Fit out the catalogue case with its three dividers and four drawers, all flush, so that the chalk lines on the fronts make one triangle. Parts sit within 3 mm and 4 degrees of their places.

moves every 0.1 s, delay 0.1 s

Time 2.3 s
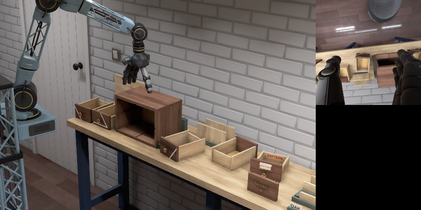C522 R479718876500600500440500580152t500408676i530590678m500590678r470590678e373606857

hold
B500500503
B500500509
B500500519
B500500529
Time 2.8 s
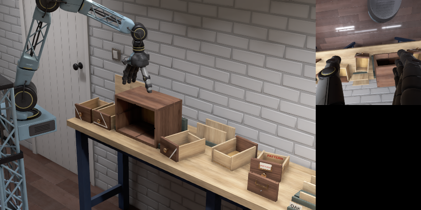C522 R478718878500600500439500579152t500408676i530590678m500590678r470590678e373606858

R499500501 B500500539
R499500502 B500500547
B500500555
B500500562
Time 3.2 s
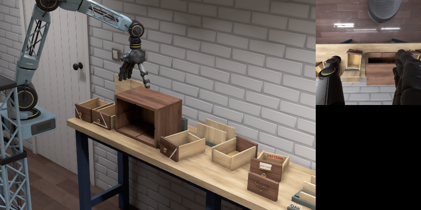C522 R473718896500600500430500572152t500408676i530590678m500590678r470590678e371606863

B500500568
B500500573
B500500577
B500500579
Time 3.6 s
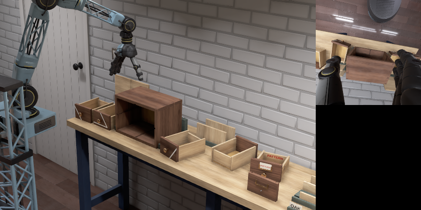C522 R459718925500600500418500557152t500408676i530590678m500590678r470590678e365606871

R499500501 B500500580
B500500581
B500500580
B500500577
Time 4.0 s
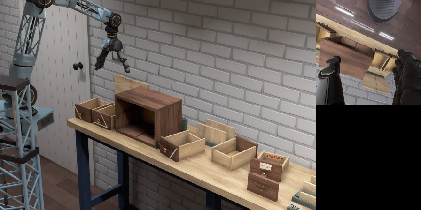C522 R436718954500600500407500536152t500408676i530590678m500590678r470590678e357606880

B500500573
R501499499 B500500569
B500500563
B500500556
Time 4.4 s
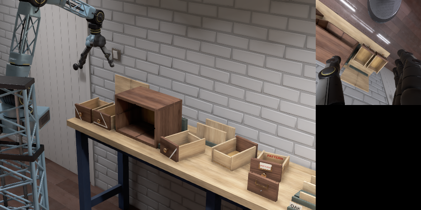C522 R410718974500600500401500516152t500408676i530590678m500590678r470590678e348606887

B500500548
R501500500 B500500539
B500500530
R501500499 B500500521
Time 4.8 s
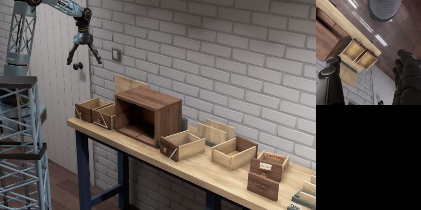C522 R392718985500600500400500503152t500408676i530590678m500590678r470590678e341606890

R501500499 B500500511
R502500499 B503500503
B511500500
B523500500
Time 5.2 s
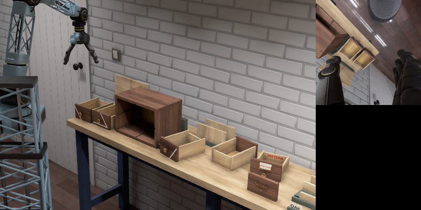C522 R388718987500600501400500500152t500408676i530590678m500590678r470590678e339606892

B535500500
B545500499
B553500499
B561500500
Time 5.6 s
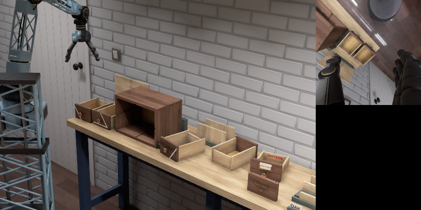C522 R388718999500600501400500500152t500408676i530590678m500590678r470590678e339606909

B566500500
B570500500
B570500500
B570500500
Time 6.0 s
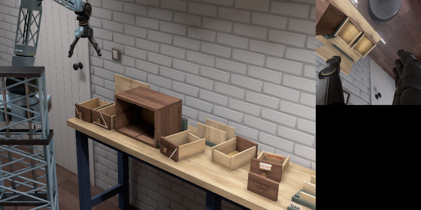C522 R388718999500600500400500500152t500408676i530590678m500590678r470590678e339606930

B566500500
B561500500
B554500500
B546500500
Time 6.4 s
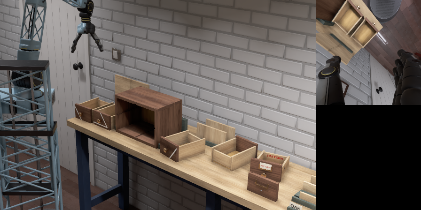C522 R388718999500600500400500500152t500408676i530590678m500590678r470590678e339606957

B536500500
B524500500
B512500500
B503500498
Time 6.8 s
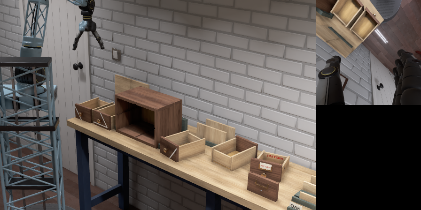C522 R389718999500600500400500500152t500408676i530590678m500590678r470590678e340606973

B500500494
B499500487
B500500480
B500500473
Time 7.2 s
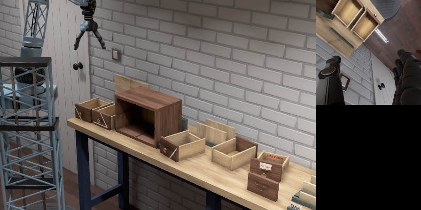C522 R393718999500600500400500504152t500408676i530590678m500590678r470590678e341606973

B500500468
B499500462
R501500499 B500500456
B500500450
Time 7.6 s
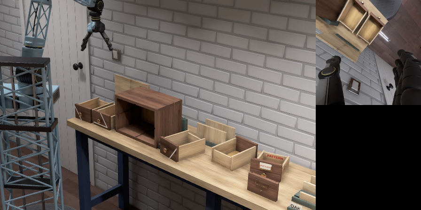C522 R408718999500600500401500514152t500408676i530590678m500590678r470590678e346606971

B500500445
B500500440
B500500436
B500500432
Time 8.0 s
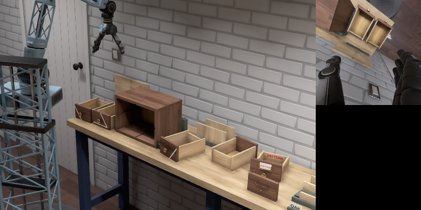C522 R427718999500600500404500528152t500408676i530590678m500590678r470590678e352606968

B500500428
R501500499 B500500425
B500500422
B500500420
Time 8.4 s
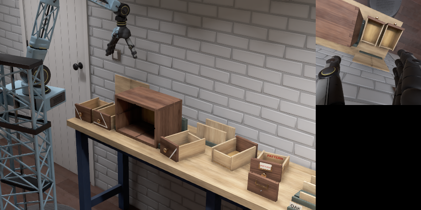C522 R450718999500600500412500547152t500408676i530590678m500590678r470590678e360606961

B500500417
B500500416
B500500415
B500500415
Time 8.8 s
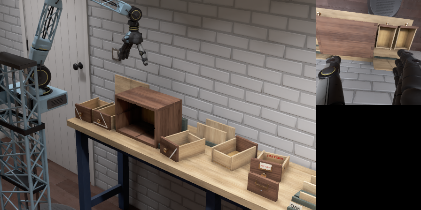C522 R469718988500600500426500567152t500408676i530590678m500590678r470590678e368606951

B500500415
B500500416
B500500417
B500500418
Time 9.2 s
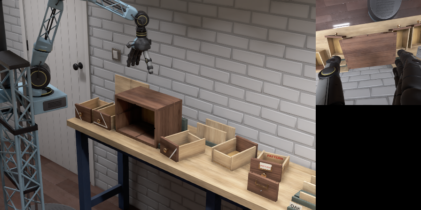C522 R481718951500600500444500583152t500408676i530590678m500590678r470590678e374606940

B500500420
B500500423
B500500426
B500500429
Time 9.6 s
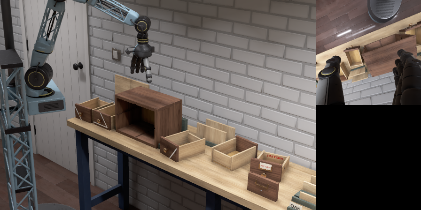C522 R483718915500600500464500593152t500408676i530590678m500590678r470590678e376606928

B500500433
B500500438
B500500442
R500500501 B500500447
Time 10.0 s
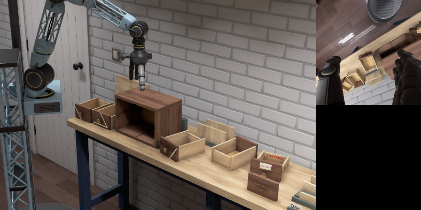C522 R478718885500600500482500598152t500408676i530590678m500590678r470590678e376606917

B500500452
R500500501 B500500458
B500500464
R500499501 B500500470
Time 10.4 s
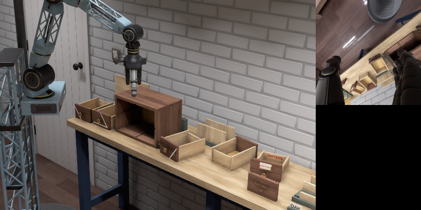C522 R472718865500600500496500600152t500408676i530590678m500590678r470590678e374606910

B500500477
R500500501 B500500483
R500500502 B500500489
R500500501
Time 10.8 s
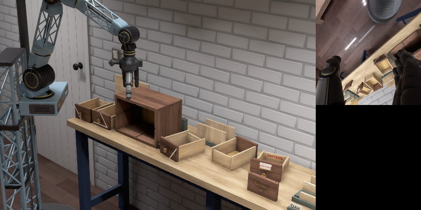C522 R468718856500600500502500600152t500408676i530590678m500590678r470590678e373606907

hold
hold
R499504517500502500500t500501500i500499500m500499500r500499500
R498507534500503500500t500505500i500495500m500495500r500495500
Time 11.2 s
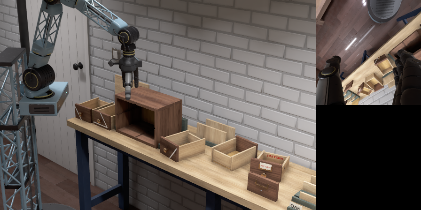C522 R468718856500600500503500600152t500408676i530590678m500590678r470590678e373606906

R498510549500504500500t500508500i500492500m500492500r500492500
R498511554500505500500t500510500i500490500m500490500r500490500
R497512556500506500500t500510499i500490499m500490499r500490499
R497512556500506500500t500509499i500489499m500489499r500489499
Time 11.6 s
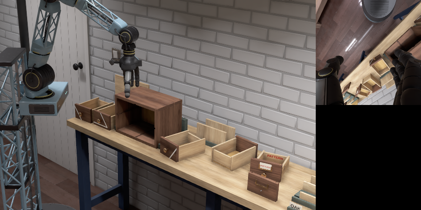C522 R467723876501600500509500600140t500417676i530580679m500580679r470580679e369605911

R497512556500506500500t500507500i500489500m500489500r500489500
R498512555501505500500t500506500i500489500m500489500r500489500
R497512555501505500500t500506500i500489500m500489500r500489500
R497512556501505500500t500507500i500489500m500489500r500489500
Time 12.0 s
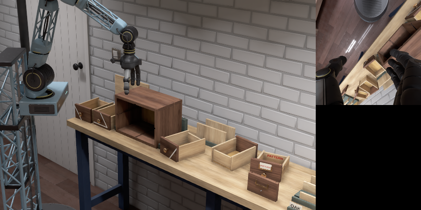C522 R466728899501600499517501598118t500425676i530567678m500567678r470567678e366603917

R497512557501505500500t500508499i500489500m500489500r500489500
R498512556501506500500t500509499i500488500m500488500r500488500
R497512555500506500500t500509500i500488500m500488500r500488500
R497512555500505500500t500510500i500488500m500488500r500488500
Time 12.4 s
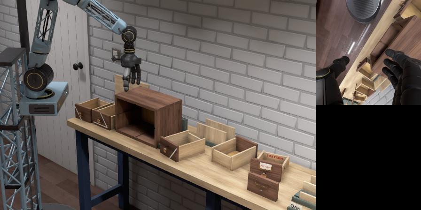C522 R465733922500600499526500597096t500434676i530554678m500554678r470554678e366603921

R497512557501505500500t500510500i500488500m500488500r500488500
R498512556501505500500t500511500i500488500m500488500r500488500
R498512556501505500500t500511500i500488500m500488500r500488500
R498512556501506500500t500510500i500488500m500488500r500488500
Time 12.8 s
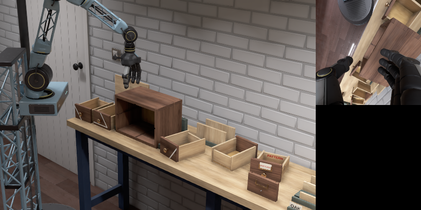C522 R464738945500600499533501594072t500445676i530540678m500540678r470540678e369604925

R497512556501506500500t500511500i500489500m500489500r500489500
R497512555501505500500t500511500i500495500m500495500r500495500
R497513556501505500500t500512500i500496500m500496500r500496500
R498512556501505500500t500512500
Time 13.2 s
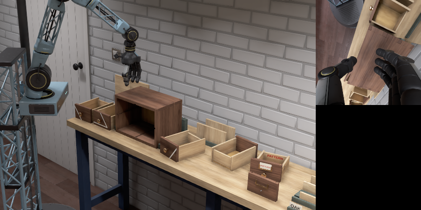C522 R463743969500600499540501591049t500456676i530529678m500529678r470529678e376606931

R498512556500505500500t500512500
R497512555500506499500t500503499i500497499m500497499r500497499
R497513556501506499500t500511496i500493498m500493498r500493498
R497513556501505500500t500502500i500501500m500501500r500501500
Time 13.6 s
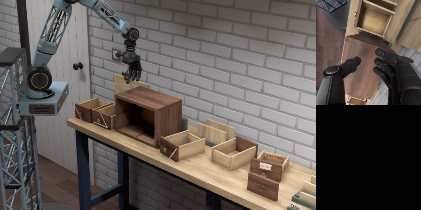C522 R462749992500600499548501588037t500466676i530527678m500527678r470527678e384610940

R498512556501505500500t500504499i500500501m500500501r500500501
R498512556501506500500t500510498i500497499m500497499r500497499
R497512556501506500500t500500501i500502500m500502500r500502500
R497512555501505499500i500502500m500502500r500502500
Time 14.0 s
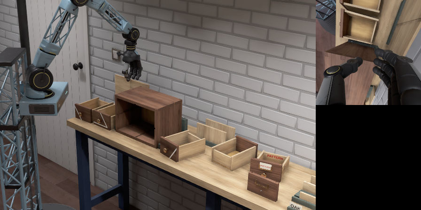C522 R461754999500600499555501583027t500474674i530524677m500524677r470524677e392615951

R498512556500505499500i500504501m500504501r500504501
R498512556500505499500
R498513556501506500500
R497513555501506500500
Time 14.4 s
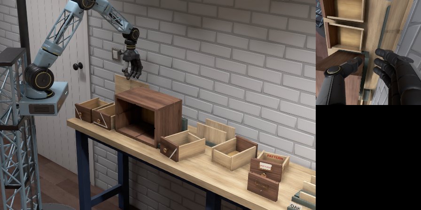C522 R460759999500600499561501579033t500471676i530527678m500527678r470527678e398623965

R497512553501505500500
R497511551501505499500
R499509540501504499500
R499506527501503500500
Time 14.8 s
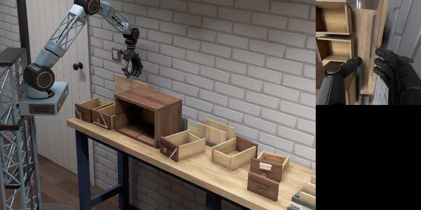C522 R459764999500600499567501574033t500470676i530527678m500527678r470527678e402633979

R500502513
R500500505
hold
R499500500
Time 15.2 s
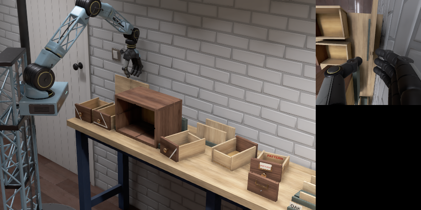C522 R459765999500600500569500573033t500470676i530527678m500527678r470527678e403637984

hold
hold
R499503506500500499500
R498508512501499498500
R497518511501499499500
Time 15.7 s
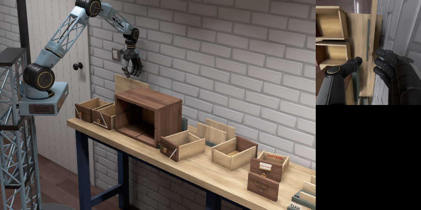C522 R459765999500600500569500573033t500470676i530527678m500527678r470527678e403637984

R499527504
R501532499
R500533499
R499533500
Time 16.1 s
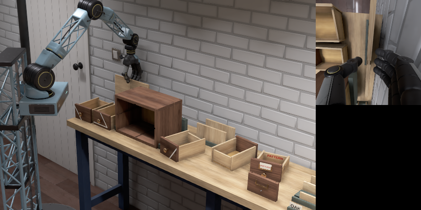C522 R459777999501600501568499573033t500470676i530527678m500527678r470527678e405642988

R500533499
R501533499
R500532499
R499527500
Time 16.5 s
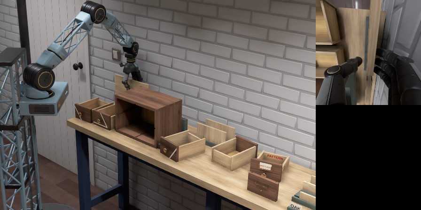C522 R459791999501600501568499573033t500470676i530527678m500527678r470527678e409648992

R499520500
R500510500
hold
hold
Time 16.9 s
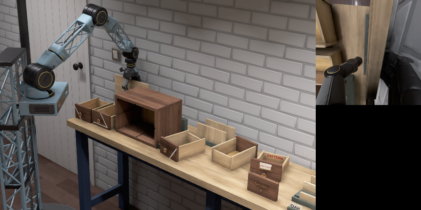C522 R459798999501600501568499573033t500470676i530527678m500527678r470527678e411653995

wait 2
Rt500501500i500499500m500499500r500499500
Rt500505500i500496500m500496500r500496500
hold
Ri500496500m500496500r500496500
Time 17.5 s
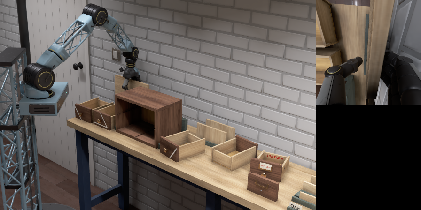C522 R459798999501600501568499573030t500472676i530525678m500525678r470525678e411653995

Rt500504500i500496500m500496500r500496500
Rt500504500i500496500m500496500r500496500
Rt500504500i500496500m500496500r500496500
Rt500504500i500496500m500496500r500496500
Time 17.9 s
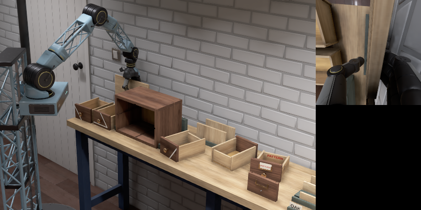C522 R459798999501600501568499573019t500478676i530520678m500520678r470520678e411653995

Rt500504500i500496500m500496500r500496500
Rt500504500i500496500m500496500r500496500
Rt500504500i500495500m500496500r500496500
Rt500504500i500496500m500496500r500496500
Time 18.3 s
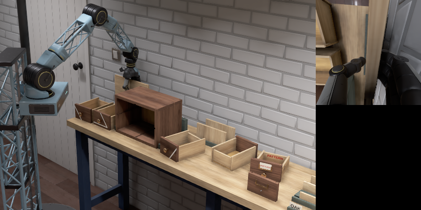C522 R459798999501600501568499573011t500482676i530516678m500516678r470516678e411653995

Rt500504500i500495500m500496500r500496500
Rt500499500i500501500m500496500r500495500
Ri500501500m500495500r500501500
Rt500506498i500497499m500498499r500498499
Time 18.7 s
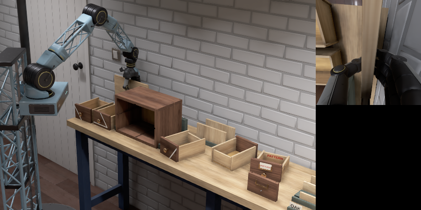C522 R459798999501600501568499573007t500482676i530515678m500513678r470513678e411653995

Rt500519492i500490497m500494497r500493497
Rt500528486i500485494m500489494r500487494
R500498500t500521491i500489496m500491496r500489496
R499490500t500519491i500488495m500490496r500488495
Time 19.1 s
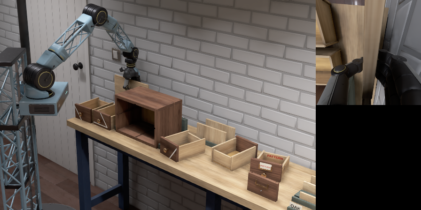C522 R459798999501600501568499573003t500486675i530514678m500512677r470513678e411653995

R499480500t500522490i500486495m500489496r500487495
R500469498502500498500t500524487i500485494m500488495r500485494
R502463495504500495500t500527485i500483493m500487494r500484493
R506460488508500492500
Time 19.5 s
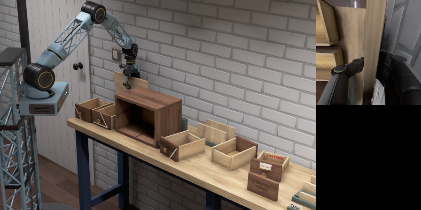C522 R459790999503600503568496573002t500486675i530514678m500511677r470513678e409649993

R510460480512500489500t500526486
R514463470514500487500m500487494
R516466463515500487500
R517470459515500487500
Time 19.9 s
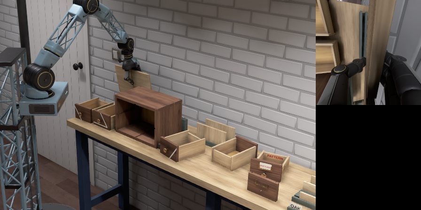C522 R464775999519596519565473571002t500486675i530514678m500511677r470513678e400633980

R518473456514500487500
R515476457513500487500
R513479459512500488500
R513481458512501489500
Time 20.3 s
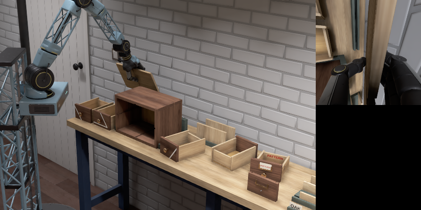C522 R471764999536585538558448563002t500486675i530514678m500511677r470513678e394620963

R514482454512501489500e497487462
R512482451512500489500e497489463
R510482449512499489500e497491464
R509483447513500489500e497494466
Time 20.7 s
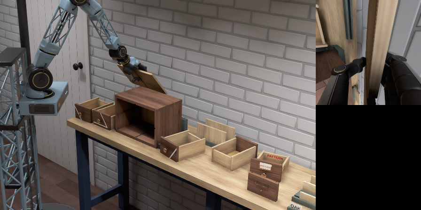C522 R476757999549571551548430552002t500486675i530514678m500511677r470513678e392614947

R509484444513500489500
R507484444512500489500
R505485444511500490500
R503487444511500490500
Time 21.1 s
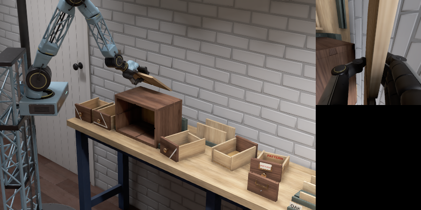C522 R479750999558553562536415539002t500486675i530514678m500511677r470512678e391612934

R502489444510500490500i500482492
R500490443510500491500
R497491443509500491500
R496493452508500493500
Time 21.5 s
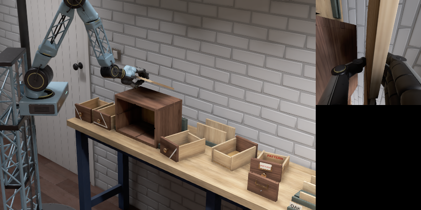C522 R480745979564536568524407526002t500486675i530513678m500511677r470512678e393613922

R498496473505500496500
hold
hold
R500499501
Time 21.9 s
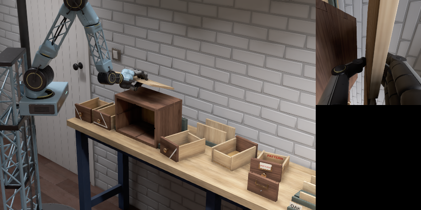C522 R479744969565528570519404521002t500486675i530513678m500511677r470512678e396615915

R499498490501501498500
R495497470504501496500
R491497452507500494500
R488498443508500493500
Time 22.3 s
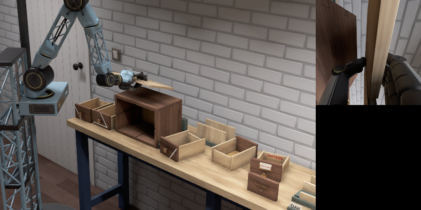C522 R477743962567524570516403518002t500486675i530513678m500511677r470512678e397616913

R486500443507500493500
R483503446507500494500
R480506447507500494500
R477511447506500494500t500525487i500482491
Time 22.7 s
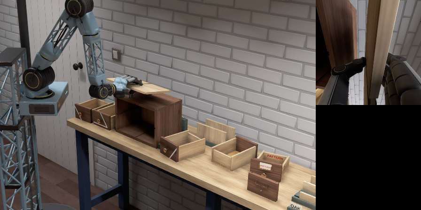C522 R471744940568511572507401508002t500486675i530513678m500511677r470512678e403621898

R475516450505500494500
R473522455505499495500e523536454
R472528461505499496500
R473535470504500497500
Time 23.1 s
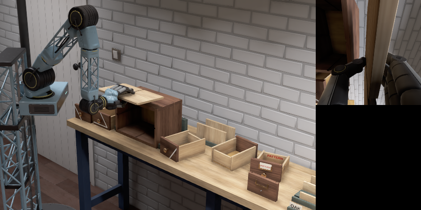C522 R460751920568501573500400501001t500486675i530513678m500511677r470512678e410633880

R474539478504500497500e521553451
R477543487503500497500e511557443
R481546494502500498500e498559436
R485547501502500498500e500560445
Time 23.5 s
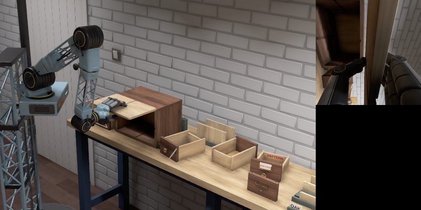C522 R450767912569495573496400497001t500486675i530513678m500511677r470512678e418653859

R488547507e509561463
R492548513501499499500e518562478
R495549516
R497543515
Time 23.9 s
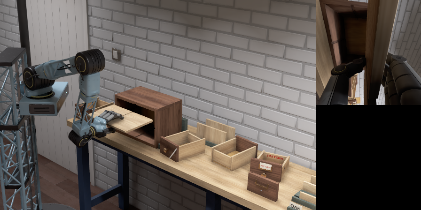C522 R446787915568492573494400494001t500486675i530513678m500511677r470512678e421679841

R498532513500500500500
R499519509
R499509504
hold
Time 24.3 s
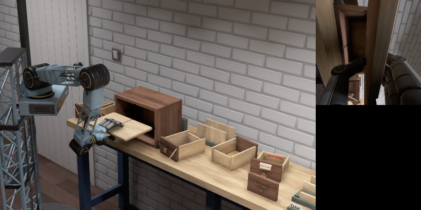C522 R445800919568491573493400494001t500486675i530513678m500511677r470512678e426697839

hold
R500499500
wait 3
R501499501
R502500502
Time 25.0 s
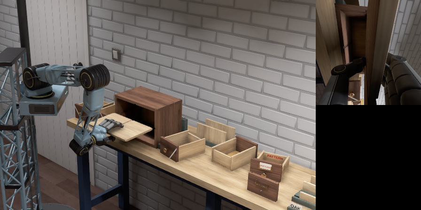C522 R445800919568492573494400494001t500486675i530513678m500511677r470512678e426698839

R503501504499500500500
R503501504
R503500504499500500500
R503500504
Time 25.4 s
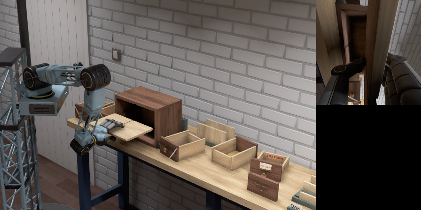C522 R447801921568493573494400495001t500486675i530513678m500511677r470512678e427698840

R503500504499500501500
R504500504
R504499504
R504499504
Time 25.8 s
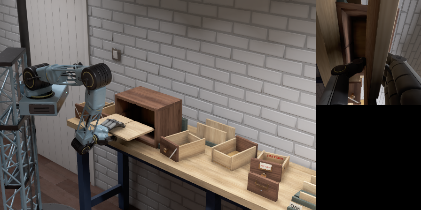C522 R448801922568494573495400497001t500486675i530513678m500511677r470512678e428697841

R503499504
R503499504
R503499504t500524488i500481491m500488495r500484492
R504499504
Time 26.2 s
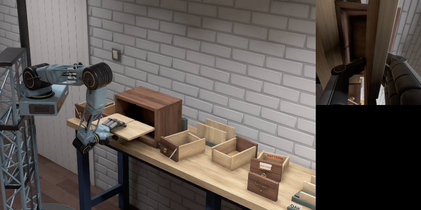C522 R449801924568494573495400497001t500486675i530513678m500511677r470512678e429697842

R504499504
R503499504
R502499503
R501499502
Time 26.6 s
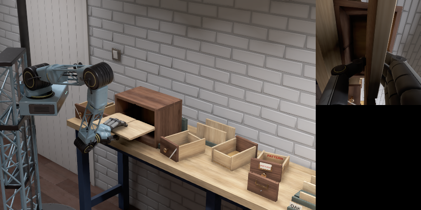C522 R451801925568494573495400497001t500486675i530513678m500511677r470512677e430697843

hold
hold
hold
R506499507
R513499515
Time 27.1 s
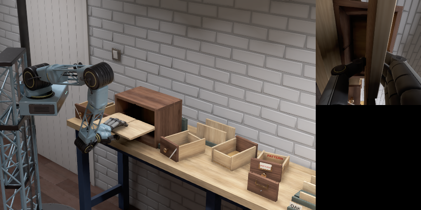C522 R451801926568494573495400497001t500486675i530513678m500511677r470512677e430697843

R521499524
R526499528
R528498531500499500500
R529499532
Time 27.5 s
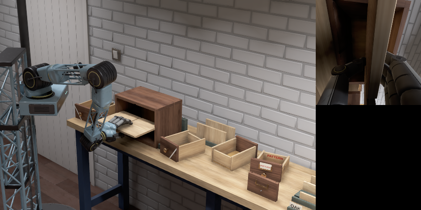C522 R459801934568494573495400497001t500486675i530513678m500511677r470512677e435697849

R529499532
R528499532
R529499531
R528499532
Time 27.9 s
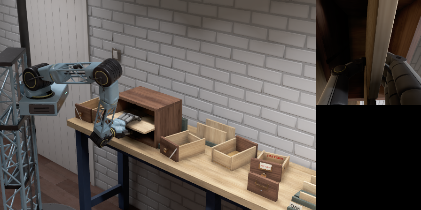C522 R471801947568494573495400496001t500486675i530513678m500511677r470512677e441697857

R525499528
R520499522499500501500
R514499515
R509499509500500500500
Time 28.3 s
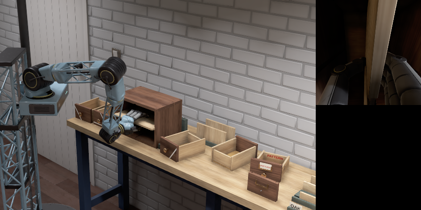C522 R483801959568495574496400497001t500486675i530513678m500510677r470512677e446697867

R506499506
R505499505
hold
hold
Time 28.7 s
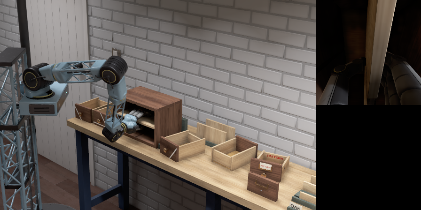C522 R485801962568494573495400497001t500486675i530513678m500510677r470512677e447697868

Rt500519492i500485493m500492497r500488495
Rt500506498i500495498m500497499r500496499
Rt500499500i500501500m500501500r500501500
R501500502
Ri500501500m500501500r500501500
R500500501t500500499i500501500m500501500r500501500
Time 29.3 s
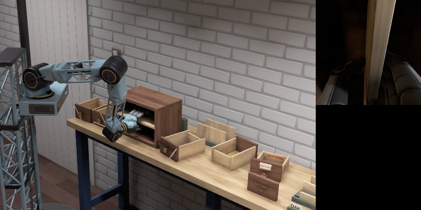C522 R485801962568494573495400497006t500483676i530514678m500512677r470514677e447697868

Rt500498500i500503500m500503500r500503500
Rt500493500i500507500m500509500r500508500
Rt500488500i500510500m500513500r500511500
hold
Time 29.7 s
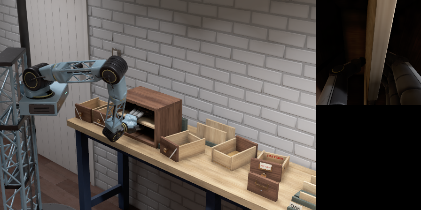C522 R485801962568494574495400497014t500480675i530518678m500517677r470518677e447697868

Rt500494500
hold
R498500498i500501500
R488500487
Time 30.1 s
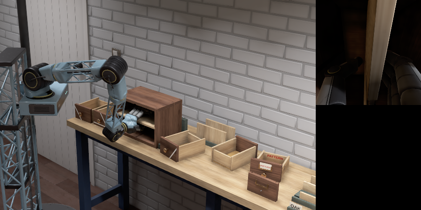C522 R485801962568494574495400497031t500472676i530525678m500526677r470525678e447697868

R477499475
R468499465
R466499462
R466500463
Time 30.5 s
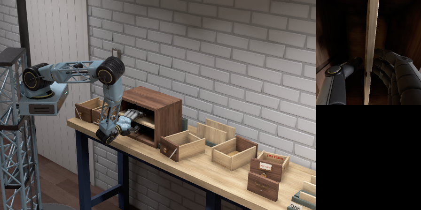C522 R475801951568495573496400497031t500472676i530525678m500526677r470525678e444697862

R469497465499500500500
R479488466496500502500
R490477467493501504500e474449490
R499471470491501505500e471437498
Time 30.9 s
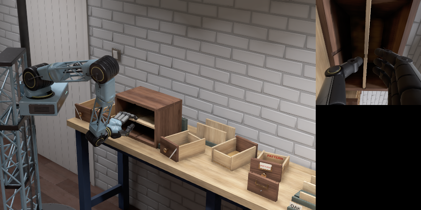C522 R465798937568499573498400501031t500472676i530525678m500526677r470525678e437692853

R505470472491502505500
R509470475492502505500
R513471477492502506500
R516471477491501506500
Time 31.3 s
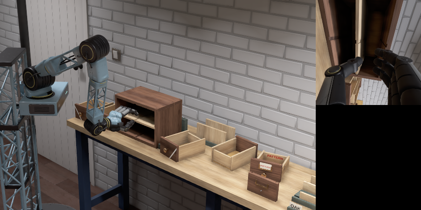C522 R467786925570513570505401513031t500472676i530525678m500526677r470525678e425666855

R519472478491501505500
R524472479491502505500
R529472479490503506500
R536472481489503507500
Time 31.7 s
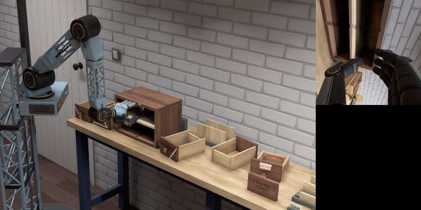C522 R475774916570527566514404525031t500472676i530525678m500526677r470525678e414643867

R543473483487503508500
R550476486487503508500
R553480489486503508500
R555486494486503508500
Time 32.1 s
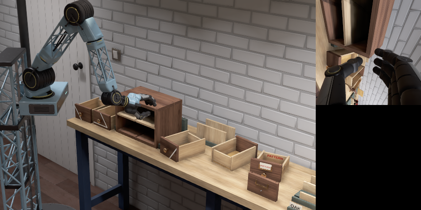C522 R494764909568546558525412540031t500472676i530525678m500526677r470525678e405627882

R557491499486503508500
R558497504486504508500
R558502507486504509500
R554506511486503508500
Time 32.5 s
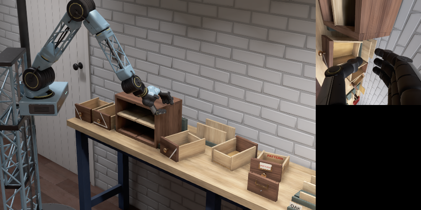C522 R517761909563563545537425555031t500472676i530525678m500526677r470525678e406624894

R550509513487503508500
R545511514488503507500
R539513514489503506500
R533514514490502505500
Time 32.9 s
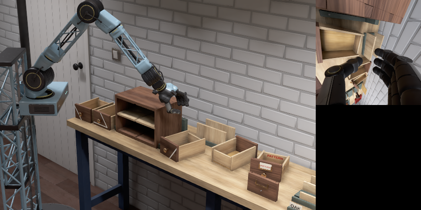C522 R537764913557576530546439565031t500472676i530525678m500526677r470525678e416629905

R530514513491502505500
R529515514491502505500
R528517516490502505500e524524542
R527518516490502506500e523526538
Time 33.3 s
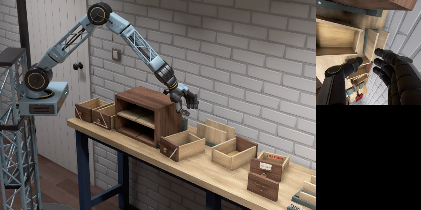C522 R550770918552583519552451570031t500472676i530525678m500526677r470525678e426636922

R528520516490502506500e523530540
R530522518490502506500e525538548
R530524522489502506500e524545555
R529525523488503507500e523551556
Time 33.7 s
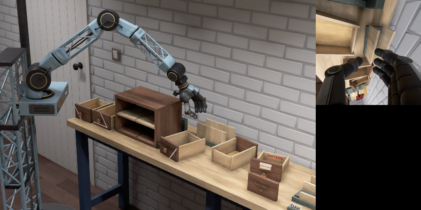C522 R562777925545589506558466574031t500472676i530525678m500526677r470525678e436649938

R527526523488503507500e521555552
R524526521489502506500e518556545
R519523517491502504500e513551538
R512515512494501503500e508539528
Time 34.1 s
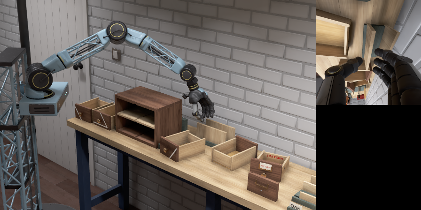C522 R573787934536593491563483576031t500472676i530525678m500526677r470525678e445670958

R506507506497501501500e503522517
Re500509509
R500501499
hold
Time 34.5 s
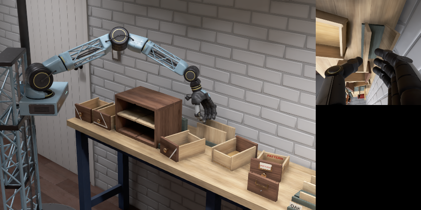C522 R575790936534593487564487576031t500472676i530525678m500526677r470525678e447682967

hold
hold
hold
R500509501
R500519501
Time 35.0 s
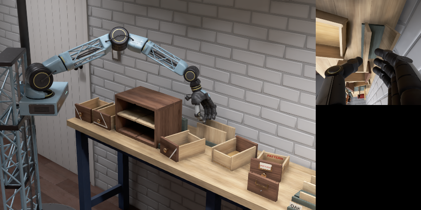C522 R575790936534593487564487576031t500472676i530525678m500526677r470525678e447682967

R500528501
R500530500
R499533499e506516497
R500531499
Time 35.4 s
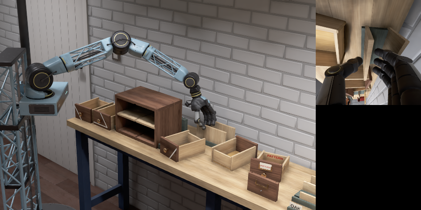C522 R575802937534593487564487576031t500472676i530525678m500526677r470525678e449688967

R500525499
R500518501
R500509501
hold
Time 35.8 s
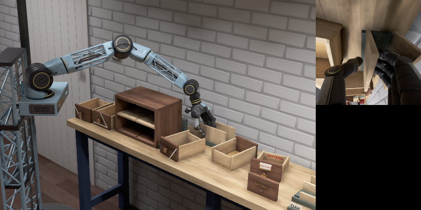C522 R575812937534593487564487576031t500472676i530525678m500526677r470525678e451694966

hold
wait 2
Rt500501500i500499500
Rt500504500i500495500m500496500r500496500
hold
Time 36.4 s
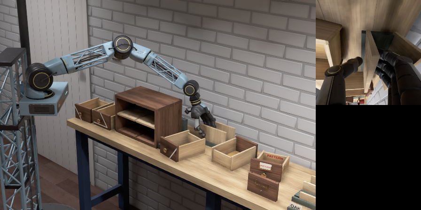C522 R575812937534593487564487576031t500472676i530525678m500526677r470525678e451694966

Rt500504500i500495500
Rt500504500i500495500m500496500r500496500
Rt500504500i500495500
Rt500504500i500495500m500496500r500496500
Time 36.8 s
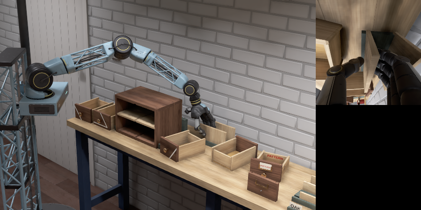C522 R575812937534593487564487576021t500476675i530519678m500521677r470521678e451694966

Rt500504500i500495500m500496500r500496500
Rt500504500i500495500
Rt500504500i500495500m500496500r500496500
Rt500504501i500499500m500496501r500496501
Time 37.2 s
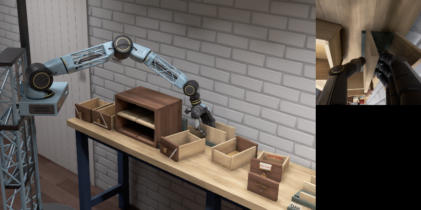C522 R575812937534593487564487576013t500481676i530514678m500517677r470517678e451694966

Rt500499500
Rm500496500r500496500
Rm500494500r500500499
hold
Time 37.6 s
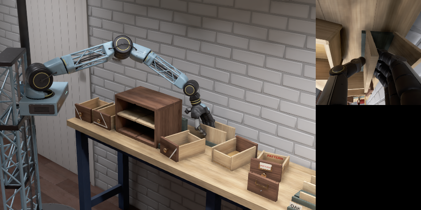C522 R575812937534593487564487576010t500480676i530514678m500514678r470513678e451694966

Rt500506498i500496499m500498499r500497499
Rt500518493i500491496m500493496r500491497
Rt500528487i500486494m500487494r500485495
R500498499t500529485i500485493m500485493r500485494
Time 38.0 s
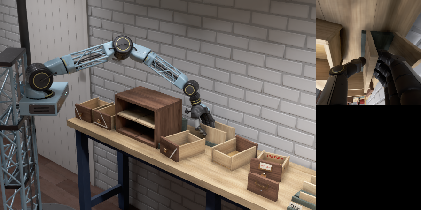C522 R575812937534593487564487576007t500482675i530512678m500512678r470512677e451694966

R500489500t500528486m500485493r500485494
R500479500i500485494
R499472500500497500500t500527486
R498470499500493500500r500484493
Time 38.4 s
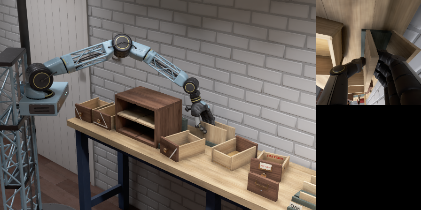C522 R575806937534593487563487576006t500483675i530512677m500512678r470512677e451692967

R498468497500487499500e494467485
R495468495500483499500e494462478
R492467491500481499500e493459472
R488468487500480500500e491459468
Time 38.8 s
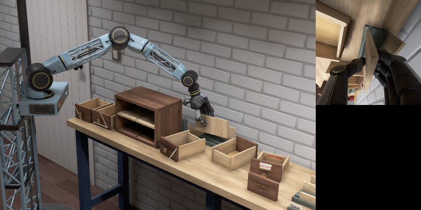C522 R574794936537593494547487587006t500483675i530512678m500512678r470512677e448679962

R483469483500480500500e489458464
R477470478501480500500
R470473473501480500500
R465477469501480500500
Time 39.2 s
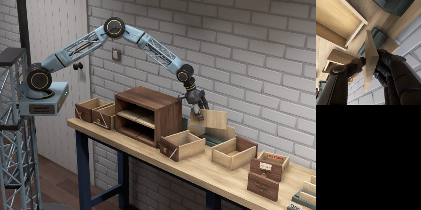C522 R566782928538592505521487597006t500483675i530512678m500512678r470512677e443662948

R460482467500481500500
R456486466500483500500
R452490467501485500500e476467456
R451493468501487500500e475471457
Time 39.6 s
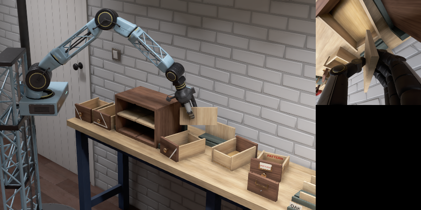C522 R549775915536592514495487599006t500483675i530512678m500512678r470512677e434646930

R450496469501489501500e475474462
R449499471500491501500e475477468
R448501475500492501500
R446503476501493501500
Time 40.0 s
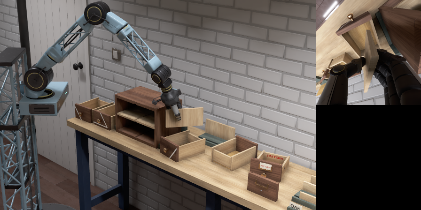C522 R526774902534592520479487597006t500483675i530512678m500512678r470512677e421632912

R445504479501494500500
R445505482500495500500
R444507486500495501500e474485478
R444508488500495501500
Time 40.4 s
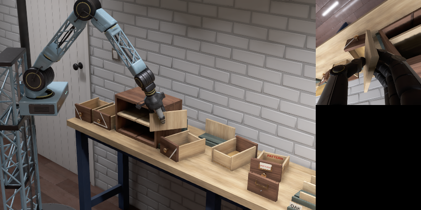C522 R506775895533592522472487595006t500483675i530512678m500512678r470511677e412626905

R444510491501495501500
R444511495501494500500
R444513501500494500500
R445514504500493500500
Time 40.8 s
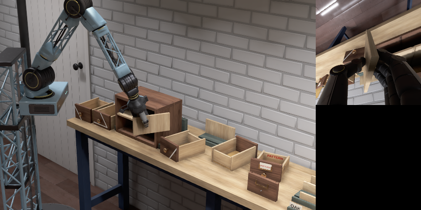C522 R483780892531592525464487592006t500483675i530512678m500512678r470511677e402621896

R446517509500492501500e483497480
R448520513501491501500e486500476
R451523517501490500500
R455525521501488500500
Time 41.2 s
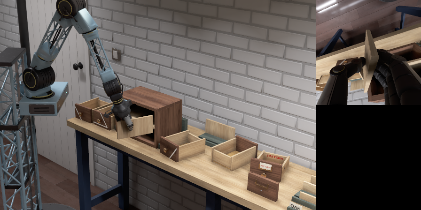C522 R461788896528592528454487588006t500483675i530512678m500512678r470511677e394619888

R460529526500486500500
R466533529500484500500
R475536529501482500500e515536449
R483535527501482500500e519540452
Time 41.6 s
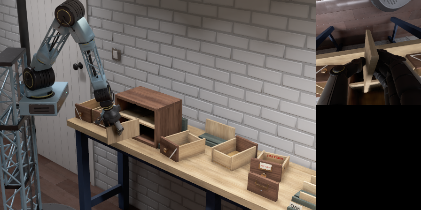C522 R445801907522592533437487577006t500483675i530512678m500512678r470511677e395626873

R491527520501486499500e519533468
R495517514500491499500e515521485
R498508506500495500500e508510495
R499503502t500526487m500484493r500483492e503504499
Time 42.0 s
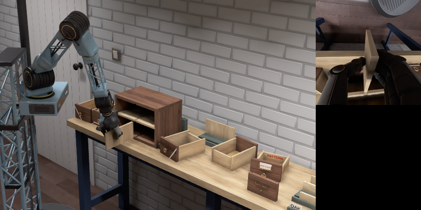C522 R442811915516592536424488564006t500483675i530512678m500512678r470511677e402639858

Re501501501
hold
hold
R500500500
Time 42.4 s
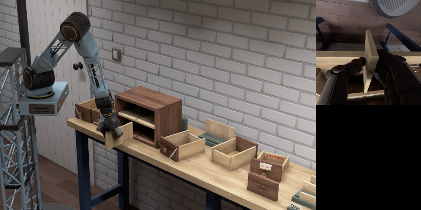C522 R442811915515592537424487563006t500483675i530512678m500512678r470511677e403640858

hold
hold
hold
R501500501500500499500
R502500502
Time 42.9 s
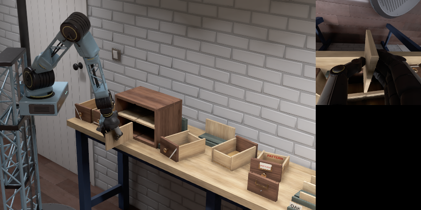C522 R442811915515592537424487563006t500483675i530512678m500512678r470511677e403640858

R503500502
R504501503500500499500
R503501504
R502501502500501499500
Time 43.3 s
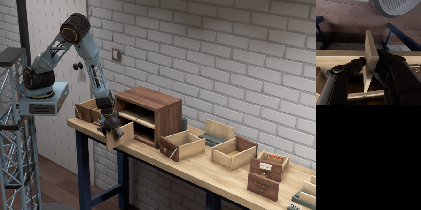C522 R443812916516592536424488563006t500483675i530512678m500512678r470511677e403642856

R503501503500501498500
R503501503
R503500503
R504499504
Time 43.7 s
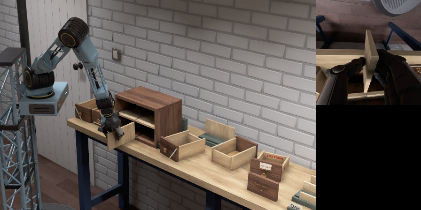C522 R444813918518592536424490564006t500483675i530512678m500512678r470511677e402646850

R503500504
R503500502
R503500503
R503500504
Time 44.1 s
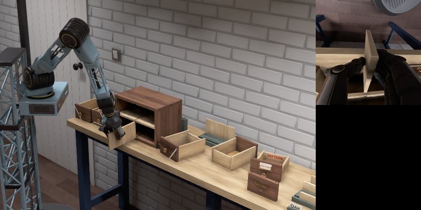C522 R445813919518591536424490564006t500483675i530512678m500512678r470511677e403646851

R502499504499500501500
R502497503498500502500
R504496504498500502500
R504495504498500502500
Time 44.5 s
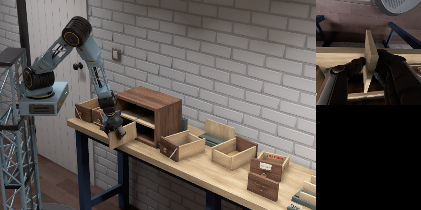C522 R446812920517592535424489564005t500483675i530512678m500512678r470511677e406644856

R504496503
R504497504
R503499503
hold
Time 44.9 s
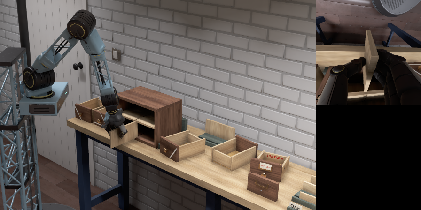C522 R448811922515593533424489564006t500483675i530512678m500512678r470511677e410639867

hold
R500499500500500500500
hold
hold
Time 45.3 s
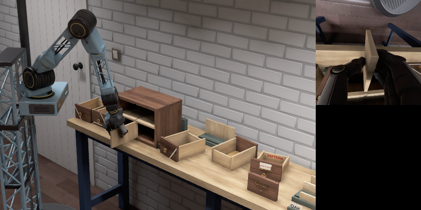C522 R449811922515593533424489564006t500483675i530512678m500512678r470511677e410639868

R504499505
R510499511
R516500518
R520499521
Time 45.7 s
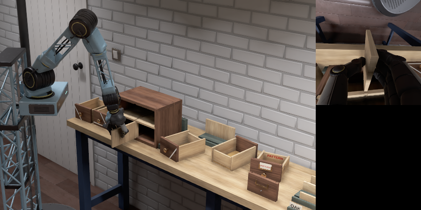C522 R450811924515593533424489564006t500483675i530512678m500512678r470511677e412638871

R520499522
R520499521
R517499518
R512499513
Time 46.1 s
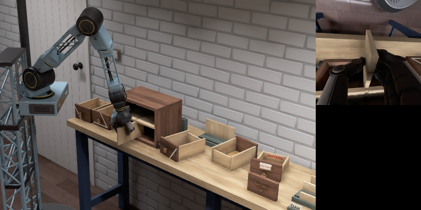C522 R459811933515593533424489564006t500483675i530512678m500512678r470511677e419638883

R506499507499500499500
hold
hold
Rt500520491i500489495m500488494r500487494
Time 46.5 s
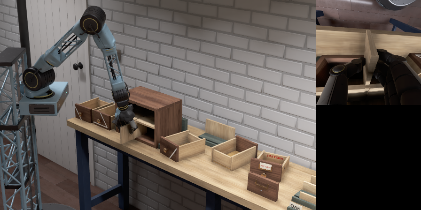C522 R462811937515593532424490564006t500483675i530512678m500512678r470511677e421638888

Rt500507497i500496498m500496498r500495498
Rt500499500i500501500m500501500r500501500
hold
Ri500501500m500501500r500501500
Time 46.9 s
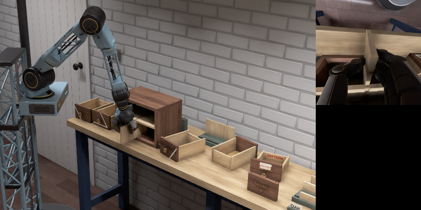C522 R462811937515593532424490564008t500481675i530513678m500512678r470512677e421638887

Rt500500499i500501500m500501500r500501500
R500500500t500498500i500503500m500503500r500503500
Rt500493500i500509500m500509500r500509500
Rt500490500i500509500m500510500r500510500
Rt500493500m500508500
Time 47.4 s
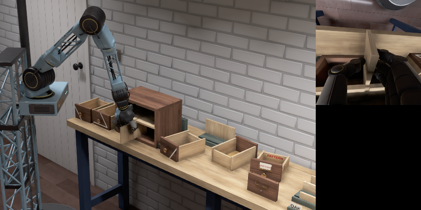C522 R462811937515593532424490564014t500479675i530517678m500516678r470516678e420638887

Rt500497500
Rt500501500
R499500499
R492500492
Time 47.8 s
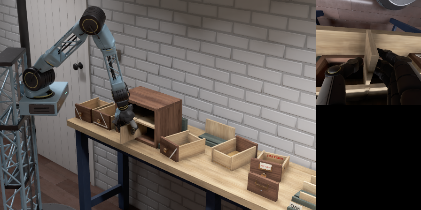C522 R462811937515593532424490564028t500473675i530524678m500524678r470524678e420638887

R484500483
R476499474
R472499470
R470500469
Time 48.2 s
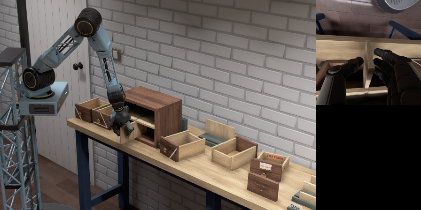C522 R455811929515593532424490564027t500474675i530524678m500524678r470524678e416639878

R470501468
R474501470
R481500473
R495501478
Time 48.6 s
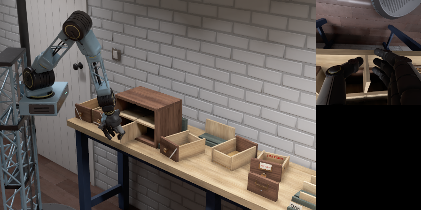C522 R442811915516593533424490564027t500474675i530524678m500524678r470524678e403639860

R510501483e513488533
R518501494e519490539
R520499507e517495531
R518500516e516500523
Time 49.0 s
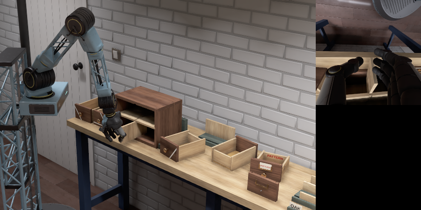C522 R447811911515593533424490564027t500474675i530524678m500524678r470524678e407636869

R521500520e516501522
R523500525e516502522
R523500526
R523500525r500500501
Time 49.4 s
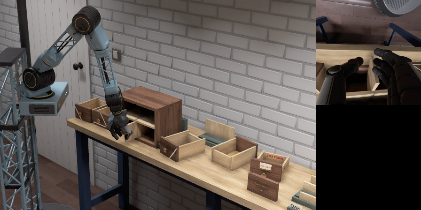C522 R457811921515593533424490564027t500474675i530524678m500524678r470524678e416636881

R523500524
R521500522
R517500519
R512500513
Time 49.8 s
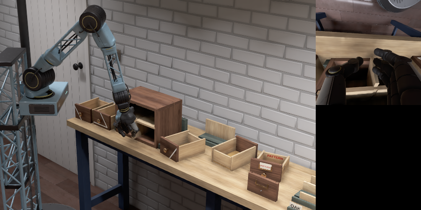C522 R465811929515593532424490564027t500474675i530524678m500524678r470524679e420637890

R509499509
R507499506
R505500505
R503500504r500500499
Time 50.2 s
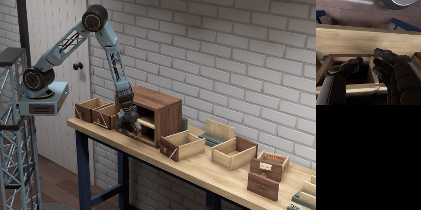C522 R468811933515593532424490564027t500474675i530524678m500524678r470524679e423637896

R501500502
hold
hold
R497487488501504500500t500499501i500502500m500501500r500502500
R494474476501509500500
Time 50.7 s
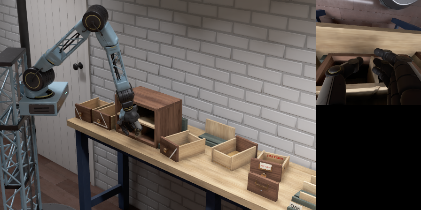C522 R469811934515593532424490564027t500474675i530524678m500524678r470524678e423637896

R495461468501513500500
R501456468501514500500t500499500m500501500
R508453470501514501500
R512451473500514501500e464472525
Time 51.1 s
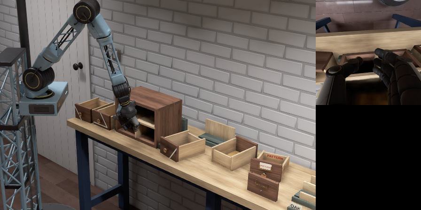C522 R468795921521593531437489577029t500472676i530526678m500525678r470526678e407622903

R517451475500514501500e466476523
R522452478500514500500
R529454483501514500500
R534457489501514500500
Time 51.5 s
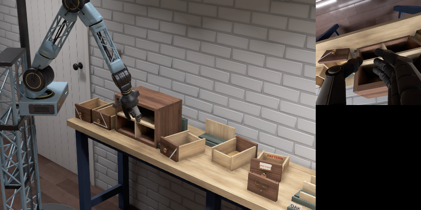C522 R474777912526593527452488587030t500472676i530526678m500526678r470526678e396615910

R541462494500514501500
R546467499500514500500
R550475506501514500500
R553482510501514500500
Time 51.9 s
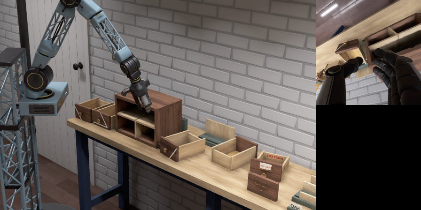C522 R493759909531592522472486595030t500472676i530526678m500526678r470526678e395614919

R554490515501514500500
R555496519500514499500
R554502521500514499500e530519522
R553506522500514499500e532522524
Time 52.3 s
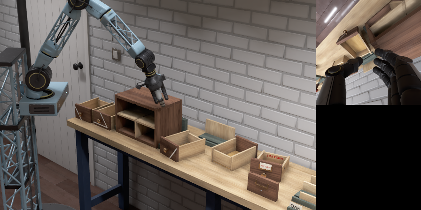C522 R512755914534592518489485598030t500472676i530526678m500526678r470526678e403618926

R552511522501515499500e533525527
R551514524501515499500e533529530
R550518524501514499500e533533531
R549520524500514499500e533536532
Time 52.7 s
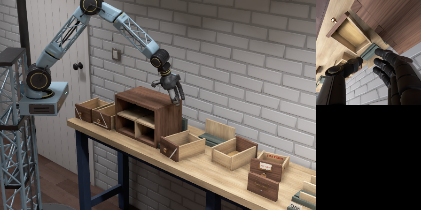C522 R534758923537592512509484598030t500472676i530526678m500526678r470526678e416629937

R548523524500514499500
R547525524501515499500
R546527523501515499500
R546529522501514499500
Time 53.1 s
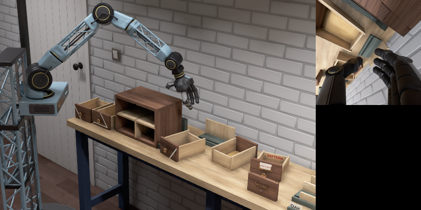C522 R554767933538592505529483594030t500472676i530526678m500526678r470526678e430645951

R544530521501514499500e528554525
R543531519501514499500e527556520
R541531517500514499500e525557516
R538531516500513499500e523558511
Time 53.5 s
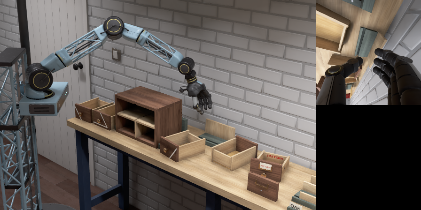C522 R572778942538592498547482586030t500472676i530526678m500526678r470526678e442667962

R531527513501510499500e519551506
R523521508501508499500e514540501
R514512504
R506506501500502498500
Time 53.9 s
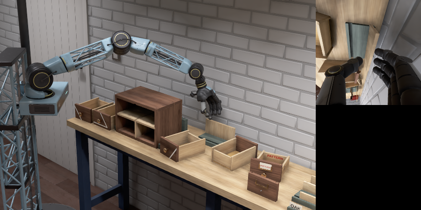C522 R585789948537593493560482578030t500472676i530526678m500526678r470526678e450689965

R502501500
hold
R501500499501500500500
hold
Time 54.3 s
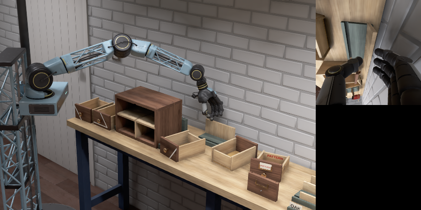C522 R587790949539592492561481577030t500472676i530526678m500526678r470526678e451691965

R500500499
hold
hold
R502500503501499499500
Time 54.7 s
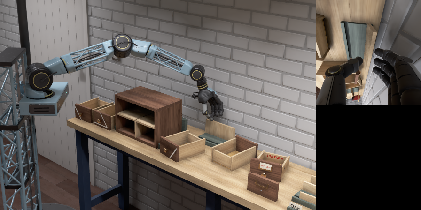C522 R587790949538592493561481577030t500472676i530526678m500526678r470526678e451691965

R506500506504499497500
R507506507504499496500
R505516504503499497500
R502525503502499498500
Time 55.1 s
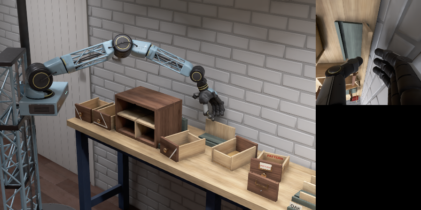C522 R589792951542591497560475576030t500472676i530526678m500526678r470526678e452691964

R501530501
R499531500
R500530500
R499526500
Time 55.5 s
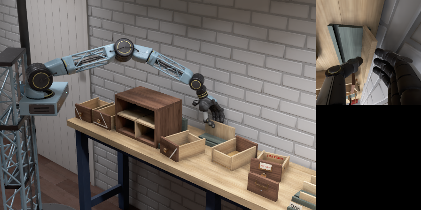C522 R590804952543590498559474576030t500472676i530526678m500526678r470526678e454697963

R500521500
R500513499
hold
hold
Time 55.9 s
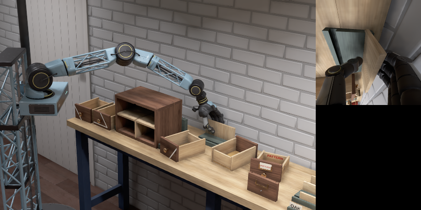C522 R590812951543590498559474577030t500472676i530526678m500526678r470526678e455703963

hold
Rt500501500i500499500m500499500
Rt500504500i500496500m500495500r500496500
Rt500505500i500495500m500494500
Rt500505500i500495500r500496500
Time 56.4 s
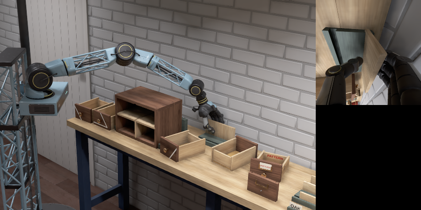C522 R590812951543590498559473577026t500474676i530524678m500523678r470524678e455703963

Rt500505500i500495500m500494500r500496500
Rt500505500i500495500m500494500r500496500
Rt500505500i500495500m500494500r500496500
Rt500505500i500495500m500494500r500496500
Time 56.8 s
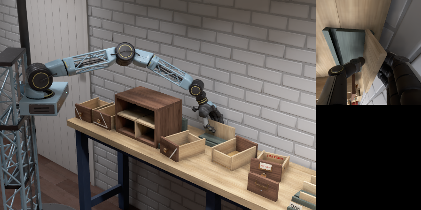C522 R590812951543590498559473577014t500479676i530518678m500517678r470520678e455703963

Rt500505500i500495500m500494500r500496500
Rt500501500i500495500m500499499r500496500
Ri500499500r500496500
Rt500500499r500496500
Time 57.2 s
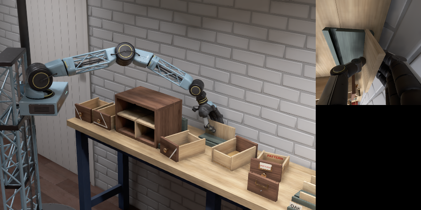C522 R590812951543590498559473576010t500481677i530514679m500514679r470515678e455703963

Rr500495500
Rt500509497i500494498m500495499r500497499
Rt500520491i500488495m500490496r500493496
Rt500530485i500483493m500485494r500488494
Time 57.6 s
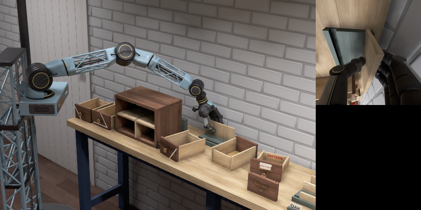C522 R590812951543590498559473577009t500482676i530514678m500514678r470513678e455703963

Rt500530485i500483493m500485494r500486494
R500492500i500483493m500485494e499493498
R500482500t500528486e498486498
R499471499500498500500r500486494e496479498
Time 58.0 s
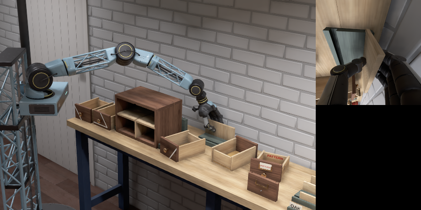C522 R590810951543590498559474576006t500484675i530513678m500513678r470513678e455703963

R497465497500495500500e495474497
R491463489499491499500e493461490
R482462478499487499500e490448480
R472466467499485500500e488442471
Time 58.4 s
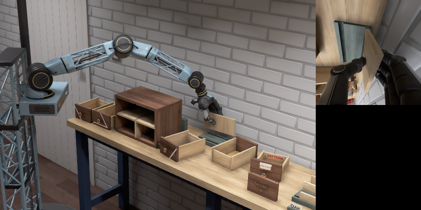C522 R587797949544590501551474582006t500484675i530513678m500513678r470513678e453691961

R466472462499484500500
R462480461499485500500
R460484462499486500500
R458487462499486500500
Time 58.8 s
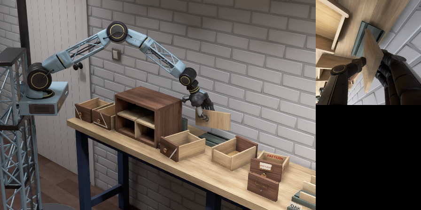C522 R573786934543590509532475591006t500484675i530513678m500513678r470513678e447668948

R457490462500486500500e482462453
R456492460500488501500e481466452
R456493461499488501500e480469455
R454494464499488500500
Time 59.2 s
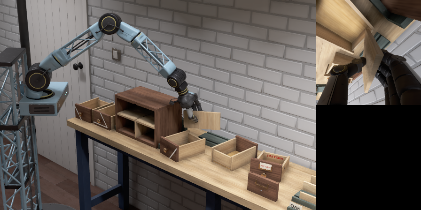C522 R556782918541590516515476596006t500484675i530513678m500513678r470513678e439651930

R453495466500489500500
R451496467500489501500
R451497469500489501500
R450499471499489500500e475481465
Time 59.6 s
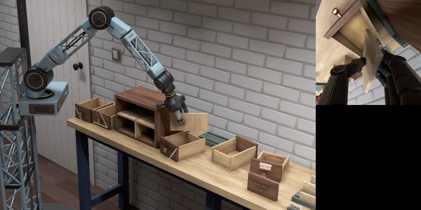C522 R536780905539590521499477597006t500484675i530513678m500513678r470513678e429640913

R449499473499490500500e474482466
R447499475500490500500m500484493
R446500479500489501500
R445501482500489501500
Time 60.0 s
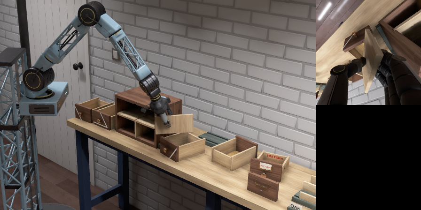C522 R512780893535590526482479596006t500484675i530513678m500513677r470513678e416630897

R445501486500489500500
R443501490500488500500e473486480
R443501494499488500500e473487483
R443502499499487500500
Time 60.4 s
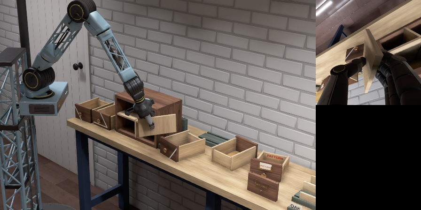C522 R492781889532590530469480593006t500484675i530513678m500513677r470513678e407626891

R443503504499487500500
R444503511500486501500
R446503517500486501500
R449502524499485500500e480490501
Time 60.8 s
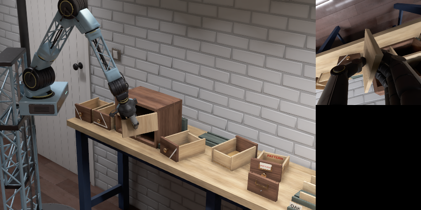C522 R468782892526590534452482586006t500484675i530513678m500513677r470513678e396620888

R452502529499484500500e482490503
R456502534499484500500e487492507
R462502539499483500500e491493510
R472502537500485501500e495495510
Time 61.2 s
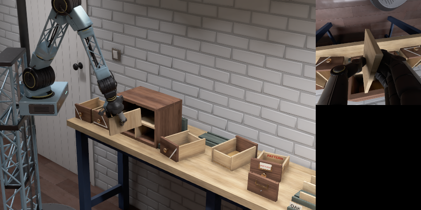C522 R449783905519591537434484573006t500484675i530513678m500513677r470513678e389616889

R482501529500488501500e499498509
R491500517500493500500e501499507
R496500508e501499503
Re501500500
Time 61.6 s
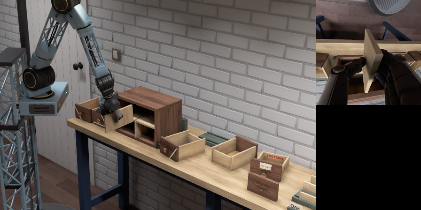C522 R442783915513591539424485563006t500484675i530513678m500513677r470513678e387614893

R500500500
hold
R500499501
hold
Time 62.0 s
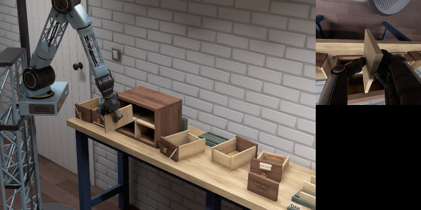C522 R442784916513591539424484563006t500484675i530513678m500513677r470513678e388614893

hold
Rt500527487i500484494r500485493
R501500501
R502500502501500500500
R504500503
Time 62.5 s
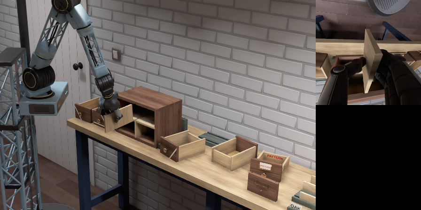C522 R442784916513591539424484563006t500483675i530512678m500512677r470513677e388614893

R504500503501499501500
R504501503
R504501503
R504500503501500500500
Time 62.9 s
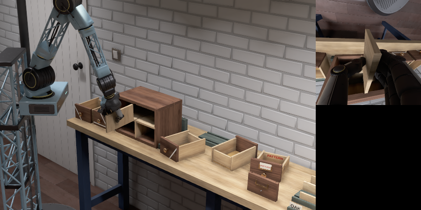C522 R444784917512591540423483562006t500483676i530512678m500512677r470512677e390615893

R504500503
R504500504
R504500504
R503500504
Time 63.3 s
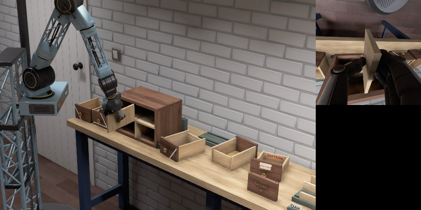C522 R445784918512591541423482562006t500483676i530512678m500512677r470512677e391616893

R502500503
R502500503
R503500503500500501500
R503499503
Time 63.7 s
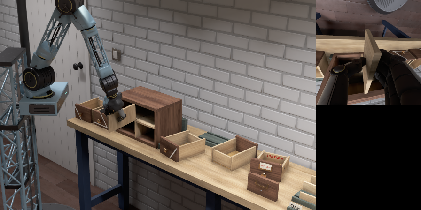C522 R447785920512591541423482562006t500483676i530512678m500512677r470512677e392616894

R503497503499500502500
R504495504498500502500
R500500501500500500500
hold
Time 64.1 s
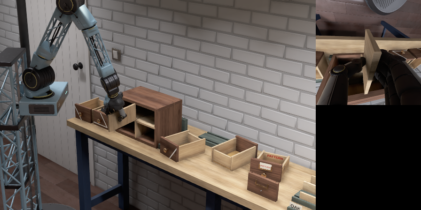C522 R447784920509591540424481562006t500483676i530512678m500512677r470512677e393616897

hold
hold
R500499500
hold
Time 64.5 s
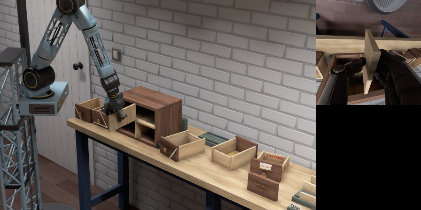C522 R447785921510591540424481562006t500483676i530512678m500512677r470512677e393616895

hold
R497500498
R494500494
R492499491t500528486i500484493r500487494
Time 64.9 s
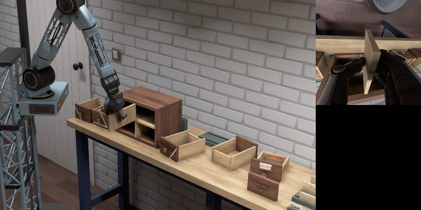C522 R446785920510591540424481562006t500483676i530512678m500512677r470512677e392616895

R492499491
R494499495
hold
R500500499
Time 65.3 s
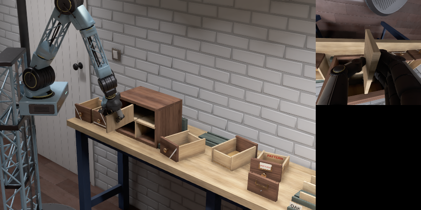C522 R444784917510591540424481562006t500483676i530512678m500512677r470512677e391615894

R500500499
hold
hold
hold
hold
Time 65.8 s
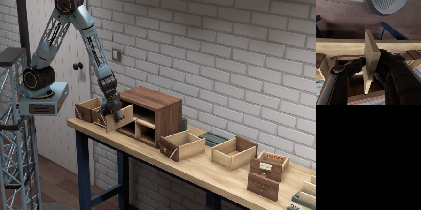C522 R444784917510591540424481562006t500483676i530512678m500512677r470512677e391615894

R502499501499500499500
R504499503498501498500
R504499504497501498500
R504499504498501498500
R504499503
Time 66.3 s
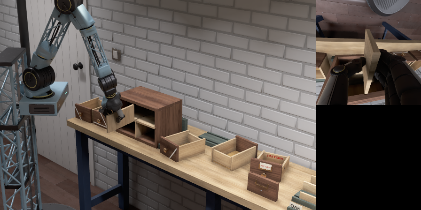C522 R445784918512592538424484563006t500483676i530512678m500512677r470512677e391615895

R503499503
R503500503
R503500504
R503500503499500500500
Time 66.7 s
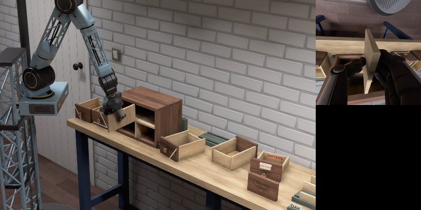C522 R446784919513592537424485563006t500483676i530512678m500512677r470512677e391615896

R503499503
R503498503499500501500
R503496503498500502500
R504495503498500502500
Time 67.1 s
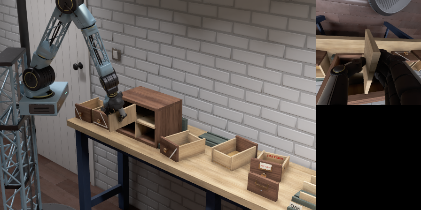C522 R448784921512592536424486564006t500483676i530512678m500512677r470512677e392615898

R503496505498500501500
R503498504499500501500
R504498504
hold
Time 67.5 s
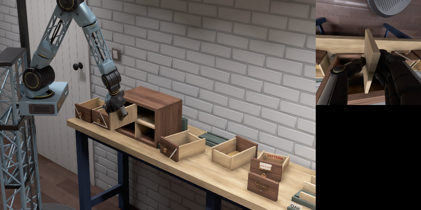C522 R449783922511594534424486564006t500483676i530512678m500512677r470513677e392614902

hold
hold
hold
hold
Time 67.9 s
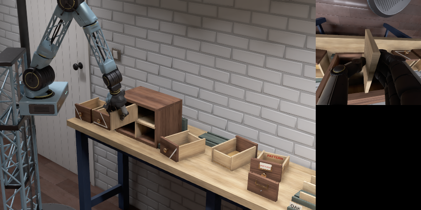C522 R450783923510594534425485564006t500483676i530512678m500512677r470513677e392614903

R504500505
R510500510
R515499516
R518499520500501500500
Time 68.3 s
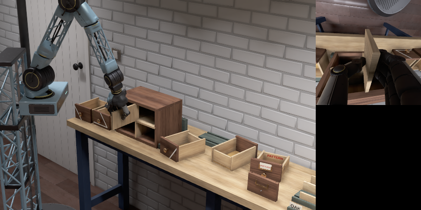C522 R452783925510594534425485564006t500483676i530512678m500512677r470513677e393614904

R519499521
R519500521
R516500517
R511499512
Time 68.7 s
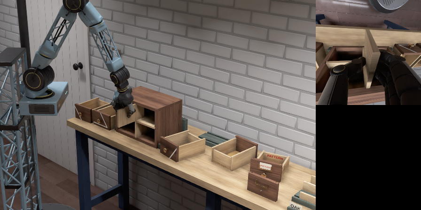C522 R460783934510594533425485565006t500483676i530512678m500512677r470513677e397616909

R506499506
hold
hold
hold
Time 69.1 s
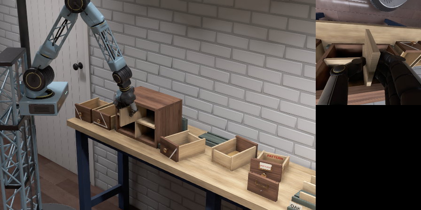C522 R462783936510594533425485565006t500483676i530512678m500512677r470513677e399617910

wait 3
R500499499
hold
Rm500483493r500487495
hold
R500500499t500521490i500488495m500487494r500490496
Rt500507497i500496498m500496498r500496498
Rt500499500i500501500m500501500r500500499
Rr500501500
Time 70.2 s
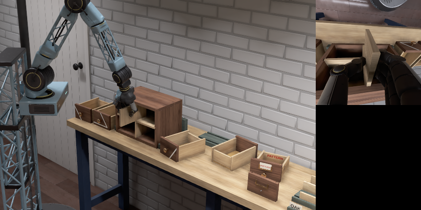C522 R462783936511594534425485565008t500482676i530513678m500514678r470514677e399617910

Rt500499500
Rt500499500i500500499m500501500r500501500
Rt500497500i500502500m500502500r500502500
Rt500493500i500509500m500508500r500507500
Rt500492500i500512499m500509500r500509500
Rt500495500i500509499r500507500
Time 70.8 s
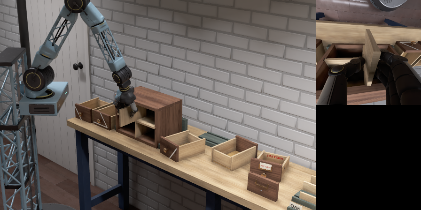C522 R462783936511594534425485565017t500478676i530518678m500518678r470519677e399617910

Ri500504500
hold
R499500499r500500501
R492500491i500499500
R483499482e489496488
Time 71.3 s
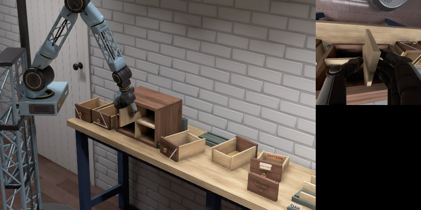C522 R462783936511594534425485565027t500474676i530525678m500524678r470524678e399617910

R475499473e485494484
R470500468e483494483
R469500467e482494484
R470500467e482494485
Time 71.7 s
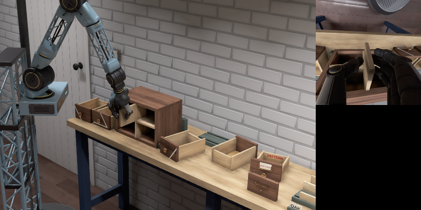C522 R453783926511594534425486565027t500474676i530524678m500524678r470524678e394615904

R473500470e486495488
R481500473e490497490
R497500478
R510501484
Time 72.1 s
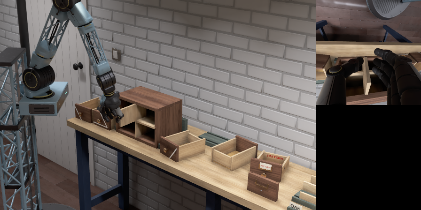C522 R442782913511593534425486565027t500474676i530524678m500524678r470524678e387613899

R518501496
R519500509
R519500519
R521500523500500499500
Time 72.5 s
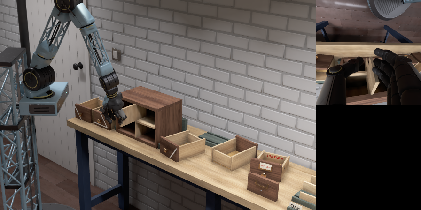C522 R448783911510594534425485564027t500474676i530524678m500524678r470524678e390614898

R524500525501500498500
R524500525
R523500525501500499500
R523500525501500499500
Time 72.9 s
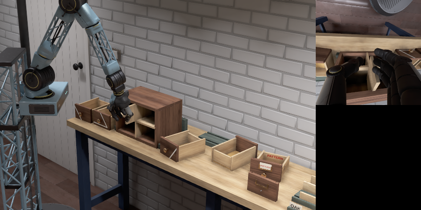C522 R457783921512593534425486564027t500474676i530524678m500524678r470524678e395616902

R521501523
R518500519501500499500
R512500514501500499500
R509500509
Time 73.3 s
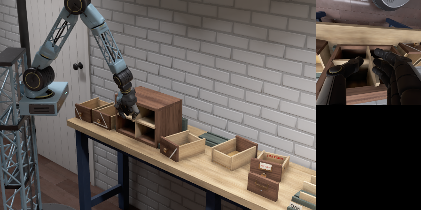C522 R466783930512593535425486564027t500474676i530524678m500524678r470524678e400618906

R506500506
R505500505e502501497
R503500503r500501499e501501497
hold
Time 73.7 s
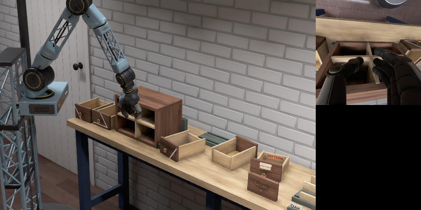C522 R469783934513593536424486564027t500474676i530524678m500524678r470524678e402619906

hold
hold
R501499501r500500501
R502499501
R503500502
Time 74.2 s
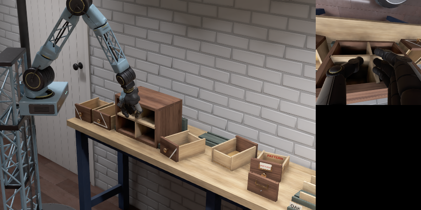C522 R469783934513593536424486564027t500474676i530524678m500524678r470525678e402619906

R504500503
R504500504r500499500
hold
hold
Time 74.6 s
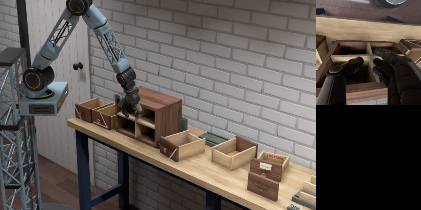C522 R469783934512593536424486563027t500474676i530524678m500524678r470524678e402619906

B500500498
B500500490
B500500479
R502501500 B500500467
R500500498 B500500457
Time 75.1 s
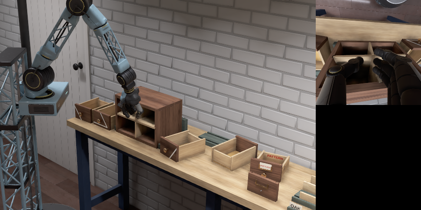C522 R470783931514593535426486566027t500474676i530524678m500524678r470524678e402619905

B500500447
R500500499500501500500 B500500439
B500500433
B500500428
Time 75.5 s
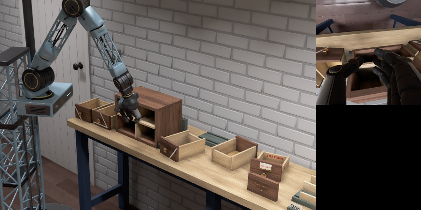C522 R470783909519593533437486576027t500474676i530524678m500524678r470524678e399619893

B500500424
B500500421
B500500421
B500500423
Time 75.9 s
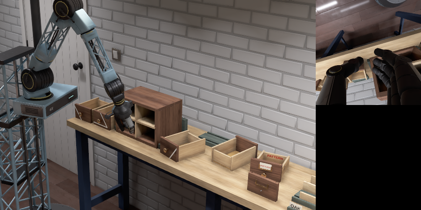C522 R464783878525593528455486588027t500474676i530524678m500524678r470524678e391619878

B500500427
B500500431
B500500438
B500500446
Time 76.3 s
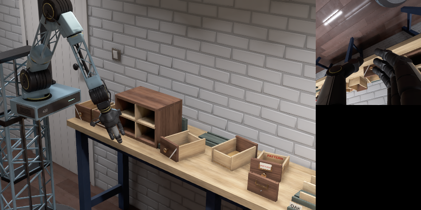C522 R451783850531593522474486596027t500474676i530524678m500524678r470524678e379619865

B500500455
B500500464
R500500501 B500500476
B500500488
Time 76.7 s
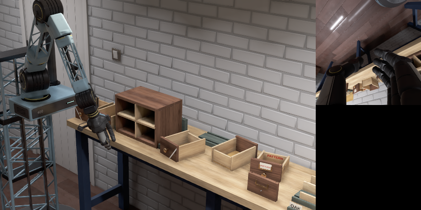C522 R439783833534592518487486598027t500474676i530524678m500524678r470524678e371619858

R501499502 B503500496
B510500500
R501500500 B521500501
B532500501
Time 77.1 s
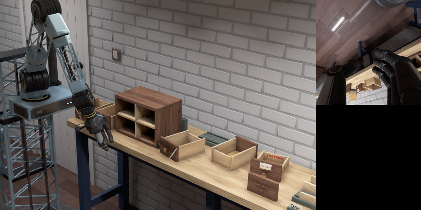C522 R438783830534593517490486598027t500474676i530524678m500524678r470524678e370619856

B542500500
B550500500
B557500500
B563500500
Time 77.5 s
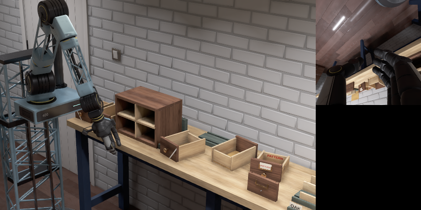C522 R450783819534593517490486598027t500474676i530524678m500524678r470524678e382619845

B568500500
B571500500
B572500500
B571500500
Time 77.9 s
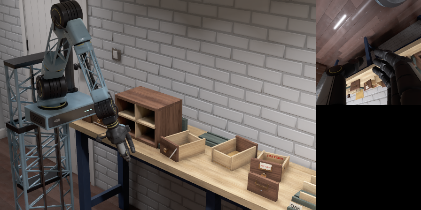C522 R470783799534593517490486598027t500474676i530524678m500524678r470524678e401619825

R500500500 B569500500
B564500500
B558500500
B551500500
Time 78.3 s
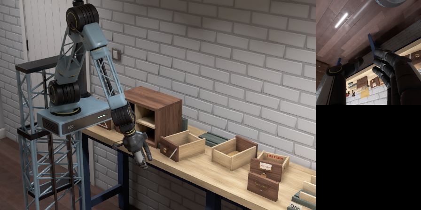C522 R492783777534593517490486598027t500474676i530524678m500524678r470524678e426619801

B542500500
B532500500
B522500500
B512500500
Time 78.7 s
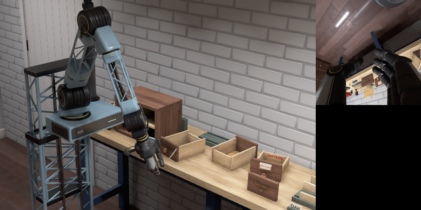C522 R504783766534593517490486598027t500474676i530524678m500524678r470524678e436619791

B503500504
B499500512
B499500523
B500500535
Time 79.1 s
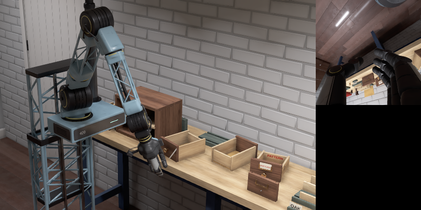C522 R506783766534593518488486598027t500474676i530524678m500524678r470524678e437619791

R501501501500499500500 B500500546
R501500502 B500500555
B500500562
B500500569
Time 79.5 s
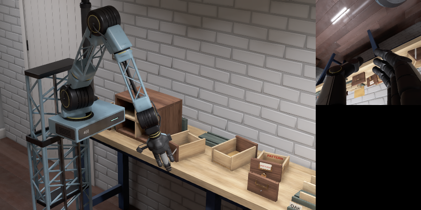C522 R516783781531592522476486596027t500474676i530524678m500524678r470524678e445619797

B500500574
B500500577
B500500578
B500500578
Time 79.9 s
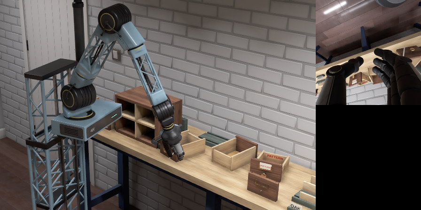C522 R529783809526592528456486589027t500474676i530524678m500524678r470524678e456619810

B500500576
B500500572
B500500566
B500500559
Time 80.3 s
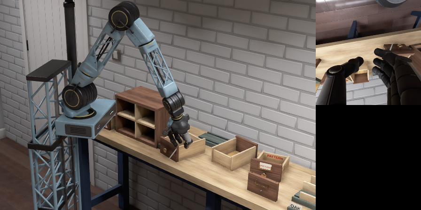C522 R537783840519593533438486577027t500474676i530524678m500524678r470524678e465619826

B500500551
B500500541
R500499499 B500500530
B500500518
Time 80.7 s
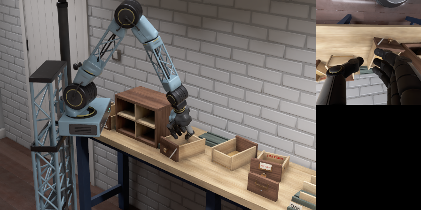C522 R537783863514593535427486567027t500474676i530524678m500524678r470524678e469619837

R500500498 B500500508
hold
hold
hold
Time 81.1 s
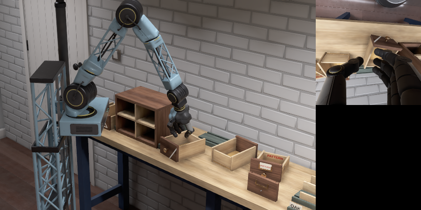C522 R537783867513593536425486565027t500474676i530524678m500524678r470524678e469619840

R502500501500499500500
R512501504499495500500t500496500i500503500m500503500r500504500
R525503508497490499500t500493500i500507500m500507500r500507500
R535504512496485499500t500490500i500510500m500510500r500510500
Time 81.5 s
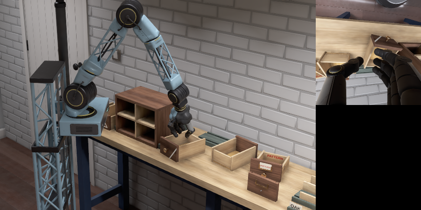C522 R539783867512593536423486563028t500474676i530524678m500525678r470524678e471620840

R540504513495483499500t500488500i500512500m500511500r500511500
R542504513495482499500t500488500i500511500m500511500r500511500
R542504514495482498500i500508500e527519528
R542504514495482498500e526520536
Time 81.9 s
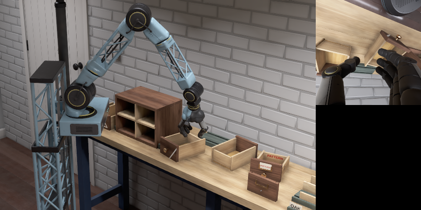C522 R554785872505595532411490544051t500462676i530537678m500536678r470536678e482626848

R542504515494483498500e525522540
R542505515494483498500e524524541
R542505514495482498500e523526541
R541505514495482498500e522529541
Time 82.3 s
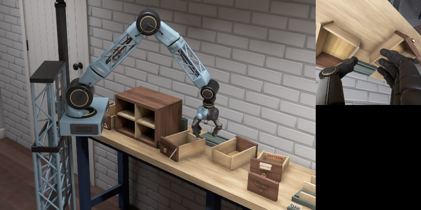C522 R572786878500597525402494520060t500457676i530541678m500540678r470540678e492636863

R541505514495482498500e521531540
R541505514495483498500e520533538
R542505514495483498500e519536537
R542506514495482498500e518539535
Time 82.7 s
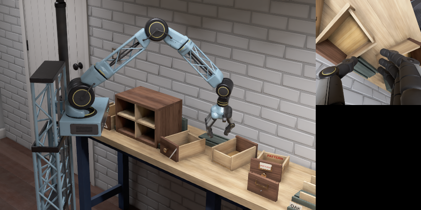C522 R591788884495598517400497492060t500457676i530541678m500540678r470540678e504653883

R542506514495482498500e518542533
R541505514495482498500e517544530
R541505514495483498500e516547527
R541506513495483498500e516550523
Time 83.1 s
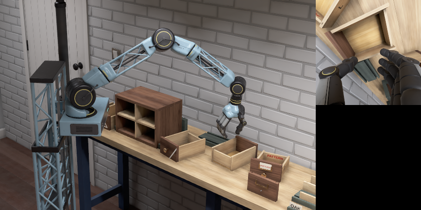C522 R606790889493599509405497469060t500457676i530541678m500540678r470540678e510666892

R541506513495483497500e518552517
R540506513496482498500e516553508
R538505511496484498500e517554500
R530505508497488498500e515545496
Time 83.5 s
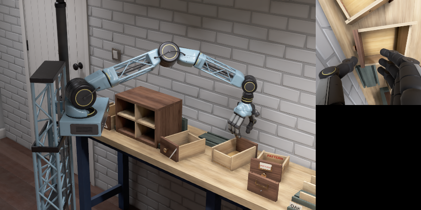C522 R625792896494600500418495444060t500457676i530541678m500540678r470540678e519694899

R521504505498491498500e510532494
R511501503
R505500500
R502500498500500499500
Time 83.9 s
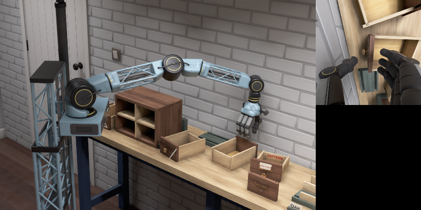C522 R632794898495600496424494435060t500457676i530541678m500540678r470540678e522703897

hold
hold
hold
hold
hold
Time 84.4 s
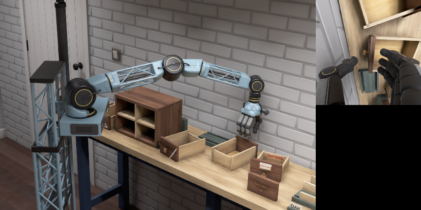C522 R632794898496600496424494435060t500457676i530541678m500540678r470540678e522703897

R500499501
hold
hold
hold
R496509502
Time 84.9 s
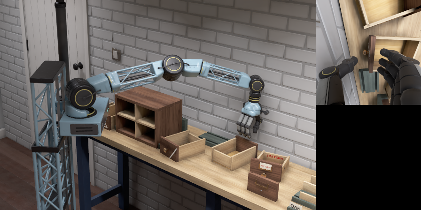C522 R632794898496600496424494435060t500457676i530541678m500540678r470540678e522703897

R492519504500499500500
R493528504
R497531502
R499534499
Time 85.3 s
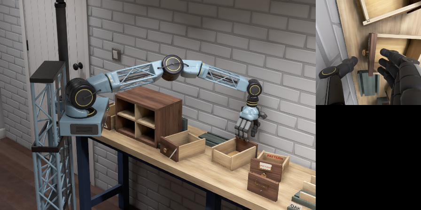C522 R630802900496600496425494434060t500457676i530541678m500540678r470540678e521704900

R500533500
R500527500
R500519501
R500510500
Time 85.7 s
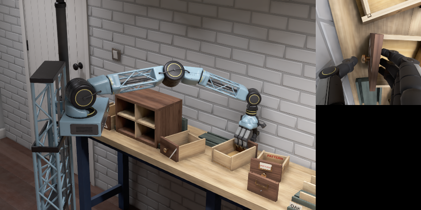C522 R630815899496600496425494434060t500457676i530541678m500540678r470540678e522714899

hold
R500499499
hold
Rt500502500i500498500m500498500r500498500
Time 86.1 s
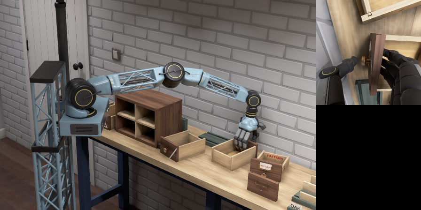C522 R630816899496600496425494434060t500457676i530541678m500540678r470540678e522714899

Rt500505500i500495500m500495500r500495500
R500500500
Rt500505500i500495500m500495500r500495500
Rt500505500i500495500m500495500r500494500
Rt500506500i500495500m500495500r500494500
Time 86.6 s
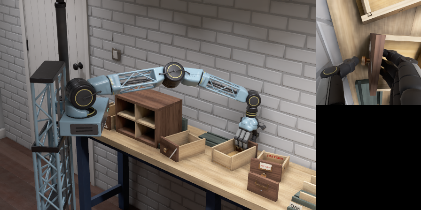C522 R630816899496600496425494434051t500461676i530536678m500536678r470536678e522714899

Rt500506500i500495500m500495500r500494500
Rt500506500i500495500m500495500r500494500
Rt500506500i500495500m500495500r500494500
Rt500501500i500495500m500495500r500499500
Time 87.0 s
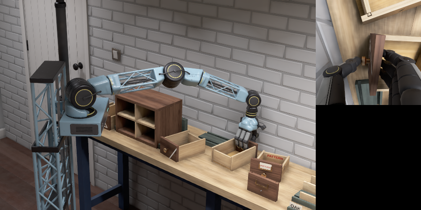C522 R630816899496600496425494434040t500467676i530531678m500531678r470530679e522714899

Rt500507498i500497499m500497499r500496499
Rt500518494i500492498m500492498r500490497
R500500501t500529488i500486495m500486495r500484494
Rt500531487i500484495m500485495r500483494
R500498501t500531487i500483495m500484495r500482494
R499489500
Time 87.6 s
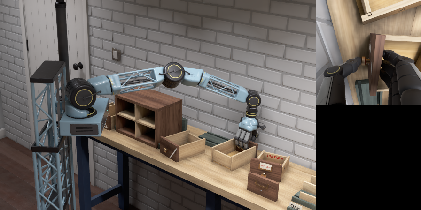C522 R630816899496600496425494434036t500469675i530529678m500529678r470528678e522714899

R499477500t500530488
R500462500
R500451499
R500444498
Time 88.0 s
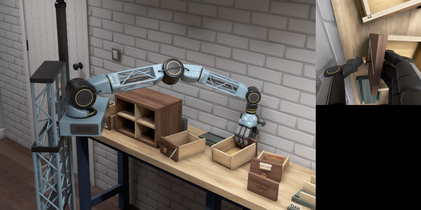C522 R630806900497600497425496434035t500471675i530530679m500530678r470529678e521705901

R499443499e496472496
R497444500499502501500e496472496
R495445499499504502500
R489446497499506502500
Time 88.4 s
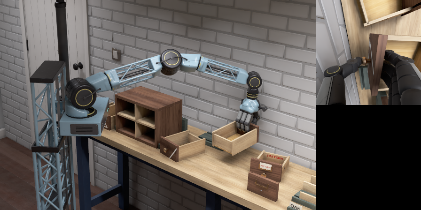C522 R630786900498600497424496435035t500471675i530530679m500530678r470529678e518695900

R483448497499508502500
R473453496499512502500t500528489i500482494m500482494r500481494
R465459494499514502500
R457469492500516503500
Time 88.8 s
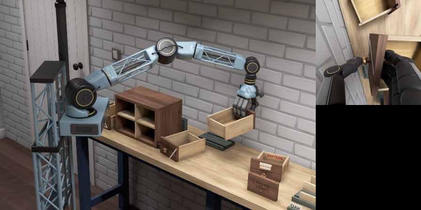C522 R622764898497600498415496447035t500471675i530530679m500529678r470529679e508674905

R451478492500517503500
R449489491499518503500
R448497492499519503500
R448504491499519503500
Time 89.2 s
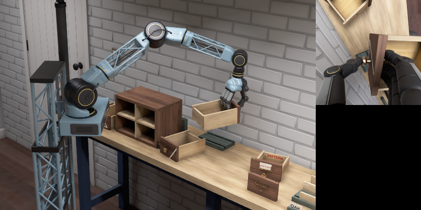C522 R605757895496600500406496466035t500471675i530530679m500529678r470529679e497660911

R448508490500518503500
R449512491500517504500e475479508
R453514492500515504500
R463514494499512503500
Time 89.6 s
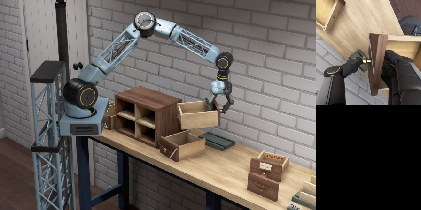C522 R584760891495600503400495491035t500471675i530530679m500529678r470529679e484648916

R473511496499508503500
R486506498
R495501499500501502500
hold
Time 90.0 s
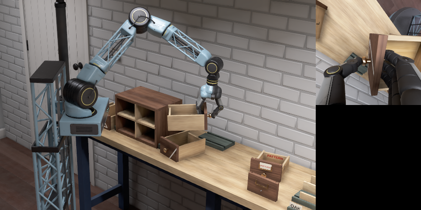C522 R572765890493600503400493504035t500471675i530530679m500530678r470529679e478644918

R500498500500500502500
R500499500500500503500
hold
R500498498
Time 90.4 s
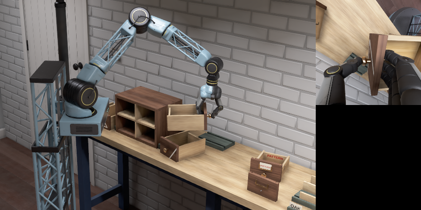C522 R572765890493600503400493504035t500471675i530530679m500529678r470529679e478645918

R499498499500500502500
B496500498
R500499500 B489500494
B480500489
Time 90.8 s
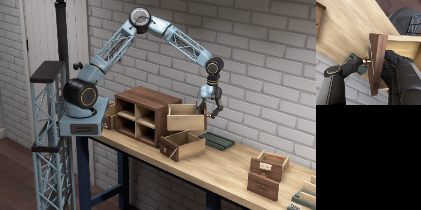C522 R571766889492600503400492505035t500471675i530530679m500529678r470529679e478645918

B471500485
B463501480
R499498499t500527490i500481493 B456501475
B450501473
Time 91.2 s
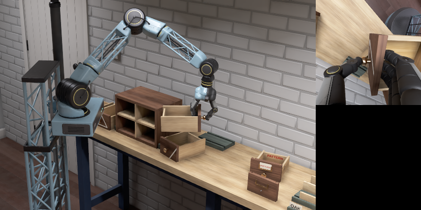C522 R562766883492600504401492508035t500471675i530530679m500529678r470529679e470645915

B443501471
B438502466
B433502463
B430503462
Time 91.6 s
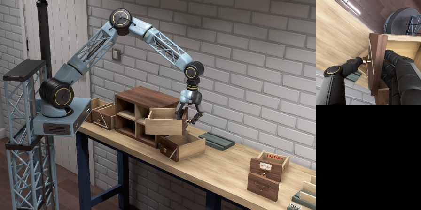C522 R541765869492600504402492517035t500471675i530529678m500529678r470529679e452645910

R499498500 B427503462
B425503461
B425503462
B425503460
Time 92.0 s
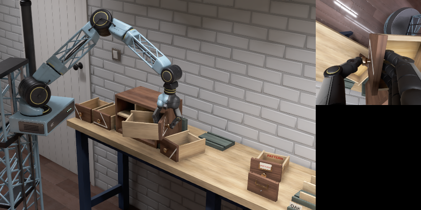C522 R511765855493600505404492528035t500471675i530529678m500529678r470529679e428645905

B427503462
B429502463
B433502465
B437502466
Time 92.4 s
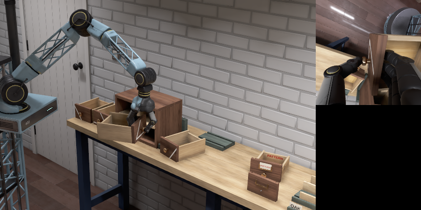C522 R480765844494600506408492538035t500471675i530529678m500529678r470529679e403645903

B442502468
B448502473
B455501477
R501499501 B463501481
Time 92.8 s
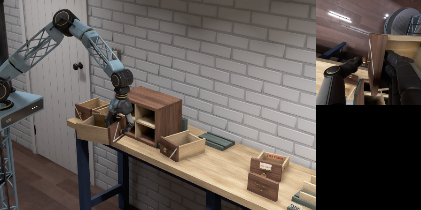C522 R451765837494600507412492548035t500471675i530529678m500529678r470529679e379645904

R501499501 B471501485
B479501488
B487501494
hold
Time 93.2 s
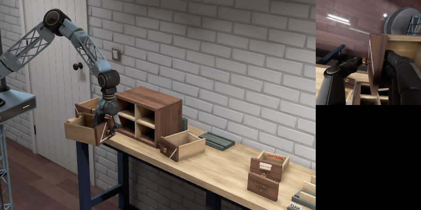C522 R440765835495600507414492551035t500471675i530529678m500529678r470529679e372645905

R501499501
hold
hold
hold
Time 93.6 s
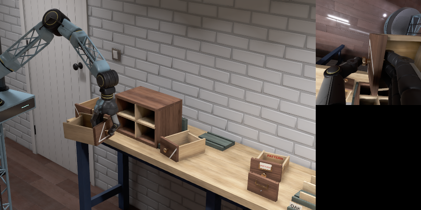C522 R439765836495600507414492551035t500471675i530529678m500529678r470529679e371645906

hold
Rt500526491m500481493r500480493
hold
hold
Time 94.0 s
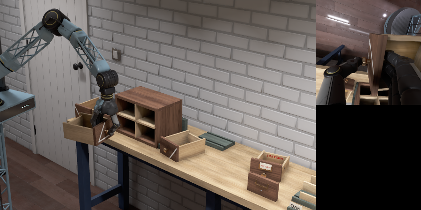C522 R439765836495600507414492551035t500470675i530529678m500529678r470529679e371645905

R497503509501505501500 B500500500
R494508518501511502500
R492512526501516502500
R491514529501518502500
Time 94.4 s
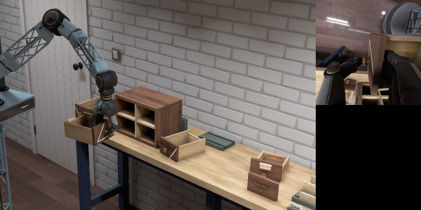C522 R437769842495600508422491562035t500470675i530529678m500529678r470529678e371645910

R491516530501519502500
R490515530501519502500
R490515530501519502500
R490515530501519502500
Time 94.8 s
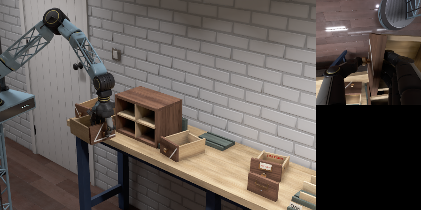C522 R434775853497600509439491579035t500470675i530529678m500529678r470529678e369646917

R490515530501518502500
R491515530501518501500
R490515530502519501500
R490514530502519501500
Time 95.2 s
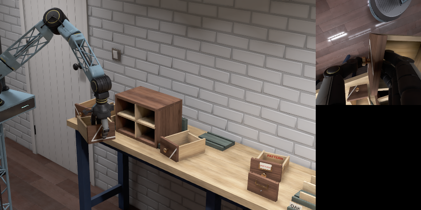C522 R430782865499600509462491592035t500470675i530529678m500529678r470529678e367648927

R490514530502518502500
R490515530502518502500
R491515529502519501500
R491515529501519501500
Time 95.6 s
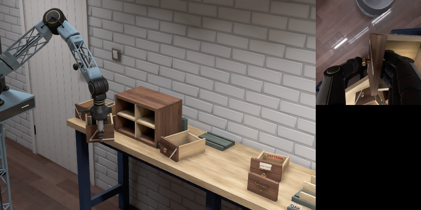C522 R427789878500599510489490599035t500470675i530529678m500529678r470529678e364650937

R490515530501518501500
R490515531502518500500
R490514530502519500500
R491514529502519500500
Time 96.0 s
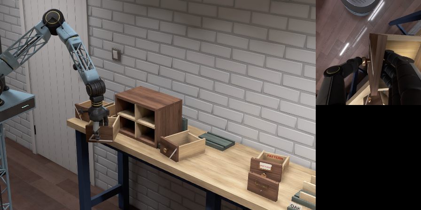C522 R423796891502599510516489598035t500470675i530529678m500529678r470529678e360653946

R490515530502518501500
R491515530502518501500
R490515529502519500500
R490514530502519500500
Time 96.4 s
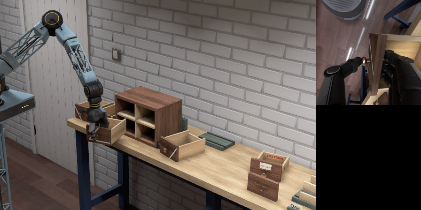C522 R419803903504599510541490590035t500470675i530529678m500529678r470529678e356657956

R491514529501518500500
R492513527501516500500
R493510521502513499500
R495506514502509499500
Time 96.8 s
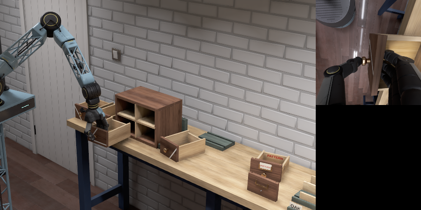C522 R416809915505599508563490577035t500470675i530529678m500529678r470529678e351661964

R497502507
R499500503501501499500
R500498501502500498500
hold
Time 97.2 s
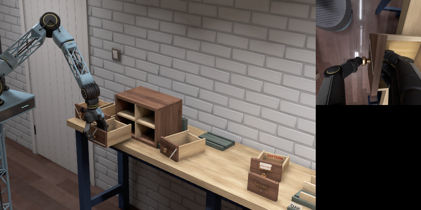C522 R415811918506599508567490573035t500470675i530529678m500529678r470529678e349662967

R500498499502500498500
R500498500501500498500
R500498500
hold
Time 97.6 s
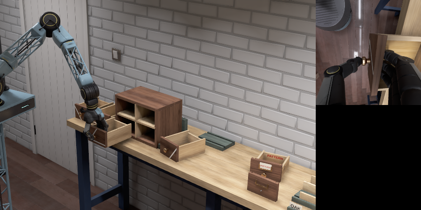C522 R415811918508599509567488573035t500470675i530529678m500529678r470529678e349661966

hold
hold
hold
R500498499
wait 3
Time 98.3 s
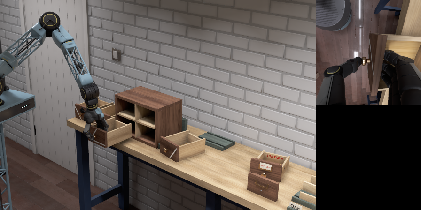C522 R415811917508599509567488573035t500470675i530529678m500529678r470529678e349661966

hold
R501498501
R502498502
R503498502
R504498502501501498500
R504498502
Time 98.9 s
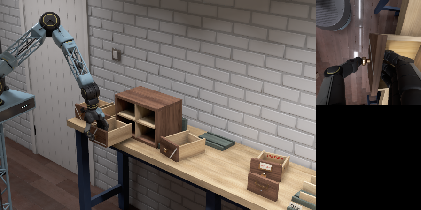C522 R416811918508599509567488573035t500470675i530529678m500529678r470529678e349661966

R503498503t500526492i500481493m500481493
R503499502
R504499502
R504498503
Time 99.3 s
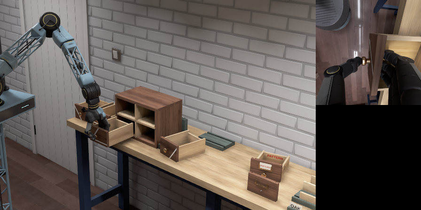C522 R418811919508599509568488573036t500470676i530529678m500529678r470529678e349662967

R504498504
R504498504
R504498504
R504498504
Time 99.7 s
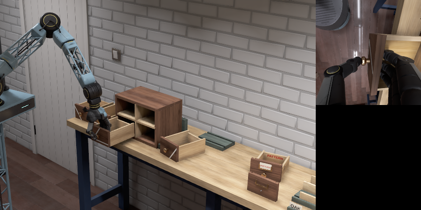C522 R419811921508599509568488573036t500469676i530528678m500528678r470528678e349663967

R503498504
R504498504
R504498504
hold
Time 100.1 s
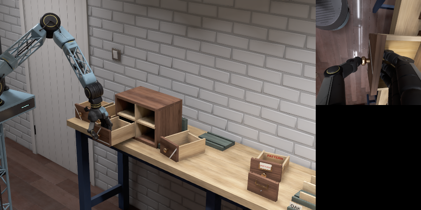C522 R421811922508599509568488573036t500469676i530528678m500528678r470528678e349663968

hold
R500498500
hold
R501498501
R505498505e498505506
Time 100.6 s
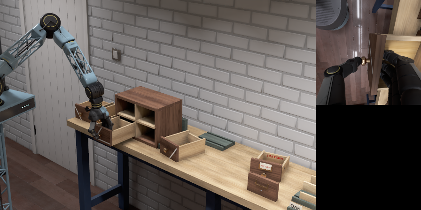C522 R422811923508599509568488573036t500469676i530528678m500528678r470528678e349663968

R510498512e498508507
R517499520e499508506
R522499524e500509505
R524499526e501510506
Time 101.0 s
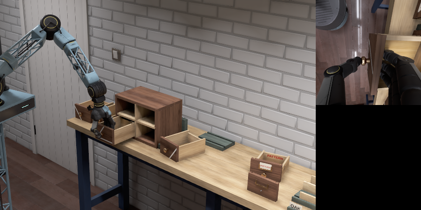C522 R426811928508599509567488573036t500469676i530528678m500528678r470528678e348667971

R524499528e501510506
R524500527501501498500e503512505
R523500525e503511504
R519500520e504509502
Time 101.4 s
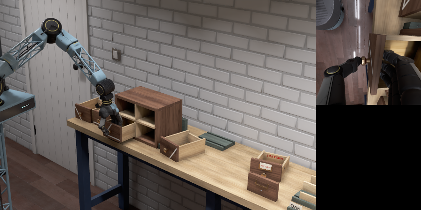C522 R437811940508599508568488572036t500469676i530528677m500528677r470528678e349674975

R514499515t500529490i500483494m500483494e504506500
R507499507e502502499
Re501499498
hold
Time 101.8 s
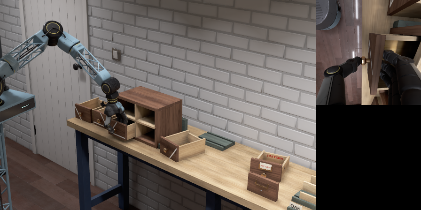C522 R442812945509599508568488572036t500469676i530528677m500528677r470528678e350676976

hold
R500500500500500500500t500515496i500492497m500491497r500491497
Rt500501500i500499500m500499500r500499500
Rt500499500i500501500m500501500r500501500
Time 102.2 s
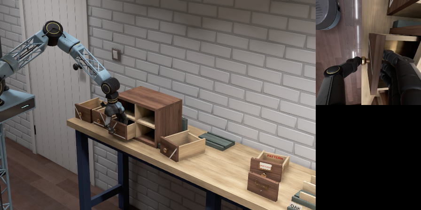C522 R442812945508599508568488572036t500468676i530528677m500528677r470528678e350677976

hold
Rt500500499i500501500m500501500r500501500
Ri500501500m500501500r500501500
Rt500496500i500505500m500505500r500506500
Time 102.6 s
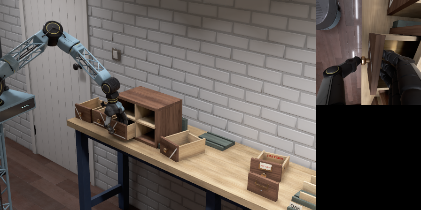C522 R442812945509599508568488572040t500466676i530529678m500529678r470529678e350676976

Rt500492500i500509500m500509500r500509500
Rt500492500
Rt500495500
hold
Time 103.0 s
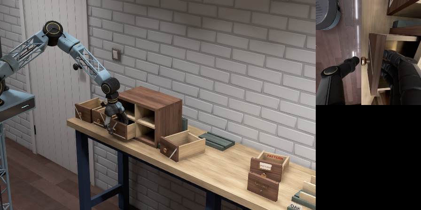C522 R442812945509599509568488572053t500461676i530537678m500537678r470537678e350676976

hold
R499494499502500498500t500501500
R498486498505500496500
R497476497508500492500
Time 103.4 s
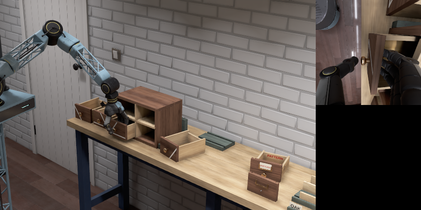C522 R442810945511599510568485572056t500459676i530539678m500539678r470539678e349675976

R496469497512499489500
R491471492512499489500
R484481482510500491500
R476494475508500493500
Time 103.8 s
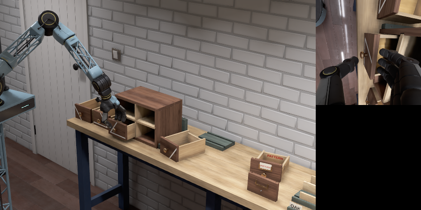C522 R439799943524594525564465569056t500459676i530539678m500539678r470539678e347659967

R472505469507500495500
R473518471506500496500e515503489
R481533479504500497500e522522500
R490541490503500497500e524533506
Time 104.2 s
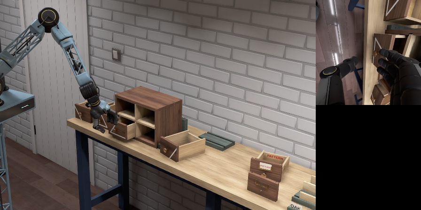C522 R428805931532589534560454565056t500460676i530539678m500539678r470539678e352656959

R497539497502500498500e522534506
R502528502
R509514510
R516505518
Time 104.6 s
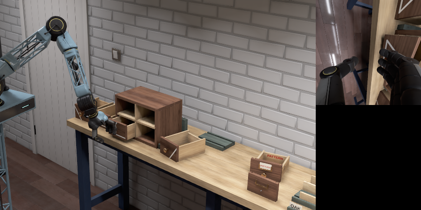C522 R429817932533587535559451564056t500460676i530539678m500539678r470539678e359667961

R521501523e498504506
R524500526m500502501e497505507
R524500526e498505506
R519500521m500504502e499504504
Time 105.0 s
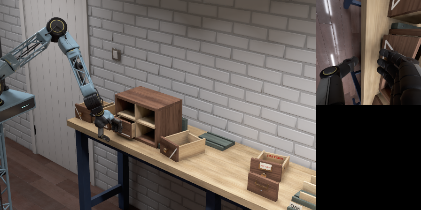C522 R437818940533587536560451564053t500460676i530539678m500536677r470539678e358668963

R513499514e499503503
R508499509m500504501
R507500507
R505500505m500505501
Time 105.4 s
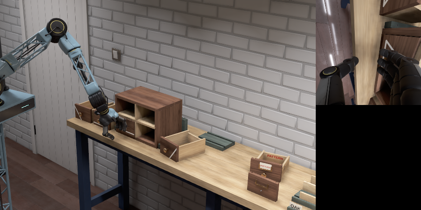C522 R442817946533587535560451564054t500460676i530539678m500537678r470539678e358669964

Rm500505500
Rm500506500
R501500501
hold
R493498499t500497500i500502501m500510501r500502500
R480494495m500512501
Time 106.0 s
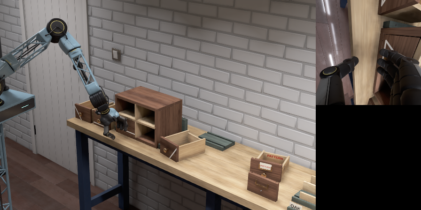C522 R443817947533587535559451564053t500460676i530539678m500536678r470539678e358669964

R467487497499500501500i500502500m500510500e481481505
R461480507m500500499e470474508
R461477521499500501500m500495500e463469509
R465476530498500501500m500494500e460468507
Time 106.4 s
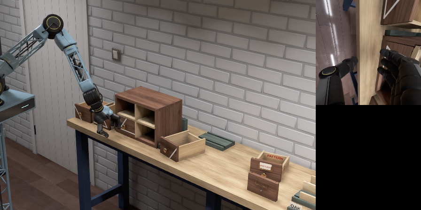C522 R432813947533588535560452564066t500457676i530540678m500547678r470540678e351662966

R471475536498500502500e459469506
R476477541498500503500e462473503
R482480545497500503500e466477502
R486484547496499503500e470482503
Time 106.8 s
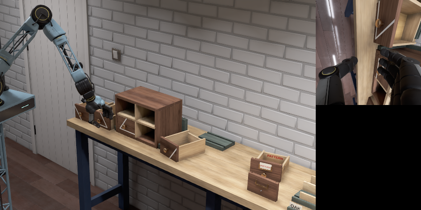C522 R419803961531589533561454565061t500457676i530541678m500541678r470540678e334650968

R489489549496499504500e475490506
R491495550495500506500e479500512
R495499544494500506500
R497503533495500505500
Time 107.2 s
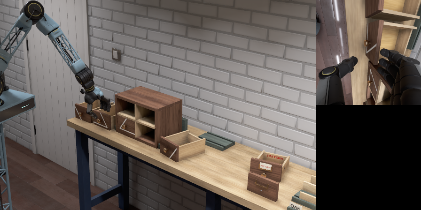C522 R414798981526593528563462568061t500457676i530541678m500541678r470540678e324646971

R498504519497500503500
R499502508
R499500503
hold
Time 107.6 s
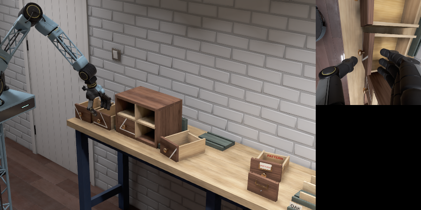C522 R413799991521595523565469570061t500457676i530541678m500541678r470540678e320650977

hold
hold
hold
R500509500
R500520501
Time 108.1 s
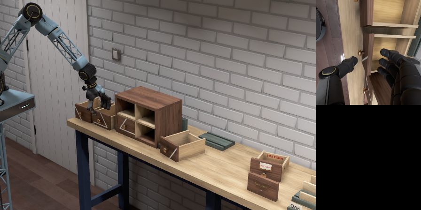C522 R413799991521595523565469570061t500457676i530541678m500541678r470540678e320649977

R500528500
R500529500
R500525499
R499518500
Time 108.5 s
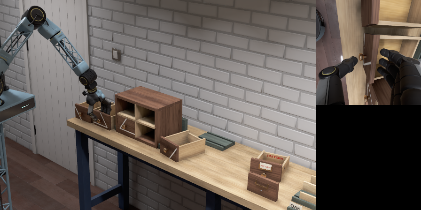C522 R413809991521595523565469570061t500457676i530541678m500541678r470540678e325655979

R499509500
hold
hold
Rt500502500i500499500m500498500r500498500
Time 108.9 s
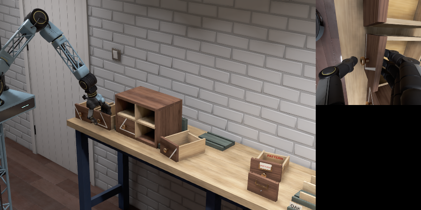C522 R413814991521595523565469570061t500457676i530541678m500541678r470540678e327658980

Rt500505500i500495500m500495500r500495500
Rm500495500
Rt500505500i500495500m500494500r500494500
Rt500505500i500495500m500494500r500494500
Rt500505500i500495500m500494500r500494500
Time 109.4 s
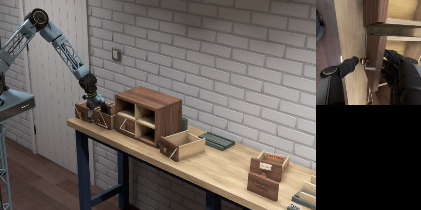C522 R413814991521595523565469570052t500461676i530537678m500536678r470536678e327658980

Rt500505500i500495500m500494500r500494500
Rt500506500i500495500m500494500r500494500
Rt500500499i500495500m500494500r500494500
Ri500495500m500499499r500499499
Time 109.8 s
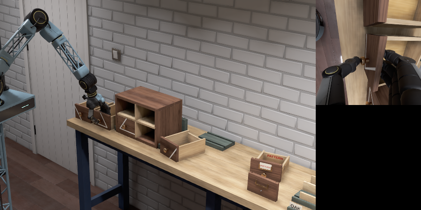C522 R413814991521595523565469570041t500465676i530531678m500530679r470529679e327658980

Rt500507498i500498500m500496499r500496499
R500500499t500520494i500493498m500491497r500491497
Rt500531490i500488496m500485496r500485496
Rt500532488i500485495m500483495r500483495
R500498499
R499489498
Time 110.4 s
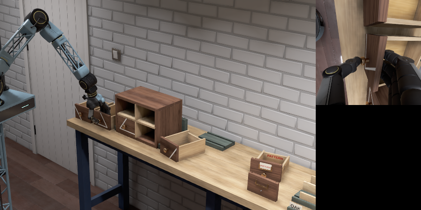C522 R413815991521595523565469570038t500467675i530529678m500528678r470528678e327659980

R496479495e489485494
R489470485t500530489e485474488
R482466475e484467481
R474470466e485464476
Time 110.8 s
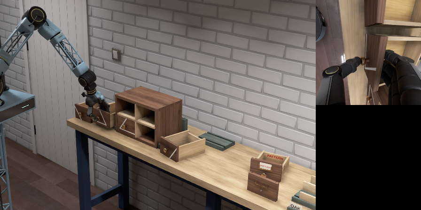C522 R411808989521595522565470570038t500467675i530529678m500529678r470528678e324653978

R469478461e489465473
R465487459501500499500e499464464
R464491459e501468464
R463496457e497478475
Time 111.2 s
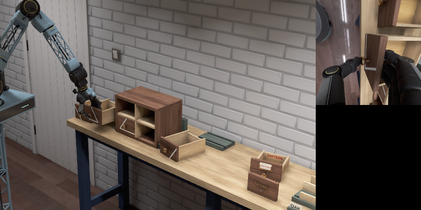C522 R399799974521595523565469570038t500467675i530529678m500529678r470528678e319639967

R464498457e495487486
R467502456e497494493
R473504453e502500498
R482506450
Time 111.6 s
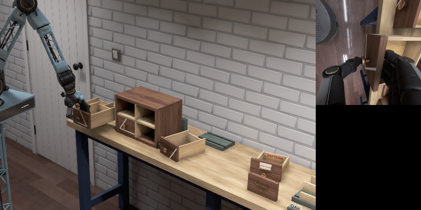C522 R385799956521595523564469570038t500467675i530529678m500529678r470528678e318632960

R492507449
R507509449e533517500
R519508451501500499500r500482494e539522497
R530507457e542522492
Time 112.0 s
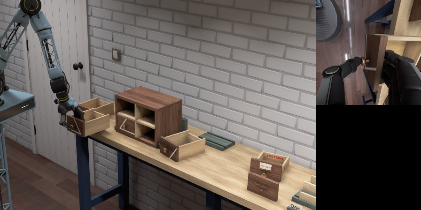C522 R381802935521595523565469570038t500467675i530529678m500529678r470529679e326636959

R536506460e542518486
R541504463501501499500e540517484
R543503466502501498500e538517483
R544502468e535517483
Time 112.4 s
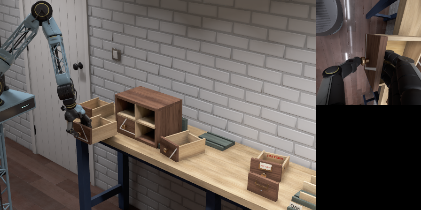C522 R397806917521595523565469570038t500467675i530529678m500529678r470528678e347646953

R545502470
R546502471
R547502472e530519483
R547501473
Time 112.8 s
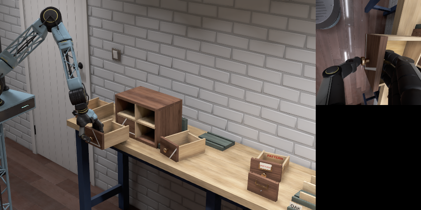C522 R414807906521595524565468569038t500467675i530529678m500529678r470528678e357651947

R548501474501500498500
R547500475
R544500476e524519483
R534499483
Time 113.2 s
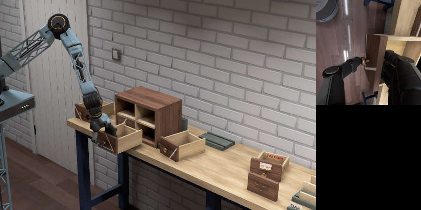C522 R434809895521595524565468569038t500467675i530529678m500529678r470528678e369659940

R524499489
R512498493
hold
R500498500
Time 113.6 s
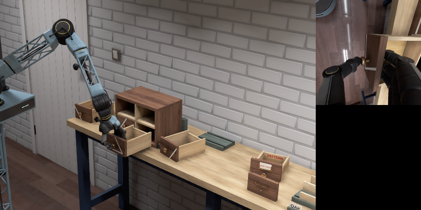C522 R445809889522595524565468569038t500467675i530529678m500529678r470528678e375665937

R500498500
R500498499502500498500
R500498499
hold
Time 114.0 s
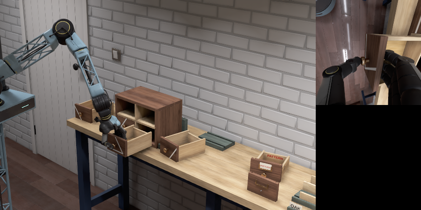C522 R445809889522595524564467569038t500467675i530529678m500529678r470528678e375665937

Rt500529490i500484495m500482494
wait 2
R500498501
R502499502
R503499503
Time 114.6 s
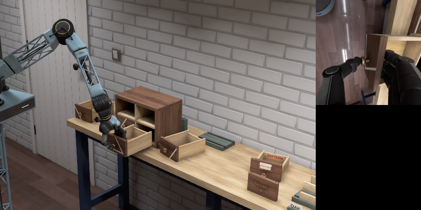C522 R445809890523594524564467569038t500467675i530529678m500529678r470528678e375665936

R504499503
R504498503
R504498503
R503498504
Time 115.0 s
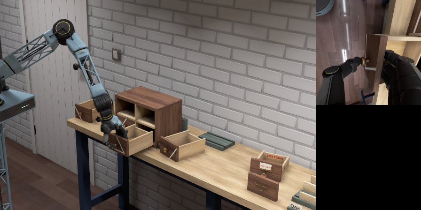C522 R447809891523594524564467569038t500467675i530529678m500529678r470528678e375665937

R503498504
R503498504
R504498504
R504498504
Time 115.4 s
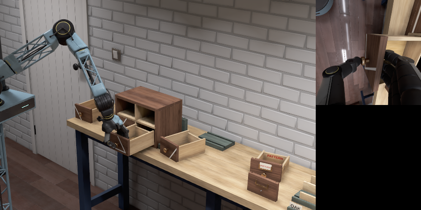C522 R448809893523594524564467569038t500467675i530529678m500529678r470528678e375666937

R504498504
R504498504
R504499504
R503499504
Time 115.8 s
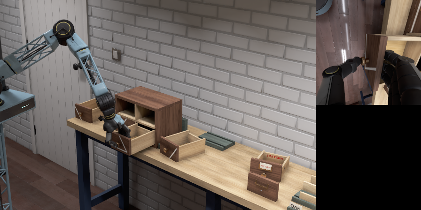C522 R450809894523594524564467569038t500467675i530529678m500529678r470528678e375666938

R501498502
hold
hold
hold
R506499506
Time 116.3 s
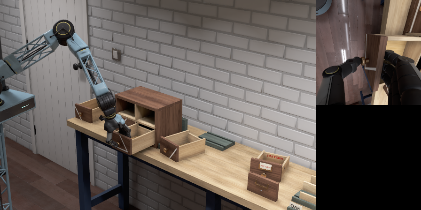C522 R451809895523594524564467569038t500467675i530529678m500529678r470528678e375666939

R513499514
R520499522e499510512
R524499526e499512514
R527498529e499511512
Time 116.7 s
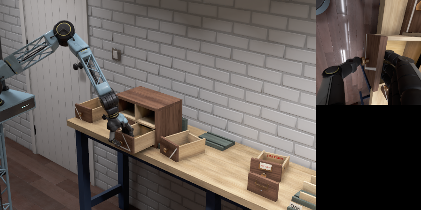C522 R456809900522594524564467569038t500467675i530529678m500529678r470528678e375669941

R528499529501501498500e500510509
R527499528e501511507
R526500527e502511506
R522500523e503510504
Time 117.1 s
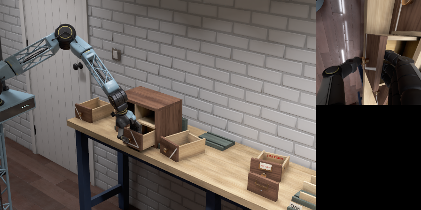C522 R467810912523594524564467569038t500467675i530529678m500529678r470528678e375675946

R516499516e502507503
R508499508e501502500
Re501499498
hold
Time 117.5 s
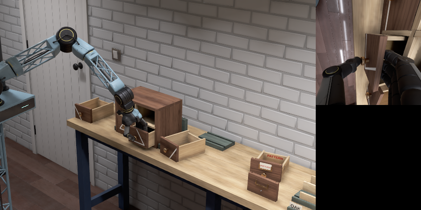C522 R474810920523594524564467569038t500467675i530529678m500528678r470528678e375679949

hold
R500499499500500500500t500515496i500492497m500491497r500490497
Rt500499500i500499500m500499500r500499500
Ri500501500m500501500r500501500
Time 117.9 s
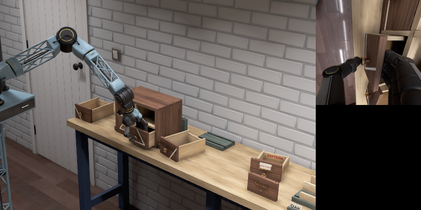C522 R474810920523595524564467569038t500467675i530529678m500528678r470528678e375679949

Ri500501500
R499500499t500500499i500501500m500501500r500501500
Rt500499500i500501500m500501500r500501500
Rt500495500i500505500m500505500r500505500
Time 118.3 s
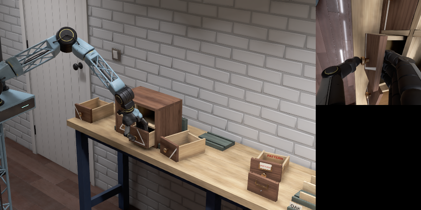C522 R474810920523594524564467569042t500465675i530531678m500531679r470531679e375679949

Rt500492500i500509499m500510499r500510499
hold
Rt500496501i500504500m500505500r500505500
Rt500500501m500501500r500501500
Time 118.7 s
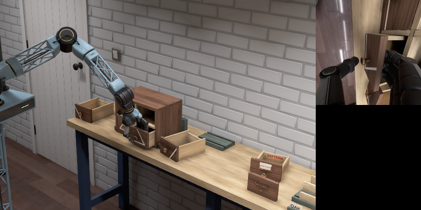C522 R474810920523594524564467569055t500459675i530538678m500538678r470538678e375679949

Rm500499500r500499500
R500493500
R500480499501500499500
R498471496502500498500
R494470492503500497500
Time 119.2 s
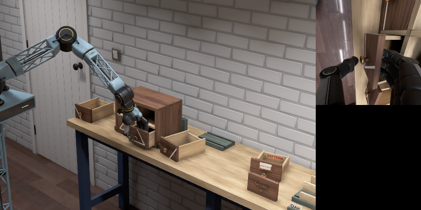C522 R474807920523594524564466569057t500459676i530539678m500539678r470539678e374676948

R486479484504500497500
R476491474505500496500
R472505469505500496500
R474518471505500496500
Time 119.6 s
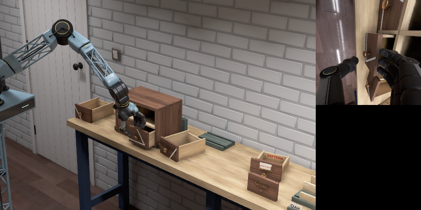C522 R467798912529591530562458567056t500459676i530539678m500539678r470539678e372664941

R481531480504500496500
R489541488503500497500
R496539497502500498500
R503529504502500499500e512522500
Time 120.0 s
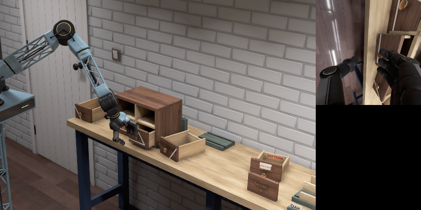C522 R460809905533588534560452564056t500459676i530539678m500539678r470539678e377667935

R510515511
R516506518
R520501522
R522500524
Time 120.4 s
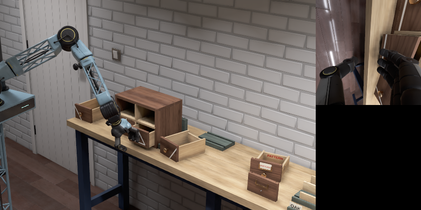C522 R464817908534587536559450563054t500459676i530539678m500536677r470539678e380674936

R519500521m500503501
R513500514
R508500509m500504501e499505506
R507500507
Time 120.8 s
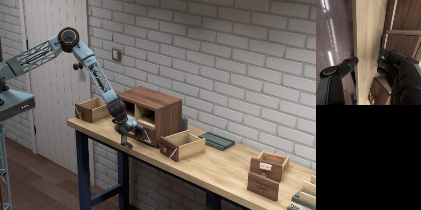C522 R472817917534587536559450563054t500459676i530539678m500536678r470539678e380677939

R506500506m500505501
Rm500505501
R500500501m500506501
hold
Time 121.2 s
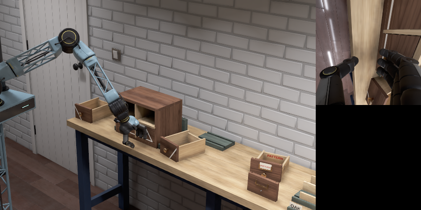C522 R473817918534587536559450563054t500459676i530539678m500536678r470539678e380678939

hold
Rm500507501
hold
R499498493499501501500t500498500i500502500m500510501r500502500
R496494480498502502500m500511501
R500487468498503502500m500508500
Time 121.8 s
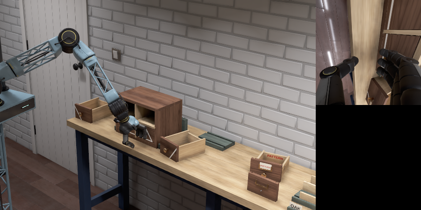C522 R473817918534587536559451563057t500459676i530539678m500539679r470539678e380678939

R509479462498503503500m500499499
R522474463498503503500t500499500i500501500m500495499e507499486
R531474469498503503500
R537476475497503503500
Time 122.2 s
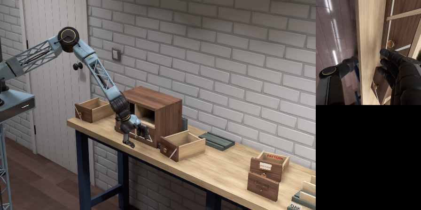C522 R478808902532589531564455562062t500458676i530540678m500543678r470541678e383676933

R542477479497503503500
R545481484497503503500
R548484486497504503500
R548491489497505503500
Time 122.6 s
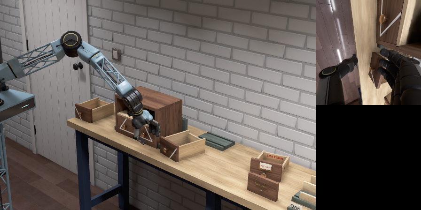C522 R493800895529592527569460561061t500457676i530541678m500542678r470541678e387681928

R547496489497505503500
R541501491497504502500
R532504493498504501500
R520504496499503501500
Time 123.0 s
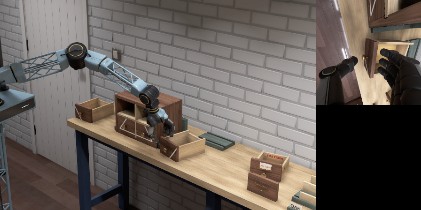C522 R512798890525595521574467558061t500457676i530541678m500542678r470541678e394696919

R510502498
R503501499500500499500
R500500500
hold
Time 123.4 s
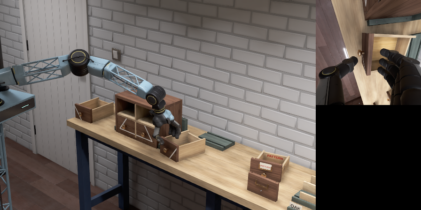C522 R517799889524595519576469557061t500457676i530541678m500542678r470541678e397702915

hold
hold
R499509500
R499519501500500499500
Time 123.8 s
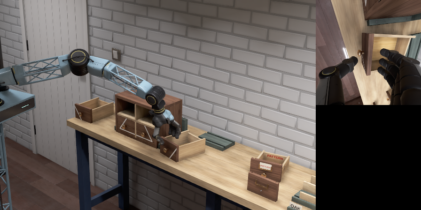C522 R518799889525595519576469557061t500457676i530541678m500542678r470541678e397702915

R499528500
R499529500
R499524499
R499518500
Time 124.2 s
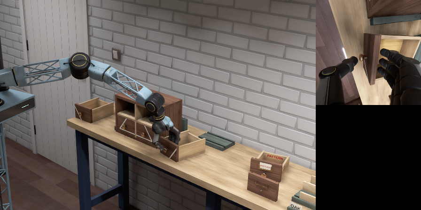C522 R517811889526595519576468557061t500457676i530541678m500542678r470541678e398707915

R500509500
hold
hold
hold
Rt500502500i500498500m500498500r500498500
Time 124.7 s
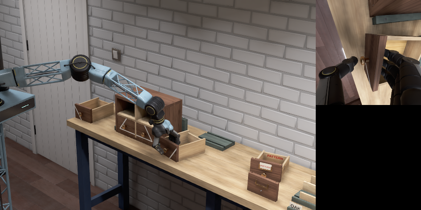C522 R517814889526595519576468557061t500457676i530541678m500542678r470541678e398710915

Rt500505500i500495500m500495500r500495500
hold
Rt500505500i500495500m500495500r500495500
Rt500505500i500495500m500495500r500495500
Rt500505500i500495500m500495500r500495500
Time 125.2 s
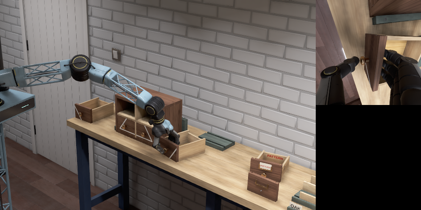C522 R517814889526595519576468557051t500462676i530536678m500537678r470536678e398710915

Rt500506500i500495500m500495500r500495500
Rt500502500i500495500m500495500r500495500
Rt500500499i500495500m500495500r500495500
Ri500499500m500495500r500499500
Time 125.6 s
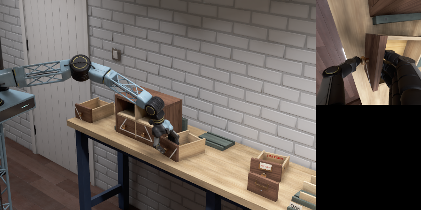C522 R517814889526595519576468557043t500465676i530531678m500531678r470531678e398710915

Rt500502500m500499500
Rt500514497i500495499m500496499r500495499
Rt500525493i500488497m500490497r500488497
Rt500532488i500483495m500484495r500483495
R499498499
R494491495t500531488i500483495m500483495r500483495
R486482488
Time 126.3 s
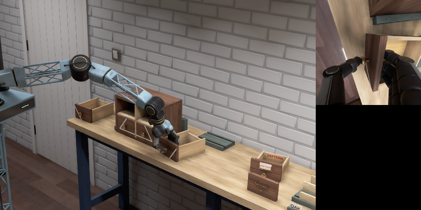C522 R517814889525595519576468557038t500468675i530529678m500529678r470529678e398710915

R475474479
R467470472
R461470468
R458472467
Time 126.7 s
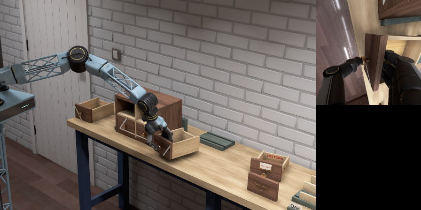C522 R506805880526595518576469557038t500468675i530529678m500529678r470529678e395698918

R455476469
R453477472
R451479476501499500500
R448480479
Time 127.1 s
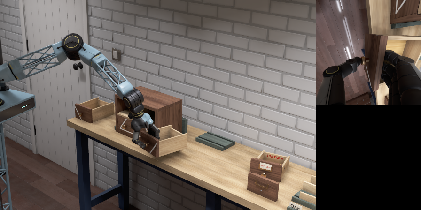C522 R488796868526595518576468557038t500468675i530529678m500529678r470529678e390681919

R445483486501499500500
R444486495500498500500
R445489508e476468515
R446492518501498500500e474470519
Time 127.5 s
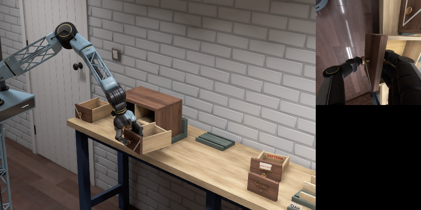C522 R463790864525595518575469559038t500468675i530529678m500529678r470529678e379663923

R450494528501498500500
R454495535501498500500
R459495541501497500500
R461495544501497499500
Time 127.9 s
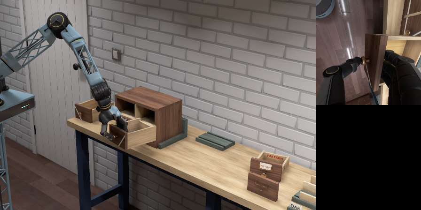C522 R446788875525595519573469560038t500468675i530529678m500529678r470529678e371654930

R464494546501497499500
R465492547502496500500e466479521
R467491547502495500500
R467490546501495500500
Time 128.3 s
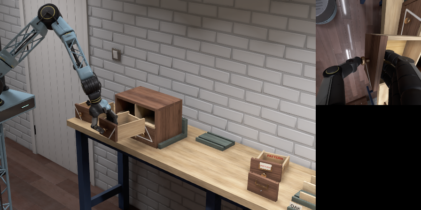C522 R431786894524595521570468564038t500468675i530529678m500529678r470529678e357645940

R468488545501495499500
R470487542502495499500
R476489533502496499500t500529489i500482494r500482494
R483492522502497500500e480489504
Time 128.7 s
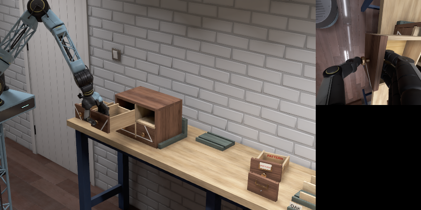C522 R418782912523595523566468568038t500468675i530529678m500529678r470529678e341636946

R491495512e490496502
Re497498499
R500498501501500499500
hold
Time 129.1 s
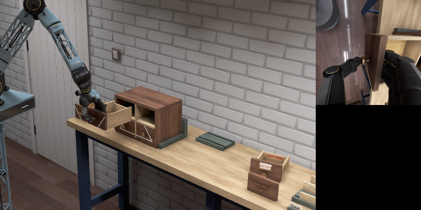C522 R415781917522595524565468569038t500468675i530529678m500529678r470529678e335633948

R499498500502500498500
hold
R500498499
hold
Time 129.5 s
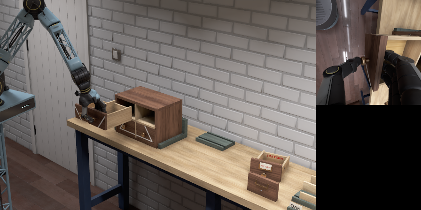C522 R415781917522594524564467569038t500468675i530529678m500529678r470529678e335633948

hold
hold
R500498500
R502499502
R503499504
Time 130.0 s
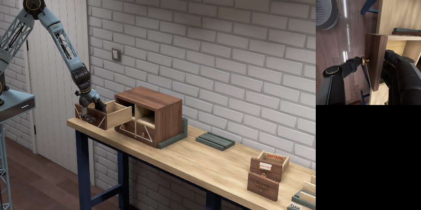C522 R415781917522594524564467569038t500468675i530529678m500529678r470529678e335633948

R504499504
R503498503
R503498503501500498500
R504498503
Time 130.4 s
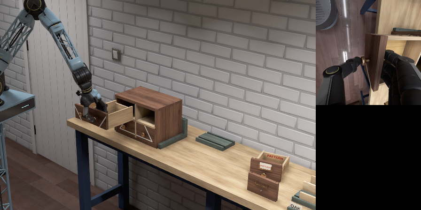C522 R417781919522594524564467569038t500468675i530529678m500529678r470529678e335634949

R504498504
R504498504
R503498504
R503498504
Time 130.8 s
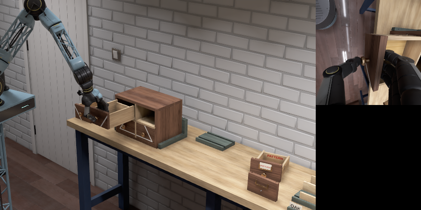C522 R419781920523594524564467569038t500468675i530529678m500529678r470529678e335634949

R504499504
R504499504
R503498504
R502498503
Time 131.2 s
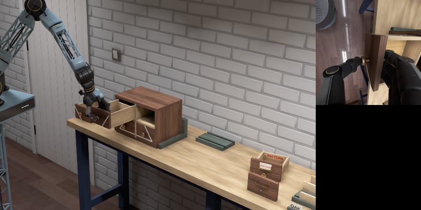C522 R420781922523594524564467569038t500468675i530529678m500529678r470529678e336635950

R501498502
hold
hold
hold
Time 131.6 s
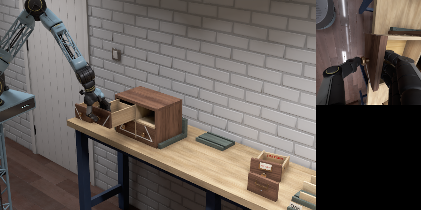C522 R421781923523594524564467569038t500468675i530529678m500529678r470529678e336635951

R506498506
R513499514
R520499523
R524499527e504514515
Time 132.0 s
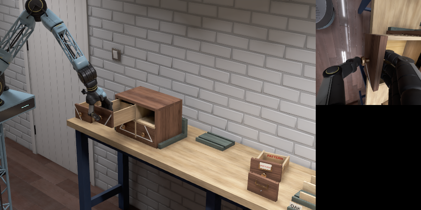C522 R424781927523594524564467569038t500468675i530529678m500529678r470529678e336636952

R527498528e505516516
R527499529e505515513
R527499528e506514509
R525499527e507514509
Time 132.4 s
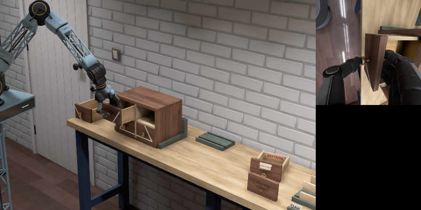C522 R436782939522594524564467569038t500468675i530529678m500529678r470529678e338643959

R521499523e506511506
R515500517e505507503
R507499508e503503500
R502499502e502500498
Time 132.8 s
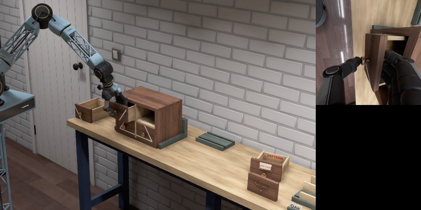C522 R443782947523594524564467569038t500468675i530529678m500529678r470529678e340649963

Re501498497
hold
R499500500500500500500t500522493i500486496m500487496r500486496
Rt500508498i500495499m500495499r500495499
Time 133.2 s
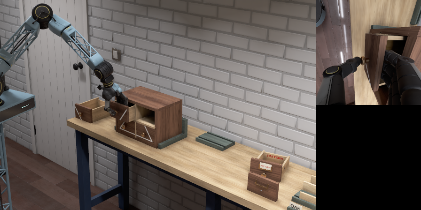C522 R444782948523594524564467569038t500468675i530529678m500529678r470529678e340649963

Rt500499500i500501500m500501500r500501500
hold
Ri500501500m500501500r500501500
Rt500499500i500501500m500501500r500501500
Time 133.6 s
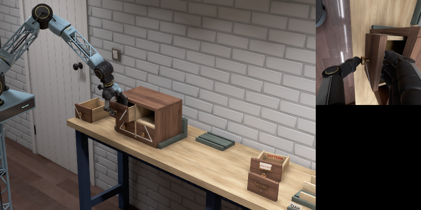C522 R444782948523594524564467569042t500466676i530531678m500531678r470531678e340649963

Rt500497500i500503500m500503500r500503500
Rt500493500i500508500m500508500r500508500
R500500499t500492500i500508500m500508500r500509500
Rt500495500i500505500m500505500r500506500
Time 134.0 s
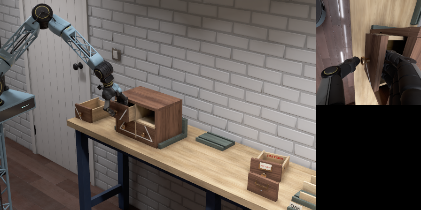C522 R444782948523594524564467569050t500462676i530536678m500535678r470535678e340649963

Rt500498501r500502500
Rt500500501
R500497500t500501500
R500486499501500499500
R499474498502500499500
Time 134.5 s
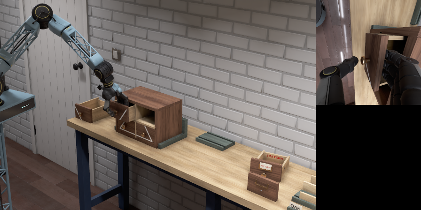C522 R444782948523594524564467569057t500459676i530539678m500539678r470539678e340649963

R495470494502500498500
R490474489503500498500
R480487479504500497500
R473499470505500496500
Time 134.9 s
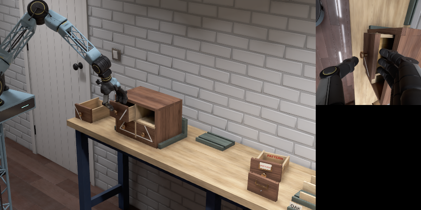C522 R442772946525593527563463568056t500460676i530539678m500539678r470539678e335641958

R472513469505500495500
R477524476505500496500
R486537484503500497500
R494542492502500498500e526523506
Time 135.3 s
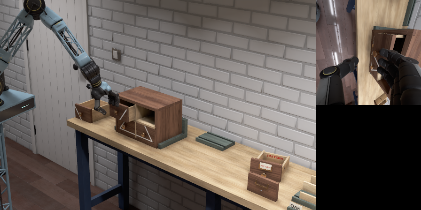C522 R432775934531589534560454565056t500460676i530539678m500539678r470539678e336634949

R501535501e522525511
R506522509501500499500e514519510
R513509515e507512508
R518502519e504509508
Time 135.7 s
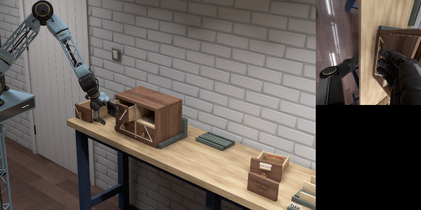C522 R431789934533587535559451564056t500460676i530539678m500539678r470539678e345642952

R522500523e502508508
R521500523e502509508
R516499518m500503500e501507506
R510499512e501505504
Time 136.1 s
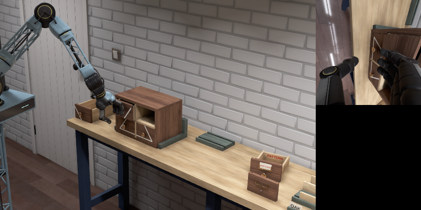C522 R439790943533587536559451564053t500460676i530539678m500537678r470539678e346646955

R507500508e501504503
R506500506m500504500
R504500504m500505501
hold
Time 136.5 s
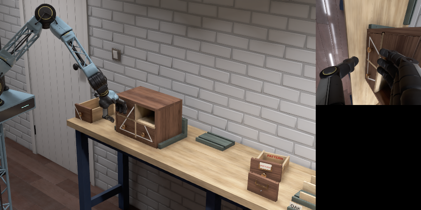C522 R443790946534587536559451564053t500460676i530539678m500536678r470539678e346647956

Rm500506501
Rm500507501
hold
Rm500508501e503495492
Re506490483
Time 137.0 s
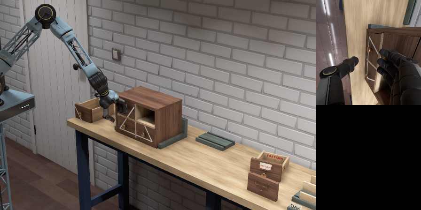C522 R443790947534587536559451564053t500460676i530539678m500536678r470539678e346648956

Rm500509501e507488478
Re506488477
Rm500509501e506489477
R501500501e507490477
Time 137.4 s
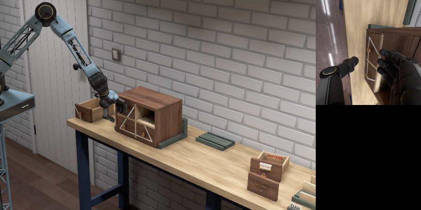C522 R443790947534587536559451564054t500460676i530539678m500537678r470539678e348643948

Rm500510501e507490477
Re506491478
Re506492479
R500500502e506493479
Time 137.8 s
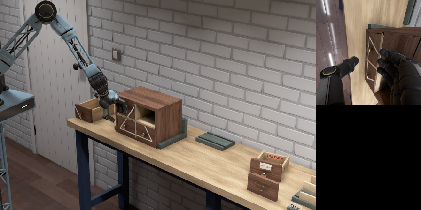C522 R443790946534587536559450564054t500460676i530539678m500537678r470539678e351639939

Rm500511501e506494479
Re506495479
R501500502500499501500e506495479
Re506496480
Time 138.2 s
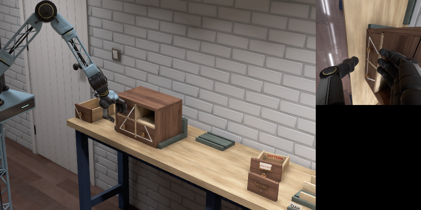C522 R443790946534587536559450564054t500460676i530539678m500537678r470539678e353636930

Rm500512501e505496480
Re505496480
Re505497481
Re505497481
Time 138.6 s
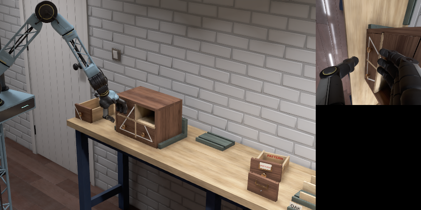C522 R443790946534587536559451564054t500460676i530539678m500537678r470539678e355634921

Rm500513502e505498481
Re505498482
R495500501t500497500i500502500m500516502r500502500e502497484
R481500499499499501500m500517501e495492488
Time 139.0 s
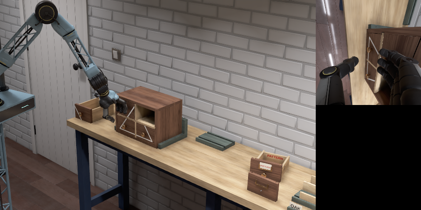C522 R443790946534587536559451564054t500460676i530539678m500537678r470539678e357633913

R466501501498499501500
R456502509498499502500m500503499
R453503521498500502500m500492499
R456504531498500502500m500489499
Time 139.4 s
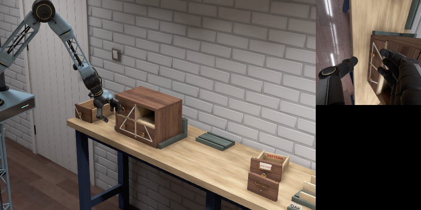C522 R432790948532588535559452565072t500457676i530540678m500553679r470541678e354629910

R460504538498499502500
R465504542498499502500m500495500e484498529
R468505543498499502500
R470505546
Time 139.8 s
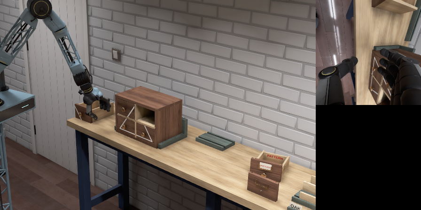C522 R415792962530590533560455566062t500457676i530541678m500542678r470541678e347626919

R471504546498500501500
R472504546498500502500
R473504547498499502500
R475505546498499502500
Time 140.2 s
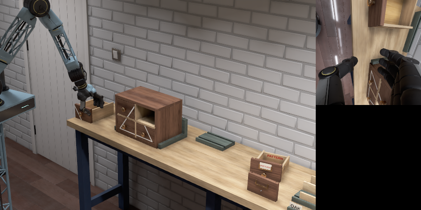C522 R403794981528591530561459568061t500457676i530541678m500541678r470541678e341627930

R473505547498499502500
R472506547498499502500
R472507545498499503500
R472507543497499503500
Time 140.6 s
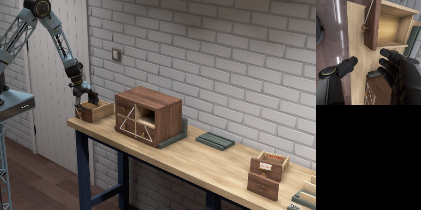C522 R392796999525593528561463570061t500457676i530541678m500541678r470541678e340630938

R475506537497499503500
R480505528498499502500
R487503517499499501500
R494502507
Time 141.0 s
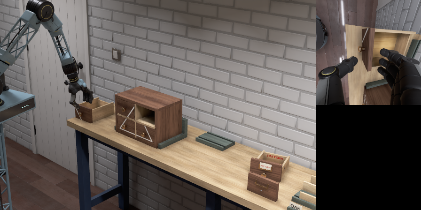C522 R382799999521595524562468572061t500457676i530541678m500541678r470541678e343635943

R498500503
hold
R500499500500500501500
hold
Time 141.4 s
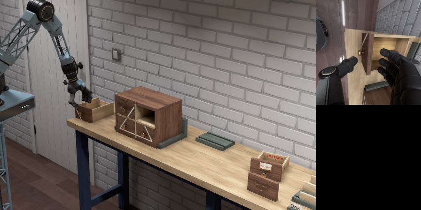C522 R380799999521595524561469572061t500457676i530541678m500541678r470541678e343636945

R500500499
hold
hold
hold
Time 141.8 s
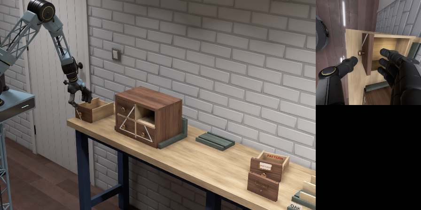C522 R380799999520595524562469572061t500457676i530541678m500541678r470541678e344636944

R500509499
R498520500
R498529500
R499530500501500499500
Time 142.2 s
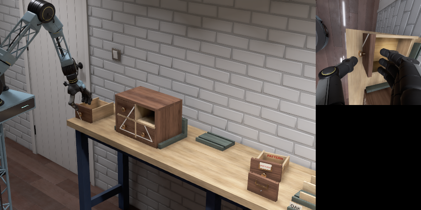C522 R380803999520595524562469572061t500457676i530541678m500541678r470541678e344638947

R500525499
R499518500
R500509500
R500503499
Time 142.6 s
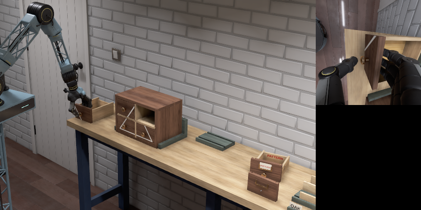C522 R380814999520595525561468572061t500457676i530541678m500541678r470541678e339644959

hold
hold
hold
hold
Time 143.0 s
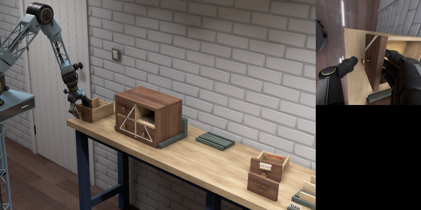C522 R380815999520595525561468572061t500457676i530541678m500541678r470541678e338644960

Rt500503500i500496500m500496500r500496500
Rt500505500i500495500m500495500r500494500
Ri500495500m500494500
Rt500505500i500494500m500494500r500494500
Rt500505500i500494500m500494500r500494500
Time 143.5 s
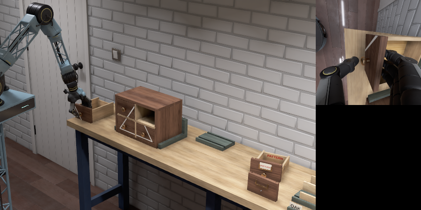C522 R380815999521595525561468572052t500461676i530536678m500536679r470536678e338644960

Rt500505500i500494500m500494500r500494500
Rt500505500i500494500m500494500r500494500
Rt500505500i500499500m500494500r500499500
Rt500501500i500499499m500499499r500498499
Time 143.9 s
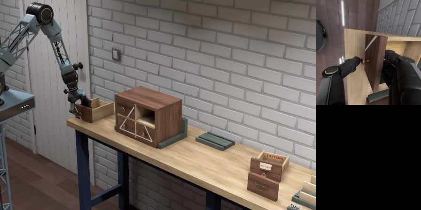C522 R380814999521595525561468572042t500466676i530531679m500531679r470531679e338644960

Rt500511497i500493498m500494498r500493498
Rt500522493i500486496m500487496r500486496
Rt500530488i500482495m500482495r500482495
R499496495m500483495
R498489488t500530488i500483495m500483495r500483495
R497481476
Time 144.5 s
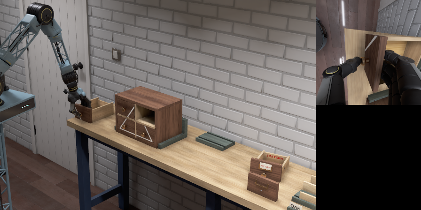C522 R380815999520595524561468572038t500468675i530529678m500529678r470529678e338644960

R497475463
R497474453t500529489
R497476450
R498478449e482476480
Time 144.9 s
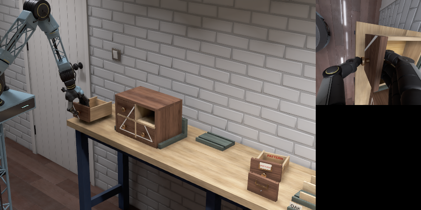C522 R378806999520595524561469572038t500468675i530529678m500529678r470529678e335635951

R500480449e483478480
R501481448e486480478
R502482448501501499500e490482474
R504482448e492484472
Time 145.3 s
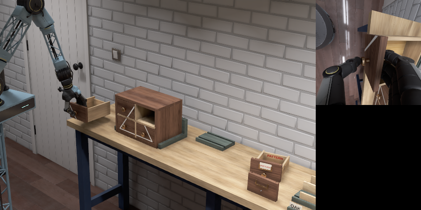C522 R378799983520595524561469572038t500468675i530529678m500529678r470529678e330626941

R506483447e495485469
R508485447e498487468
R510486448e501488467
R512487449e501490467
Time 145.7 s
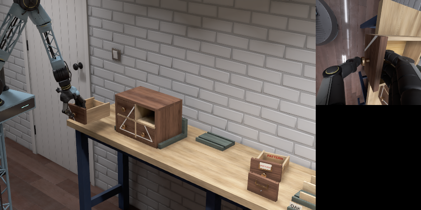C522 R380793961520595524562468572038t500468675i530529678m500529678r470529678e329619927

R515487449
R517488449501501499500
R520489450
R524491452
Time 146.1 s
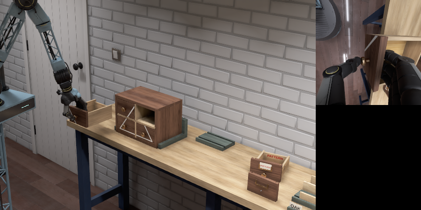C522 R385789940521595524562468572038t500468675i530529678m500529678r470529678e330615914

R528492453
R531493455501501499500
R534493458
R537495461
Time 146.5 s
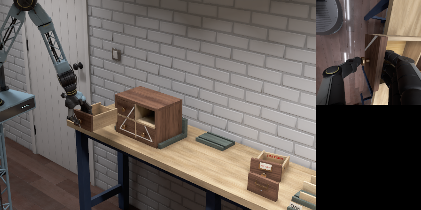C522 R396786920521595524563468571038t500468675i530529678m500529678r470529678e334615906

R540496463501501499500
R543496466
R544496469501501498500
R546495473
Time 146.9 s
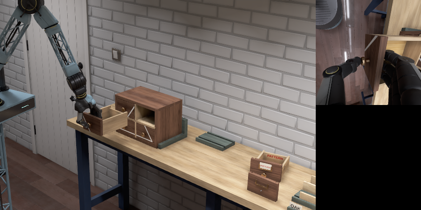C522 R412785905520595524563468570038t500468675i530530678m500529678r470529678e342620904

R548494475501501498500
R548493478
R547492480501501498500
R540491484
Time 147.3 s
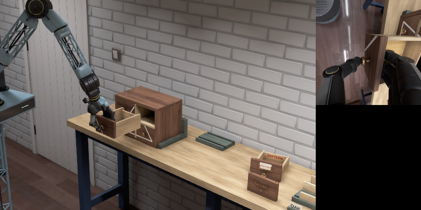C522 R431783894521595524564468570038t500468675i530530678m500529678r470529678e352626904

R529491488
R517493493
R508495497
hold
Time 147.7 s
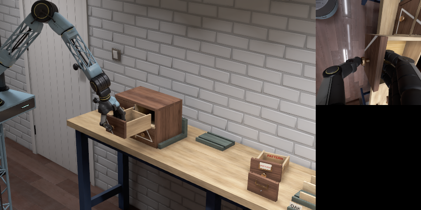C522 R444781889521595524564468570038t500468675i530530678m500529678r470529678e357631904

hold
R500498500502500498500
hold
hold
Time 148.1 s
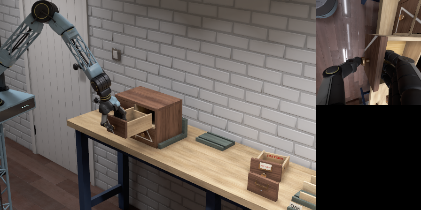C522 R445780889522594524564467570038t500468675i530529678m500529678r470529678e358631904

hold
R499498500
hold
hold
R499498500
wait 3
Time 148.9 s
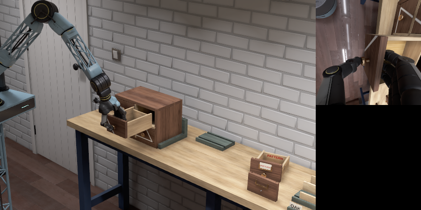C522 R445780889522594525564467569038t500468675i530530678m500529678r470529678e357631903

R500499500
R501499502
R503499503
R504499504
R504499503
R503499503
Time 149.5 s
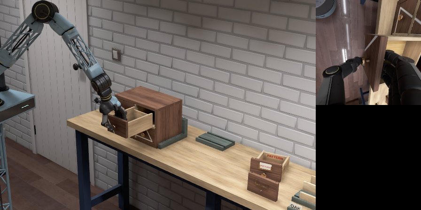C522 R446781890522594525564467569038t500468675i530530678m500529678r470529678e358632904

R503499504
R503498504
R504498504
R504498504
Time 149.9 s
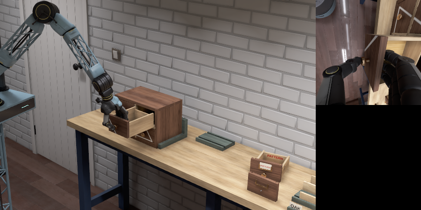C522 R448781892522594525564467569038t500468675i530529678m500529678r470529678e359632905

R504498504
R504498504
R503498504
R503498504
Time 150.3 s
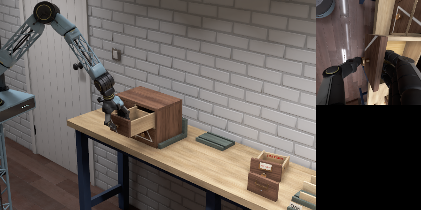C522 R450781894522594525564467569038t500468675i530530678m500529678r470529678e360633907

R503498503
hold
hold
hold
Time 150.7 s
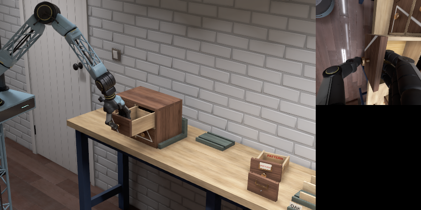C522 R451781895522594525564467569038t500468675i530530678m500529678r470529678e360634907

R505498507
R513499514
R520499523
R525499527
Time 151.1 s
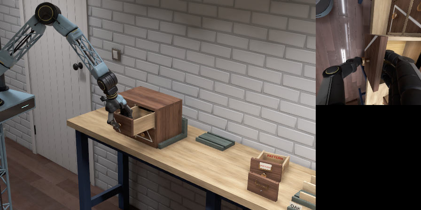C522 R454781898522594525564467569038t500468675i530529678m500529678r470529678e361635909

R527498529
R527499529
R527499529
R525500528502501498500
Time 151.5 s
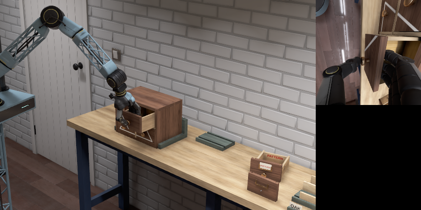C522 R467782912522594525564467570038t500468675i530530678m500529678r470529678e366643918

R521500522
R515499516
R508499508501500498500
hold
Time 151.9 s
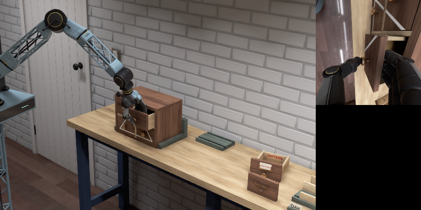C522 R473782919523594525564466569038t500468675i530529678m500529678r470529678e368647922

hold
hold
R500499499500500500500t500515496i500491498m500491498r500491498
Rt500501500i500499500m500499500r500499500
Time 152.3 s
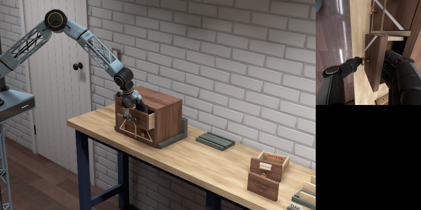C522 R473782919523594525564466569038t500468675i530529678m500529678r470529678e368647922

Rt500499500i500501500m500501500r500501500
hold
Rt500500499i500501500m500501500r500501500
Rt500499500i500501500m500501500
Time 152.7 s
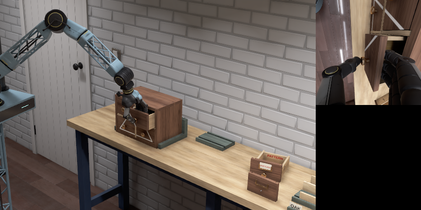C522 R474782919523594525564466569042t500466675i530531678m500531679r470531679e368647923

Rt500495500i500505500m500505500r500505500
Rt500492500i500509499m500509499r500509499
Rt500492500i500507499m500507499
Rt500496501i500503500m500504500r500504500
Rt500499501
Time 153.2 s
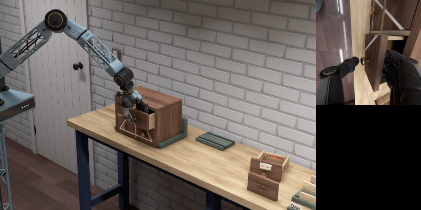C522 R474782919523594525564466569055t500460675i530538678m500538678r470538678e368647922

Rr500499500
R500493500t500501500m500499500
R500480499501500499500
R498471497502500498500e487482491
R493470492502500498500e485479487
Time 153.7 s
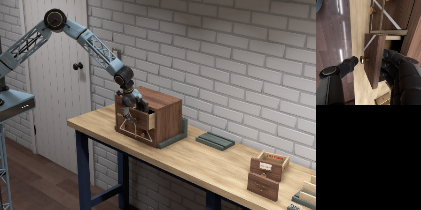C522 R474779919524594525564465569057t500459676i530539678m500539678r470539678e367645922

R486479484503500497500
R477492474504500496500
R471506469505500496500
R473518471505500496500
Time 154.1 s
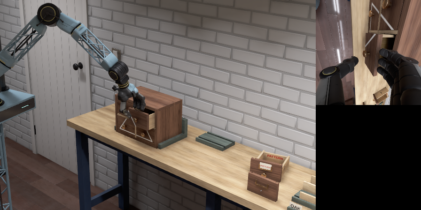C522 R468770913528592529562460567056t500459676i530539678m500539678r470539678e360636914

R481530479505500497500
R489541489504500498500
R497540497502500498500
R504529504501500499500
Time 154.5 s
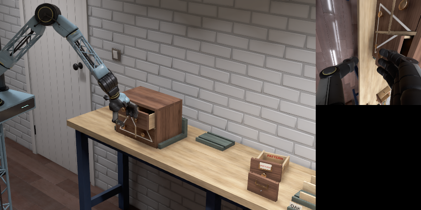C522 R460781904532588535560452564056t500459676i530538678m500539678r470539678e363636903

R510515512
R516505518
R520502522
R523499524m500502500
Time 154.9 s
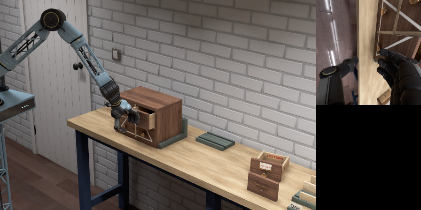C522 R464790908533587536560451564054t500459676i530538678m500537678r470538678e368641903

R519500521m500503500
R513500514
R508499509m500504500
R507499507
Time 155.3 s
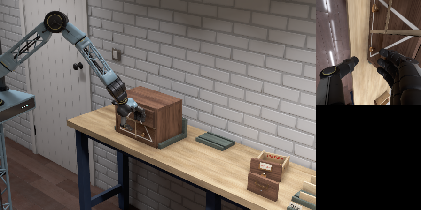C522 R471790916533587536560451564054t500459676i530538678m500536678r470539678e371645909

R505500506m500505501
Rm500505501
Rm500505501
Rm500506501
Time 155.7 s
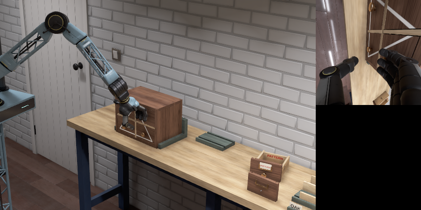C522 R473789918533587536560451564054t500459676i530538678m500536678r470539678e371646910

Rm500506501
R495500495t500497500i500503500m500510501r500503500
R485499485500500500500t500493500i500507500m500515501r500507500
R476494474t500490500i500510500m500515500r500510500
R471486468t500488500i500512500r500512500
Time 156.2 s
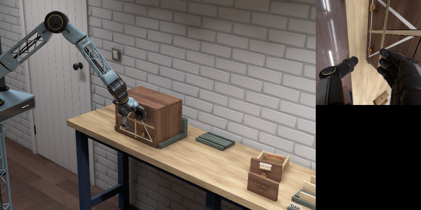C522 R471789916533587536559451564064t500457676i530541678m500545679r470541678e370645908

R471479468t500489500i500511500r500511500
R473476471
R478477476
R484482482
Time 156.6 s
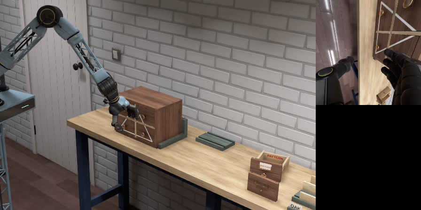C522 R459782903534587536559451564085t500445676i530553678m500554678r470553678e363635901

R490489489
R495495495
hold
hold
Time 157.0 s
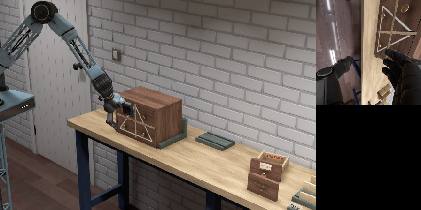C522 R454777898534587536559451564087t500444676i530554678m500554678r470554678e358631899

hold
hold
hold
hold
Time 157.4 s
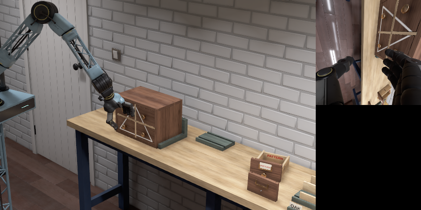C522 R454777898533587536559451564087t500444676i530554678m500554678r470554678e358631899

hold
hold
hold
hold
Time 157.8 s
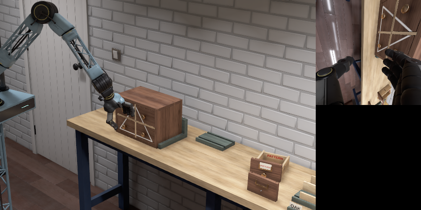C522 R454777898533587536559451564087t500444676i530554678m500554678r470554678e358631899

done
